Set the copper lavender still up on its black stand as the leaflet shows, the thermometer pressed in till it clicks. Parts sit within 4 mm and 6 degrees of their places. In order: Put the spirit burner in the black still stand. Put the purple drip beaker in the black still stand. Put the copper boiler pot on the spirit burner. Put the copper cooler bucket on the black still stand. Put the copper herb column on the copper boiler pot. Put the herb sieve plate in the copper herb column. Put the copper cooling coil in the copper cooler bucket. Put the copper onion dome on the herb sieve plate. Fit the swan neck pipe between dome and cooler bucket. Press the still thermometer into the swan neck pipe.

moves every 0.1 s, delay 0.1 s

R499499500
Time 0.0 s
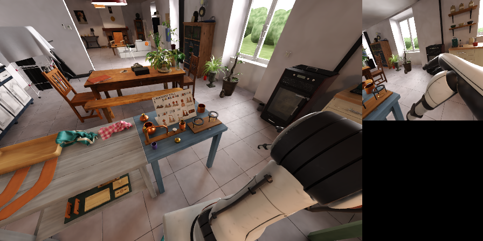C540 R629628368473560575577467554136t521485675i530648677m506649678r482650673l460647646e551535274

Ri499500500m500498500
Ri497500500m500473498r500485502l500497502
R499500500i494500500m501437479r501441491l502469509
Ri493500499m502423446r502416458l509424494
Rm503445439r503430424l510414454
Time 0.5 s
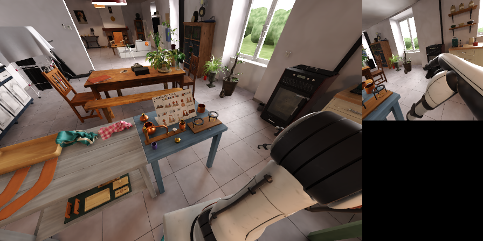C540 R629628368473561575577467554118t521485675i525648677m506600666r483607670l462626654e550535274

Rm502477457r501468434l506446436
Rm501495484r501495466l501486452
Rm500499491r501500492l500501478
Ri500501500m500500493r501500498l501501493
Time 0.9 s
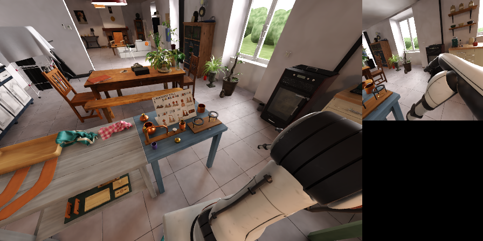C540 R629628368473561575577467554097t521484675i522643678m509562612r485557596l469555591e550535274

R494502503t500506501i500496500m500500495l501501495
R485505507499500500500t500511501i500490500
R474510514497499501500t500513501i500488500
R465513521495498502500t500513500i500489499
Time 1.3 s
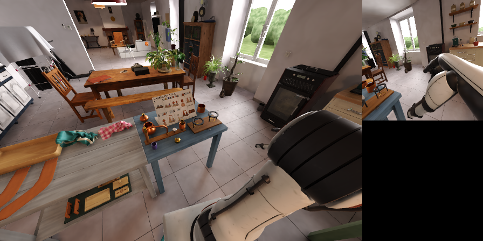C540 R624630370473561574577468555084t522493676i522635678m509562606r486557594l469556585e549534275

R460516526492497503500t500512500i500488500
R458517529490497503500t500512500i500488500
R457518529489498504500t500513500i500486500
R457518528489498505500t500512500i500489500
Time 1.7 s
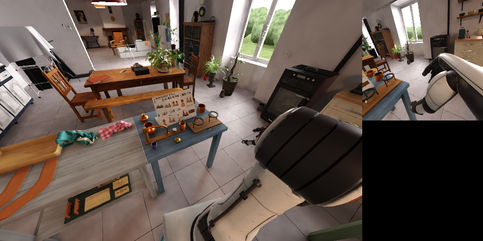C540 R606638382467568565576479561061t522508677i522620678m509562606r486557594l469556585e544533275

R457519525489499506500t500511500i500495500
R456519524488501506500t500503500i500496500r500501499
R455520523487502505500t501515499i501482498m500500496r500501497l501500497
R455520522487503504500t500502500i500499500m501500500r500500499l501500500
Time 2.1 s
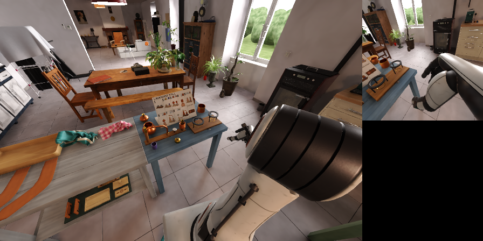C540 R586647392460575552577498563045t522519677i522610678m509562606r486557594l469556585e540533277

R455521520488504503500t500509499i500495499m500500499l501500500
R454522518489505502500t499496500i499509501m500500502r500500502l500499502
R458520515491506501500r500500501
R465516511493506500500
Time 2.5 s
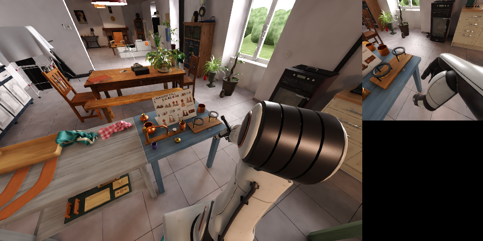C540 R566657400459582541581512557037t521526676i522607678m509562605r486557594l470555585e538534281

R469514508495506499500
R470514507496506499500
R468515508498506499500
R467515509499506498500
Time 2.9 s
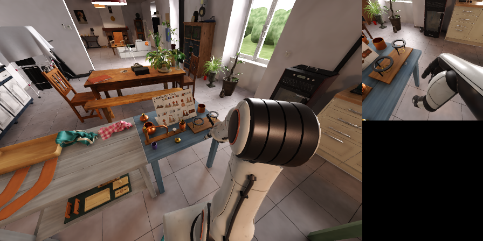C540 R552664404464585538587515547041t521523676i522610678m509562605r486557594l470555585e536534286

R463516509500507497500
R458517508502508497500
R453518507504508496500
R450517506507507496500
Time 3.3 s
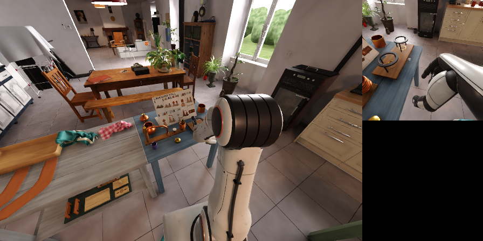C540 R536672408473586543592510537041t521523676i522610678m509562605r486557594l470555585e530537295

R447517503510506498500
R446518500512504499500
R450518498513502500500
R455518495512500502500
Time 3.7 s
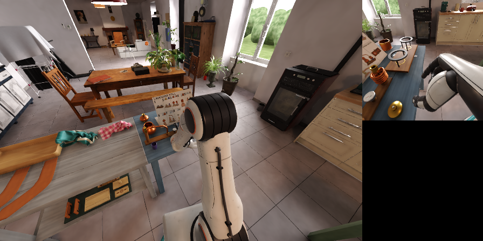C540 R513679410481579558596501530041t521523676i522610678m509562605r486557594l470555585e517543307

R464516494509499503500
R477512495506499503500
R488507497504499502500
R496503498
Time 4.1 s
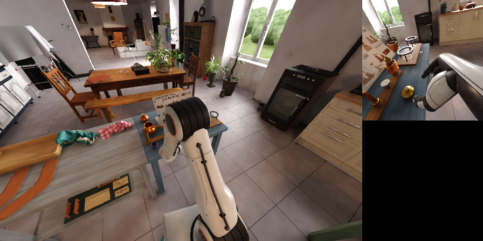C540 R499685408479571567595499530042t521523676i522610678m509562605r486557594l470555585e505550313

hold
hold
hold
hold
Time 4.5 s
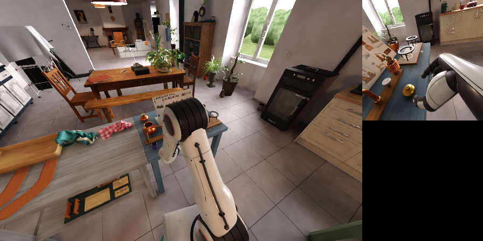C540 R498686408479570568595500530042t521523676i522610678m509562605r486557594l470555585e504551314

R502499499
hold
hold
R501499499
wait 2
R499502504
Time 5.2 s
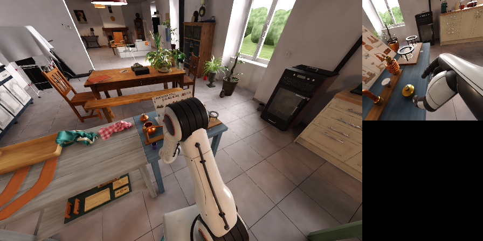C540 R498686408478570568595500530042t521523676i522610678m509562605r486557594l470555585e504550314

R496507509
R494511514
R493512516
R493513516
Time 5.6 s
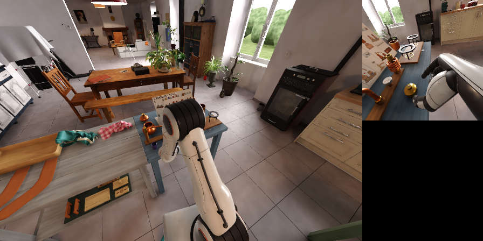C540 R496689412479570568595500530042t521523676i522610678m509562605r486557594l470555585e502554317

R493513516t500502500i500498500
R494511514t500503500
R496509511t501512499i501489499m500500498r500501497l501501498
R498504506t500502501i500497500m500500501r500501500l501500500
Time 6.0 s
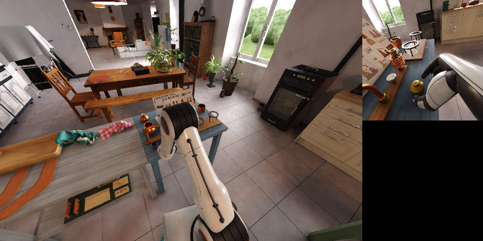C540 R493695419479571568595500530039t521525676i522609678m509562605r486557594l470555585e499560323

Rt500508499i500492499m500500499r500500499l500500498
R500499499t499496501i499503501m500500501r500500501l500500501
Rt500497500i499503500
Rr500500501
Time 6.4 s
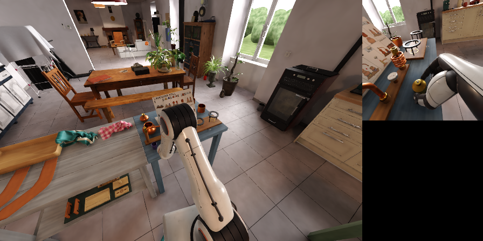C540 R492696420479571568595500530029t521532676i522602678m509562604r486557593l470555584e499562325

hold
hold
R500498500
hold
hold
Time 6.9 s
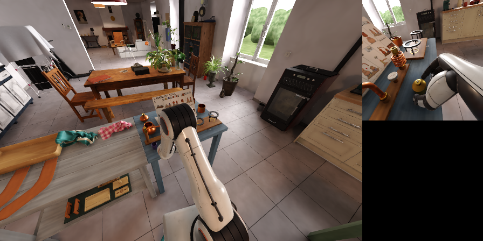C540 R492696420479570568595500530036t521527676i521606678m509562605r486557594l470556585e499562324

R501499499
hold
Rt500505500i500496500
Rt500506500
Ri500496500
Rt500504500i500496500
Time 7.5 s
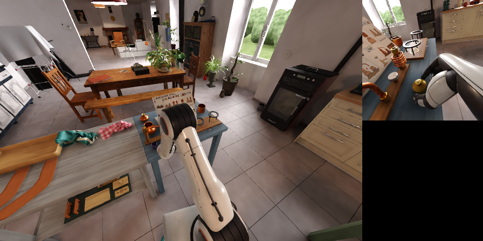C540 R492696421478570568595500530031t521531676i521604678m509562605r486557594l470556585e499562324

Rt500504500i500496500
Ri500499500
Rt500501500i500498500
Rt501508498i501491498m500500498r500500497l500500498
Rt501515497i502483497m500500495r500500496l501500496
Rt501517496i502481496r500500496l501501496
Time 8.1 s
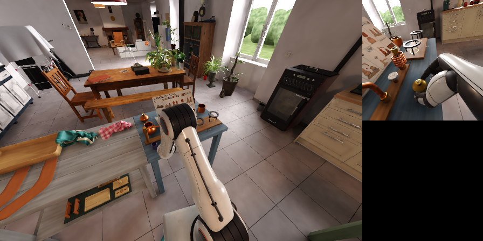C540 R492696420479571568595500530025t521535676i522601678m509562604r486557592l470556584e499562324

R501496499t501518496i502481496m500500495r500500496l501501496
R501490499m500500496r500500496l501501496
R502487499m500500496r500500496
R504490499m500500496r500501496l500501497
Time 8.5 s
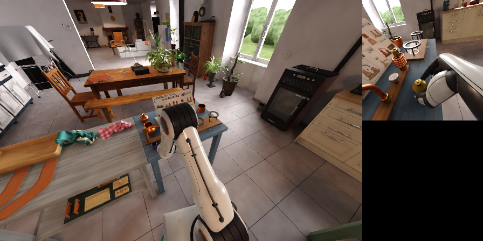C540 R492693420478570568595500530024t521535676i521599678m509562597r486557587l470557578e499560323

R511494499500499500500t502519496m500500496r500501496l500501497
R521494499m500500496r499501496l500501497
R533494499501498501500m500501496r499501497l500501497
R543494502501497501500
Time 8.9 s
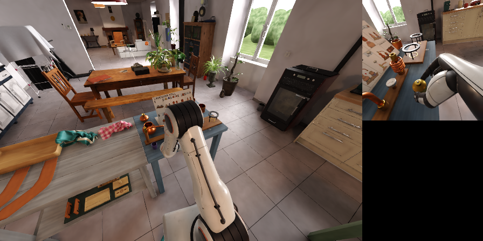C540 R499691420478570567595500532024t521535676i521599678m509562592r486558582l470558574e503557322

R550494507m500502498r500502498l500501498
R552495511500498500500
R550495516500498500500
R549496521500499500500m500500499r499502499
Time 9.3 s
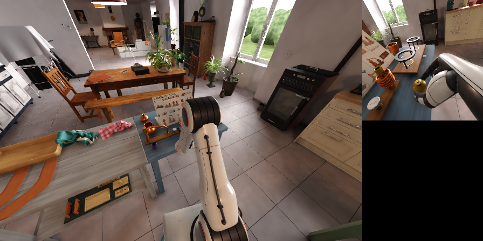C540 R520689425474570566593500536025t521535676i521599678m509564590r486560580l469559572e516554324

R546497526501499499500
R542498531
R537498534
R531498534
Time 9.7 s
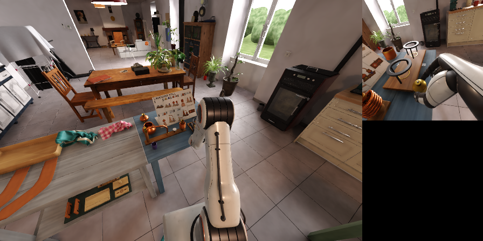C540 R539688438473570566593500538025t521535676i521599678m509564589r485561579l469559572e528556328

R522499529
R513499521
R506499513
R502499505
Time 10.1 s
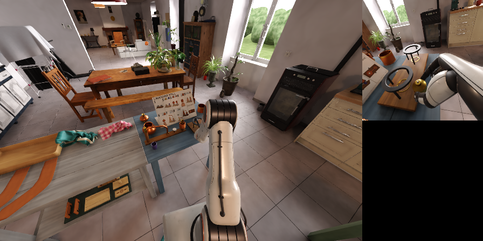C540 R547689449473570566593500538025t521535676i521599678m509564589r485561579l469559572e533561333

hold
R499499499
hold
hold
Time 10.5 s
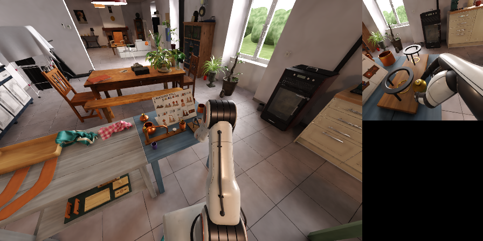C540 R548689450474570567593499537025t521535676i521599678m509564589r485561579l469559572e534562334

hold
hold
R499499499
hold
R500499499
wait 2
R498499506
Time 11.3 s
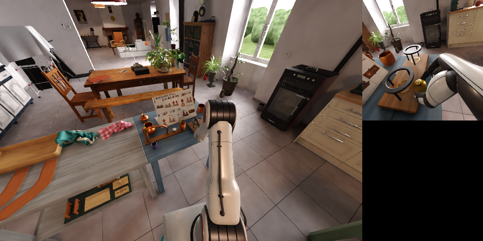C540 R547689450474570567593499537025t521535676i521599678m509564589r485561579l469559572e533562334

R494499514
R492499520
R492499521
R492501518
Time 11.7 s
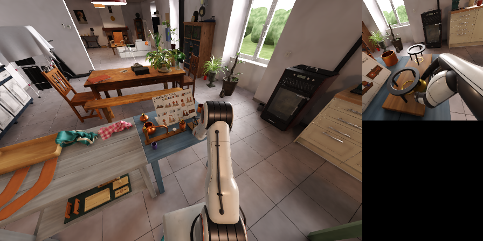C540 R545689457474570567593499537025t521535676i521599678m509564589r485561579l469559572e532565336

R493504514t502516497i502485497
R497503508t501507499i501494499
R500500502t500499500i500501500
Rt500499500i500501500
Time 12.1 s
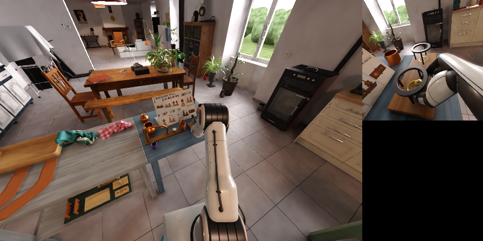C540 R542691462474570567593500537026t521534677i521600678m509564589r485561579l469559572e531569339

Rt500498500i500501500
R500499499t500498500i500502500
Rt500497500i500503500
hold
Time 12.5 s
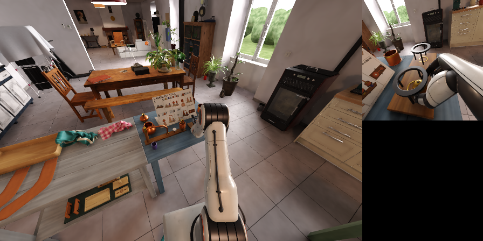C540 R543691462474570567593499537030t521532677i521603678m509564589r485561579l469559572e531569339

Rt500497500i500501500m500499507r500500504l500499502
Rm500497510r501499506l500497508
Rm500499512r501495507l500498505
R502500495501500501500m500500509r501497508l501498508
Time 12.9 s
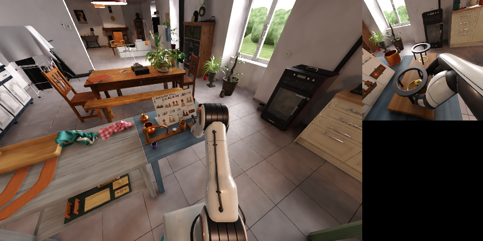C540 R542691462474570567593499537032t521529677i521604678m509561597r486560584l469557577e531569339

R504502491502500501500t500502500i500498500m500501507r500498508l502499507
R505502488503500501500t500508500i500493500
R505503487503500502500t500512500i500488500r499500503
R504502488503500502500t500512500i500488500
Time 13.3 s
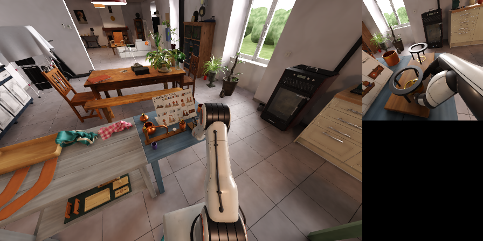C540 R544692459473567569593500537026t521534677i521600678m509562605r486557593l470556585e532568339

R503502490503500501500t500502499i500497499
R502501494t501507498i501492498m500500497r500500498l500500498
Rt500502500i500497500m499500500r500500501l500500499
R500499499t500504500i500496500m500500499r500500499
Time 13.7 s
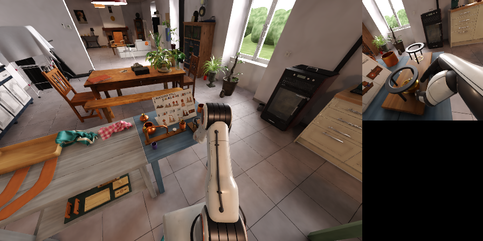C540 R545693456472565571593500537012t522543675i522590677m509562604r486557593l470556584e533568339

Rt499496501i499503501m500500502r500500501l500500501
Rt500502501i500497501m500500501
Rt500502500i500497500l501500500
Rt500501500i500499500l501500500
Rt500502499i500497499
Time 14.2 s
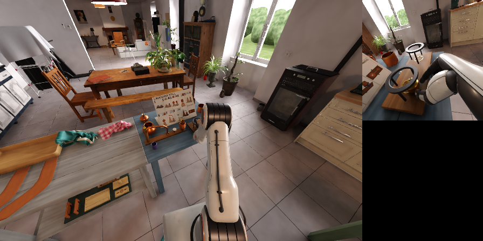C540 R545693455472565571593500537009t521544677i522588678m509562605r486557594l470556584e533568339

R499499502t500508498i501492498m500500498r500500498l500500498
R497499506t500499500i499500500m499500500r500500501l500500501
R496499509t501505499i501496499m500500499r500500499l500500499
R496499509t500503500m500500497r500501497l500501498
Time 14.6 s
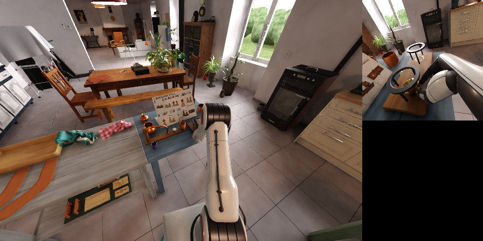C540 R544693458472565571593500537004t521548676i522584677m509562605r486557593l470556584e533569339

R496499508i501496499m500500495r500500496l501500496
R497498508m500500495r500500496l501501496
R498498505t500499500i499501500m500500496r500500496l501501497
Ri499503501m500500496r500501496l500501497
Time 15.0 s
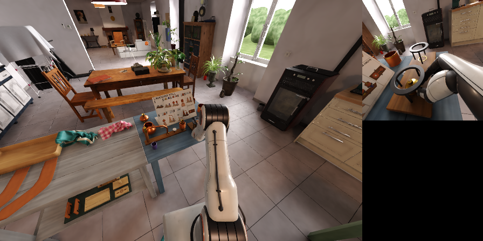C540 R543693461472565571593500537000t522552675i523580676m509562600r486557589l470556580e532571340

Rt500495501i499507502m500500503r500501505l500499502
Ri499506502m500501505r500501505l500499503
hold
Rm500500503r500500502l500500502
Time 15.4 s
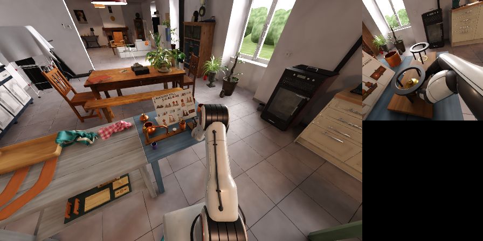C540 R543692462472565571593500537006t521548676i522586678m509563602r486558591l469556581e532571340

Rl500500503
R502497495m500499502r500499502
R505493486m500499502
R507490481l501499501
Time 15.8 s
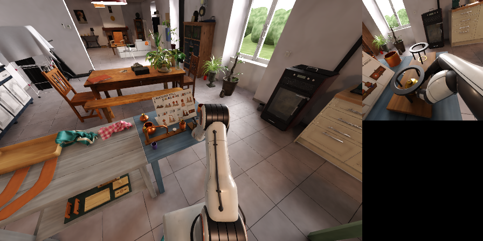C540 R543692460472565571593500537006t522547676i522586678m509562605r486557593l469556584e532570340

R507490480
R504492483t500494500i499505499
R500495487t500489500i499511499
R492496487500501500500t500484500i499516500
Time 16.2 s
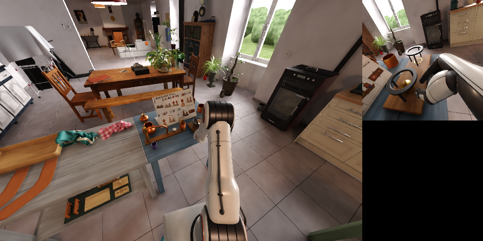C540 R546688452472565571593500537010t521544676i522588678m509562606r486557594l470555585e533564336

R482496482499502500500t500484500i500517500
R472494476499503500500
R464494472499503499500i500505500
R458495470498502499500
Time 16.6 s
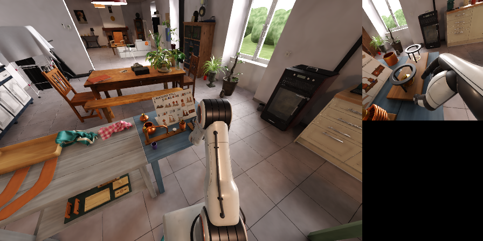C540 R537686444475565571594500533036t521527676i522607678m509562606r486557594l470555585e528560332

R456495470498502499500
R456495470498502499500
R455495470497501500500
R455496471497500500500
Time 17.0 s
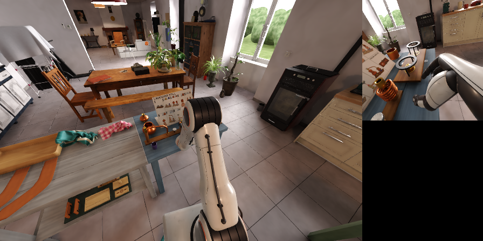C540 R518685430478568570595499530037t521526676i521607678m509562606r486557594l470555585e517555325

R454496472497500499500
R454496473496500499500
R454496472496499500500
R455496473497498500500
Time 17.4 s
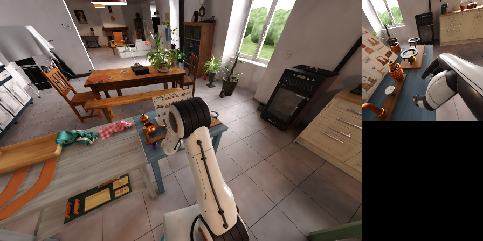C540 R499683417480572567596499529037t521526676i521607678m509562606r486557594l470555585e507552317

R454496473497498500500
R454497474496498499500
R453497474496497499500
R454497475497496500500
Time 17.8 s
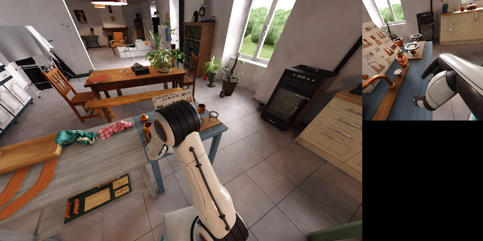C540 R479682405480575563595499531037t521526676i521607678m509562606r486557594l470555585e498550309

R453497475497496500500
R456498478497496500500
R460499481498496500500
R470500487498496500500
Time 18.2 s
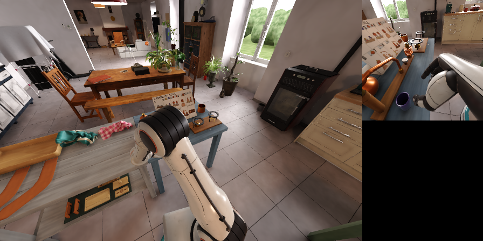C540 R459681395478577559594499535037t521526676i521607678m509562606r486557594l470555585e491551303

R480501492
R490500496499498501500
hold
hold
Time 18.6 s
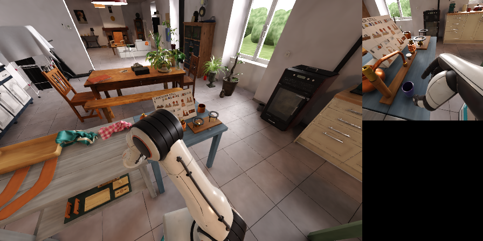C540 R451682391476578558592500538037t521526676i521607678m509562606r486557594l470555585e487552301

hold
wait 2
R502499500
hold
hold
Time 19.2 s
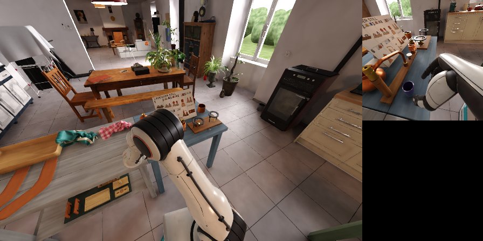C540 R451682392476578557592500539037t521526676i521607678m509562606r486557594l470555585e488552301

hold
R499504504
R497509509
R495513513
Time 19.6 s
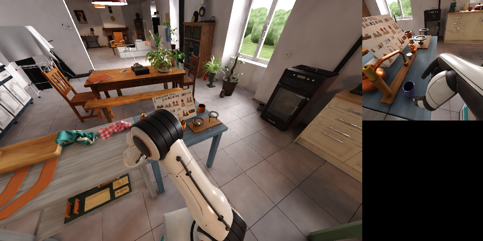C540 R451683393476578557592500539037t521526676i521607678m509562606r486557594l470555585e487553302

R495514514
R495515515
R494514514t500504500i500498500
R495512512i500495500
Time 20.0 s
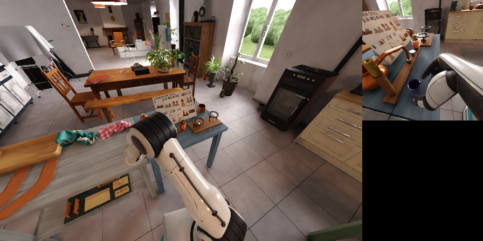C540 R448690400476578557592500538037t521526676i521607678m509562606r486557594l470555585e483559307

R497508509t500502500i500499500
R499504505t500506499i500495499m500500498r500500498l500501499
Rt500501500i500498500m499500500r499500500l500501500
Rt500505500i500495500m500500499r500500499l500500499
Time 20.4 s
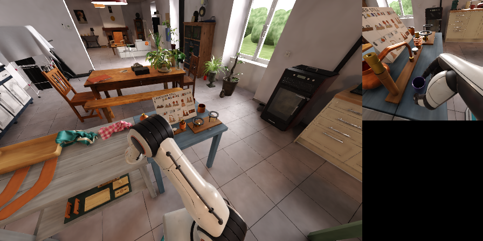C540 R446693403476578557592500538029t521531676i522603677m509562605r486557593l470556584e480563310

Rt501510499i501489499m500500496r500501496l500500496
Rt500501500i500499500m500500501r500500501l501500500
Ri499501501r500500502
Rt500501500i500498500m500500502r500500502
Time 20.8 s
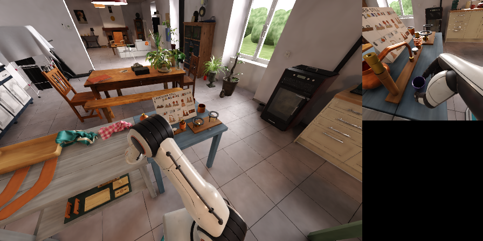C540 R446693403476578557592500538023t522535676i522599678m509561604r486557592l470556583e480563310

Rt501509499i501490498m500500496r500501496l500500497
Rt501515497i502484496r500500496l501500496
Rt500499500i499500500m500501502r500499501l500500501
Rt500505499i500495499m500501501r500500501l500500501
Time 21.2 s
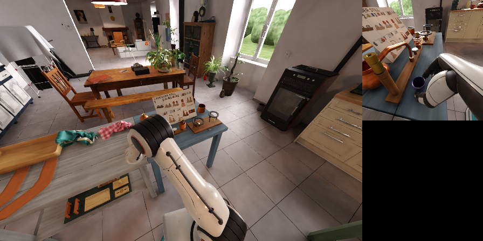C540 R446693403476578557592500538020t522537676i522596677m509561601r486557590l470556581e480563310

Rt501510498i501489498m500501497r500501497l500501498
R501498499t501513497i502486497m500500495r500500496
R501493499t501513497m500500495r500500496l501501496
R501487499t501514497m500500496r499500496l501501497
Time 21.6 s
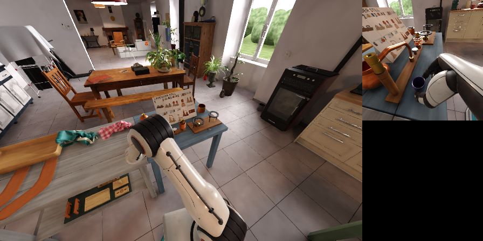C540 R446693403476578557592500538021t522537676i522595677m509562599r486557588l470557580e480563310

R501482500i501487497m500500496r499501496l501501497
R501480500m500500496r500501496l500501497
R501480500m500500496r500501496l500501497
R501482499m500500496r500501496l500501497
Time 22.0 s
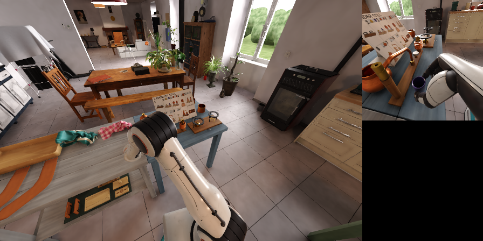C540 R446685403476578557592500539021t521537676i522596677m509562594r486558584l470558576e483559308

R501489499
Rm500501497r499502498l500501498
hold
hold
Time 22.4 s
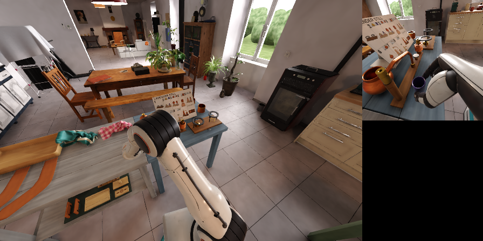C540 R446682403476578557592500539021t521537676i522596677m509563590r486560580l469559573e485556306

hold
B502494503
B505484508
B508472513
B511462517
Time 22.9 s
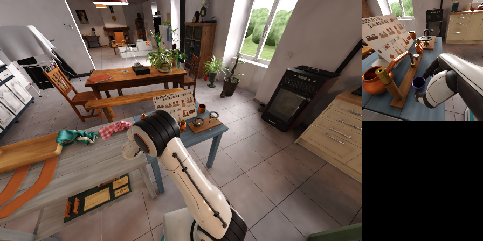C540 R447682403476578557592500538021t521537676i522596677m509563589r485560580l469560572e486557307

B515453522
B517447525
B518442527
B519440529
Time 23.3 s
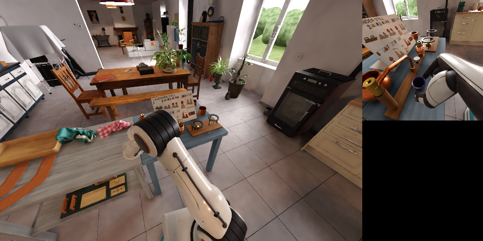C540 R447682403476578557592500538021t521537676i522596677m509563589r485560580l469560572e485557307

B520439530
B519440529
B517444526
B515450524
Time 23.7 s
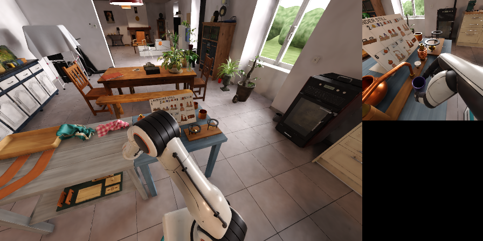C540 R446682403476578557592500538021t521537676i522596677m509563589r485560580l469560572e485557306

B513458521
B510467516
B507478510
B504489505
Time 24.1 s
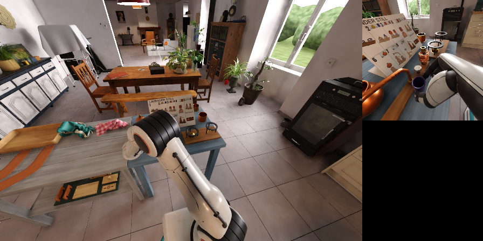C540 R446682403476578557592501539021t521537676i522596677m509563589r485560580l469560572e485557306

hold
hold
hold
hold
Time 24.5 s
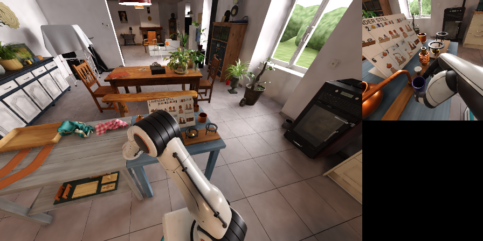C540 R446682403476578557592500539021t521537676i522596677m509563589r485560580l469560572e485557306

R511499500
R522498500
R535498498
R544497497500501500500
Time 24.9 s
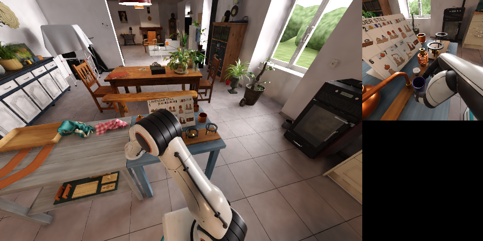C540 R450682403476578557592500539021t521537676i522596677m509563589r485560580l469560572e487555307

R549497495
R551497495500501500500
R553498496501502500500
R553498496
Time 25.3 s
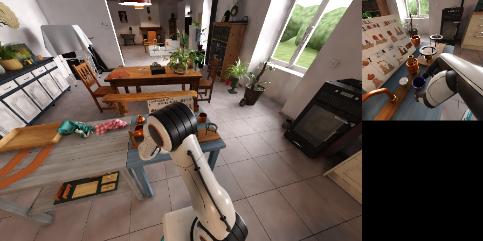C540 R471681402476578557592501538021t521537676i522596677m509563589r485560580l469560572e497549306

R552498497500502499500
R552497498500503499500
R552498500
R552499501500503500500
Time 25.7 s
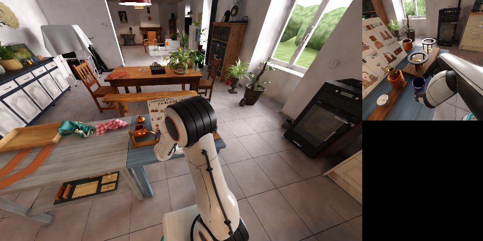C540 R494681401477578558593501536021t521537676i522596677m509563589r485560580l469560572e507544305

R552500503
R552500504501503499500
R552500506501503499500
R551501508500503499500
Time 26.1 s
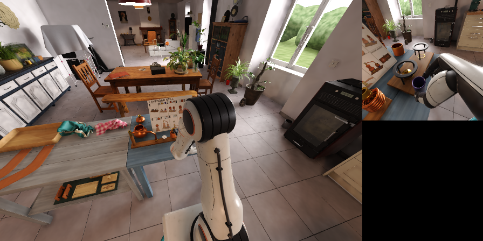C540 R517681403478578559594501533021t521537676i522596677m509563589r485560580l469560572e517542306

R550502511500503499500
R551502513501504499500
R550502514
R548503516501503499500
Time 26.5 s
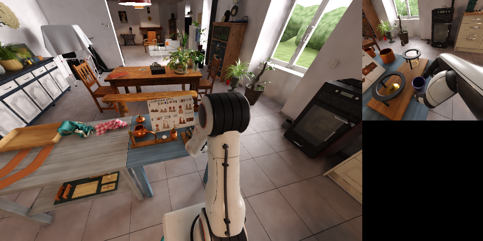C540 R539682408481578560595501530021t521537676i522596677m509563589r485560580l469560572e527543310

R548504519501504499500
R547504521
R541505521500503499500
R533505519
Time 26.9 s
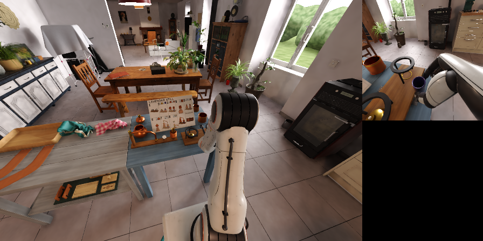C540 R560684416483578561596500527021t521537676i522596677m509563589r485560580l469560572e536547316

R522503515501502499500
R513501511
R506500506t500513497m500501500r500501499
hold
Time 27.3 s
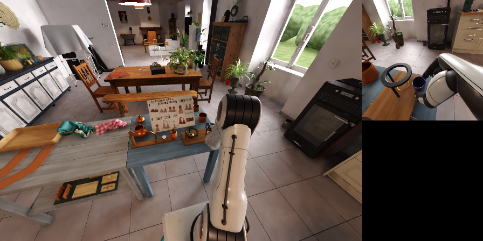C540 R571686423484578561597500525021t521537676i522596677m509563589r485560580l469560572e541550320

hold
R499499499500501500500
hold
hold
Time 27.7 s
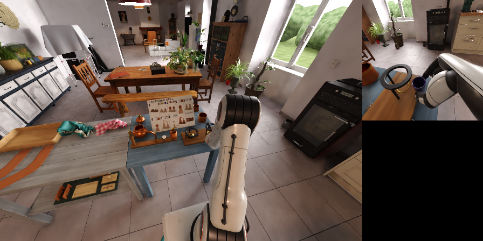C540 R571686424485578561597500524021t520537676i522596677m509564589r486561579l469560572e541551321

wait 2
R499499499
hold
R499499499
hold
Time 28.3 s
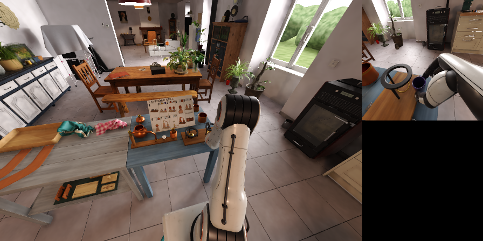C540 R571686424485578561597500524021t520537676i522596677m509564589r486561579l469560572e541551321

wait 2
R498499506
R497500513
R496500518
R496499519500499500500
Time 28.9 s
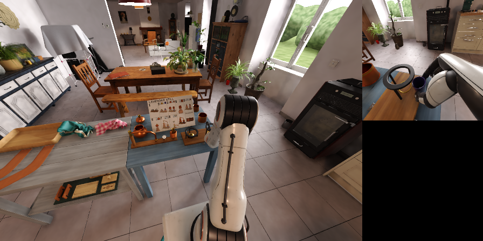C540 R570687427485578561597500524021t520537676i522596677m509564589r486561579l469560572e540552322

R495499519
R496500518
R496501515500500500500
R497504510t501510498i501490498
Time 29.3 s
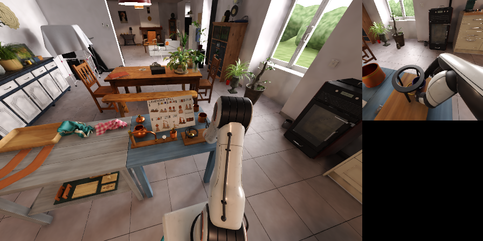C540 R568687435484578561597500525021t520537676i522596678m509564589r486561579l469560572e540555326

R499503504t500503499i500497499
R500500501t500499500i500501500
Ri500501500
Rt500498500i500502500
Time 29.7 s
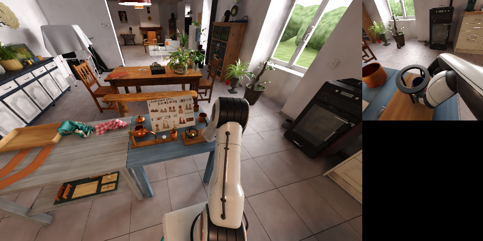C540 R567688438484578560597500525023t521536676i521597677m509564589r486561579l469560572e539557328

hold
hold
Rt500499500i500501500m500499503r500499502l500499502
R500499498t500498500i500502500m500499508r500498506l501498505
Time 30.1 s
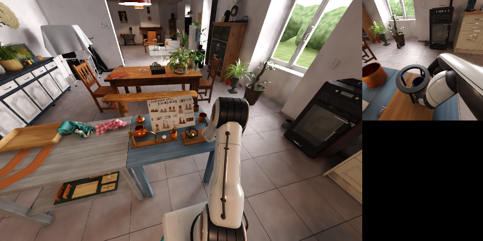C540 R567688438484578561597500525026t520534676i521598677m509564589r486561579l469560572e539557328

R501502495501500500500m500499508r500498505l502496506
R502505491503500501500t501501501i500499501m500499513r500498512l501497510
R503507489504501501500t501508501i500492501
R502506489504500500500t501511500i501489500
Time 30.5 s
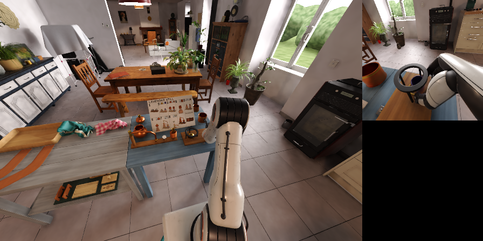C540 R568690437484577562597500525027t520533676i521600678m509562599r486558587l470556579e540557329

R502506490503500500500t501504500i501495499m499500501r500500501
R502504492i500497500m499500501r500500501
R501502495501500501500t500499500i499500500
R500500498501500500500t500505499i500494499m500500499r500500499l501500499
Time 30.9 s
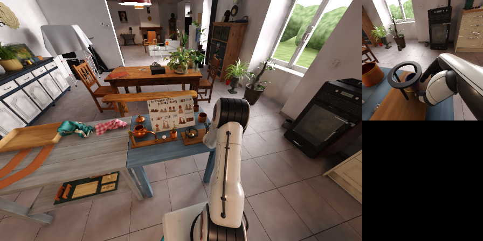C540 R569693433484574565597500525015t522540676i522592678m509562605r486557593l469555584e541558330

Rt500501500i500497500m501500500r500499500l501500500
Rt499504500i500496500m500500501r500499500
Rm500500501r500500501l500500501
Rt500504500i500498500
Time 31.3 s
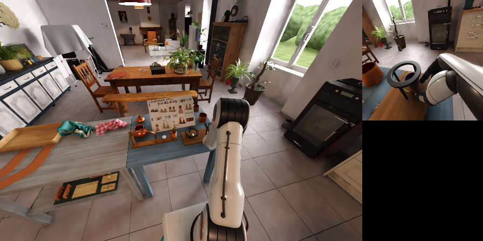C540 R569693433484574566597499525011t522542676i522588678m509562605r486557594l470555584e541558330

Rt501500500
Rt501504499i501494499m500500498r500500498l501500499
Rt500499500i500499500m500500499r500500499l501500500
Rt500505499i501495498m500500498r500500498l500500499
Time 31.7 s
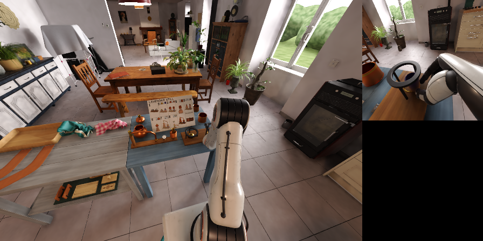C540 R569693433484574566597499525007t522545676i522586678m509562605r486557594l470555584e541558330

R499499502t500510498i501491497m500500496r500500496l500500496
R498499505t499500501i499503501m500500501r500500501l500500501
R498499507t500497501i499503501r500500502l500500501
R499499507i499507502l500500503
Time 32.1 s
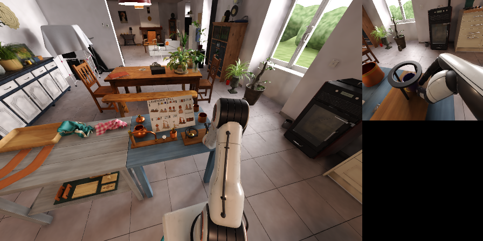C540 R568693434484574566597499525000t522552675i523579676m509562602r486557591l470555582e541559330

R498498506
R498498505
R499499503
hold
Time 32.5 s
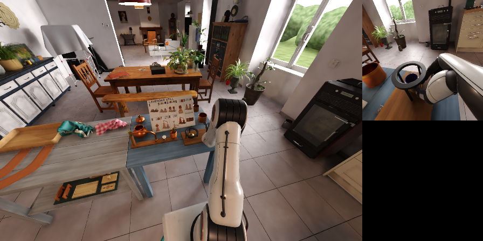C540 R568693437484574566597499525005t522547676i522585678m509562605r486557594l469555585e540560331

hold
R502495489
R505491480t500497500i499504500
R506488475t500491500i499510500
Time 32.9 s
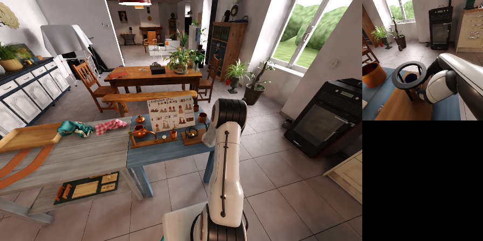C540 R568692436484574565597499525005t522547676i522585678m509562605r486557594l469555585e540559330

R505488475t500486500i499514500
R501488478t500483500i500517500
R494487481t500482500i500518500
R484484483t500482500i500518500
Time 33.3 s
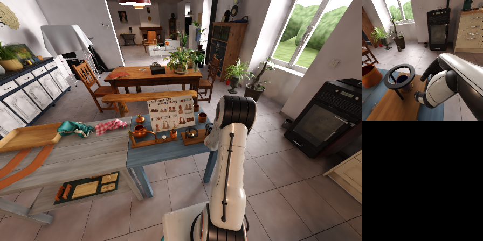C540 R570687426484574566597499525026t521534676i522599678m509562605r486557594l469555585e541553323

R475481484501500501500t500482500i500517500
R465478487t500485500i500514500
R456477490501499500500t500491500
R451477493500498500500
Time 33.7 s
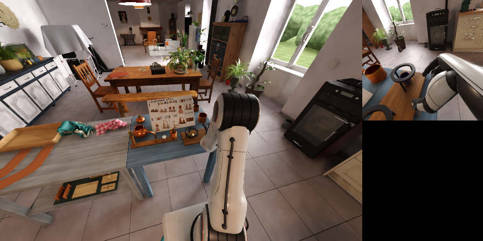C540 R559679419483573567597500524059t521512676i522622678m509562605r486557594l469555585e535546315

R450479496500497500500
R449481499500496500500
R449482500499495501500
R449483502499494501500
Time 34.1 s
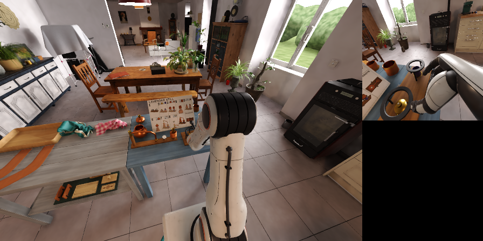C540 R538670416482573566596499527065t521508676i522625678m509562605r486557594l469555585e526541306

R448484503500494501500
R448485505500493501500
R448486506499492500500
R448487507498492500500
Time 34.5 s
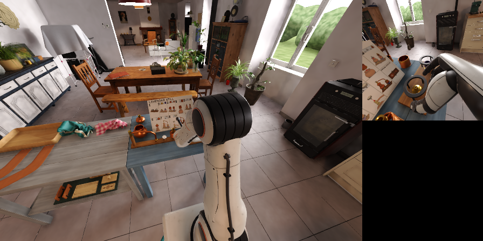C540 R515663417477573564594499534065t521508676i522625678m509562605r486557594l469555585e521539300

R447487507499492500500
R448489508499491500500
R448490508499491500500
R448490509498490501500
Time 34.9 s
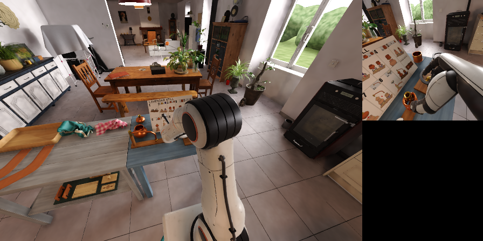C540 R492659420471575560590499544065t521508676i522625678m509562605r486557594l469555585e515540300

R449491510498490500500
R449493511499490500500
R448494511499490500500
R449495511499490500500
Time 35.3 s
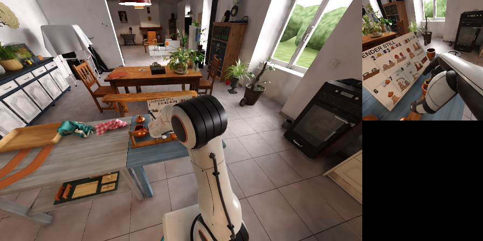C540 R468655424464577553583499556065t521508676i522625678m509562605r486557594l469555585e509542302

R449496512499490499500
R449498513499490499500
R450500514498490500500
R450502515498490500500
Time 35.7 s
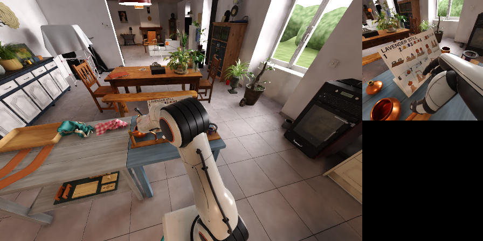C540 R445655429459579546574499567065t521508676i522625678m509562605r486557594l469555585e502548307

R451504515499490499500
R455507514500491499500
R461510513500492500500
R472512511500494500500
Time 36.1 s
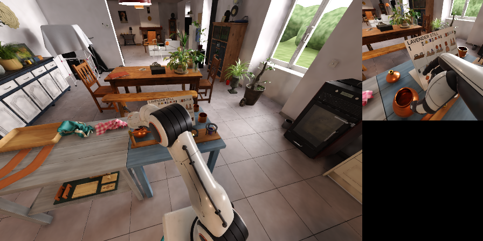C540 R423657434455581537563500577065t521508676i522625678m509562605r486557594l469555585e493556314

R484511508
R494506504501499501500
hold
hold
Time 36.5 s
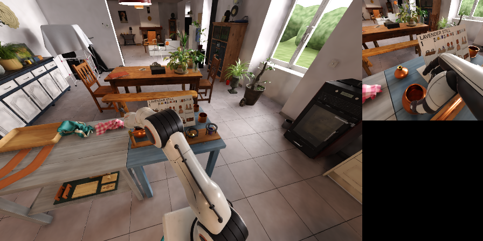C540 R414662438454582534559500581065t521508676i522625678m509562605r486557594l469555585e488563318

hold
hold
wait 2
R502498499
hold
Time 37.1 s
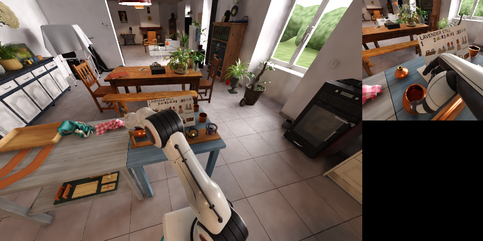C540 R414662438453581535559500581065t521508676i522625678m509562605r486557594l469555585e488563318

hold
hold
R499506501
R496514503
R494520504
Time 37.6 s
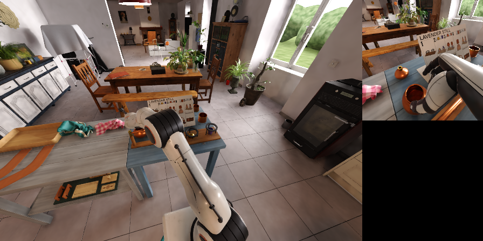C540 R414663438453581535559499581065t521508676i522625678m509562605r486557594l469555585e488564319

R493521504
R493521504
R493520504500499500500t500505500i500497500
R495518504
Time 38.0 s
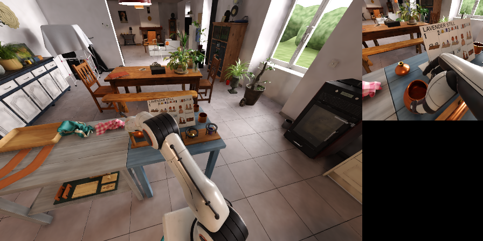C540 R411673440453582534559500581065t521508676i522625678m509562605r486557594l469555585e484571322

R496514503t500510500i500493500m500500498r500501498l501500498
R498507501t500502500i500499500m499500500r500501500l501500500
R500500500t500499500i500499500m500500501r500500501
Rm500500501l500500501
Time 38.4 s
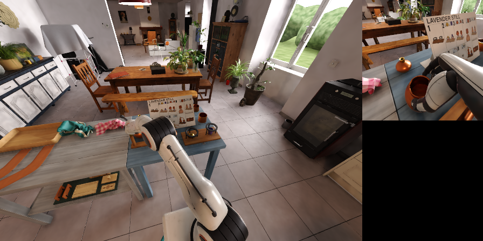C540 R408679442453582534558500581054t521515676i522620678m509562604r486558593l470555584e482576324

hold
Rt500503500i500497500
Rt500506500i500495500
Ri500495500
Rt500505500i500495500
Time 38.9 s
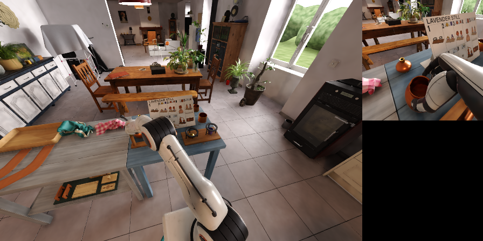C540 R408679442453582534558500581053t521515676i522618678m509562605r486557594l470555585e481576325

Rt500499500i500495500
Rt500501500i500499500
Rt500511499i500490499m500500498r500500497l500500498
Rt501522498i501480498m500499495r500500496l501500496
R501497499t502529496i503473496r500500496l501501496
R501490499t502527496i503473496m500500495r500500496l501501496
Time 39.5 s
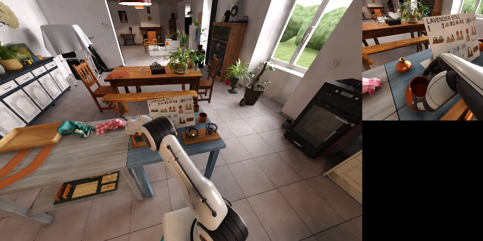C540 R408679442453582534558500581047t521519676i521613678m509561602r486557591l470555582e482576325

R502481500500501501500t502529495i503471495m500500495r500500496l501501496
R505469500500502501500r500500496
R512460499500503500500m500500496r500501496l500501497
R521457498500504500500m500500496r500501496l500501497
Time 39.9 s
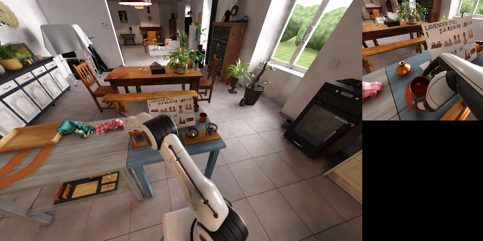C540 R410671441453581535560500580046t520520676i522613678m509561596r486557586l470557578e483572323

R529456498500504500500
R535459497500505500500t504529495m500501496r499501496l500501497
R540461496500506500500
R544466496500507500500
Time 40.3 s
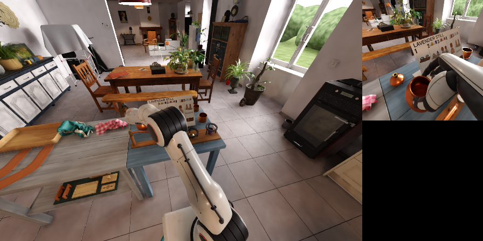C540 R422654441456581538566500575046t520520676i522613678m509562592r486558582l470558574e491561317

R546469495500508499500m500502498r500502499l500501499
R549474494499508499500
R550477494499508500500
R552481494500509500500r499502499
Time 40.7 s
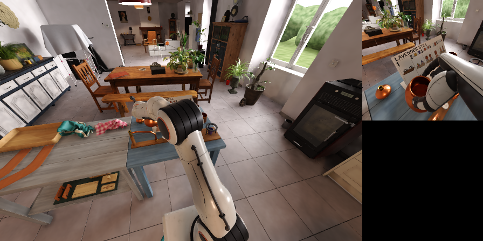C540 R443642439460581543574500568047t521520676i522613678m509564589r486560580l469559573e500550311

R552485492500510499500
R553489491499510499500
R554493491499510500500
R554497491500510500500
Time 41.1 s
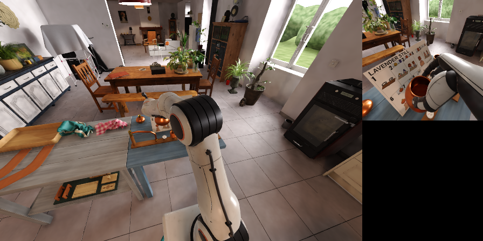C540 R465637437466581548582501557047t521520676i522613678m509564589r485561580l469560572e509544304

R554500490500510499500
R553504490500510499500
R552507489500510499500
R551511489500510499500
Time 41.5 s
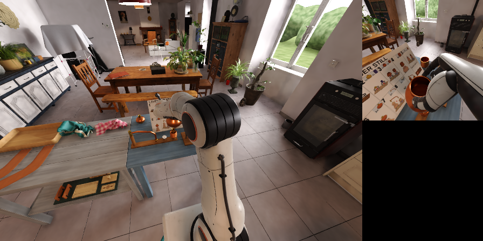C540 R488639433473581552590501544047t521520676i522613678m509564589r485561580l469560572e516540300

R551514488500510499500
R550518488500509499500
R547519488500508500500
R541520489500507500500
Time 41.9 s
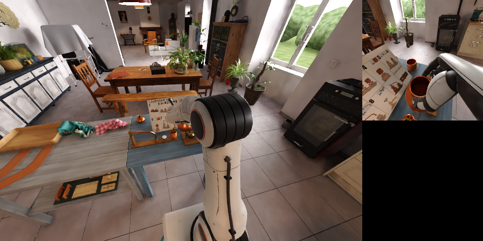C540 R510647429481581556595500532047t521520676i522613678m509564589r485561580l469560572e520539299

R534520490500506499500
R523516493499505499500
R514510496
R506504498
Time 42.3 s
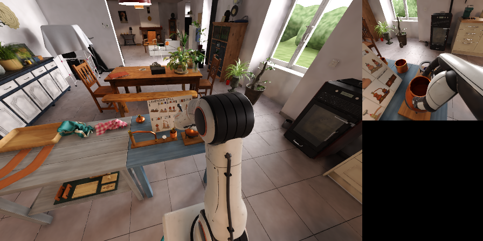C540 R523655426485581556597501525047t520520676i521613678m509564589r485561580l469560572e523539301

hold
hold
hold
hold
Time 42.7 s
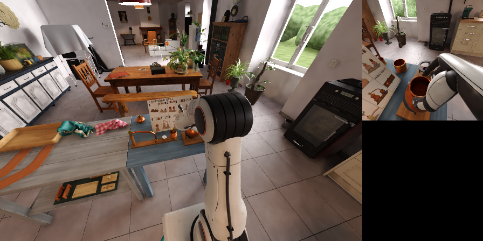C540 R524656426485581556597500525047t521520676i521613678m509564589r485561580l469560572e523540302

R499498505t504529495i502471495
R497500511501501499500
R497502513
R497504510
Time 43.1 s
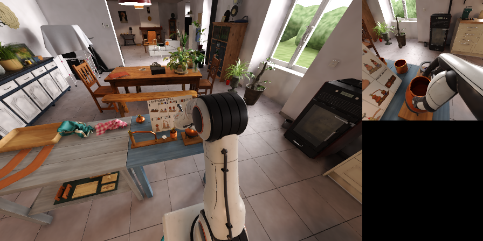C540 R523657430487581557597499524047t521520676i520613678m509564589r485561580l469560572e522541304

R499504505500500500500
R500506500
R500506499
R500506498
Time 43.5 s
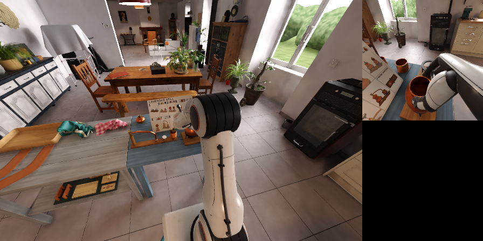C540 R523661432487582556597499524047t522520676i520613678m509564589r485561580l469560572e521543309

R500503498
R501500498
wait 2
R501498499500500500500
Rt501529495
hold
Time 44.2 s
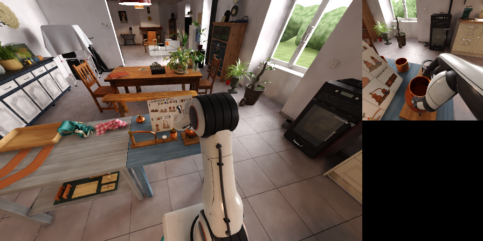C540 R523662432487581557597499524047t522520676i520613678m509564589r485561580l469560572e520544310

hold
R500500499t500518498i502482498
Rt500503500i500497500
R500500499500500501500t500499500i500501500
Rt500499500i500501500
Rt500498500i500501500
R501500499t500498500i500502500
Rt500492500i501507500m500499505r501498503l500498503
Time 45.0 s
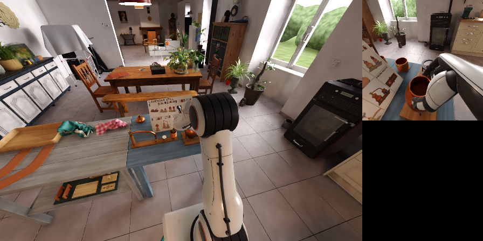C540 R522662432487581557597499524051t522518677i520616678m509564589r485561580l469560572e520544310

Rt500494500m500498510r501496505
Rt499496500i501503500m500497511r501497509l500497508
Rm500499509r500499506l500499505
R501496497m500500506r499500504l501499503
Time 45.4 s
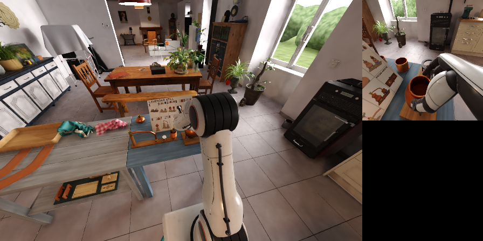C540 R522662432487581557597500524059t522511677i521622678m509562598r486557585l468557577e520544310

R502490493m500501504r499500503l501500502
R503485489t500496500i500504500l501500502
R503487489t500493500i500507500r500500503l501500502
R504490490500501500500m500500501r500500503l501500502
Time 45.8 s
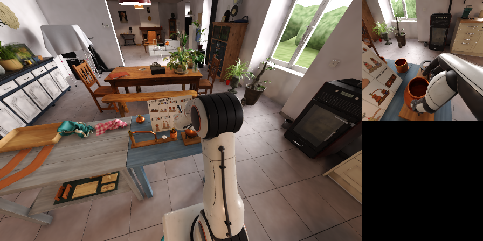C540 R523659430487581557597499524060t521511677i521622678m509562605r486557590l469556581e521542306

R510492487500504500500l500500502
R518494481501507500500r500500502l500500502
R526496477501511500500l500499502
R532500475500514500500l501499501
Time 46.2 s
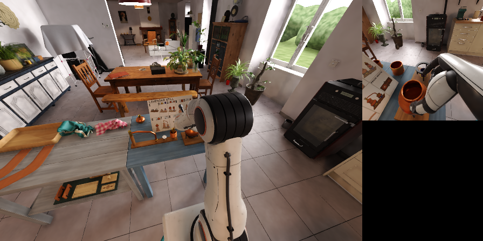C540 R528655424490581558598499518070t521504677i521628678m509562605r486557593l469556584e523539301

R535503477499514500500
R532505482499513500500
R525504487499509500500
R516503492499505500500
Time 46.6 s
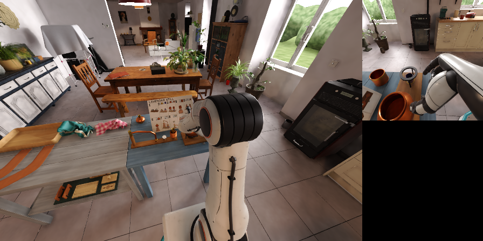C540 R542656415501581559600500499070t521504677i521628678m509562605r486557594l470555585e525538299

R508501496
R503500498499501499500
hold
hold
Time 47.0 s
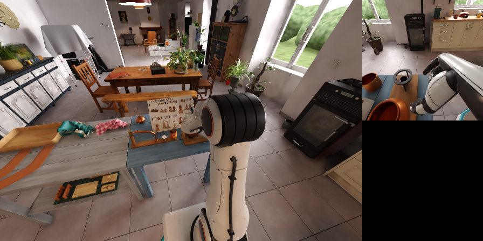C540 R547657413503581558600500494070t521504677i521628678m509562605r486557594l470555585e526538299

R500499500
hold
R500500500
R500500500
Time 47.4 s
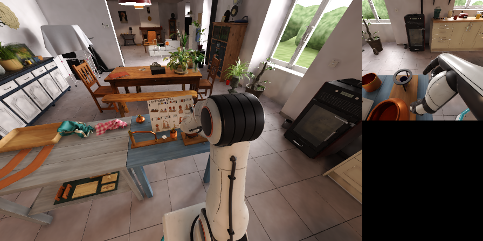C540 R547657413504582558600500494070t521504677i521628678m509562605r486557594l470555585e526538299

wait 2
R500499499
B500498501
B499495504
B498491507
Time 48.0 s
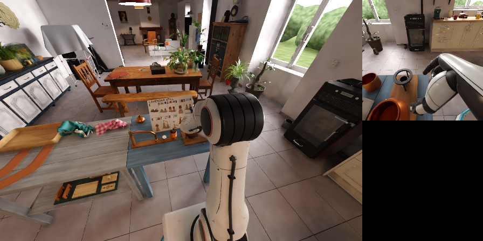C540 R546657413504582558600500494070t521504677i521628678m509562605r486557594l470555585e526538299

B498487510
B498483513
B497478516
B496474519
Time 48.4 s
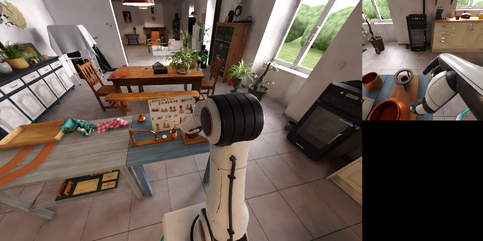C540 R546657413504582558600500494070t521504677i521628678m509562605r486557594l470555585e526538299

B496471522
B496468524
B495463527
B494459530
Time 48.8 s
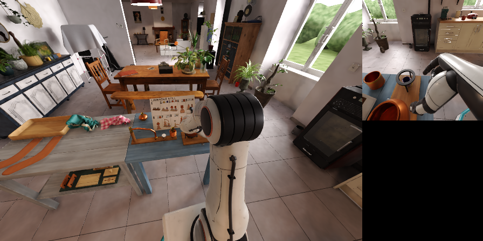C540 R546657413504582558600500494070t521504677i521628678m509562605r486557594l470555585e526538299

B494456533
B494453536
B494450538
B494447540
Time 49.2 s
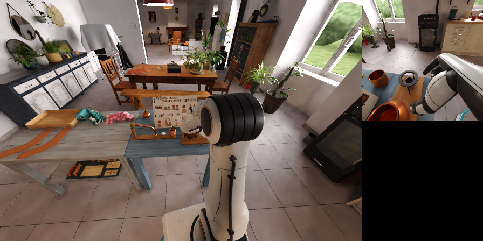C540 R546657413504582558600500494070t521504677i521628678m509562605r486557594l470555585e526538299

B493444542
B493441544
B493438547
B493437547
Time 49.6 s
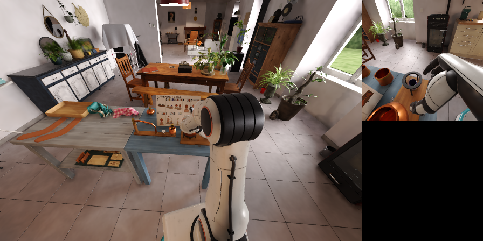C540 R546657413504582558600500494070t521504677i521628678m509562605r486557594l470555585e526538299

B492434549
B492433551
B492431552
B492429553
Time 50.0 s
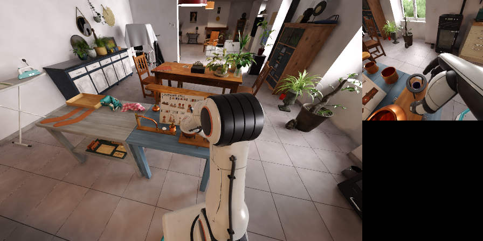C540 R546657413504582558600500494070t521504677i521628678m509562605r486557594l470555585e526538299

B492427554
B493427555
B493427555
B492426555
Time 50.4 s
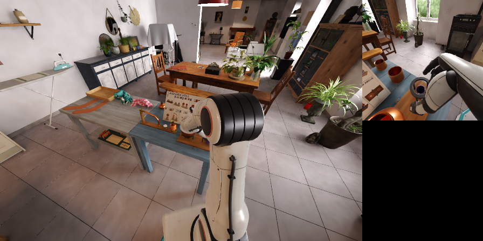C540 R546657413504582558600500494070t521504677i521628678m509562605r486557594l470555585e525538299

B491426555
B492425557
B492425556
B492426555
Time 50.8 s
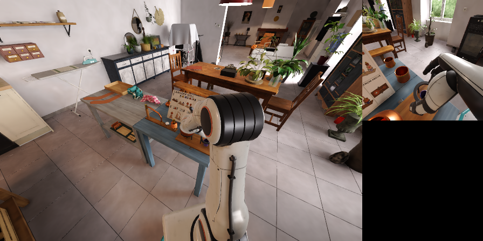C540 R546657413504582558600500494070t521504677i521628678m509562605r486557594l470555585e526538299

B492427555
B492428554
B492428554
B492430553
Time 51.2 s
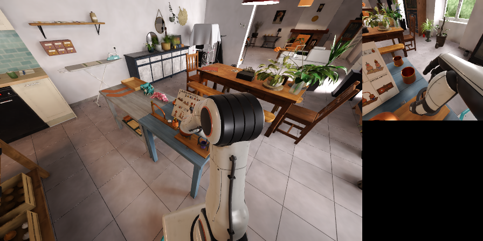C540 R546657413504582558600500494070t521504677i521628678m509562605r486557594l470555585e526538299

B493432551
B493434550
B493436548
B492437547
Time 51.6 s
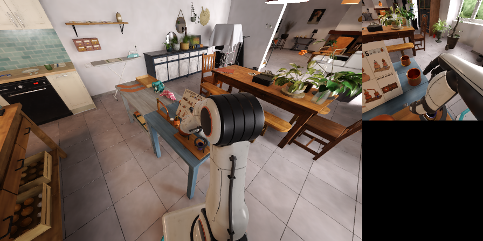C540 R546657413504582558600500494070t521504677i521628678m509562605r486557594l470555585e525538299

B493440545
B493442544
B493446541
B493449538
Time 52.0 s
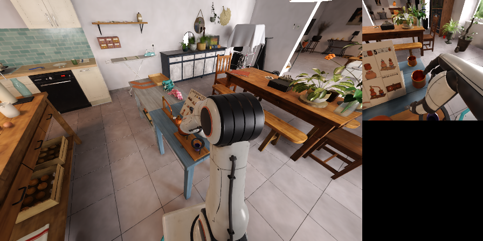C540 R546657413504582558600500494070t521504677i521628678m509562605r486557594l470555585e525538299

B494452536
B495454535
B495458532
B495461529
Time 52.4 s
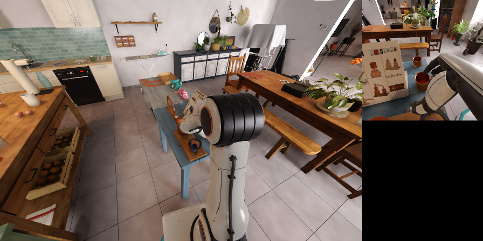C540 R546657413504582558600500494070t521504677i521628678m509562605r486557594l470555585e525538299

B495465526
B495469523
B496473521
B497477518
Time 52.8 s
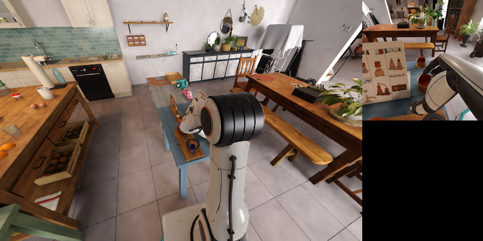C540 R546657413504582558600500494070t521504677i521628678m509562605r486557594l470555585e525538299

B497480514
B498485511
B499489509
B499493505
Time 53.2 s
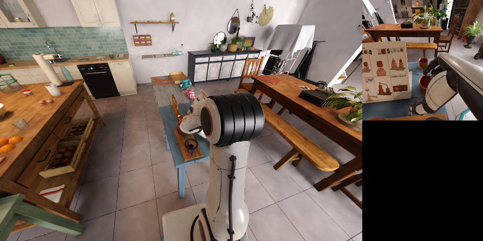C540 R546657413504582558600500494070t521504677i521628678m509562605r486557594l470555585e525538299

hold
hold
hold
hold
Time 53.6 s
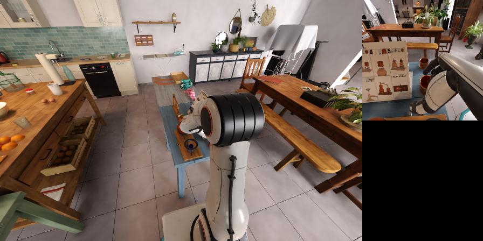C540 R546657413504582558600500494070t521504677i521628678m509562605r486557594l470555585e526538299

hold
R506505493500502500500
R513511486500506500500
R520518479500510500500
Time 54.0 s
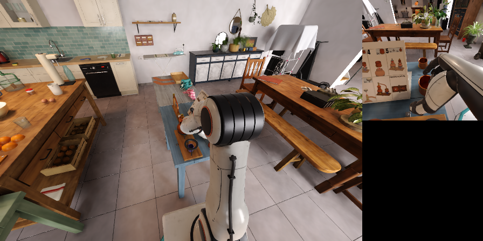C540 R548659411505582557600500491070t521504677i521628678m509562605r486557594l470555585e526538299

R524522475501513500500
R524523474501514500500
R522521477500512500500
R516515485499508500500
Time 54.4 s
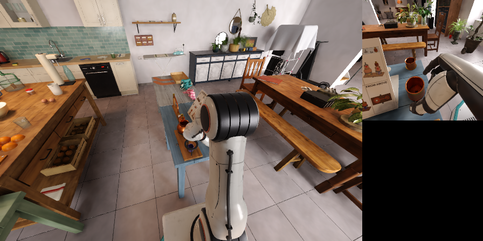C540 R559669401515581557596500473070t521504677i521628678m509562605r486557594l470555585e526540303

R510510492499504500500
R505505496
hold
hold
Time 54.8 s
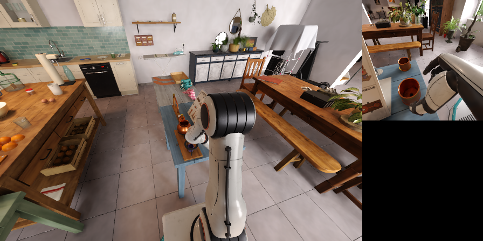C540 R563673398518581555595500468070t521504677i521628678m509562605r486557594l470555585e527541307

hold
R502504505
R504509510
R505513513
R505514515
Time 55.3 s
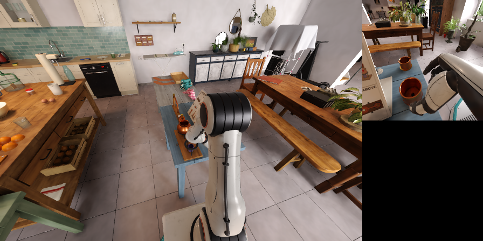C540 R564675401518582555595500468070t521504677i521628678m509562605r486557594l470555585e527543310

R506515515
R506514514t500503500i500496500
R505511512t500504500
R503509509t500513501i500487501m500500497r500500497l500501498
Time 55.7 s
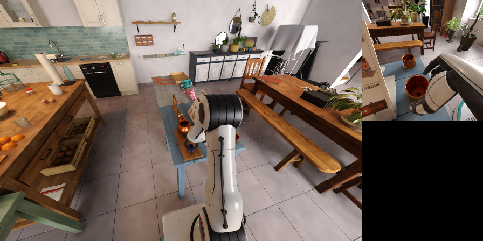C540 R566682408518582555595500468067t522505677i521626678m509562605r486557594l470555585e527548318

R502505505t500501500i500498500m500499500r500499500l500501500
Rt500499500i500501500m500500501r500500501l500500501
Rt500496499i500505499r500500501
R500499498500501500500t500499500i500502500
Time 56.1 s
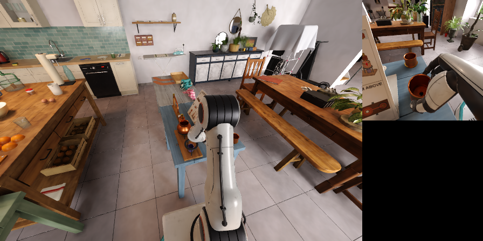C540 R567684410518582555595500468062t521509677i521623678m509562605r486557594l470556585e527551322

hold
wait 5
R500499498
hold
R500499499
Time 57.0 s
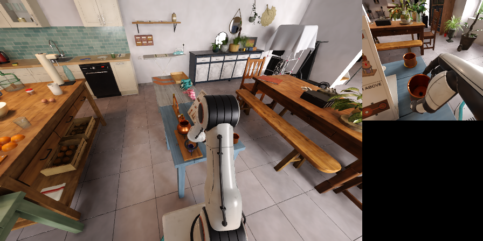C540 R567684410519582555594500467063t522509677i521624678m509562606r486557594l469555585e527551321

hold
Rt500504500i500495500
hold
Rt500504500i500495500
Rt500504500i500495500
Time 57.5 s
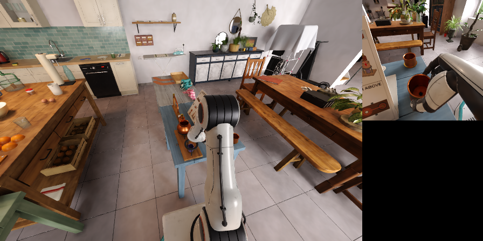C540 R567684410519582555594500467057t522513677i521619678m509562606r486557594l469555585e527551322

Ri500495500
Rt499504500i500501500
Rt499500500i500499500
Rt500507500i501491500m500500498r500500498l501500498
Rt501515499i502483499m500499495r500500496l501501496
Rt501520498i502479498r500500496
R500495499t501520498m500500495r500500496l501501496
R500486499t501521498i501479498m500500495r500500496l501501496
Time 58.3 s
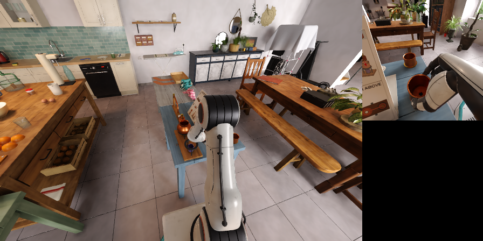C540 R567684409519582555594500467051t521516677i522616678m509561601r486557590l470556581e527551321

R498475499500499500500r500501496
R494467498500498500500m500500496r500501496l500501497
R487462496501497500500m500500496r500501496l500501497
R478460495501496500500
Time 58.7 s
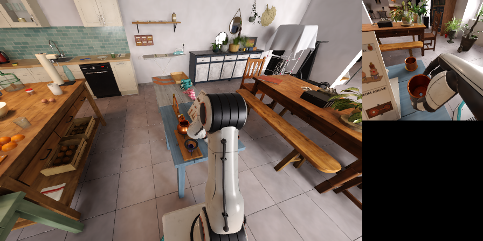C540 R565673409518582555595500469051t521516677i521616678m509562596r486558585l470558577e527546315

R470461492500495500500t502521498m500500496r500501496l500501497
R463465489500495500500
R458471485500495500500m500501497r499502498l500501498
R454476483500494500500
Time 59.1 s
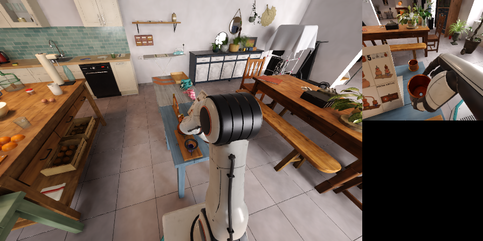C540 R550657405514581557597500476051t521516677i521616678m509562591r486559581l469559573e525539300

R452483480500494500500m500502498r499502499l500500499
R453491478500496500500
R455499478500497501500
R461505479500497501500
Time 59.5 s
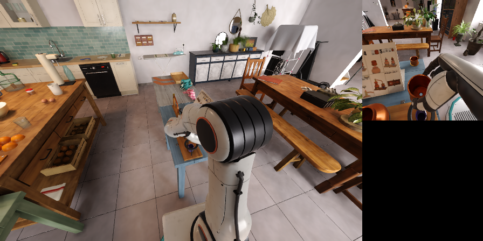C540 R529651396511581558598500482052t521516677i521616678m509564589r485560580l469559572e523536290

R470508483
R481508489
R491506494
hold
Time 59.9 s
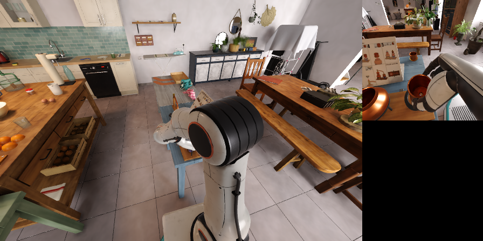C540 R518655390509581558599500484052t521516677i521616678m509564589r485560580l469559572e519536289

hold
hold
R502500507
R503501513
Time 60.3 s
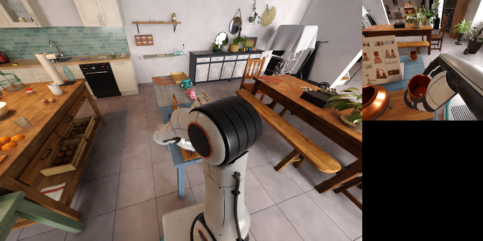C540 R517655390509581558599500485052t521516677i521616678m509564589r485560580l469559572e519536289

R503503514
R502504510
R501506505
R501508501
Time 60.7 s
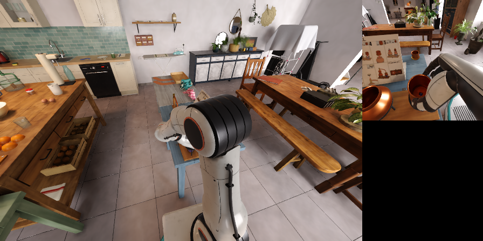C540 R518657395509581558599500485052t521516677i521616678m509564589r485560580l469559572e517537293

R501508499
R501507499
hold
hold
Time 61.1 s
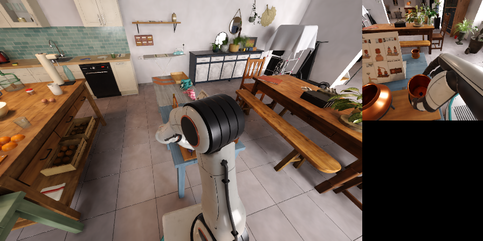C540 R518661395509581558599500485052t521516677i521616678m509564589r485560580l469559572e516539296

R500499499
hold
Rt502516499i502484499
Rt500505500i500494500
Rt500499500i500501500
Rt500498500
Rt500498500i500501500
Rt500498500i500502500
Rt500495500i500505500m500499503r500499502l500499502
Rt500494500i500508500m500499508r500498506l500500504
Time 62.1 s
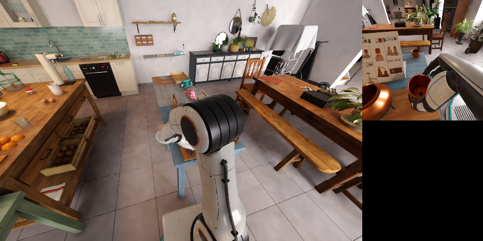C540 R518661395509581558599500485056t521514677i521619678m509564589r485560580l469559572e515539296

Ri500505500m500497510r500498505l501498504
Rm500499510r500498510l501498508
R501498499m500500508r500499507l501498506
R500492494r500499506l500500504
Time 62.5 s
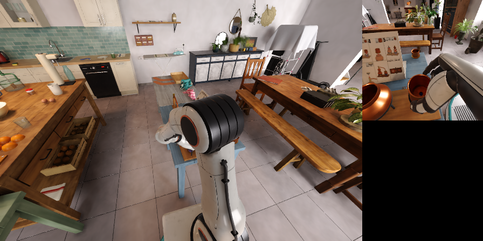C540 R518661395509581558599500485064t521508677i521626678m509561599r486558587l469557578e515539296

R499486489t500502500i500498500m500500504r500500503l501499504
R500486490t500504500i500496500m500500502l501499503
R502488493
R510489497499501500500t500503500i500496500
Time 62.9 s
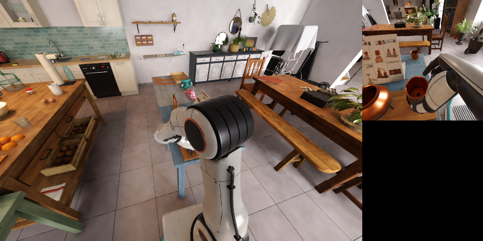C540 R518657392509581558599500485062t521509677i521624678m509562605r486557593l470555584e518537292

R519488499499502500500t501504500i501496500m500500499r500500499l500500499
R532488503499503500500t500501500i500499500m500501500r500500501l501500500
R543489506499504500500t500504500i500496500m500500499r500500499
R549492508499504500500t500499500i500501500m500500501r500500501
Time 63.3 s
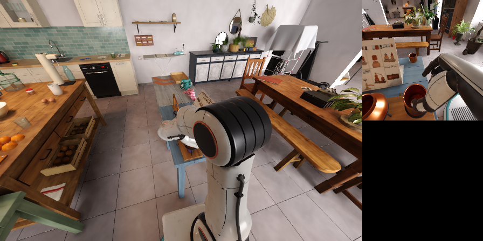C540 R526652392510582557598500482056t521513677i521619678m509562605r486557593l470555584e522535288

R552495508500504500500
R553499509500504500500
R552503510500504499500
R551507511500504499500
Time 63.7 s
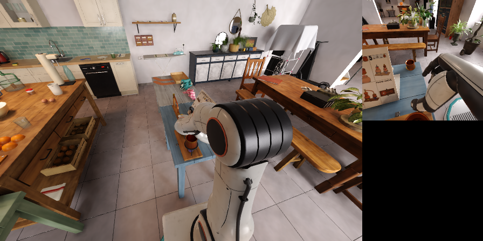C540 R548650396512583555597501477057t521513677i521620678m509562606r486557594l470555585e527534287

R551510510500504499500
R551513510501504499500
R550515511501504499500
R548519511501504499500
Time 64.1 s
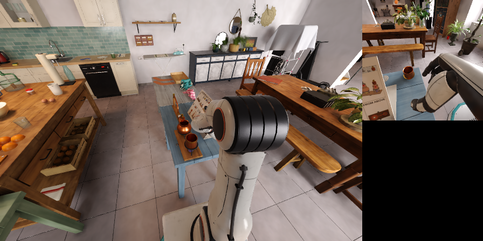C540 R571654402514583554596501473057t521513677i521620678m509562606r486557594l470555585e531536294

R547521511
R546524511501502499500
R544525511501502499500
R539525510
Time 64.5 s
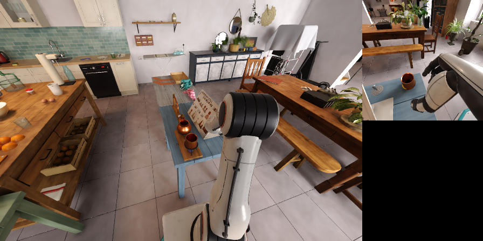C540 R592664407516583554595501469057t521513677i521620678m509562606r486557594l470555585e537541306

R533524508
R523518506502501498500
R514512504
R505505503
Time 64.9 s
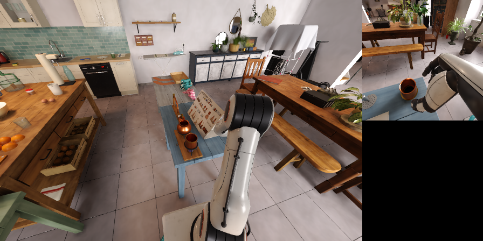C540 R607674411518582554595501468057t521513677i521620678m509562606r486557594l470555585e544548315

hold
hold
hold
R501504504
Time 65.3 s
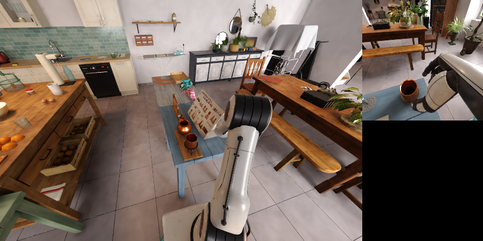C540 R608676412519582555595500468057t521513677i521620678m509562606r486557594l470555585e545549317

R503509510
R505513514
R506514515
R506514515
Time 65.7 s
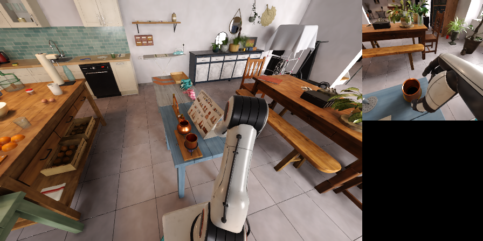C540 R609679416519582555595500468057t521513677i521620678m509562606r486557594l470555585e547552322

R505513514t500502500i500498500
R504511512t500504500i500496500
R503508510t500500499i500500499
R502504505t500505500i500495500m500500498r500500498l500500499
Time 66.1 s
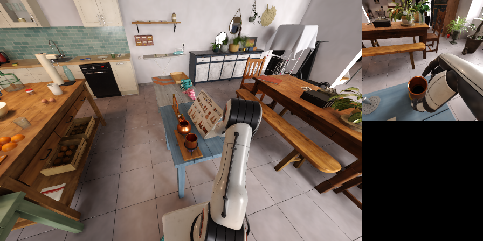C540 R612686423519582554595500468055t521514677i521618678m509562606r486557594l470555585e549559328

Rt500501500i500498500m500500499r500500499l499500500
Rt500506500i500494500m500500499l500500499
Rt500501500i500501500m500500501r500500501l500500501
Rt500502500i500498500
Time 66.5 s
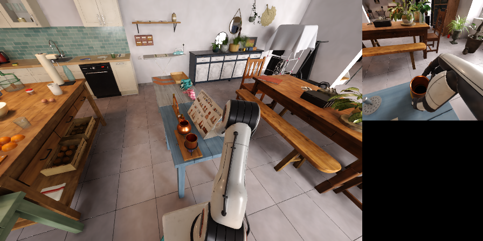C540 R612687424519582555595500468048t522518677i521613678m509562605r486557593l469555584e549560330

Rt500504500i500495500
Ri500495500
Rt500505500i500495500
Rt500504500i500501500
Rt499500500i500499500
Rt500508499i501491499m500500498r500500498l501500498
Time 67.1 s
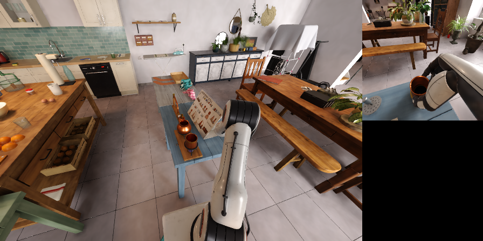C540 R612687424519582555595500468042t521523677i521611678m509562606r486557594l469555585e549560330

Rt501516498i502482498m500499495r500500496l501501496
R500498499t502522496i502477496r500500496
R500492499m500500495r500500496l501501496
R499486499t502524496i502476496m500500495r500500496l501501496
R497485498r500500496
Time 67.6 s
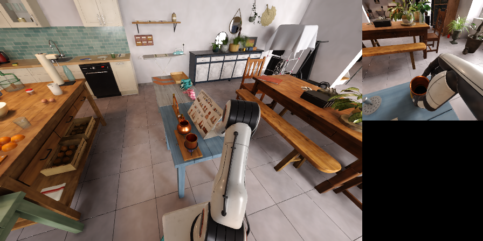C540 R612686424519582555595500468039t521525676i521608678m509561600r486557590l470556581e549560329

R494487496500501500500m500500496r500501496l500501497
R487484494m500500496r500501496l500501497
R480476493500501500500
R471470490500502500500m500500496r500501496l500501497
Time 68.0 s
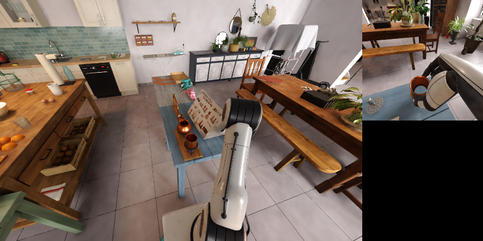C540 R609680423519582555594500467039t521524676i521608678m509562595r486558585l470558576e546556325

R464468489
R460468490m500501497r499501497l500501498
R459468491
R458469493m500502499r499502499
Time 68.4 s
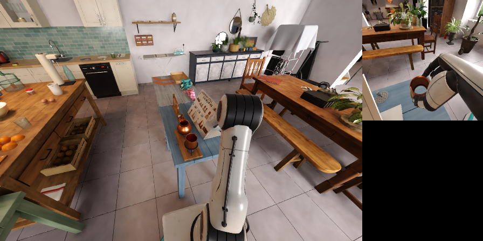C540 R595667418520581555594500465039t521524676i521608678m509562590r486558581l469559573e539547316

R457471494500499501500
R456473495500498501500
R455474497500497500500
R454475499499496500500
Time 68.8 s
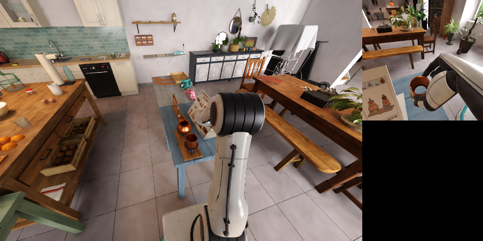C540 R576655416520581555594501466040t521524676i521608678m509564589r485560580l469559573e531541306

R454477501499495501500
R453478503500494501500
R452481505500494500500
R452484507500494500500
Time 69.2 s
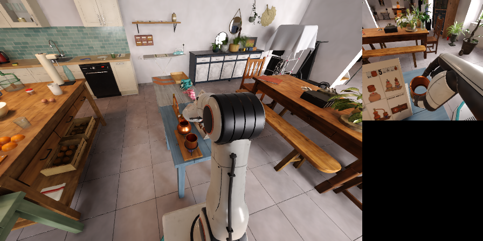C540 R555645416516581556596500472040t521524676i521608678m509564589r485560580l469559573e526539300

R452486510500493501500
R452488512500492501500
R452492514500491501500
R452496517500490501500
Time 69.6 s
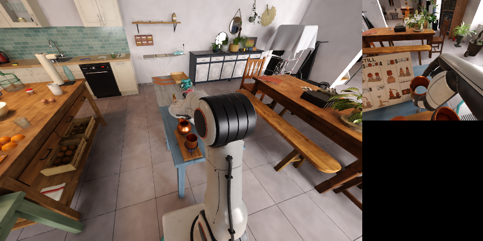C540 R534639420511581557598500481040t521524676i521608678m509564589r485560580l469559573e521539300

R454499519501490501500
R459503520501490501500
R467506519501491500500
R477507515501494501500
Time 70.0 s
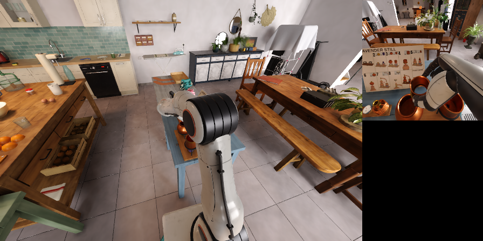C540 R514639428503582558600500495040t521524676i521608678m509564589r485560580l469559573e516542304

R487506510501496501500
R495503505
hold
hold
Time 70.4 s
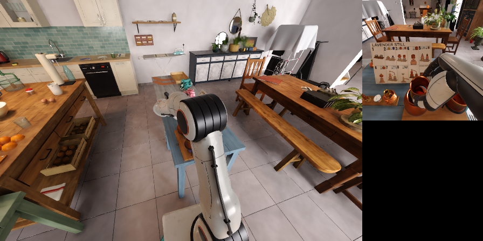C540 R506642433499581558600500501040t521524676i521608678m509564589r485560580l469559573e513545308

hold
hold
R500500505
R500501511
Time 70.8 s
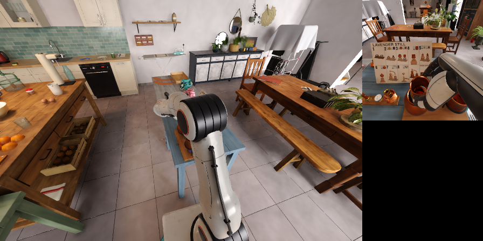C540 R506642433499581558600500501040t521524676i521608678m509564589r485560580l469559573e513544308

R500503512
R501504509500499500500
R501505504
R501506501
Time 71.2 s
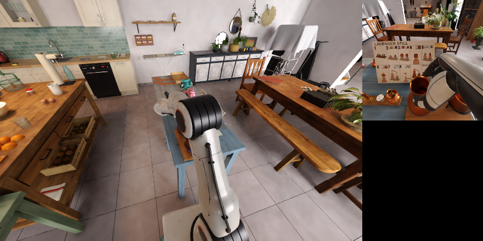C540 R506644438499582558600500502040t521524676i521608678m509564589r485560580l469559573e512547312

R501507499
R501507499
R501506499
R501506499
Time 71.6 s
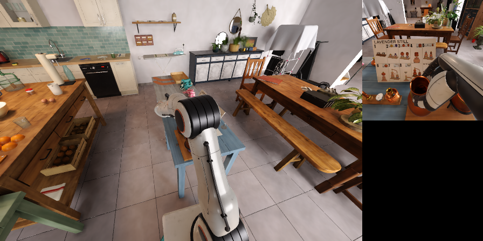C540 R506648438499581558600500502040t521524676i521608678m509564589r485560580l469559573e511548314

hold
R501502500
hold
hold
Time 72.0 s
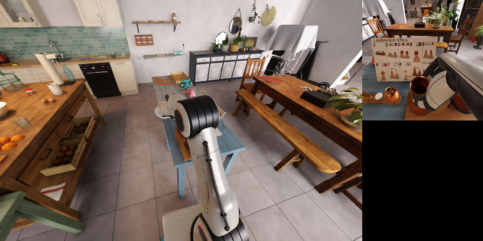C540 R506650438499581558600500502041t521524676i521609678m509564589r486560580l469559573e511549314

Rt502518497i502482497r500501499
Rt501506499i501494499
Rt500499500i500501500r500499500
Rt500499500i500501500r500499500
Rt500498500i500502500
Rt500498500i500502500
Rt500495500i500505500m500499502r500500502l500499502
Rt500494500i500506500m500499508r500497504l500500504
Rm500499508r500498508l500499505
Rt500498500i500502500m500500509r500499506l501499504
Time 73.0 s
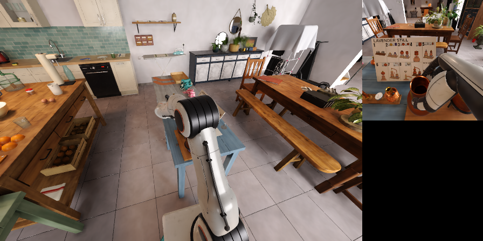C540 R506650438498581558600500502051t521517676i521616678m509562595r486557583l469559576e511549314

R501498498m500500508r500500504l502496505
R501491494m500499507r500500503l501497505
R501485490t500504500i500497500r500500506l501499506
R501485490t500510500i500492500m500500502
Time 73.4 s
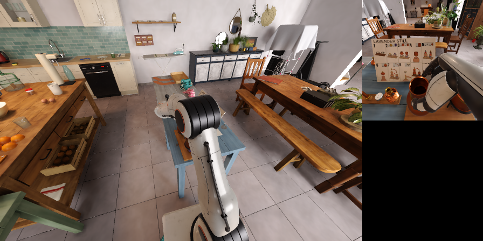C540 R506647437498581558600500502052t521516676i521617678m509562605r486557590l470555582e511548313

R502489494t500512500i500488500
R506490502501500500500t500511500i500488500
R512489509502499500500t500499500i500499500
R520484518504498500500t501505499i501494499m500500498r500500498l500500498
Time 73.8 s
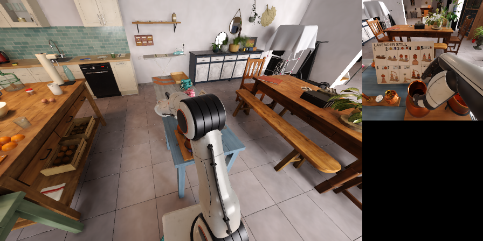C540 R508642436498581559600500503033t521528677i521604678m509562606r486557594l470556585e513545310

R527480526506497500500t501500500i500497500m499500500r499500500l500499500
R532479531507497500500t500504500i500495500m500500501r500500501
R535479533507496499500t499503500m500500501r500500501l500500501
R537479533507495498500t500507499i500493499m500500499r500500499l500501499
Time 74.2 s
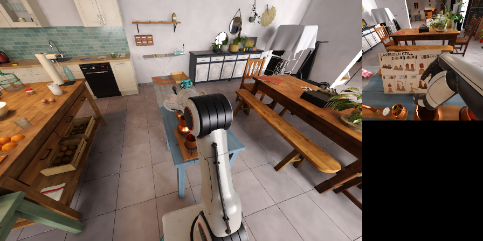C540 R519634449496576565600500507030t522530676i522601678m509562605r486557594l470555585e517545311

R539480532507495498500t500501500i500499500m500501500r500501500l501500500
R540481530507495497500t500503500i500496500m500501500r500500499l501500499
R542482530507494497500t501509499i501490498m500500497r500501497l501500497
R543484528506493497500t500500501i500501500m500500501r500500501l501500500
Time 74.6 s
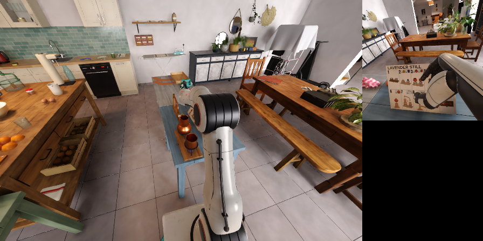C540 R536626464493570571599495515025t522534676i522598678m509562605r486557593l470555584e523547315

R546485527506493496500i499505501l500500501
R547489524505493495500t499494501
R549492522504492495500
R551495520503491495500
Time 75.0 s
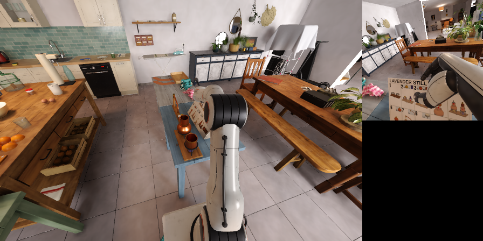C540 R555620476489566574596488526026t521533677i522600678m509562606r486557594l470555585e531549319

R553499517502490494500
R552505512501489494500
R552510508500489495500
R551517503498489495500
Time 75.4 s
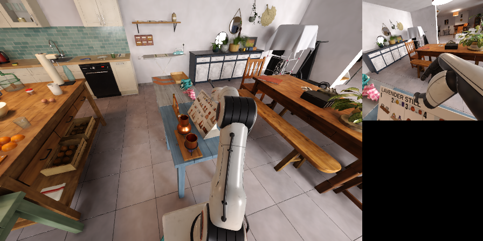C540 R578622484482567572589479541027t521533677i522600678m509562606r486557594l470555585e542554324

R548522499497489496500
R545527494495488497500
R542530491494489498500
R538534487494489499500
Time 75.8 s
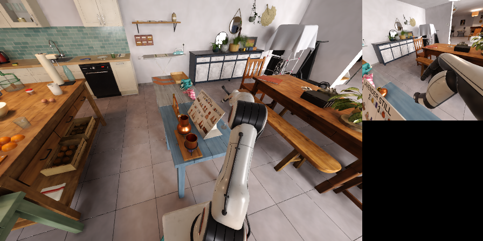C540 R598633482474573563578477558027t521533677i522600678m509562606r486557594l470555585e554561328

R533537483494490500500
R528539480494490501500
R524541478493490501500
R520543476493491502500
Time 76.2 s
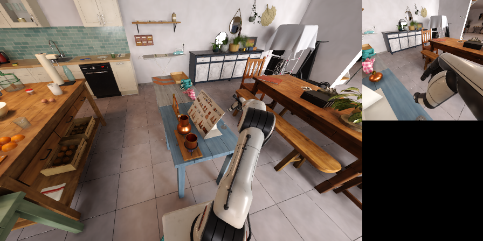C540 R611651474465579550568484572027t521533677i522600679m509562606r486557594l470555585e566570331

R516543475493492504500
R510541476493492504500
R505537479494493504500
R501528486496495503500
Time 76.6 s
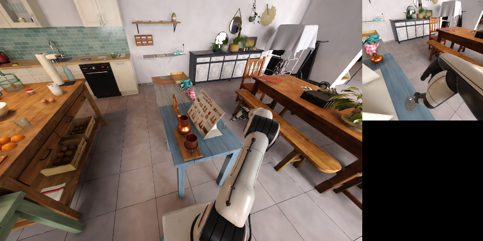C540 R617670464456582537558495581027t521533677i522600679m509562606r486557594l470555585e575579332

R498518493498497502500
R497507497
hold
hold
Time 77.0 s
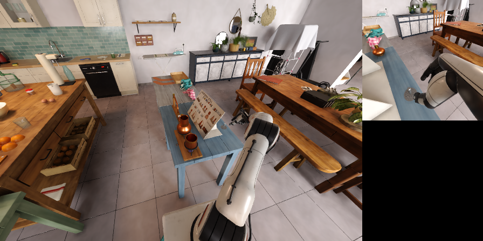C540 R616677461452582533555499583027t521533677i522600679m509562606r486557594l470555585e578584333

hold
hold
hold
R499498499
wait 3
R494503502
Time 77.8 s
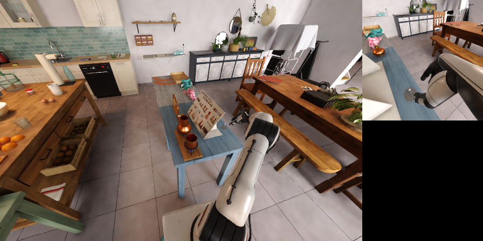C540 R616677461452582533555499583027t521533677i522600679m509562606r486557594l470555585e578584333

R490508505
R486512507
R485513509
R485514509
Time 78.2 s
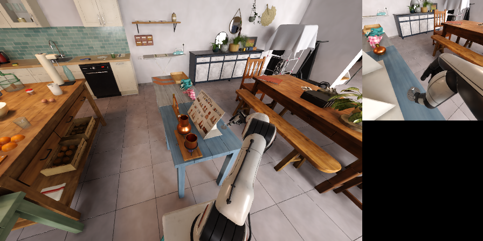C540 R612681464452582532555499583027t521533677i522600679m509562606r486557594l470555585e577586335

R486514508t500504500i500496500
R488511507i500496499m500500499r500500499
R490508506t501510498i501489498m500500497r500500497l500500498
R494503503t500503500i500497500m499500500r500500499l501500500
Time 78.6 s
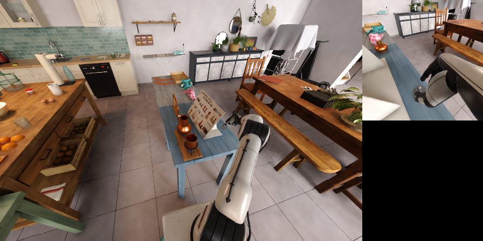C540 R606687468452582532555499583022t522536677i522596678m509562605r486557594l470555585e575590338

Rt500506499i500493499m500500499r500500499l500500499
Rt499497501i499502501m500500502r500500502l500500501
Rt499499500r500500501l500500501
Rt499500501i499500501
Rt500504500i500495500
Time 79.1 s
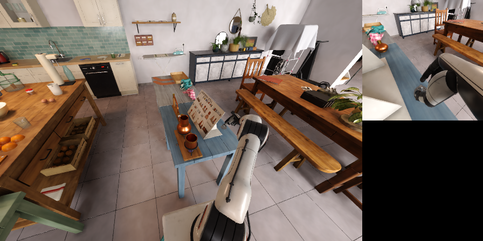C540 R605688468452582533555499583017t521539676i522594678m509562605r486557594l469555585e574590339

Ri500494499
Rt500505500i500493500
Rt500504500i500495500
Rt500504500i501495500
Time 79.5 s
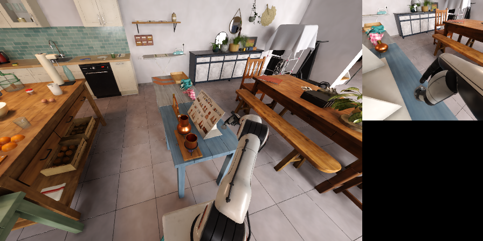C540 R605688468452582533555499583009t521544677i522587678m509562606r486557594l470555585e574590339

Rt500504500i501494500
Rt500504500i501495500
Rt500504500i500495500
Rt500501500i500498500
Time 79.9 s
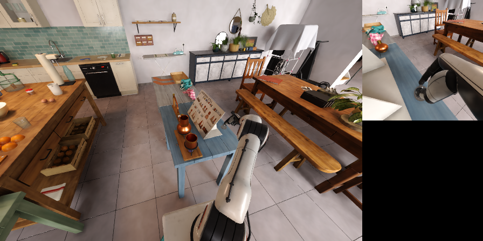C540 R605688468452582533555499583001t521549677i523581679m509562606r486557594l470555585e574590339

Rt500504498i500495498m500500499r500500499l501500499
Rt501508498i502491497m500499495r500500496l501500496
R499498499t501510497i502490496
R499490499m500500495r500500496l501501496
R500480499t501510497i501490497m500500495r500500496l501501496
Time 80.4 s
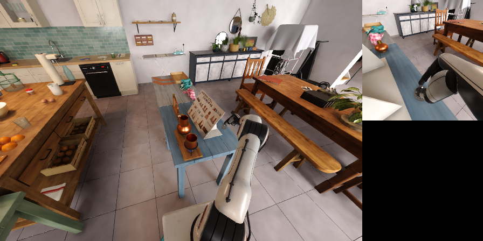C540 R605688468452582533555499583000t522549676i523579678m509561602r486557590l470556581e574590339

R500469499500499500500r500500496
R499462498499498500500m500500496r500501496l500501497
R498452499500497500500m500500496r500501496l500501497
R497446499500496500500
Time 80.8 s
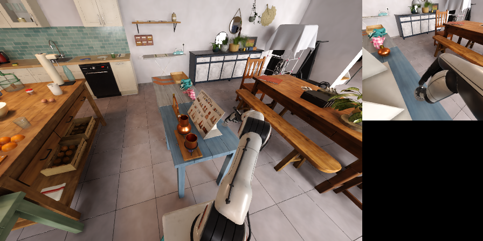C540 R605676468452582532555499584000t521550676i523579678m509562597r486557586l470557577e573584336

R496444498500495500500m500500496r499501496l500501497
R495444497499495500500
R493444497499494500500m500501496r499501497l500501498
R491444497500493500500r500502498l500501499
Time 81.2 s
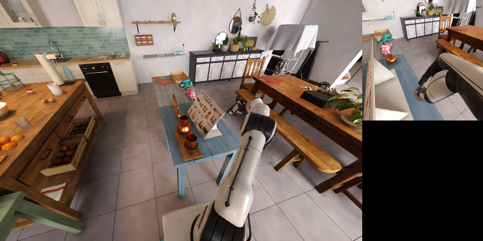C540 R604653468450582529550499587000t521550676i523579678m509562592r486558581l469558574e571576333

R488445495500493501500
R484447494500493501500m500501499r500502499
R479448493500493500500
R474451491500493500500
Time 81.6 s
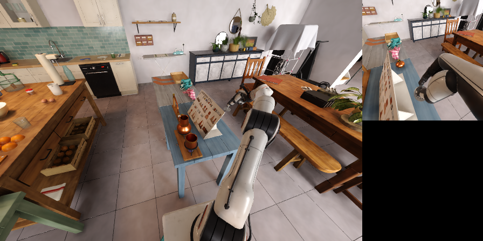C540 R598630466448582525541499591000t521550676i523579678m509563590r486560580l469559573e569570330

R469456489500493501500
R465461487499492501500
R460468485499492501500
R456475484500493501500
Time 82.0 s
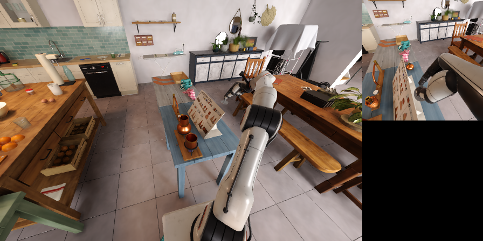C540 R586611462446582519532499595001t521550676i523579678m509564589r486560579l469559573e564562326

R452482482500493500500
R449488481499493500500
R448494481499494501500
R448499481500494501500
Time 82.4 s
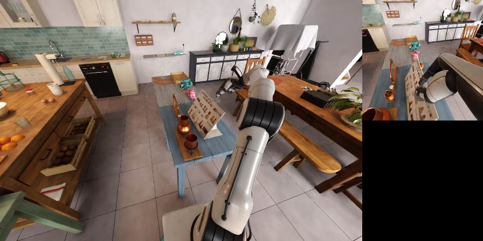C540 R566603454444582514523499597001t521550676i523579678m509564589r486560579l469559573e555552318

R449504482500494500500
R449509483499495500500
R450515484499495501500
R451519485500496501500
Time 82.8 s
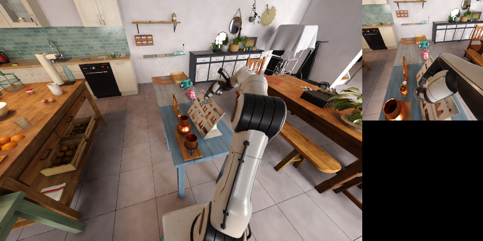C540 R543605447443582510516499599001t521550676i523579678m509564589r486560579l469559573e546544309

R455525487500497500500
R459530490500497500500
R465534493499496501500
R471535496
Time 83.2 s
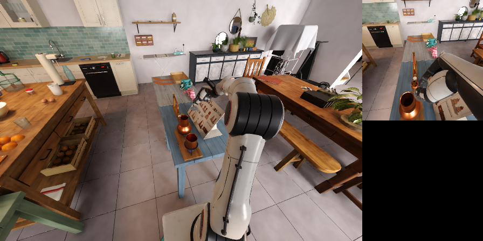C540 R523616441443582507510499599001t521550676i523579678m509564589r486560579l469559573e540541305

R480528498500498500500
R488519499
R495509499
hold
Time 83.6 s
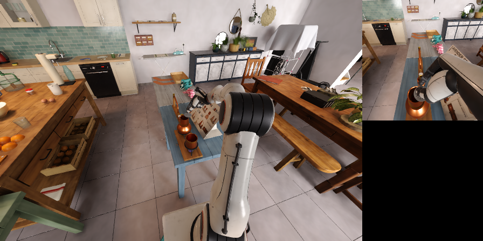C540 R513629440442582504507500600001t521550676i523579678m509564589r486561579l469559573e538543308

hold
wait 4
R501499499
hold
hold
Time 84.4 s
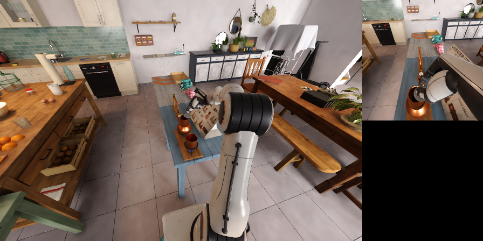C540 R513630440442581504507499600001t521550676i523579678m509564589r486561579l469559573e538543309

hold
R493500499501500500500
R486502499
R485508499502501500500
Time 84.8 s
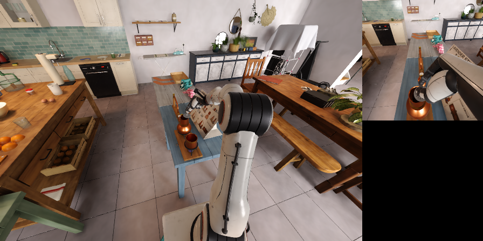C540 R511630440442581505507499600001t521550676i523579678m509564589r486561579l469559573e538543309

R488513500
R494520499
R499524499
R500520499
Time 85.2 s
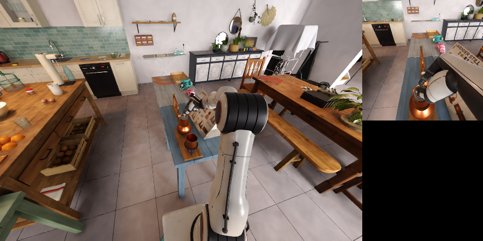C540 R507637441442581506508498600001t521550676i523579678m509564589r486561579l469559573e536543310

R500514499
R500511498
R501510498
R501508499
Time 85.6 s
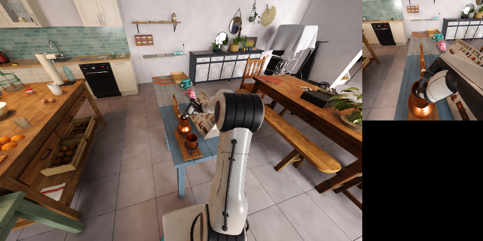C540 R507644441442581506508498600001t521550676i523579678m509564589r486560579l469559573e537545313

R500507500
R500504499
hold
hold
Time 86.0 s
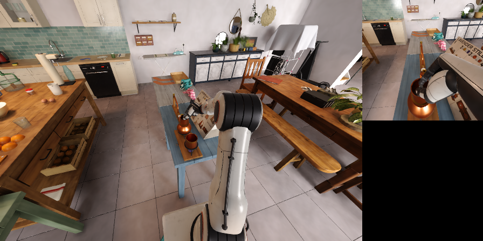C540 R507647441442581507508497600001t521550676i523579678m509564589r486561579l469559573e537546315

R500500499
Rt500507498i501492497
Rt500502499i500497499
Rt500499500i500501500
Rt500499500i500501500
Rt500498500i500502500
R500499499t500498500i500502500
Rt500498500i499502500
hold
R500497499t500498500
R500490499t500498500i500501500
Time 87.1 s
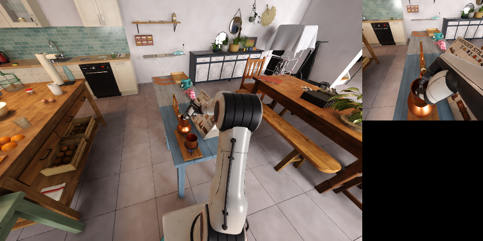C540 R507647441442581507508497600005t521547676i522582678m509564589r486561579l469559573e537546315

R500483499t500496500i500503500
R500483499t500492500i499511500m500497505r500500504l501497504
R498487499501501499500t500487501i499516500m500496507r500498505l501496505
R494490500502503498500i499514500m500499511r500497510l501497508
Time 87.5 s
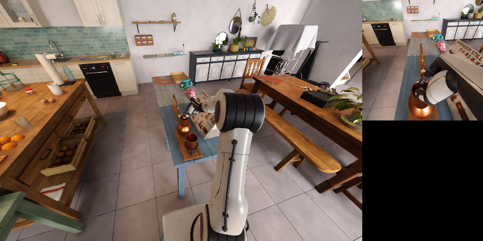C540 R507642441442581507508497600011t521542676i522586678m509563590r486560580l469559573e537545312

R490489501504506497500t500495500r500499506
R486487501505510497500m500500505r500500505l501500505
R483486499505514497500m499500503r500500503
R484487495505517497500m499500503r500499504l500500503
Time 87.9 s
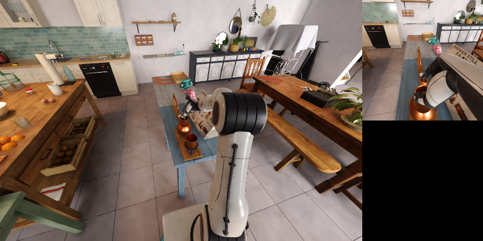C540 R503637442446583516517492598026t521533677i522600678m509561601r486558589l470555582e533542307

R486489492504518498500m500501503l500500502
R489493489503518500500m500501503
R491496486502519501500
R495499482501518502500
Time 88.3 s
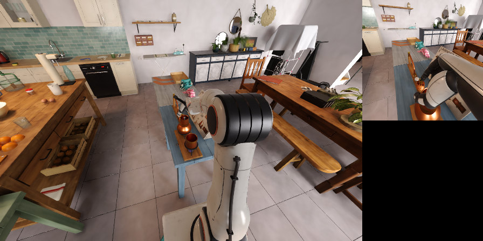C540 R497633440454582534542486590026t521533676i522600678m509561604r486557593l470555584e528537297

R497501478500518502500
R500504476499518503500
R501506474498518503500
R502507472498518503500
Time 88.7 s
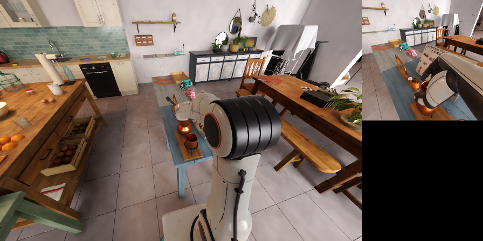C540 R496632432462580547566488574027t521533676i522600678m509562605r486557593l470555584e526535290

R503508469498518503500
R505510467497518503500
R506511466497518502500
R506511464497518502500
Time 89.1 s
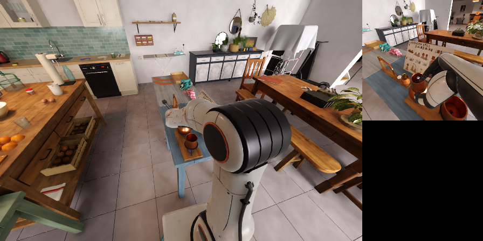C540 R498636420472579555585493553027t521533676i522600678m509562605r486557593l470555584e525534284

R507512462497518502500
R507513460497518502500
R507513459496518502500
R508512458496518501500
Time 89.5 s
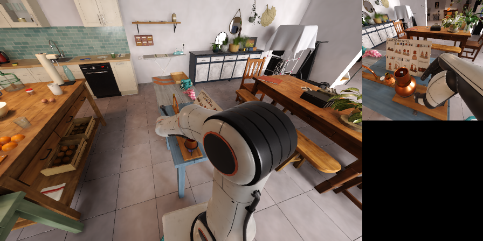C540 R502641403485579559596498528027t521533676i522600678m509562605r486557593l470555585e524533280

R508512457497518501500
R508512457498517501500
R507510461498515500500
R505507470498512499500
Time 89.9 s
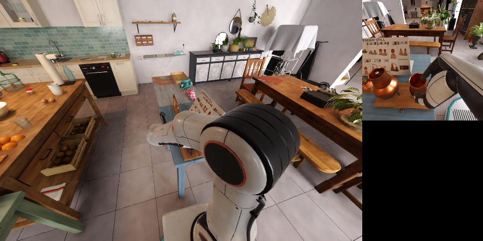C540 R506646384499581559600501501027t521533676i522600678m509562605r486557593l470555585e524533278

R503505480498508500500
R502504490498505500500
R502501497499502500500
hold
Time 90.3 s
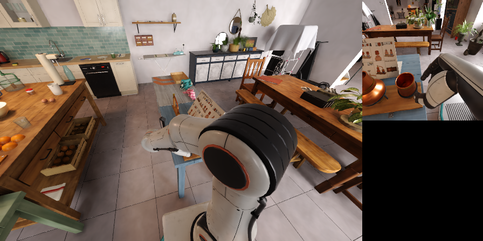C540 R508648375507581558599500488027t521533676i522600678m509562605r486557593l470555585e523533278

R501500500
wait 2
R501500500
R501501500
hold
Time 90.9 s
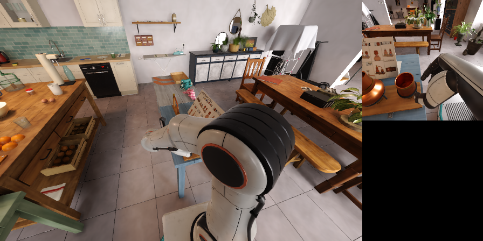C540 R508648375507582557599500488027t521533676i522600678m509562605r486557593l470555585e523533278

hold
hold
B500502498
B502510490
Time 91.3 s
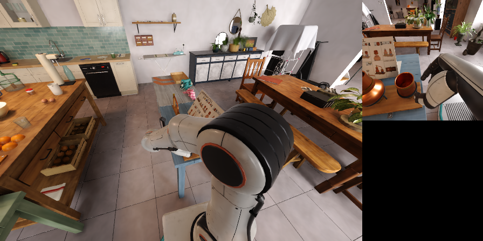C540 R508649375507582557599500488027t521533676i522600678m509562605r486557593l470555585e523533278

R500499500 B504521479
B506532468
B507541458
B509548450
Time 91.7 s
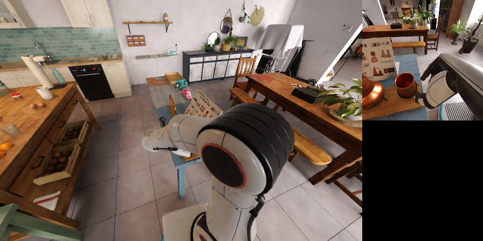C540 R508649375507582557599500488027t521533676i522600678m509562605r486557593l470555585e524533278

B511555443
B513560438
B514563434
B514564433
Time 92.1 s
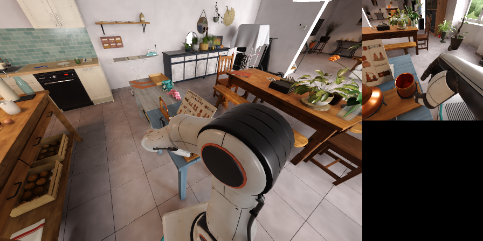C540 R508648375507582557599500488027t521533676i522600678m509562605r486557593l470555585e526533278

B514564434
B513562436
B512557440
B511551446
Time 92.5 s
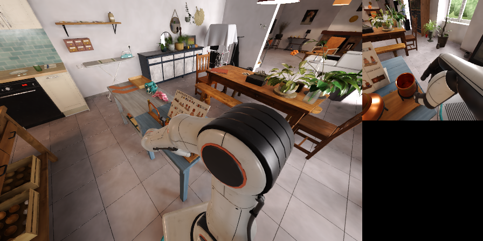C540 R508649375507582557599500488027t521533676i522600678m509562605r486557593l470555585e526533278

B509544454
B506535464
B504525474
B502514485
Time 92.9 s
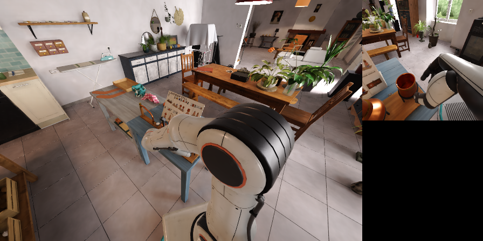C540 R508649375507582557599500488027t521533676i522600678m509562605r486557593l470555585e524533278

B501506494
B501504497
B502508494
B504515490
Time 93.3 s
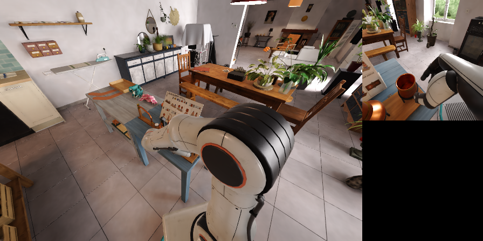C540 R508649375507582557599500488027t521533676i522600678m509562605r486557593l470555585e523533278

B506521487
B507526483
B509530479
B510535476
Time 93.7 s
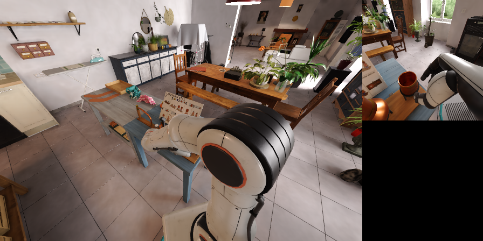C540 R508649375507582557599500488027t521533676i522600678m509562605r486557593l470555585e524533278

B511540473
B513545470
B515549467
B516552464
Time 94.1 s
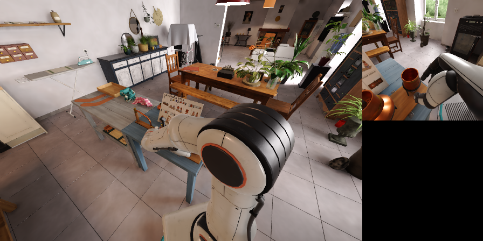C540 R508649375507582557599500488027t521533676i522600678m509562605r486557593l470555585e525533278

B516555461
B517559459
B519562458
B520565455
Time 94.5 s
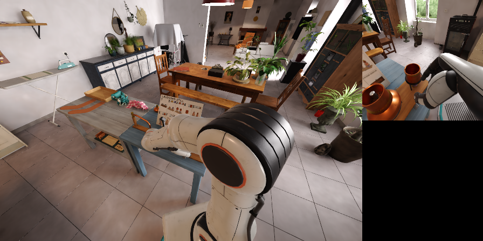C540 R508649375507582557599500488027t521533676i522600678m509562605r486557593l470555585e526533278

B520566454
B521567454
B521568453
B522570451
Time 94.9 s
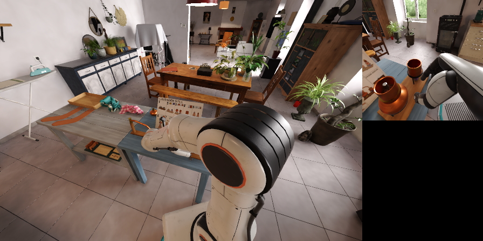C540 R508648375507582557599500488027t521533676i522600678m509562605r486557593l470555585e526533278

B522570452
B521571452
B521569453
B521568453
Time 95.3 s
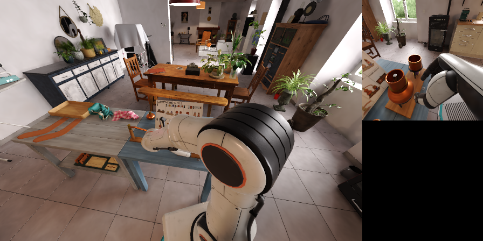C540 R508649375507582557599500488027t521533676i522600678m509562605r486557593l470555585e526533278

B521567453
B520564455
B519562457
B518560459
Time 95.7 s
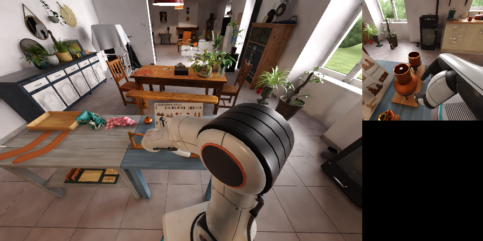C540 R508649375507582557599500488027t521533676i522600678m509562605r486557593l470555585e526533278

B517558460
B516555462
B515550465
B514546468
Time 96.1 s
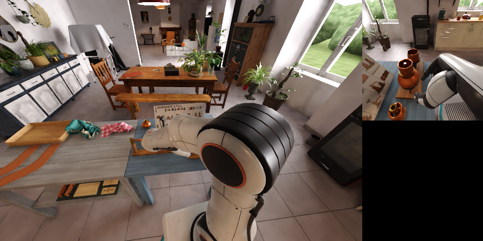C540 R508649375507582557599500488027t521533676i522600678m509562605r486557593l470555585e525533278

B512543471
B510538474
B509533477
B508528481
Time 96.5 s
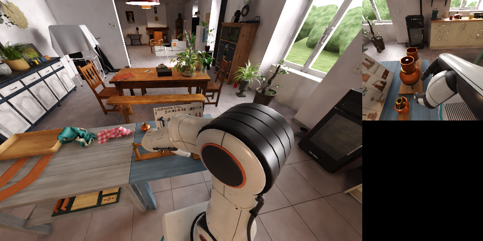C540 R508649375507582557599500488027t521533676i522600678m509562605r486557593l470555585e525533278

B507523485
B505518488
B503512491
B502506495
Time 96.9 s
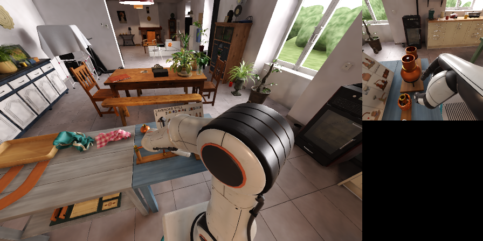C540 R508649375507582557599500488027t521533676i522600678m509562605r486557593l470555585e524533278

hold
hold
hold
hold
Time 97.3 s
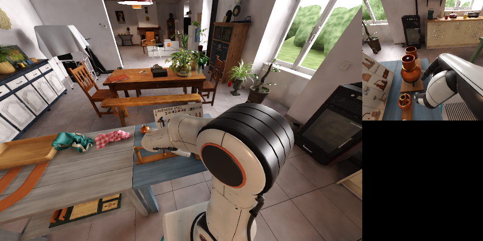C540 R508649375507582557599500488027t521533676i522600678m509562605r486557593l470555585e523533278

R497506503500498500500
R494513506499497500500
R491519510499497500500
R491521512500498501500
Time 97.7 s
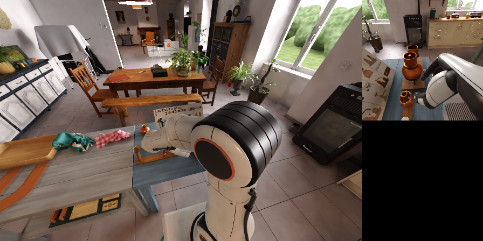C540 R506653377506582557600500490027t521533676i522600678m509562605r486557593l470555585e520534281

R494519510
R497513508
R500506504
R501501501
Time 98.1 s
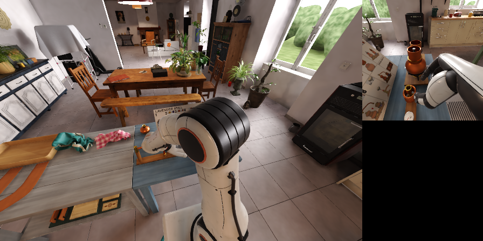C540 R503660381505582557600500491027t521533676i522600678m509562605r486557593l470555585e514536288

R501499499501500500500
hold
hold
R502505505
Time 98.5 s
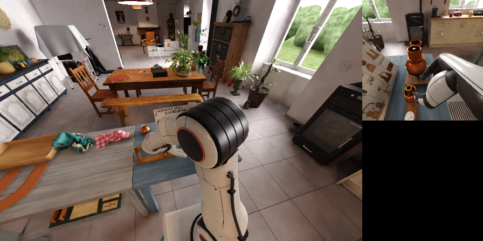C540 R503660381505582558600500491027t521533676i522600678m509562605r486557593l470555585e514537289

R502510511
R502513515
R502514517
R503515516
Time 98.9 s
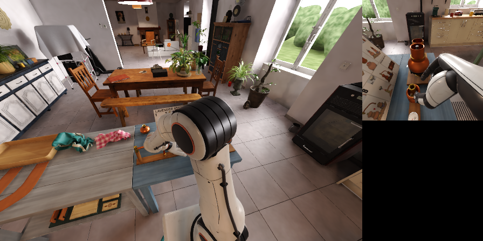C540 R503665386505582558600500491027t521533676i522600678m509562605r486557593l470555585e511539293

R502514516t500502500i500496500
R502512514t500504500i500494500
R502509511t500504500
R502505505t500504500
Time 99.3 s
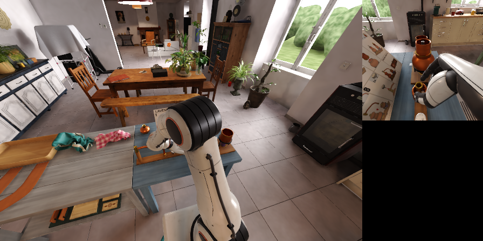C540 R504671393505582557600500491022t521536676i522596678m509562605r486557593l470555585e507542301

Ri500496499m500500499
Rt500501500i500499499m500500501
Rt500501500i500497499m499500500
Rt500504499i500495499m500500498r500500498l501501498
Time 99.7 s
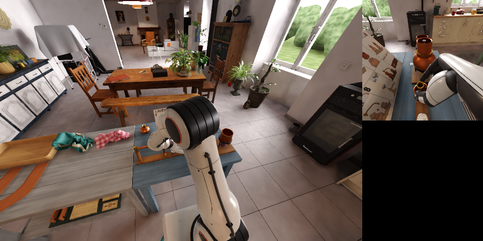C540 R504672394505582558600500491018t522538676i522593678m509562605r486557593l470555585e507543302

Rt501508498i501491498m500499495r500500496l501501496
R501499499t500499501i499503501m500500501r500500501l500500501
R501498499
Ri498507501l500500502
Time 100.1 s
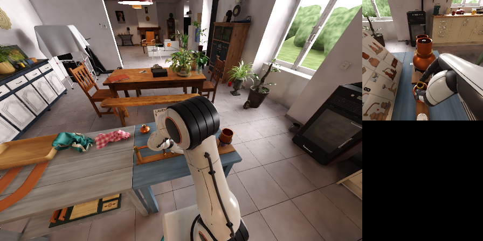C540 R504672394505582558600500491013t522541676i522591677m509561604r486557592l470556583e507543302

Ri499502500
Rl501500500
Rt500500499i500499500
Rt500508499i501495500
Rt500506500
Ri501495500m499500500
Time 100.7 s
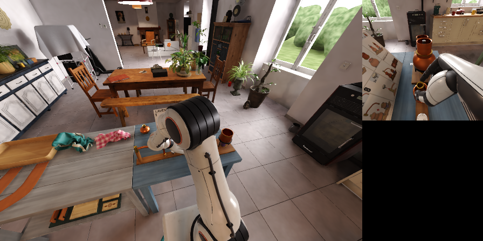C540 R504672394505582558600500491013t521542676i522592678m509562605r486557594l470556585e507543302

Rt500498500i501495500
hold
Rt500501500i499500500
Rt500509498i500494498m500500498r500500499l500500499
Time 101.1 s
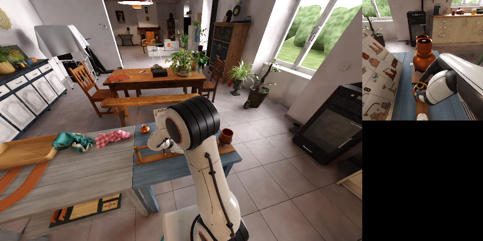C540 R504672394505582558600500491012t521542677i523588678m508562605r486557594l470556585e507543302

Rt501516496i501487496m501500495r500500496l500500496
Rt502520494i502482494l501500496
Rm501500495r500500496l501501496
R501495499m500500496r500500496l501501496
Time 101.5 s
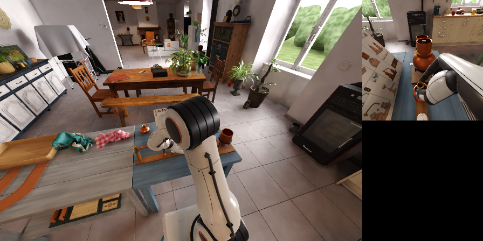C540 R504672394505582558600500491007t521546676i522587678m509562601r486557590l470556581e507543302

R501487499m500500496r500500496
R501480500m500500496r499501496l500501497
R502477499m500500496r499501496l500501497
R505477495m500500496r500501496l500501497
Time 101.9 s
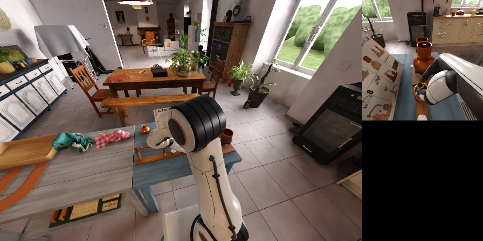C540 R504666394505582558600500492007t520546676i522587678m509562596r486558585l470557577e509541299

R509475490m500500496r500501496l500501497
R516472483500501500500m500500496l500501497
R524469477500502500500m500501497r499502498l500501498
R530468474500503500500
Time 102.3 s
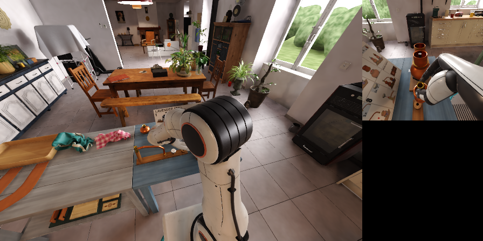C540 R509655389505582558600501491007t520546676i522587678m509562591r486559581l469559573e516537290

R535470474
R539472476500502499500m500501499r500502499
R541474478500503499500
R543476482
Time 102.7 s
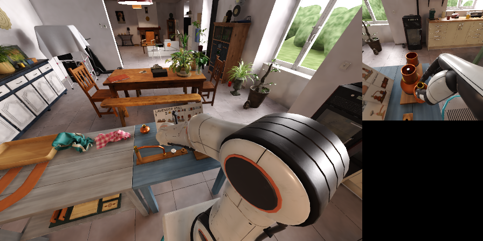C540 R525642378506581558599501488008t520546676i522587678m509564589r486561580l469559572e530532271

R546477486500502499500
R548479492500502499500
R550481498
R550483505
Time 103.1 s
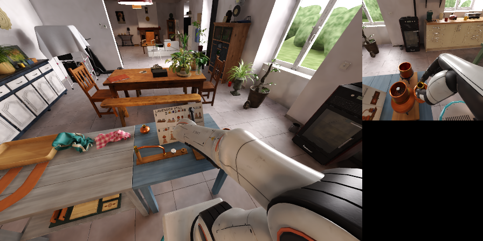C540 R545633374506581558599501487008t520546676i522587678m509564589r486561580l469559572e538534253

R550485512
R548488520
R545492526501500499500
R542495531501499498500
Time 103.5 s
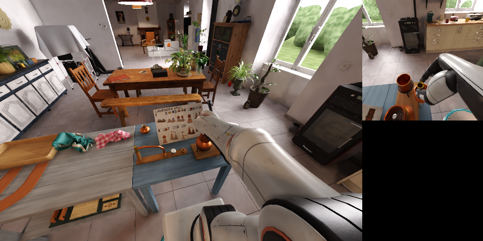C540 R566627380506582557599502487008t520546676i522587678m509564589r486561580l469559572e533534249

R540497535501499498500
R534500537501499499500
R528502536501499499500
R520503529502499498500t505518495
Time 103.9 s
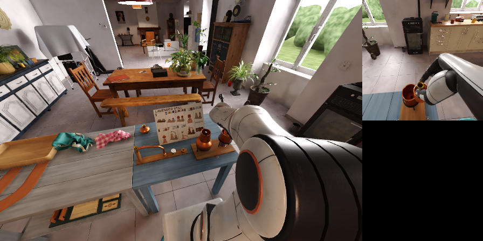C540 R582627396504582557600501490008t520546676i522587678m509564589r486561580l469559572e531532264

R512504520502499498500
R506503512
hold
hold
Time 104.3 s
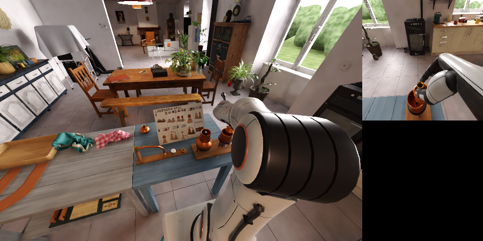C540 R587629404505581558600500492008t521546676i522587678m509564589r486561580l469559572e533533274

hold
hold
hold
hold
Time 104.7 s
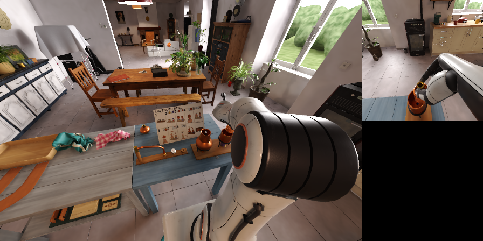C540 R587629404505581558600500492008t521546676i522587678m509564589r486561580l469559572e533533275

hold
hold
R499500506
R499502512
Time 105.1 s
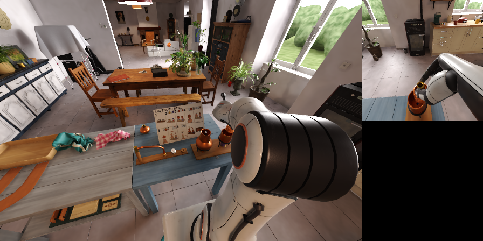C540 R587629404505581558600500492008t521546676i522587678m509564589r486561580l469559572e533533275

R500506514
R501510512
R500517506
R499522501
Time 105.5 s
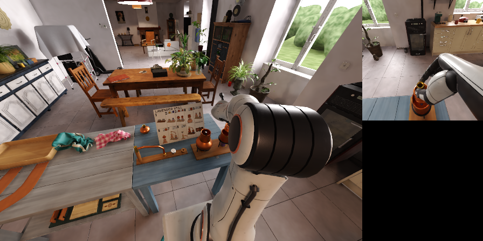C540 R587633410505581558600500492008t521546676i522587678m509564589r486561580l469559572e534533282

R500524499
R500525498
R500524498
R500522499
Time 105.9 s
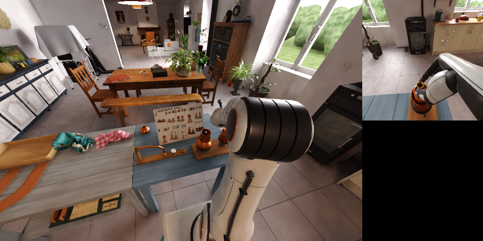C540 R586645410505581558600500492008t521546676i522587678m509564589r486561580l469559572e535535288

R500517499
R499511499t503517495
R499507499
R500507499
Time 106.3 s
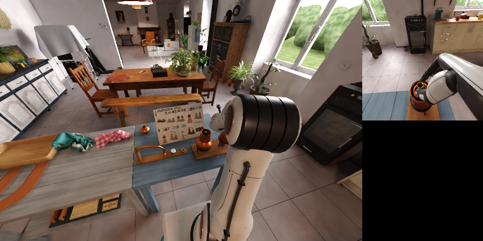C540 R586652410505581558600500492008t521546676i522587678m509564589r486561580l469559572e536536293

R500508499
R500507499
R500503499
hold
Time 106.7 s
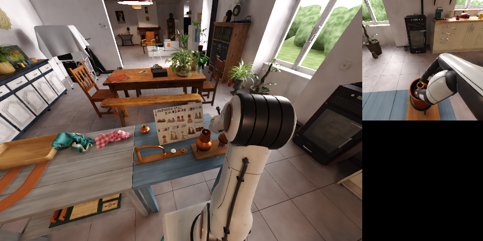C540 R586655411505581559600500492008t521546676i522587678m509564589r486561580l469559572e537537296

R500501499
hold
R500499499
hold
R500499500
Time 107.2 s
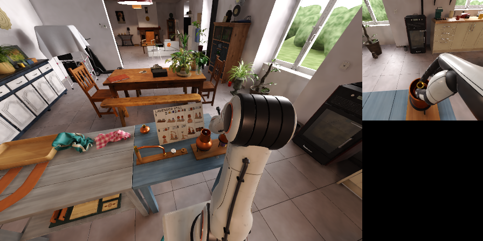C540 R586655410505581559600500492008t521546676i522587678m509564589r486561580l469559572e537537296

hold
R500499499
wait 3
Rt502517496
R500500500t501508498i501492498
R500501500t501500500i500501500
Rt500499500
Rt500498500i499502500r501500500l499500500
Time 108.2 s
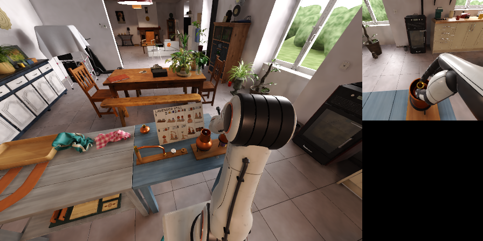C540 R586655410505581559600500492010t521545676i522588678m509564589r486561580l469559572e537537296

Rt500498500i500502500
Rt500497500i500503500
Rt500496500i500504500m500500503r499498505l501500502
Rt500496500m500498510r499498505l502497507
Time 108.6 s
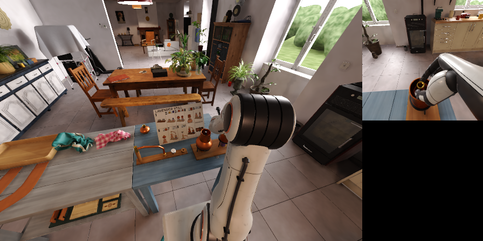C540 R586656410505581559600500492015t521542677i522591678m509564589r487561580l468559572e537537296

Ri499502500m500499507r500496506l501498505
Rm499499510r500498507l501498507
R500495496m499500508r500499507l501499506
R499488491i500501500r499500506l501499506
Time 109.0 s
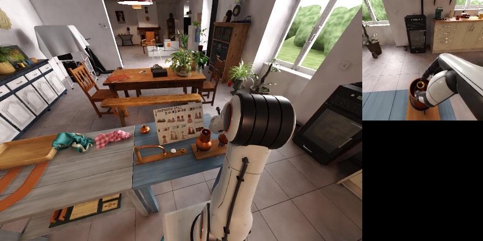C540 R586655410505581558600500492018t521539676i521594678m509562600r486557589l469556580e537537296

R498484489t500494500i500506500l500500503
R498486490i500505500m500500502r500500502l500500501
R493488495500499501500
R486490499500498501500
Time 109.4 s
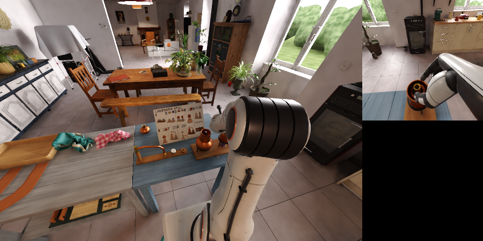C540 R586649406505581559600500492026t521534677i522599678m509562605r486557593l469556584e535535290

R475488500499498500500
R464484499499497500500
R457480496500496500500
R455479493500495500500
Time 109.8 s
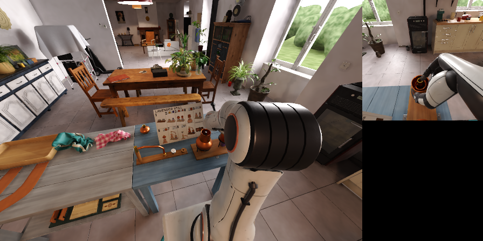C540 R573643406503581559600500495027t521533676i522600678m509562606r486557594l469556584e533534283

R454478491499495500500
R453479489499495501500
R453479488500495501500
R454480487500495501500
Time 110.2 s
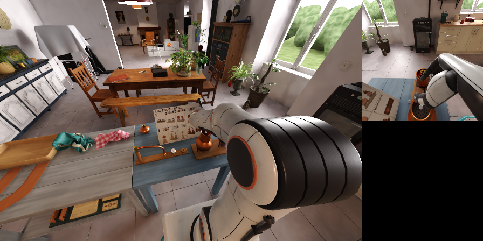C540 R552634401500581559600500501027t521533676i522600678m509562606r486557594l469556584e531532272

R453481487499494501500
R452482488499494501500
R452483489499494501500
R451485490499494501500
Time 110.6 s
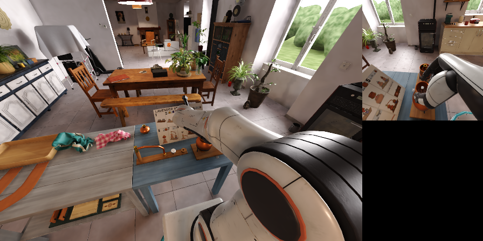C540 R531626395496581558600499508027t521533676i522600678m509562606r486557594l469556584e533532264

R451486491499494501500
R450489492499494501500
R449492494500494502500
R448495497500493501500
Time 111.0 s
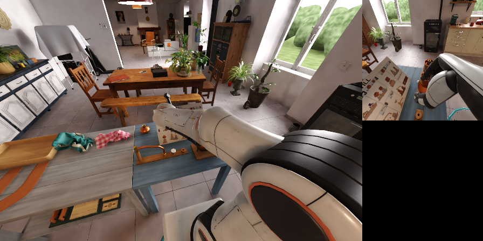C540 R509620391491581557599499516027t521533676i522600678m509562606r486557594l469556584e534532264

R448497500499493501500
R447501503499494501500
R449506507500494501500
R450510511500494501500
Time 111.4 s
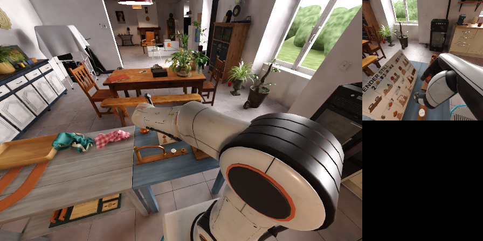C540 R485620391486582556597500524027t521533676i522600678m509562606r486557594l469556584e529532271

R452513514500494501500
R454516517500494501500
R457520520500494502500
R459523523501494502500
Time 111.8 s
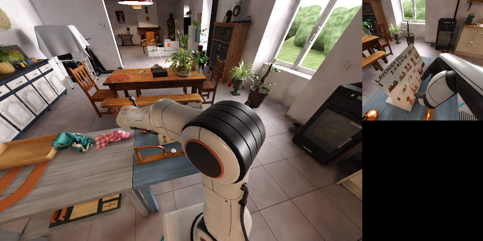C540 R464626397482582554595500531027t521533676i522600678m509562606r486557594l469556584e517535282

R463525525501494501500
R465527526501494501500
R468528528501494501500
R469530530501495501500
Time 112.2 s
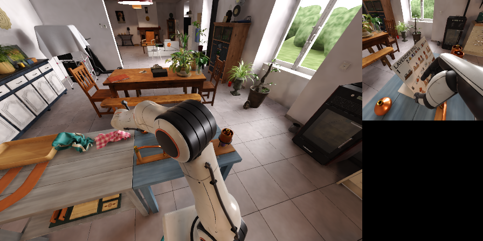C540 R447638408478582552592500539027t521533676i522600678m509562606r486557594l469556584e503541294

R472530531501495501500
R474531532501495501500
R476532533501496502500
R477533533501496502500
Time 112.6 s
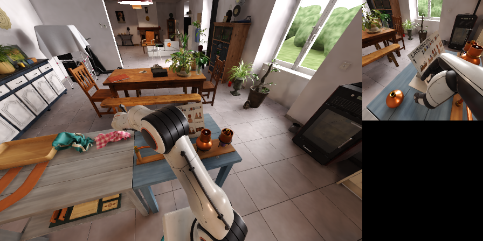C540 R434652422475582551590500545027t521533676i522600678m509562606r486557594l469556584e491552306

R480532532501496501500
R482530530502496501500
R486524525502497501500
R491517518
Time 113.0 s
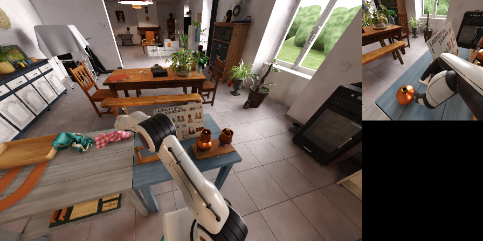C540 R425666435472582549587500549027t521533676i522600678m509562606r486557594l469556584e482567317

R496509511501499501500
R500503504
hold
hold
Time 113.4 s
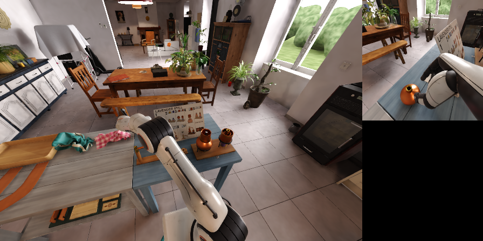C540 R423670439471582549587500550027t521533676i522600678m509562606r486557594l469556584e480573321

hold
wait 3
R502498499
hold
hold
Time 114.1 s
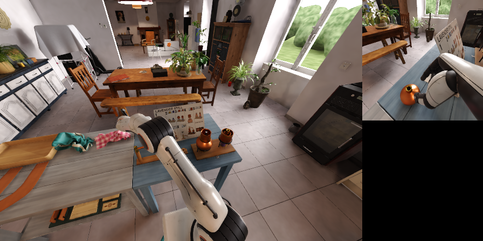C540 R423669439471582550587500550027t521533676i522600678m509562606r486557594l469556584e480573321

hold
R498504504
R495510509
R494514513
R493514514
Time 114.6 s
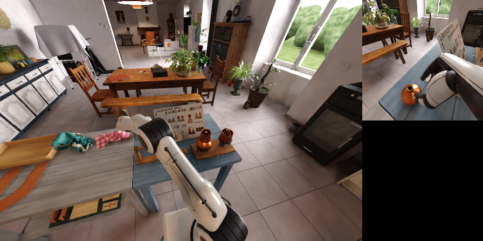C540 R421672441471582549587500550027t521533676i522600678m509562606r486557594l469556584e479576322

R493514514
R493514514t501504500i500497500
R494511512t501506500i500495500
R495509509
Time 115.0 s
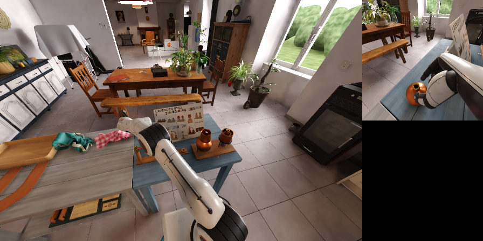C540 R418679447471582549587500550026t521533676i522599678m509562606r486557594l469556584e476587327

R498504505t500504499i500496499m500500499r500500499
Rt499500500i499498500m500501500r499500500
Rt500503499i500495499m500500499r500500499
Rt501509498i501489498m500500496r500501496l501501497
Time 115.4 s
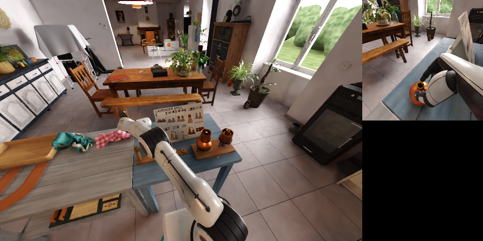C540 R416682450471582549587500550017t521539676i522594678m509562605r486557593l469556584e474593328

Rt500500501i500498500m500500501r500500501l501500500
Rt499500501i499499501
Rt499500500i500499500m500500502r500500502
Rt501512497i502487497m500500497r500501497l500500497
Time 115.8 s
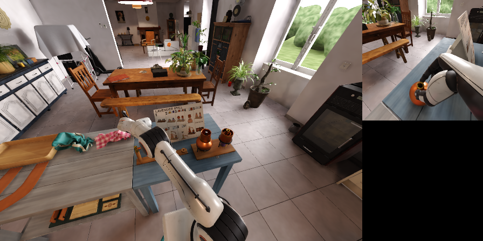C540 R416681450471582550587500550014t521541676i522590678m509562605r486557593l470556584e475592328

Rt502521494i503480493m500499495r500500496l501500496
Rt500500501i499500500m500500501r500500501l500500501
Rt501508498i501493498m499500500r500499500l500500501
Rt501516495i502485495m500501496r500501497l500501497
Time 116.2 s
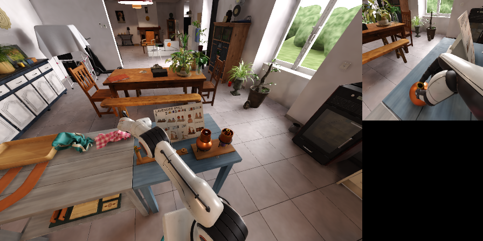C540 R416682450471582550587500550008t521545676i522586677m509561602r486557591l470556582e475592328

R501498499t502520494i503481494m500500495r500500496l501501496
R501491499m500500496r500500496l501501496
R501484499i503481494m500500496r500501496l501501497
R501480497m500500496r500501496l501501497
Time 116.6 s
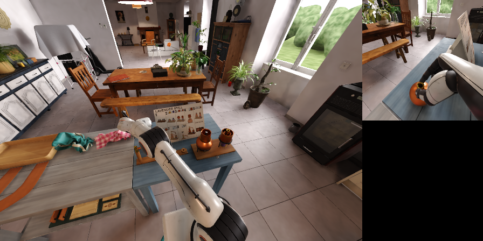C540 R416681450471582550587500550007t521545676i522586677m509562599r486557588l470557579e475592328

R502480492500502500500t502520494m500500496r500501496l500501497
R504472486500503500500m500500496r499501496l500501497
R507462481500503500500
R512455477500502500500m500501496r499501497l500501497
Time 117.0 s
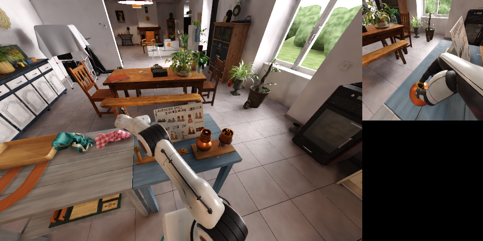C540 R417672447472582551588500548007t521545676i522586677m509562594r486558583l470558575e476585325

R515452475
R518453476499499500500m500501497r500502498
R520455477499497500500
R519463482499497499500
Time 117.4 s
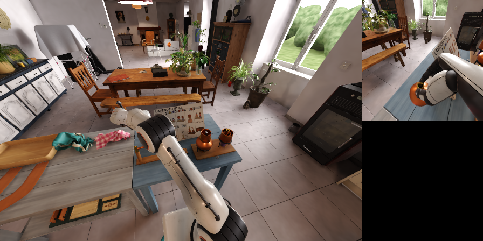C540 R422652437472581551588501547008t521545676i522586677m509563590r486559580l469559572e483566316

R515471486
R508485492
R503494497
hold
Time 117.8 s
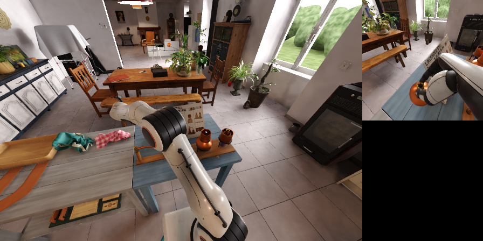C540 R428640431471581550587500550008t521545676i522586677m509564589r486560580l469559572e490556310

hold
B499499500
B492494501
B481484502
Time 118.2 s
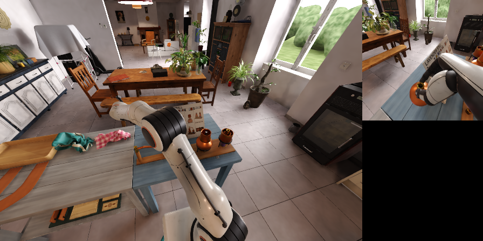C540 R428640431471582550587500550008t521545676i522586677m509564589r486560580l469559572e490556310

B470475503
B464471504
B466473504
B474479503
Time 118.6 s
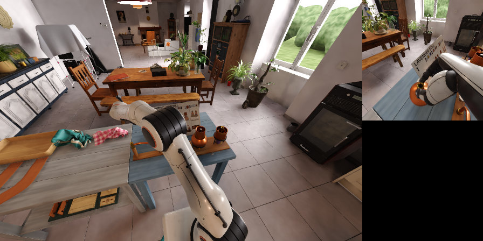C540 R429640431471582550587500550008t521545676i522586677m509564589r486560580l469559572e490555310

B487489502
hold
hold
hold
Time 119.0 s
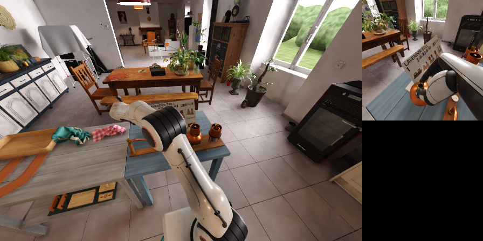C540 R428640431471582550587500550008t521545676i522586677m509564589r486560580l469559572e489556310

hold
R512495496
R522494494
R533490492500501500500
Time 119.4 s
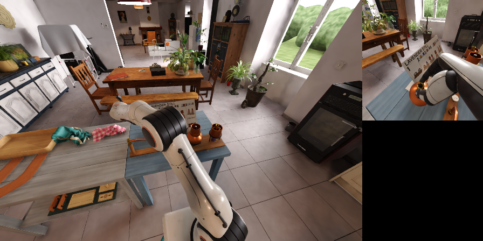C540 R430640431471582550587500550008t521545676i522586677m509564589r486560580l469559572e491555309

R541487490
R547484489500502500500
R549483489
R549483489499502500500
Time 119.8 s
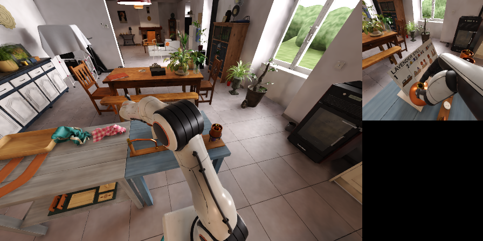C540 R446635427472581551587500549008t521545676i522586677m509564589r486560580l469559572e501546303

R550484489499502500500
R550484488500503499500
R550484488500503499500
R549485488500503499500
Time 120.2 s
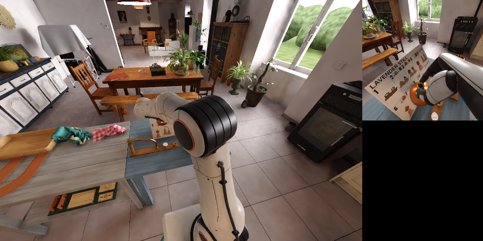C540 R468629423472581552589501546008t521545676i522586677m509564589r486560580l469559572e513538294

R550486487499504500500
R549488487499505500500
R550489486500505499500
R550491485500506499500
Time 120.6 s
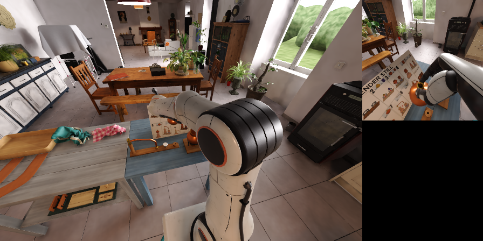C540 R489623418475581553591501542008t521545676i522586677m509564589r486560580l469559572e523534283

R550492485500506499500
R549496484500507499500
R548499484499507499500
R542501485499507499500
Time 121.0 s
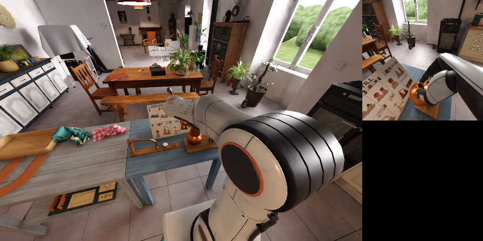C540 R511621412479581555594501534008t521545676i522586677m509564589r486560580l469559572e530532272

R535503487500507499500
R524504491500506499500
R514504495
R506502498500502499500
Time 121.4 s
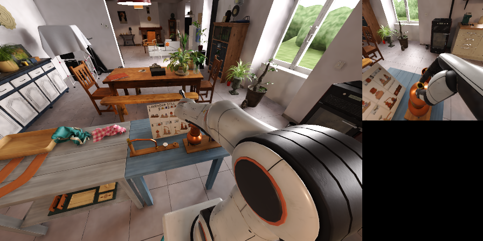C540 R527622407484581556597501526008t521546676i522586677m509564589r486560580l469559572e532532267

hold
hold
hold
hold
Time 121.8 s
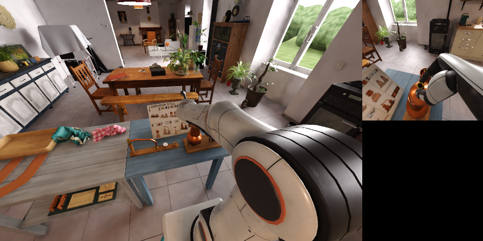C540 R528623406486581557597500524008t521546676i522586677m509564589r486560580l469559572e532532267

R500499499
R499499499
hold
hold
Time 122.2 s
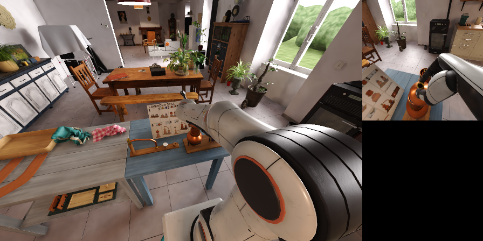C540 R528623406486581557597500524008t521546676i522586677m509564589r486560580l469559572e532532267

hold
R499501505
R497502511
R497503514
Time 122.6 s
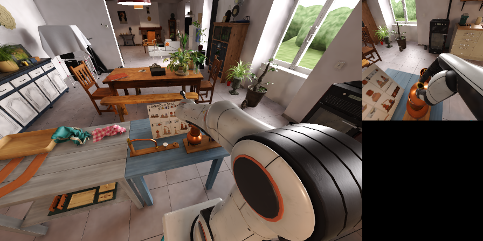C540 R528623407486581557597500524008t521546676i522586677m509564589r486560580l469559572e532532268

R497503512
R499505506500501500500
R500506502
R501507500
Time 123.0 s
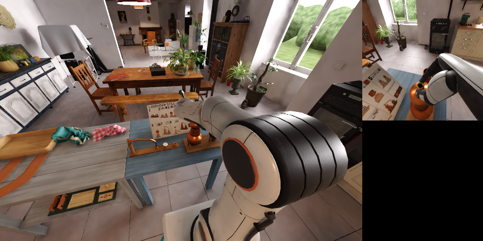C540 R526626412486582556597500524008t521546676i522586677m509564589r486560580l469559572e530533274

R501508499
R501508499
R501506500
R500503499
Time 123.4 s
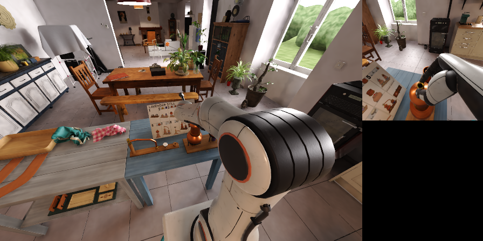C540 R527630413486582556597500524008t521546676i522586677m509564589r486560580l469559572e529533276

R500501499
hold
hold
R500499499
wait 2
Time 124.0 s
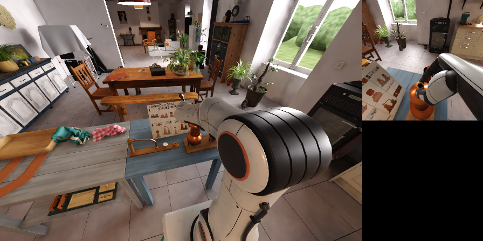C540 R527630413486581556597500524008t521546676i522586677m509564589r486560580l469559572e529533277

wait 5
Rt502518495i503482494
Rt501509498i501491498
R500501500t500499500i499500500r501500500l499500500
Ri500501500
Rt500498500i500501500
Rt500498500i500502500r499500500l501500500
Rt500497500i500503500
hold
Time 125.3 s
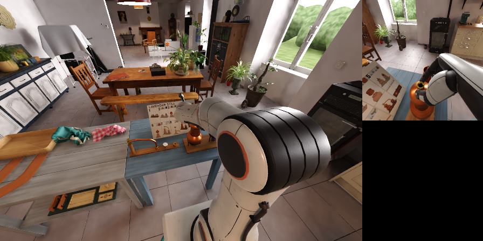C540 R526631413486581556597500524012t521543676i522589678m509564589r487560580l468559572e529533277

Rt500498500i500503500m500500503r500499502l501499502
Rt500498500m500498510r500496505l502496504
Ri499502500m500499507r500498508l500499506
R501497497t500498501i499502500m500497507l500499504
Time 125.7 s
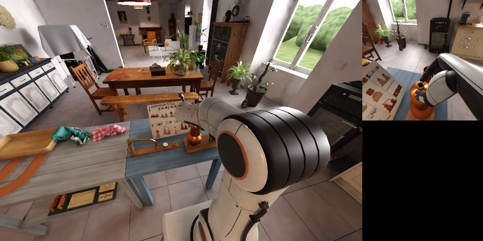C540 R526631413486581556597500524016t521540676i522593678m509563592r486559582l469557574e529533277

R502492494m500498506r500500503l501499508
R503488492r500500503
R503487491r500500503
R502490493m499501502r500500503
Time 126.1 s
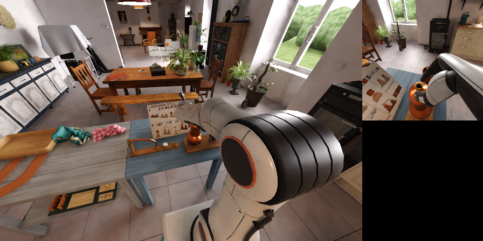C540 R527628411486581557597500524018t521538677i521595678m510559601r486557589l470555583e530532274

R501496496m499501502r500500503
Rr500500503
Ri500499500m500501502
hold
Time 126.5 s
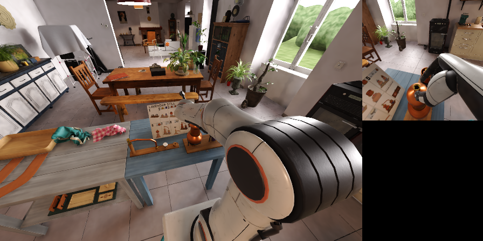C540 R527625409486581556597500524018t521538677i521596678m509560603r486557593l470555584e531532271

Rt501498500i500503501m500501503
Rt500486502i500517503m499502518
Rt500467502i504534502m497523552
Rt500457500i509543499m498563567
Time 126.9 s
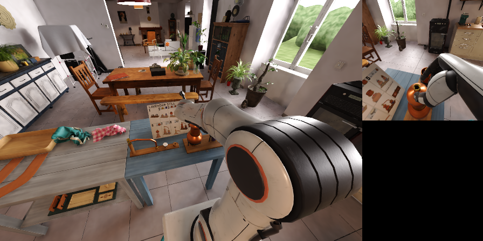C540 R527625409486581556597500524033t521530678i521607681m508561616r486557593l470555584e531532271

Rt501461496i508531497m500581551
Ri508519496m503563520
Rm503531502
Rm501510499
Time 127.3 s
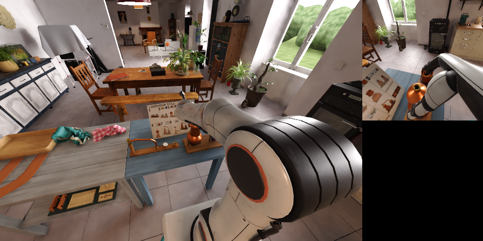C540 R527625409486581556597500524136t522486675i532646678m508643679r486557593l470555584e531532271

hold
hold
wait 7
R495497496500497499500t500511502i500495501m500495500
R489493492500495498500t500517502i500490501m500489500
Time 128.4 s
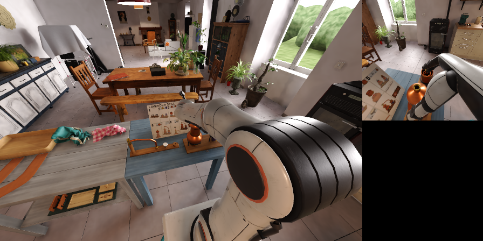C540 R527625409486581556597500524136t522485675i533649677m509649678r486557593l470555584e531532271

R482487486499491498500t500516501i501488500m500488500
R476482482499487497500t499511500m500488500
R471480480499484496500t499510499i500492499m500488500
R467482482499482495500t500513500i500489500m500488500
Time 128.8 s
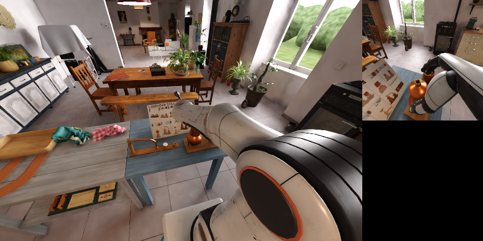C540 R519620404482582554593496536111t522503677i534635678m509636678r486557593l470555584e534532263

R464488487499482494500t500513500i500487500m500488500
R461493491499482494500t500512500i500487500m500488500
R461500495499482494500t500509500i500487500m500488500
R461505498500481493500t500509500i500487500m500488500
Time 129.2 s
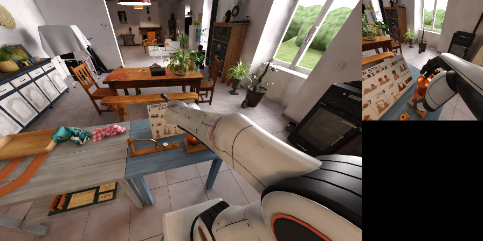C540 R503615397477585548580488559081t521518677i534621678m509620678r486557593l470555584e538533256

R461510501501481493500t500508500i500488500m500488500
R462514503502482494500t500508500i500488500m500488500
R463517505503482494500t500509500i500488500m500488500
R465519505503483494500t500509500i500489500m500488500
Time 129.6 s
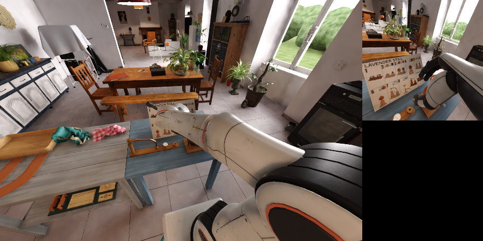C540 R486619397475587542559479578055t521528677i534605678m509604678r486557593l470555584e537533260

R466521505504483494500t500510500i500495500m500495500
R467523505505482494500t500503500i500495500m500496500
R467525504505482495500t500503500
R468525503505483496500t500502499i500498500m500497499
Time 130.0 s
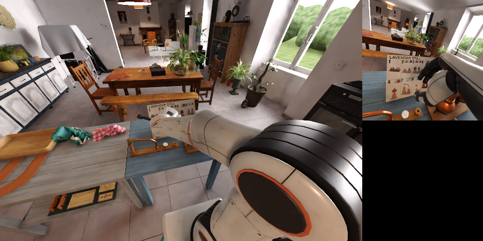C540 R471628399475588540533469589034t521539677i534595678m509594678r486557593l470555584e531532269

R469526502505484496500t500501500i500499500m500499500
R469527501506485497500t500504499i500498499m500498499
R468529499506485498500t501510498i499495499m500495499r500500496l500501497
R467531497505485498500t500502500i500499500m500499500r500499500l500501500
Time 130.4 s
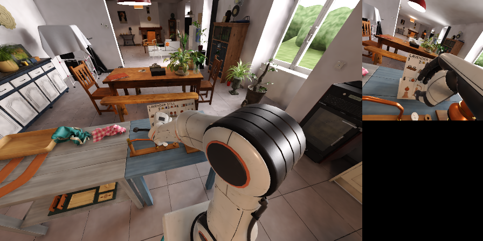C540 R456639400472587540508460591030t521540676i534592678m509592678r486557593l470555584e524533279

R471528496504488499500t500504499i500498500m500498500r500500498l500501499
R478520496503491500500t499494502i500503501m500503501r500500503l500500502
R488511496502495501500t500496501
R496504498501498501500
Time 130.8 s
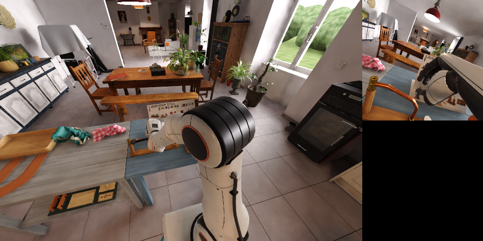C540 R443651399469586540490455589023t522545676i533589678m509589677r486557592l469556583e516536289

hold
Rm500501500
hold
hold
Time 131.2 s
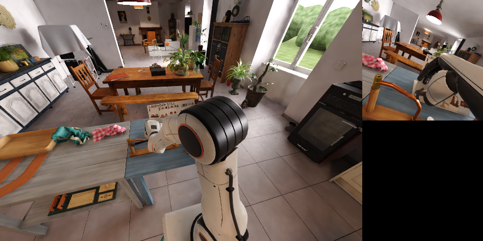C540 R442652399467585541489454588029t521541677i533592678m509592678r486557594l469556584e514537290

hold
R503499500
hold
hold
hold
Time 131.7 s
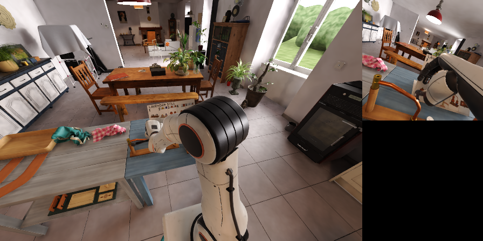C540 R442652399467585540489454588029t521541677i533592678m509592678r486557594l469556584e515537290

R495504497
R490509496
R486512496
R485513495
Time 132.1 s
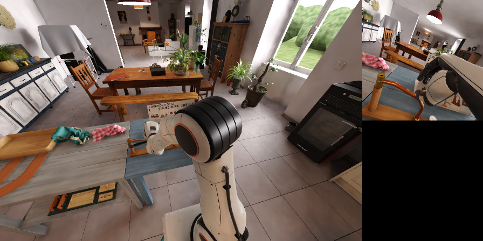C540 R439655398467585540489454588029t521541677i533592678m509592678r486557594l469556584e513538292

R484514494
R485514494t500503500i500497500m500497500
R487512496t500502500i500499500m500499500
R490509497t501509498i500495499m500496499r500500497l501500498
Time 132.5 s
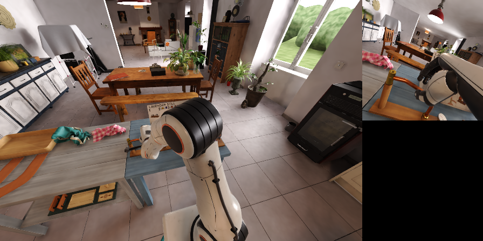C540 R432661396467585541489454588027t522542677i533590678m509591678r486557594l469556584e506541295

R495504497t499500500i500499500m501500500r499500500l501500500
Rt500507498i500496499m500496499r500500498l501500499
Rt499498501i501500500m500499500r500500501l500500501
R502499500t500503499i500498499m500498499
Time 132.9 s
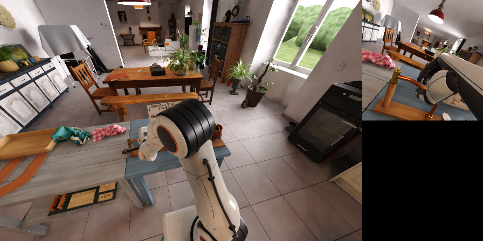C540 R430663395467585541489454588019t522548675i533587677m509588677r486557593l470556584e503542297

Rt500497502i500500501m500500501
Rt500502501i500497501m500497501
R501499499m500497501
Rt500505500i500494500m500495500
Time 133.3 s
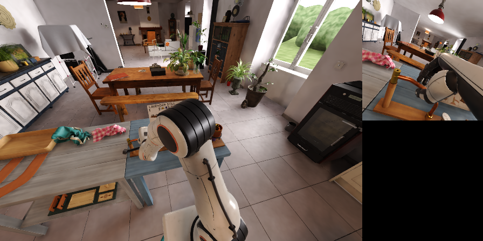C540 R430663395467585540489454588017t521547677i534586678m509586678r486557593l470556584e503542297

Rt500505500i500494500m500495500
Rt500502500i500494500m500495500
Ri500497499m500499499
Rt501511496i499494497m500496497r500500498l501500499
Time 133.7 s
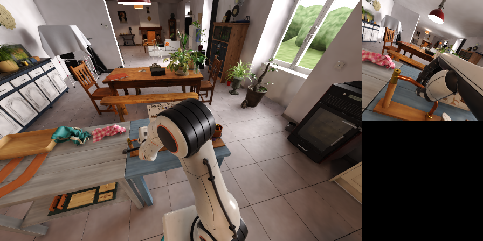C540 R430663395467585541489454588011t521549677i534581679m509582679r486557593l470556584e503542297

Rt502521493i498490496m499493496r500500496l501500496
Rt502527490i497487495m499489495r500500496
Rr500500496l501501496
Rr500500496l501501496
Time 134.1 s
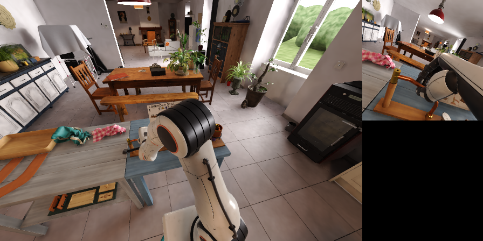C540 R430663395467585540489454588008t521552676i534581678m509581677r486557590l470556581e503542297

Rr500500496
Ri497486495r500501496l500501497
Rr500501496l500501497
R501497500
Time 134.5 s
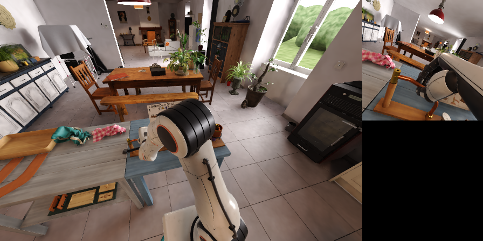C540 R430663395467585540489454588008t521552676i534581678m509581677r486557585l470558576e503542297

R501490500r499501497l500501497
R501482499
R502480499t503525491r499502498
R504481501
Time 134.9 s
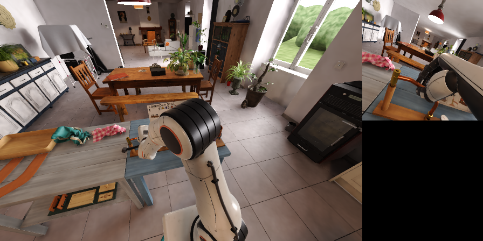C540 R430659395467585540489454588008t521551676i534581678m509581677r486558581l469559573e505541295

R508480508501502500500
R513476515501504500500r500502499l500501499
R520473523500505499500
R527469529500505499500
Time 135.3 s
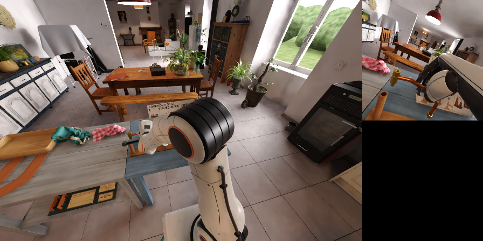C540 R434650400469585542492454588008t521551676i534581678m509581677r486560580l469560572e510538292

R533469530500506499500
R536471529499506499500
R538472528499505499500
R540472526499505499500
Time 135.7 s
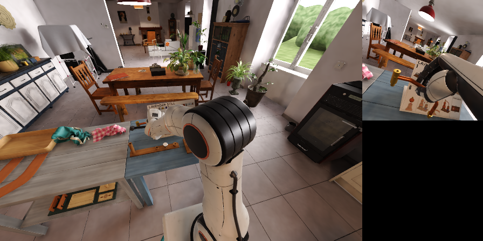C540 R448637414474586543499455589008t521551676i534581678m509581677r486561580l469560572e517536289

R542473524499505499500
R544474523499504499500
R545475520499503499500
R547476518499502499500
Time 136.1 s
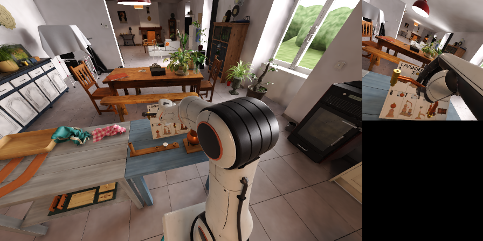C540 R466626425477588542503458590008t521551676i534581678m509581677r486561580l469560572e523535286

R548476515
R548479512499500500500
R543482509
R537486506500500499500
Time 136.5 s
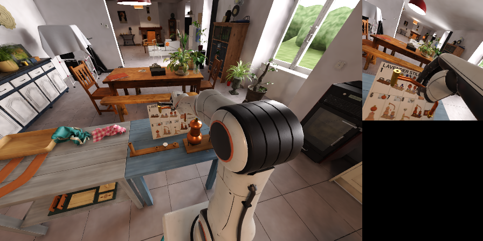C540 R487617431477589541503459591008t521551676i534581678m509581677r486561580l469560572e528534283

R535488503500499499500
R541486502501499500500
R550485500501498500500
R553486497502497500500
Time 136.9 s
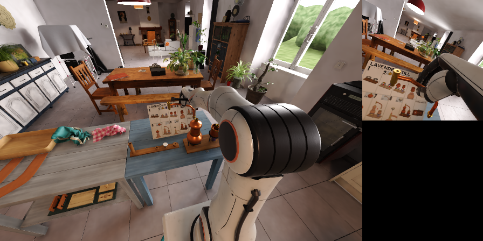C540 R504611433477589540501459591008t521551676i534581678m509581677r486561580l469560572e531533281

R553489493502496500500
R554492489501496500500
R553496485501495500500
R549501481501495501500
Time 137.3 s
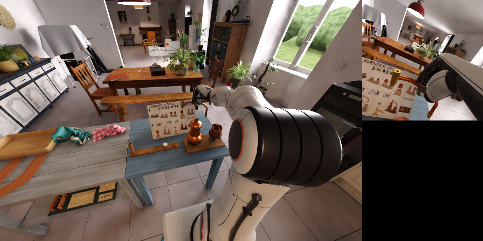C540 R527607430474588541496457590008t521551676i534581678m509581677r486561580l469560572e533533278

R546507478501495501500
R537511478501496502500
R528515481500497502500
R517517486500497501500
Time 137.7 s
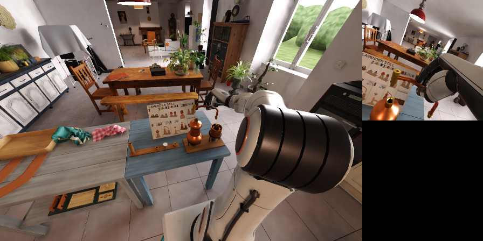C540 R546610422470586542491454588008t521551676i534581678m509581677r486561580l469560572e536533278

R508517491499498501500
R503511496
hold
hold
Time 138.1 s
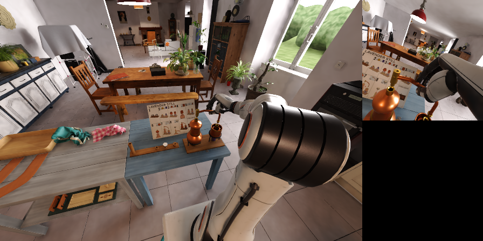C540 R549615419467585541489454588008t521551676i534581678m509581677r486561580l469560572e538533280

hold
hold
R499499499
R498499498
R498500498t505525491m499490496
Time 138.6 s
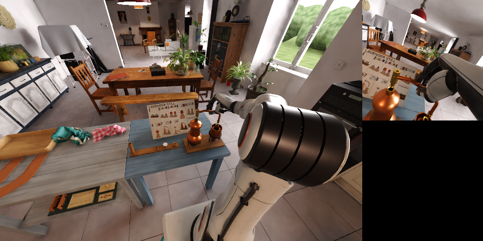C540 R549615419468586540489454588008t521551676i534581678m509581677r486561580l469560572e538533280

hold
hold
hold
R500503499
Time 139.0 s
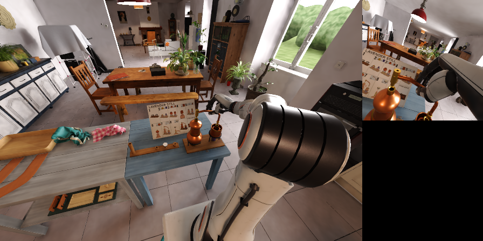C540 R549616418468586540489454588008t521551676i534581678m508581677r486561580l469560572e538533280

R500508499500501500500
R500510500
R500508500
R500507499
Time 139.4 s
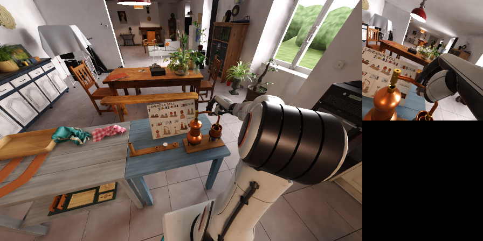C540 R549619419468586541490454588008t521551676i534581678m508581677r486561580l469560572e538534281

R500507499
R500508499
R500507500
R500504500
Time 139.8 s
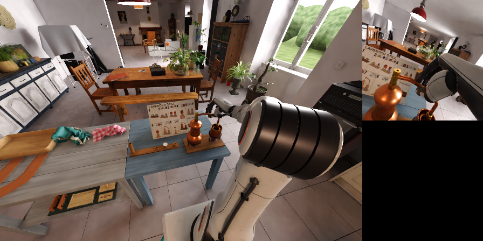C540 R549623419468586541490454588008t521551676i534581678m508581677r486561580l469560572e539534283

hold
hold
R500499499
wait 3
R500500500t502515495i498492497m500494498
Rt500503500i500499500m500499500
R500501499t500499500i500501500m500501500
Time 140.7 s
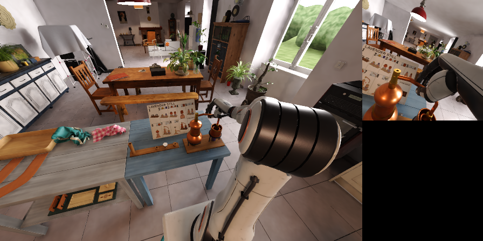C540 R549623419468586541490454588009t521551676i534581678m509581678r486561580l469560572e539534284

Rt500499500i500501500m500501500
Rt500498499i500502499m500502499
Rt500498500i500502500m500502500
Rt500494500i500507500m500506500r500499502l501498503
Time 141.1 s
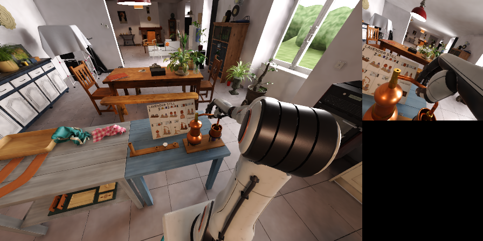C540 R549624419468586541490454588013t521549676i534583678m509584677r486561580l469560572e539534284

Rt500496500i500505500r500495505l500498505
Rm500503500r500497508l501497508
Rr500499505l500499505
R500497498r500500503
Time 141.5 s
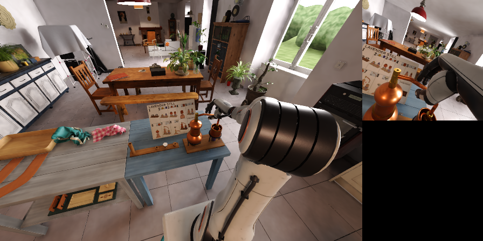C540 R549624419468586541490454588023t521545676i534589678m509589678r486557586l469557579e539534284

R502492496r500500503l500500502
R504488494l501500502
R505486493r500500503l501500502
R504489494r500500503l501500502
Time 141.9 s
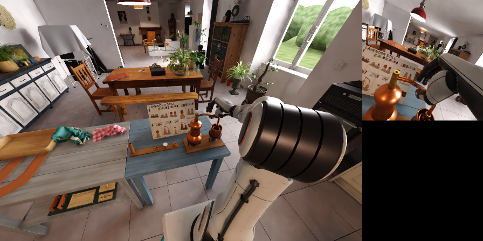C540 R550620417468586541490454588023t521545676i534589678m509589678r486557590l469557581e539534282

R502493497r500500503
Rr500500503l500499502
hold
R500500499
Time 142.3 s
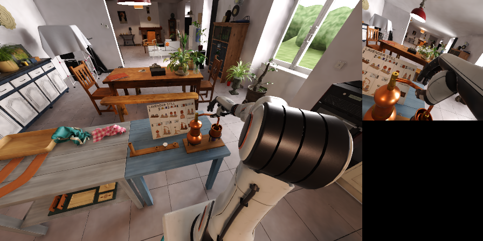C540 R551618416468586541490454588023t521545676i534589678m509589678r486557594l469556584e538533280

Rt500499500i500501500
Rt500489502i499514503m499492493
Rt499469504i497534504m499475472
Rt500454502i494545501m500472446
Rt501454497i491541496m502485442
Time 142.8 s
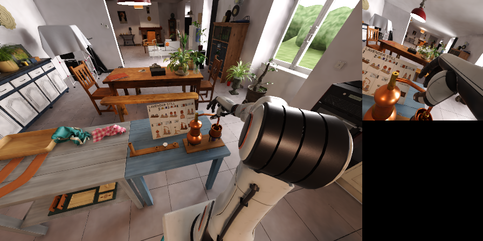C540 R551618416468586541490454588046t520524680i532614682m506569658r486557594l469556584e538533280

Rt501469495i492526494m501498464
Ri494512496m500500486
Rm500501493
Rm500501495
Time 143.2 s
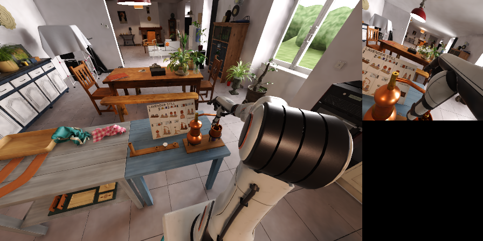C540 R551618416468586541490454588096t521485675i523645677m509560610r486557594l469556584e538533280

R497500499t500504501i499494501
R489501497t500510501i499488501
R478500495500501499500t500513501i500489500
R467496493500503498500t500513500i500493499
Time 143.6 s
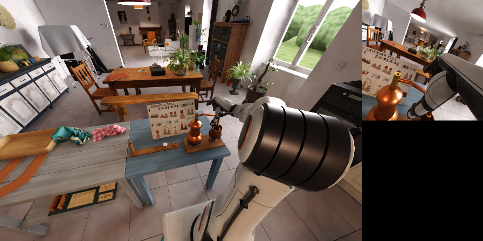C540 R548619415468586541490454588085t521492677i521636679m509562606r486557594l469556584e537533279

R458492491499505498500t500512500i500492499
R452491489498508500500t500512500i500488500
R450493487498510503500t500513500i500488500
R452497485496510505500t500512500i500487500
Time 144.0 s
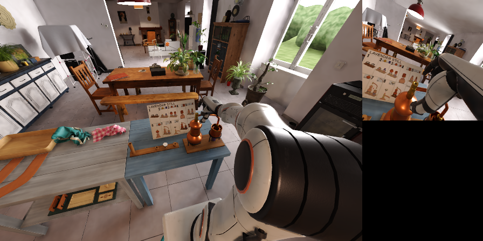C540 R529616412473587542499456590064t521508677i521624678m509562606r486557594l469556584e531532267

R456501484495511507500t500511500i500488500
R461505485494512509500t500510500i500488500
R465510485494513510500t500510500i500495500
R470512488494512509500t500508500i500495500
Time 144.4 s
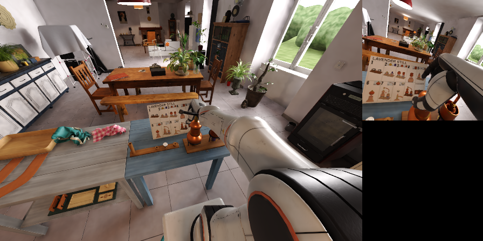C540 R510617405470587540521465591042t521522677i521609678m509562606r486557594l469556584e532533255

R473516488493512509500t500502500i500495500m500500499r500500499l501500500
R474520488493512509500i500498500m501500500r499500500
R475523488493513509500t500503500i500497500m501500500
R477524488493514509500t501513498i501489498m500500497r500501497l500500498
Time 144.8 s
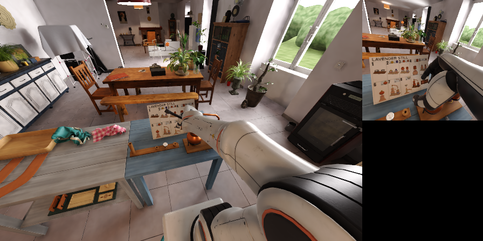C540 R497624399465586538543479588036t522526677i522605678m509562605r486557594l470556584e535533254

R478525488493514508500t500502500i500499500m499500500r501500500l500500501
R479527489494515507500i500503500r500500501
R480530489495516507500i499506501
R481532489495516506500m500500501
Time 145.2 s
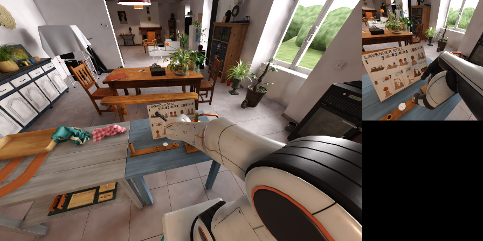C540 R488636394464585539565493576032t522530677i522603678m509562605r486557594l470556585e535533262

R483534489496516505500
R484537490497517504500
R484540492498517503500
R484543494500517502500
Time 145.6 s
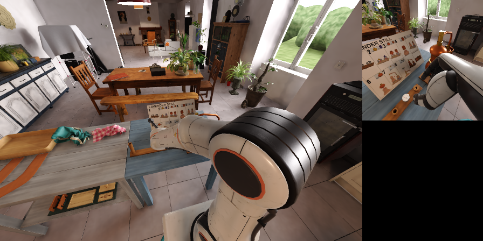C540 R480651389469584544582501557033t521528677i521605678m509561605r486557594l470556585e527533275

R485545496502516501500
R487545500502513500500
R490541505502510500500
R493530508501506500500
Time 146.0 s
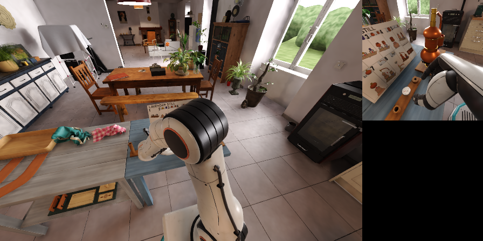C540 R474671389479582553593500537033t521528677i521605678m509561605r486557594l470556585e508539292

R496518508501502500500
R498507505
hold
hold
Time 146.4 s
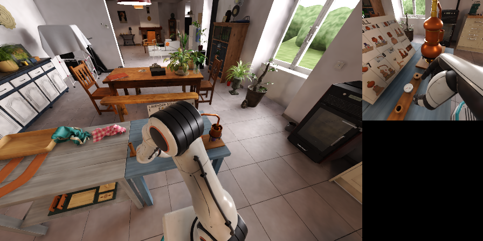C540 R472678392481582555594500533033t521528677i521605678m509561605r486557594l470556585e498545300

R502499499
R501500501
R499504505
R497509510
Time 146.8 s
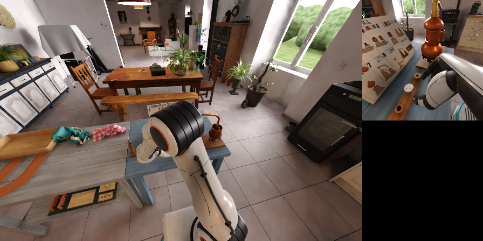C540 R472679392481582555594500533033t521528677i521605678m509561605r486557594l470556585e498545300

R497513514
R496514516500500501500
R496514516
R496514515t500504500i500497500
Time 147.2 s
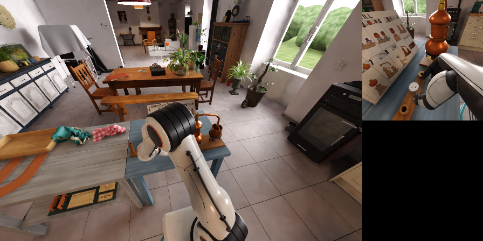C540 R470685399481582554594500533033t521528677i521605678m509561605r486557594l470556585e495550306

R497512512r500500499l501500499
R498508509t500512498i501489498m500500497r500500496l501500497
R499503505t500502500i500498500m500501500r500500499l501500500
Rt500508499i500491499m500500498r500500498l500500499
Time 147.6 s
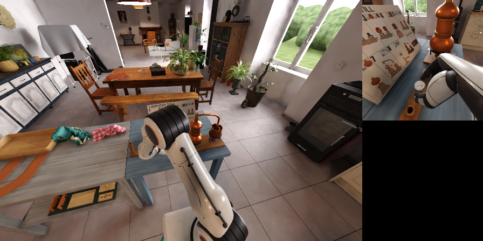C540 R468690404481582554594500533022t522536676i522598677m509561604r486557592l470556583e492555311

Rt500496501i499503501m500500502r500500502l500500502
hold
hold
hold
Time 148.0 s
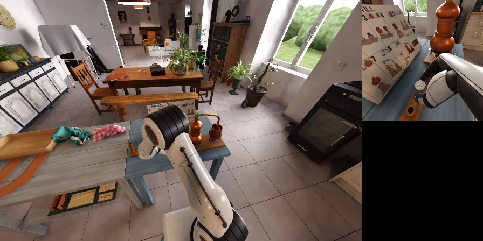C540 R468690404480582554594501533025t522534677i522600678m509561605r486557594l470556585e491555311

R502499499
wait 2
Rt500501500i500499500
Rt500506500i500495500
hold
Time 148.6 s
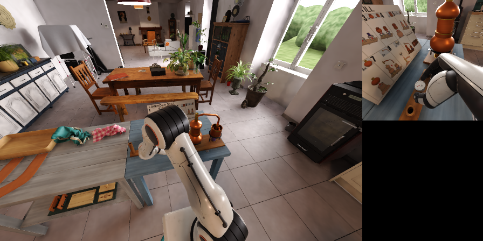C540 R469690404480582554594501533025t522534677i522600678m509561605r486557594l470556585e491555311

Ri500495500
Rt500499500i500495500
Ri500495500
Rt500502499i500498499
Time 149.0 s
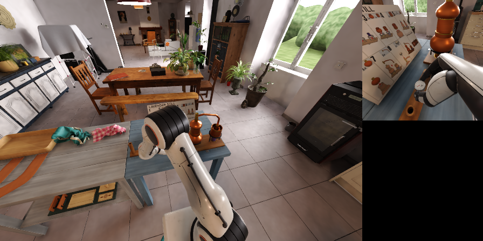C540 R469690404480582554594501533019t522537677i522594678m509561605r486557594l470556585e491555311

Rt501515497i501489497m500500498r500500498l501500498
Rt502527493i503478493m500499495r500500496l501500496
Rt503532490i504471490r500500496
Rm500500495r500500496l501501496
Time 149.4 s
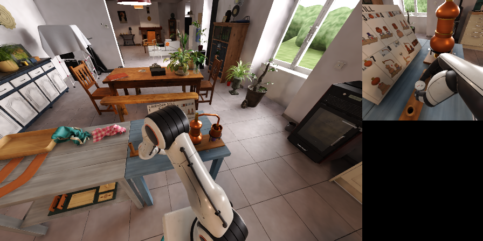C540 R469690404480582554594501533015t522540676i522593678m509561602r486557591l470556582e491555311

R502493499i504470490m500500495r500500496l501501496
R502485499i505470490r500501496
R502479499m500500496r500501496l500501497
R503475498m500500496r500501496l500501497
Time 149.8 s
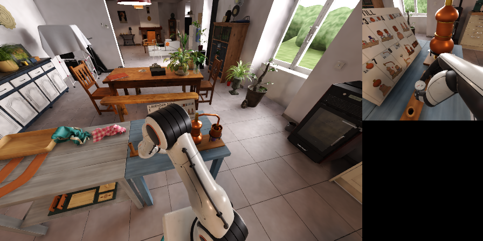C540 R469686404480582554594501533015t522541676i521593678m509561596r486557586l470557578e493554310

R506468496500501500500
R510461492500502500500m500501496r500501496l500501497
R516456489500503500500
R520454488500503500500
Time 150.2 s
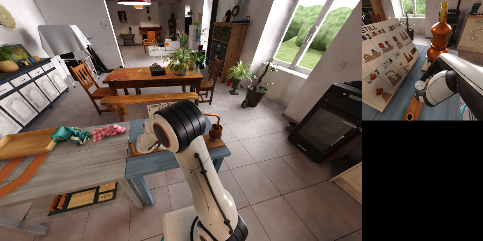C540 R472671401481581555595501531015t522541676i521593678m509562591r486558582l469559574e500546302

R523455487500503500500t502530491m500502498r499502499l500501498
R526455488500503500500
R528457489500503500500
R530457491500503499500r500502499
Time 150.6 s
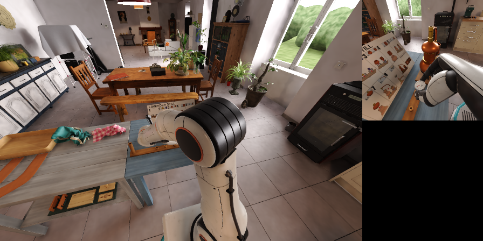C540 R482651396483581556596501528016t522541676i521593678m509564589r486560580l469560572e513537289

R531458493
R533459495500502500500
R535460497
R536461500
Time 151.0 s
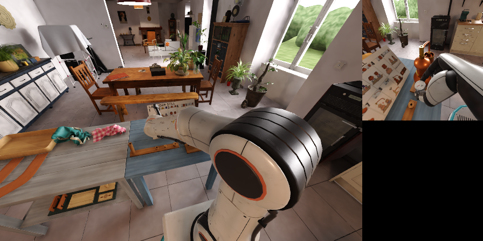C540 R496633393484581556597502525016t522541676i521593678m509564589r486561579l469560572e527533275

R537463503
R538464507500500499500
R539466511500498499500
R540468515500497499500
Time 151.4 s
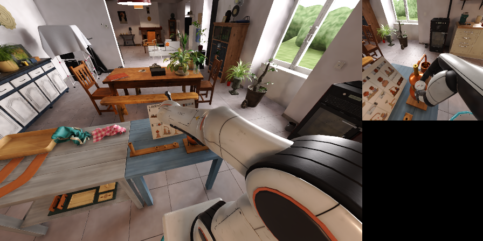C540 R512617396483582556596502526016t522541676i521593678m509564589r486561579l469560572e535533262

R538473518501497499500
R533480519501497499500
R524487517501498499500t501530490
R515493513501499500500
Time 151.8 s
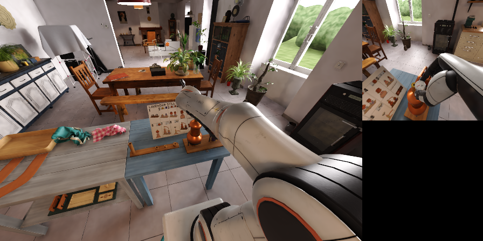C540 R527607404481582554595501532016t522541676i521593678m509564589r486561579l469560572e535533257

R508498507
R503499503501500499500
hold
hold
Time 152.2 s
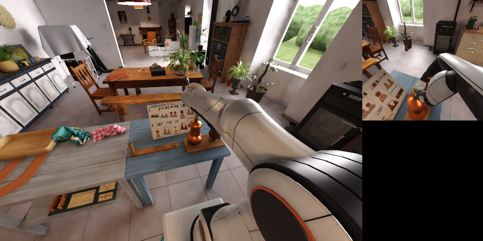C540 R530605406480582554594501533016t521541676i521593678m509564589r486561579l469560572e534533258

R500500499501501500500
hold
R500500501
R498501506
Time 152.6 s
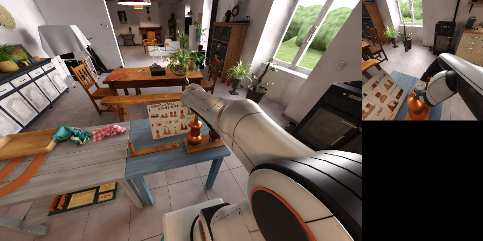C540 R529606406481581555595500532016t521541676i521593678m509564589r486561579l469560572e534533258

R495503510
R494505512
R495505511
R498506507
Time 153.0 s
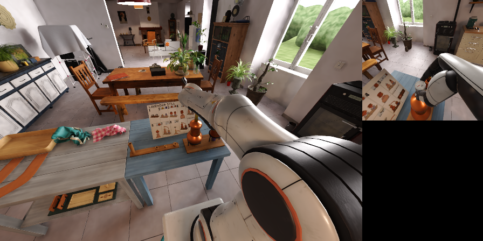C540 R527607411481581555595500532016t521541676i521593678m509564589r486561579l469560572e533532263

R499508502
R500509500
R500507499
R501503499
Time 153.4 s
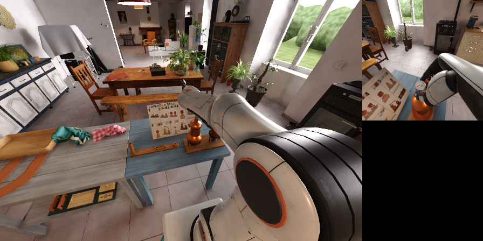C540 R527611412481581555595500532016t521541676i521593678m509564589r486561579l469560572e532532266

R501501499
hold
hold
R501503500
R501506500
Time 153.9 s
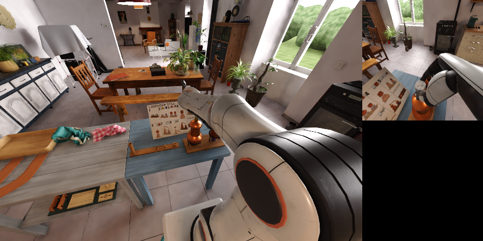C540 R527611412481581555595500533016t521541676i521593678m509564589r486561579l469560572e532532266

R501507499
R501508499
R501508500
R500510500
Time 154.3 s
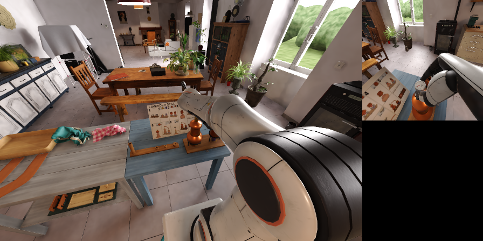C540 R527613412481581556595500532016t522541676i521593678m509564589r486561579l469560572e532532266

R500511500
R500512500
R501509500
R501509500
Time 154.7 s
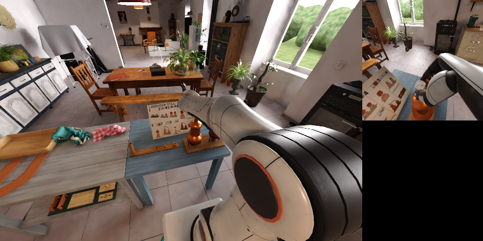C540 R527614413481581556595500532016t523541676i521593678m509564589r486561579l469560572e532532267

hold
Rt502530490
hold
R501505500
R500501500t500523493i503477493
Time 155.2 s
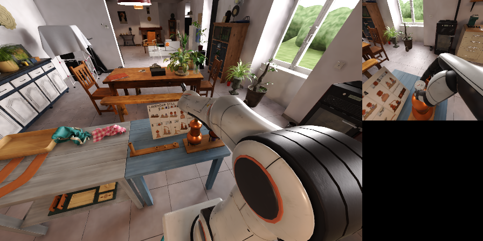C540 R527614413481580556595500533016t524541676i522592678m509564589r486561579l469560572e532532267

R500501501t500508498i501492498
Rt500499500i500501500
hold
Rt500499500i500502500
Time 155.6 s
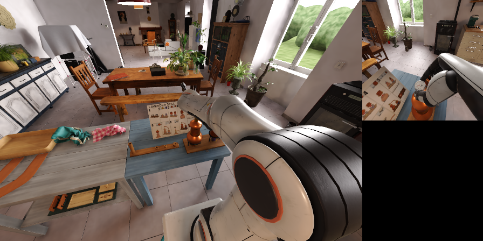C540 R527614412481581555595500533018t523539676i521593678m509564589r486561579l469560572e532532267

Rt500498500i500502500
Rt500494500i500505500m500499503r500499502l500499502
Rt499493500i500506500m500499508l501496504
Rt499495500i500504500m500497511r500497508l500498506
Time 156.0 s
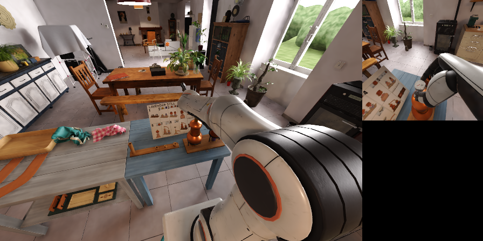C540 R527615412481581555595500532023t523536677i521597678m509564590r486561580l469560572e532532267

Rt499498500m500498510r500498505l501497505
R501498499t499500500m499500508r500496506l501499507
R502493495m499500503r500497505l501499506
R504487490m500501503l501500505
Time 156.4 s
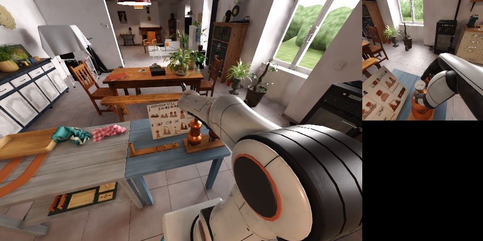C540 R527614412481581555595500532028t522531677i521601678m509561602r486558587l469555579e532532267

R506485484r500500503
R507487480r500501502
R509488474r500501502
R511490468
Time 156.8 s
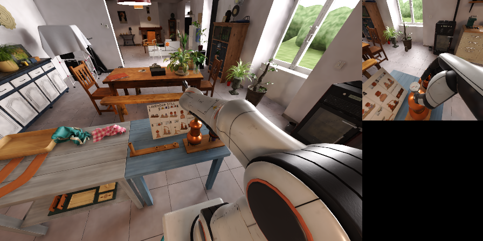C540 R529609406481581556595500532029t522532677i521601678m509562605r486556592l470555584e534533259

R512490466r500501501
R512491466
R510493472
R507495479
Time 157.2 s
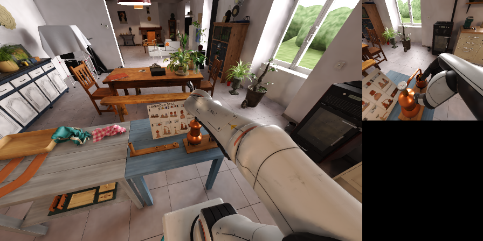C540 R534604392481581556595500532029t522532677i521601678m509562605r486557593l470555584e537536242

R504497489
hold
hold
hold
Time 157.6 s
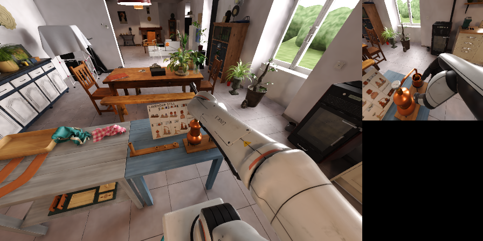C540 R536603386481581556595500533029t522532677i521601678m509562605r486557593l470555584e538539236

hold
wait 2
R499500501
hold
hold
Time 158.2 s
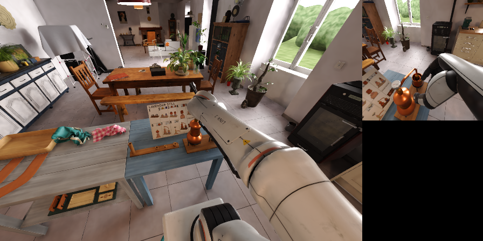C540 R536603386481581555595500533029t522532677i521601678m509562605r486557593l470555584e538538236

hold
hold
hold
hold
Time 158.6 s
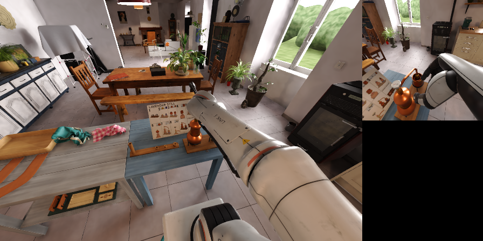C540 R535603386481581555595500533029t522532677i521601678m509562605r486557593l470555584e538538236

hold
hold
hold
hold
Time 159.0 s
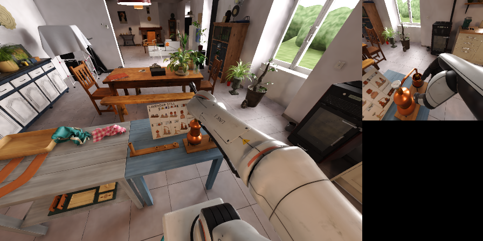C540 R535603386481581555595500533029t522532677i521601678m509562605r486557593l470555584e538538236

done
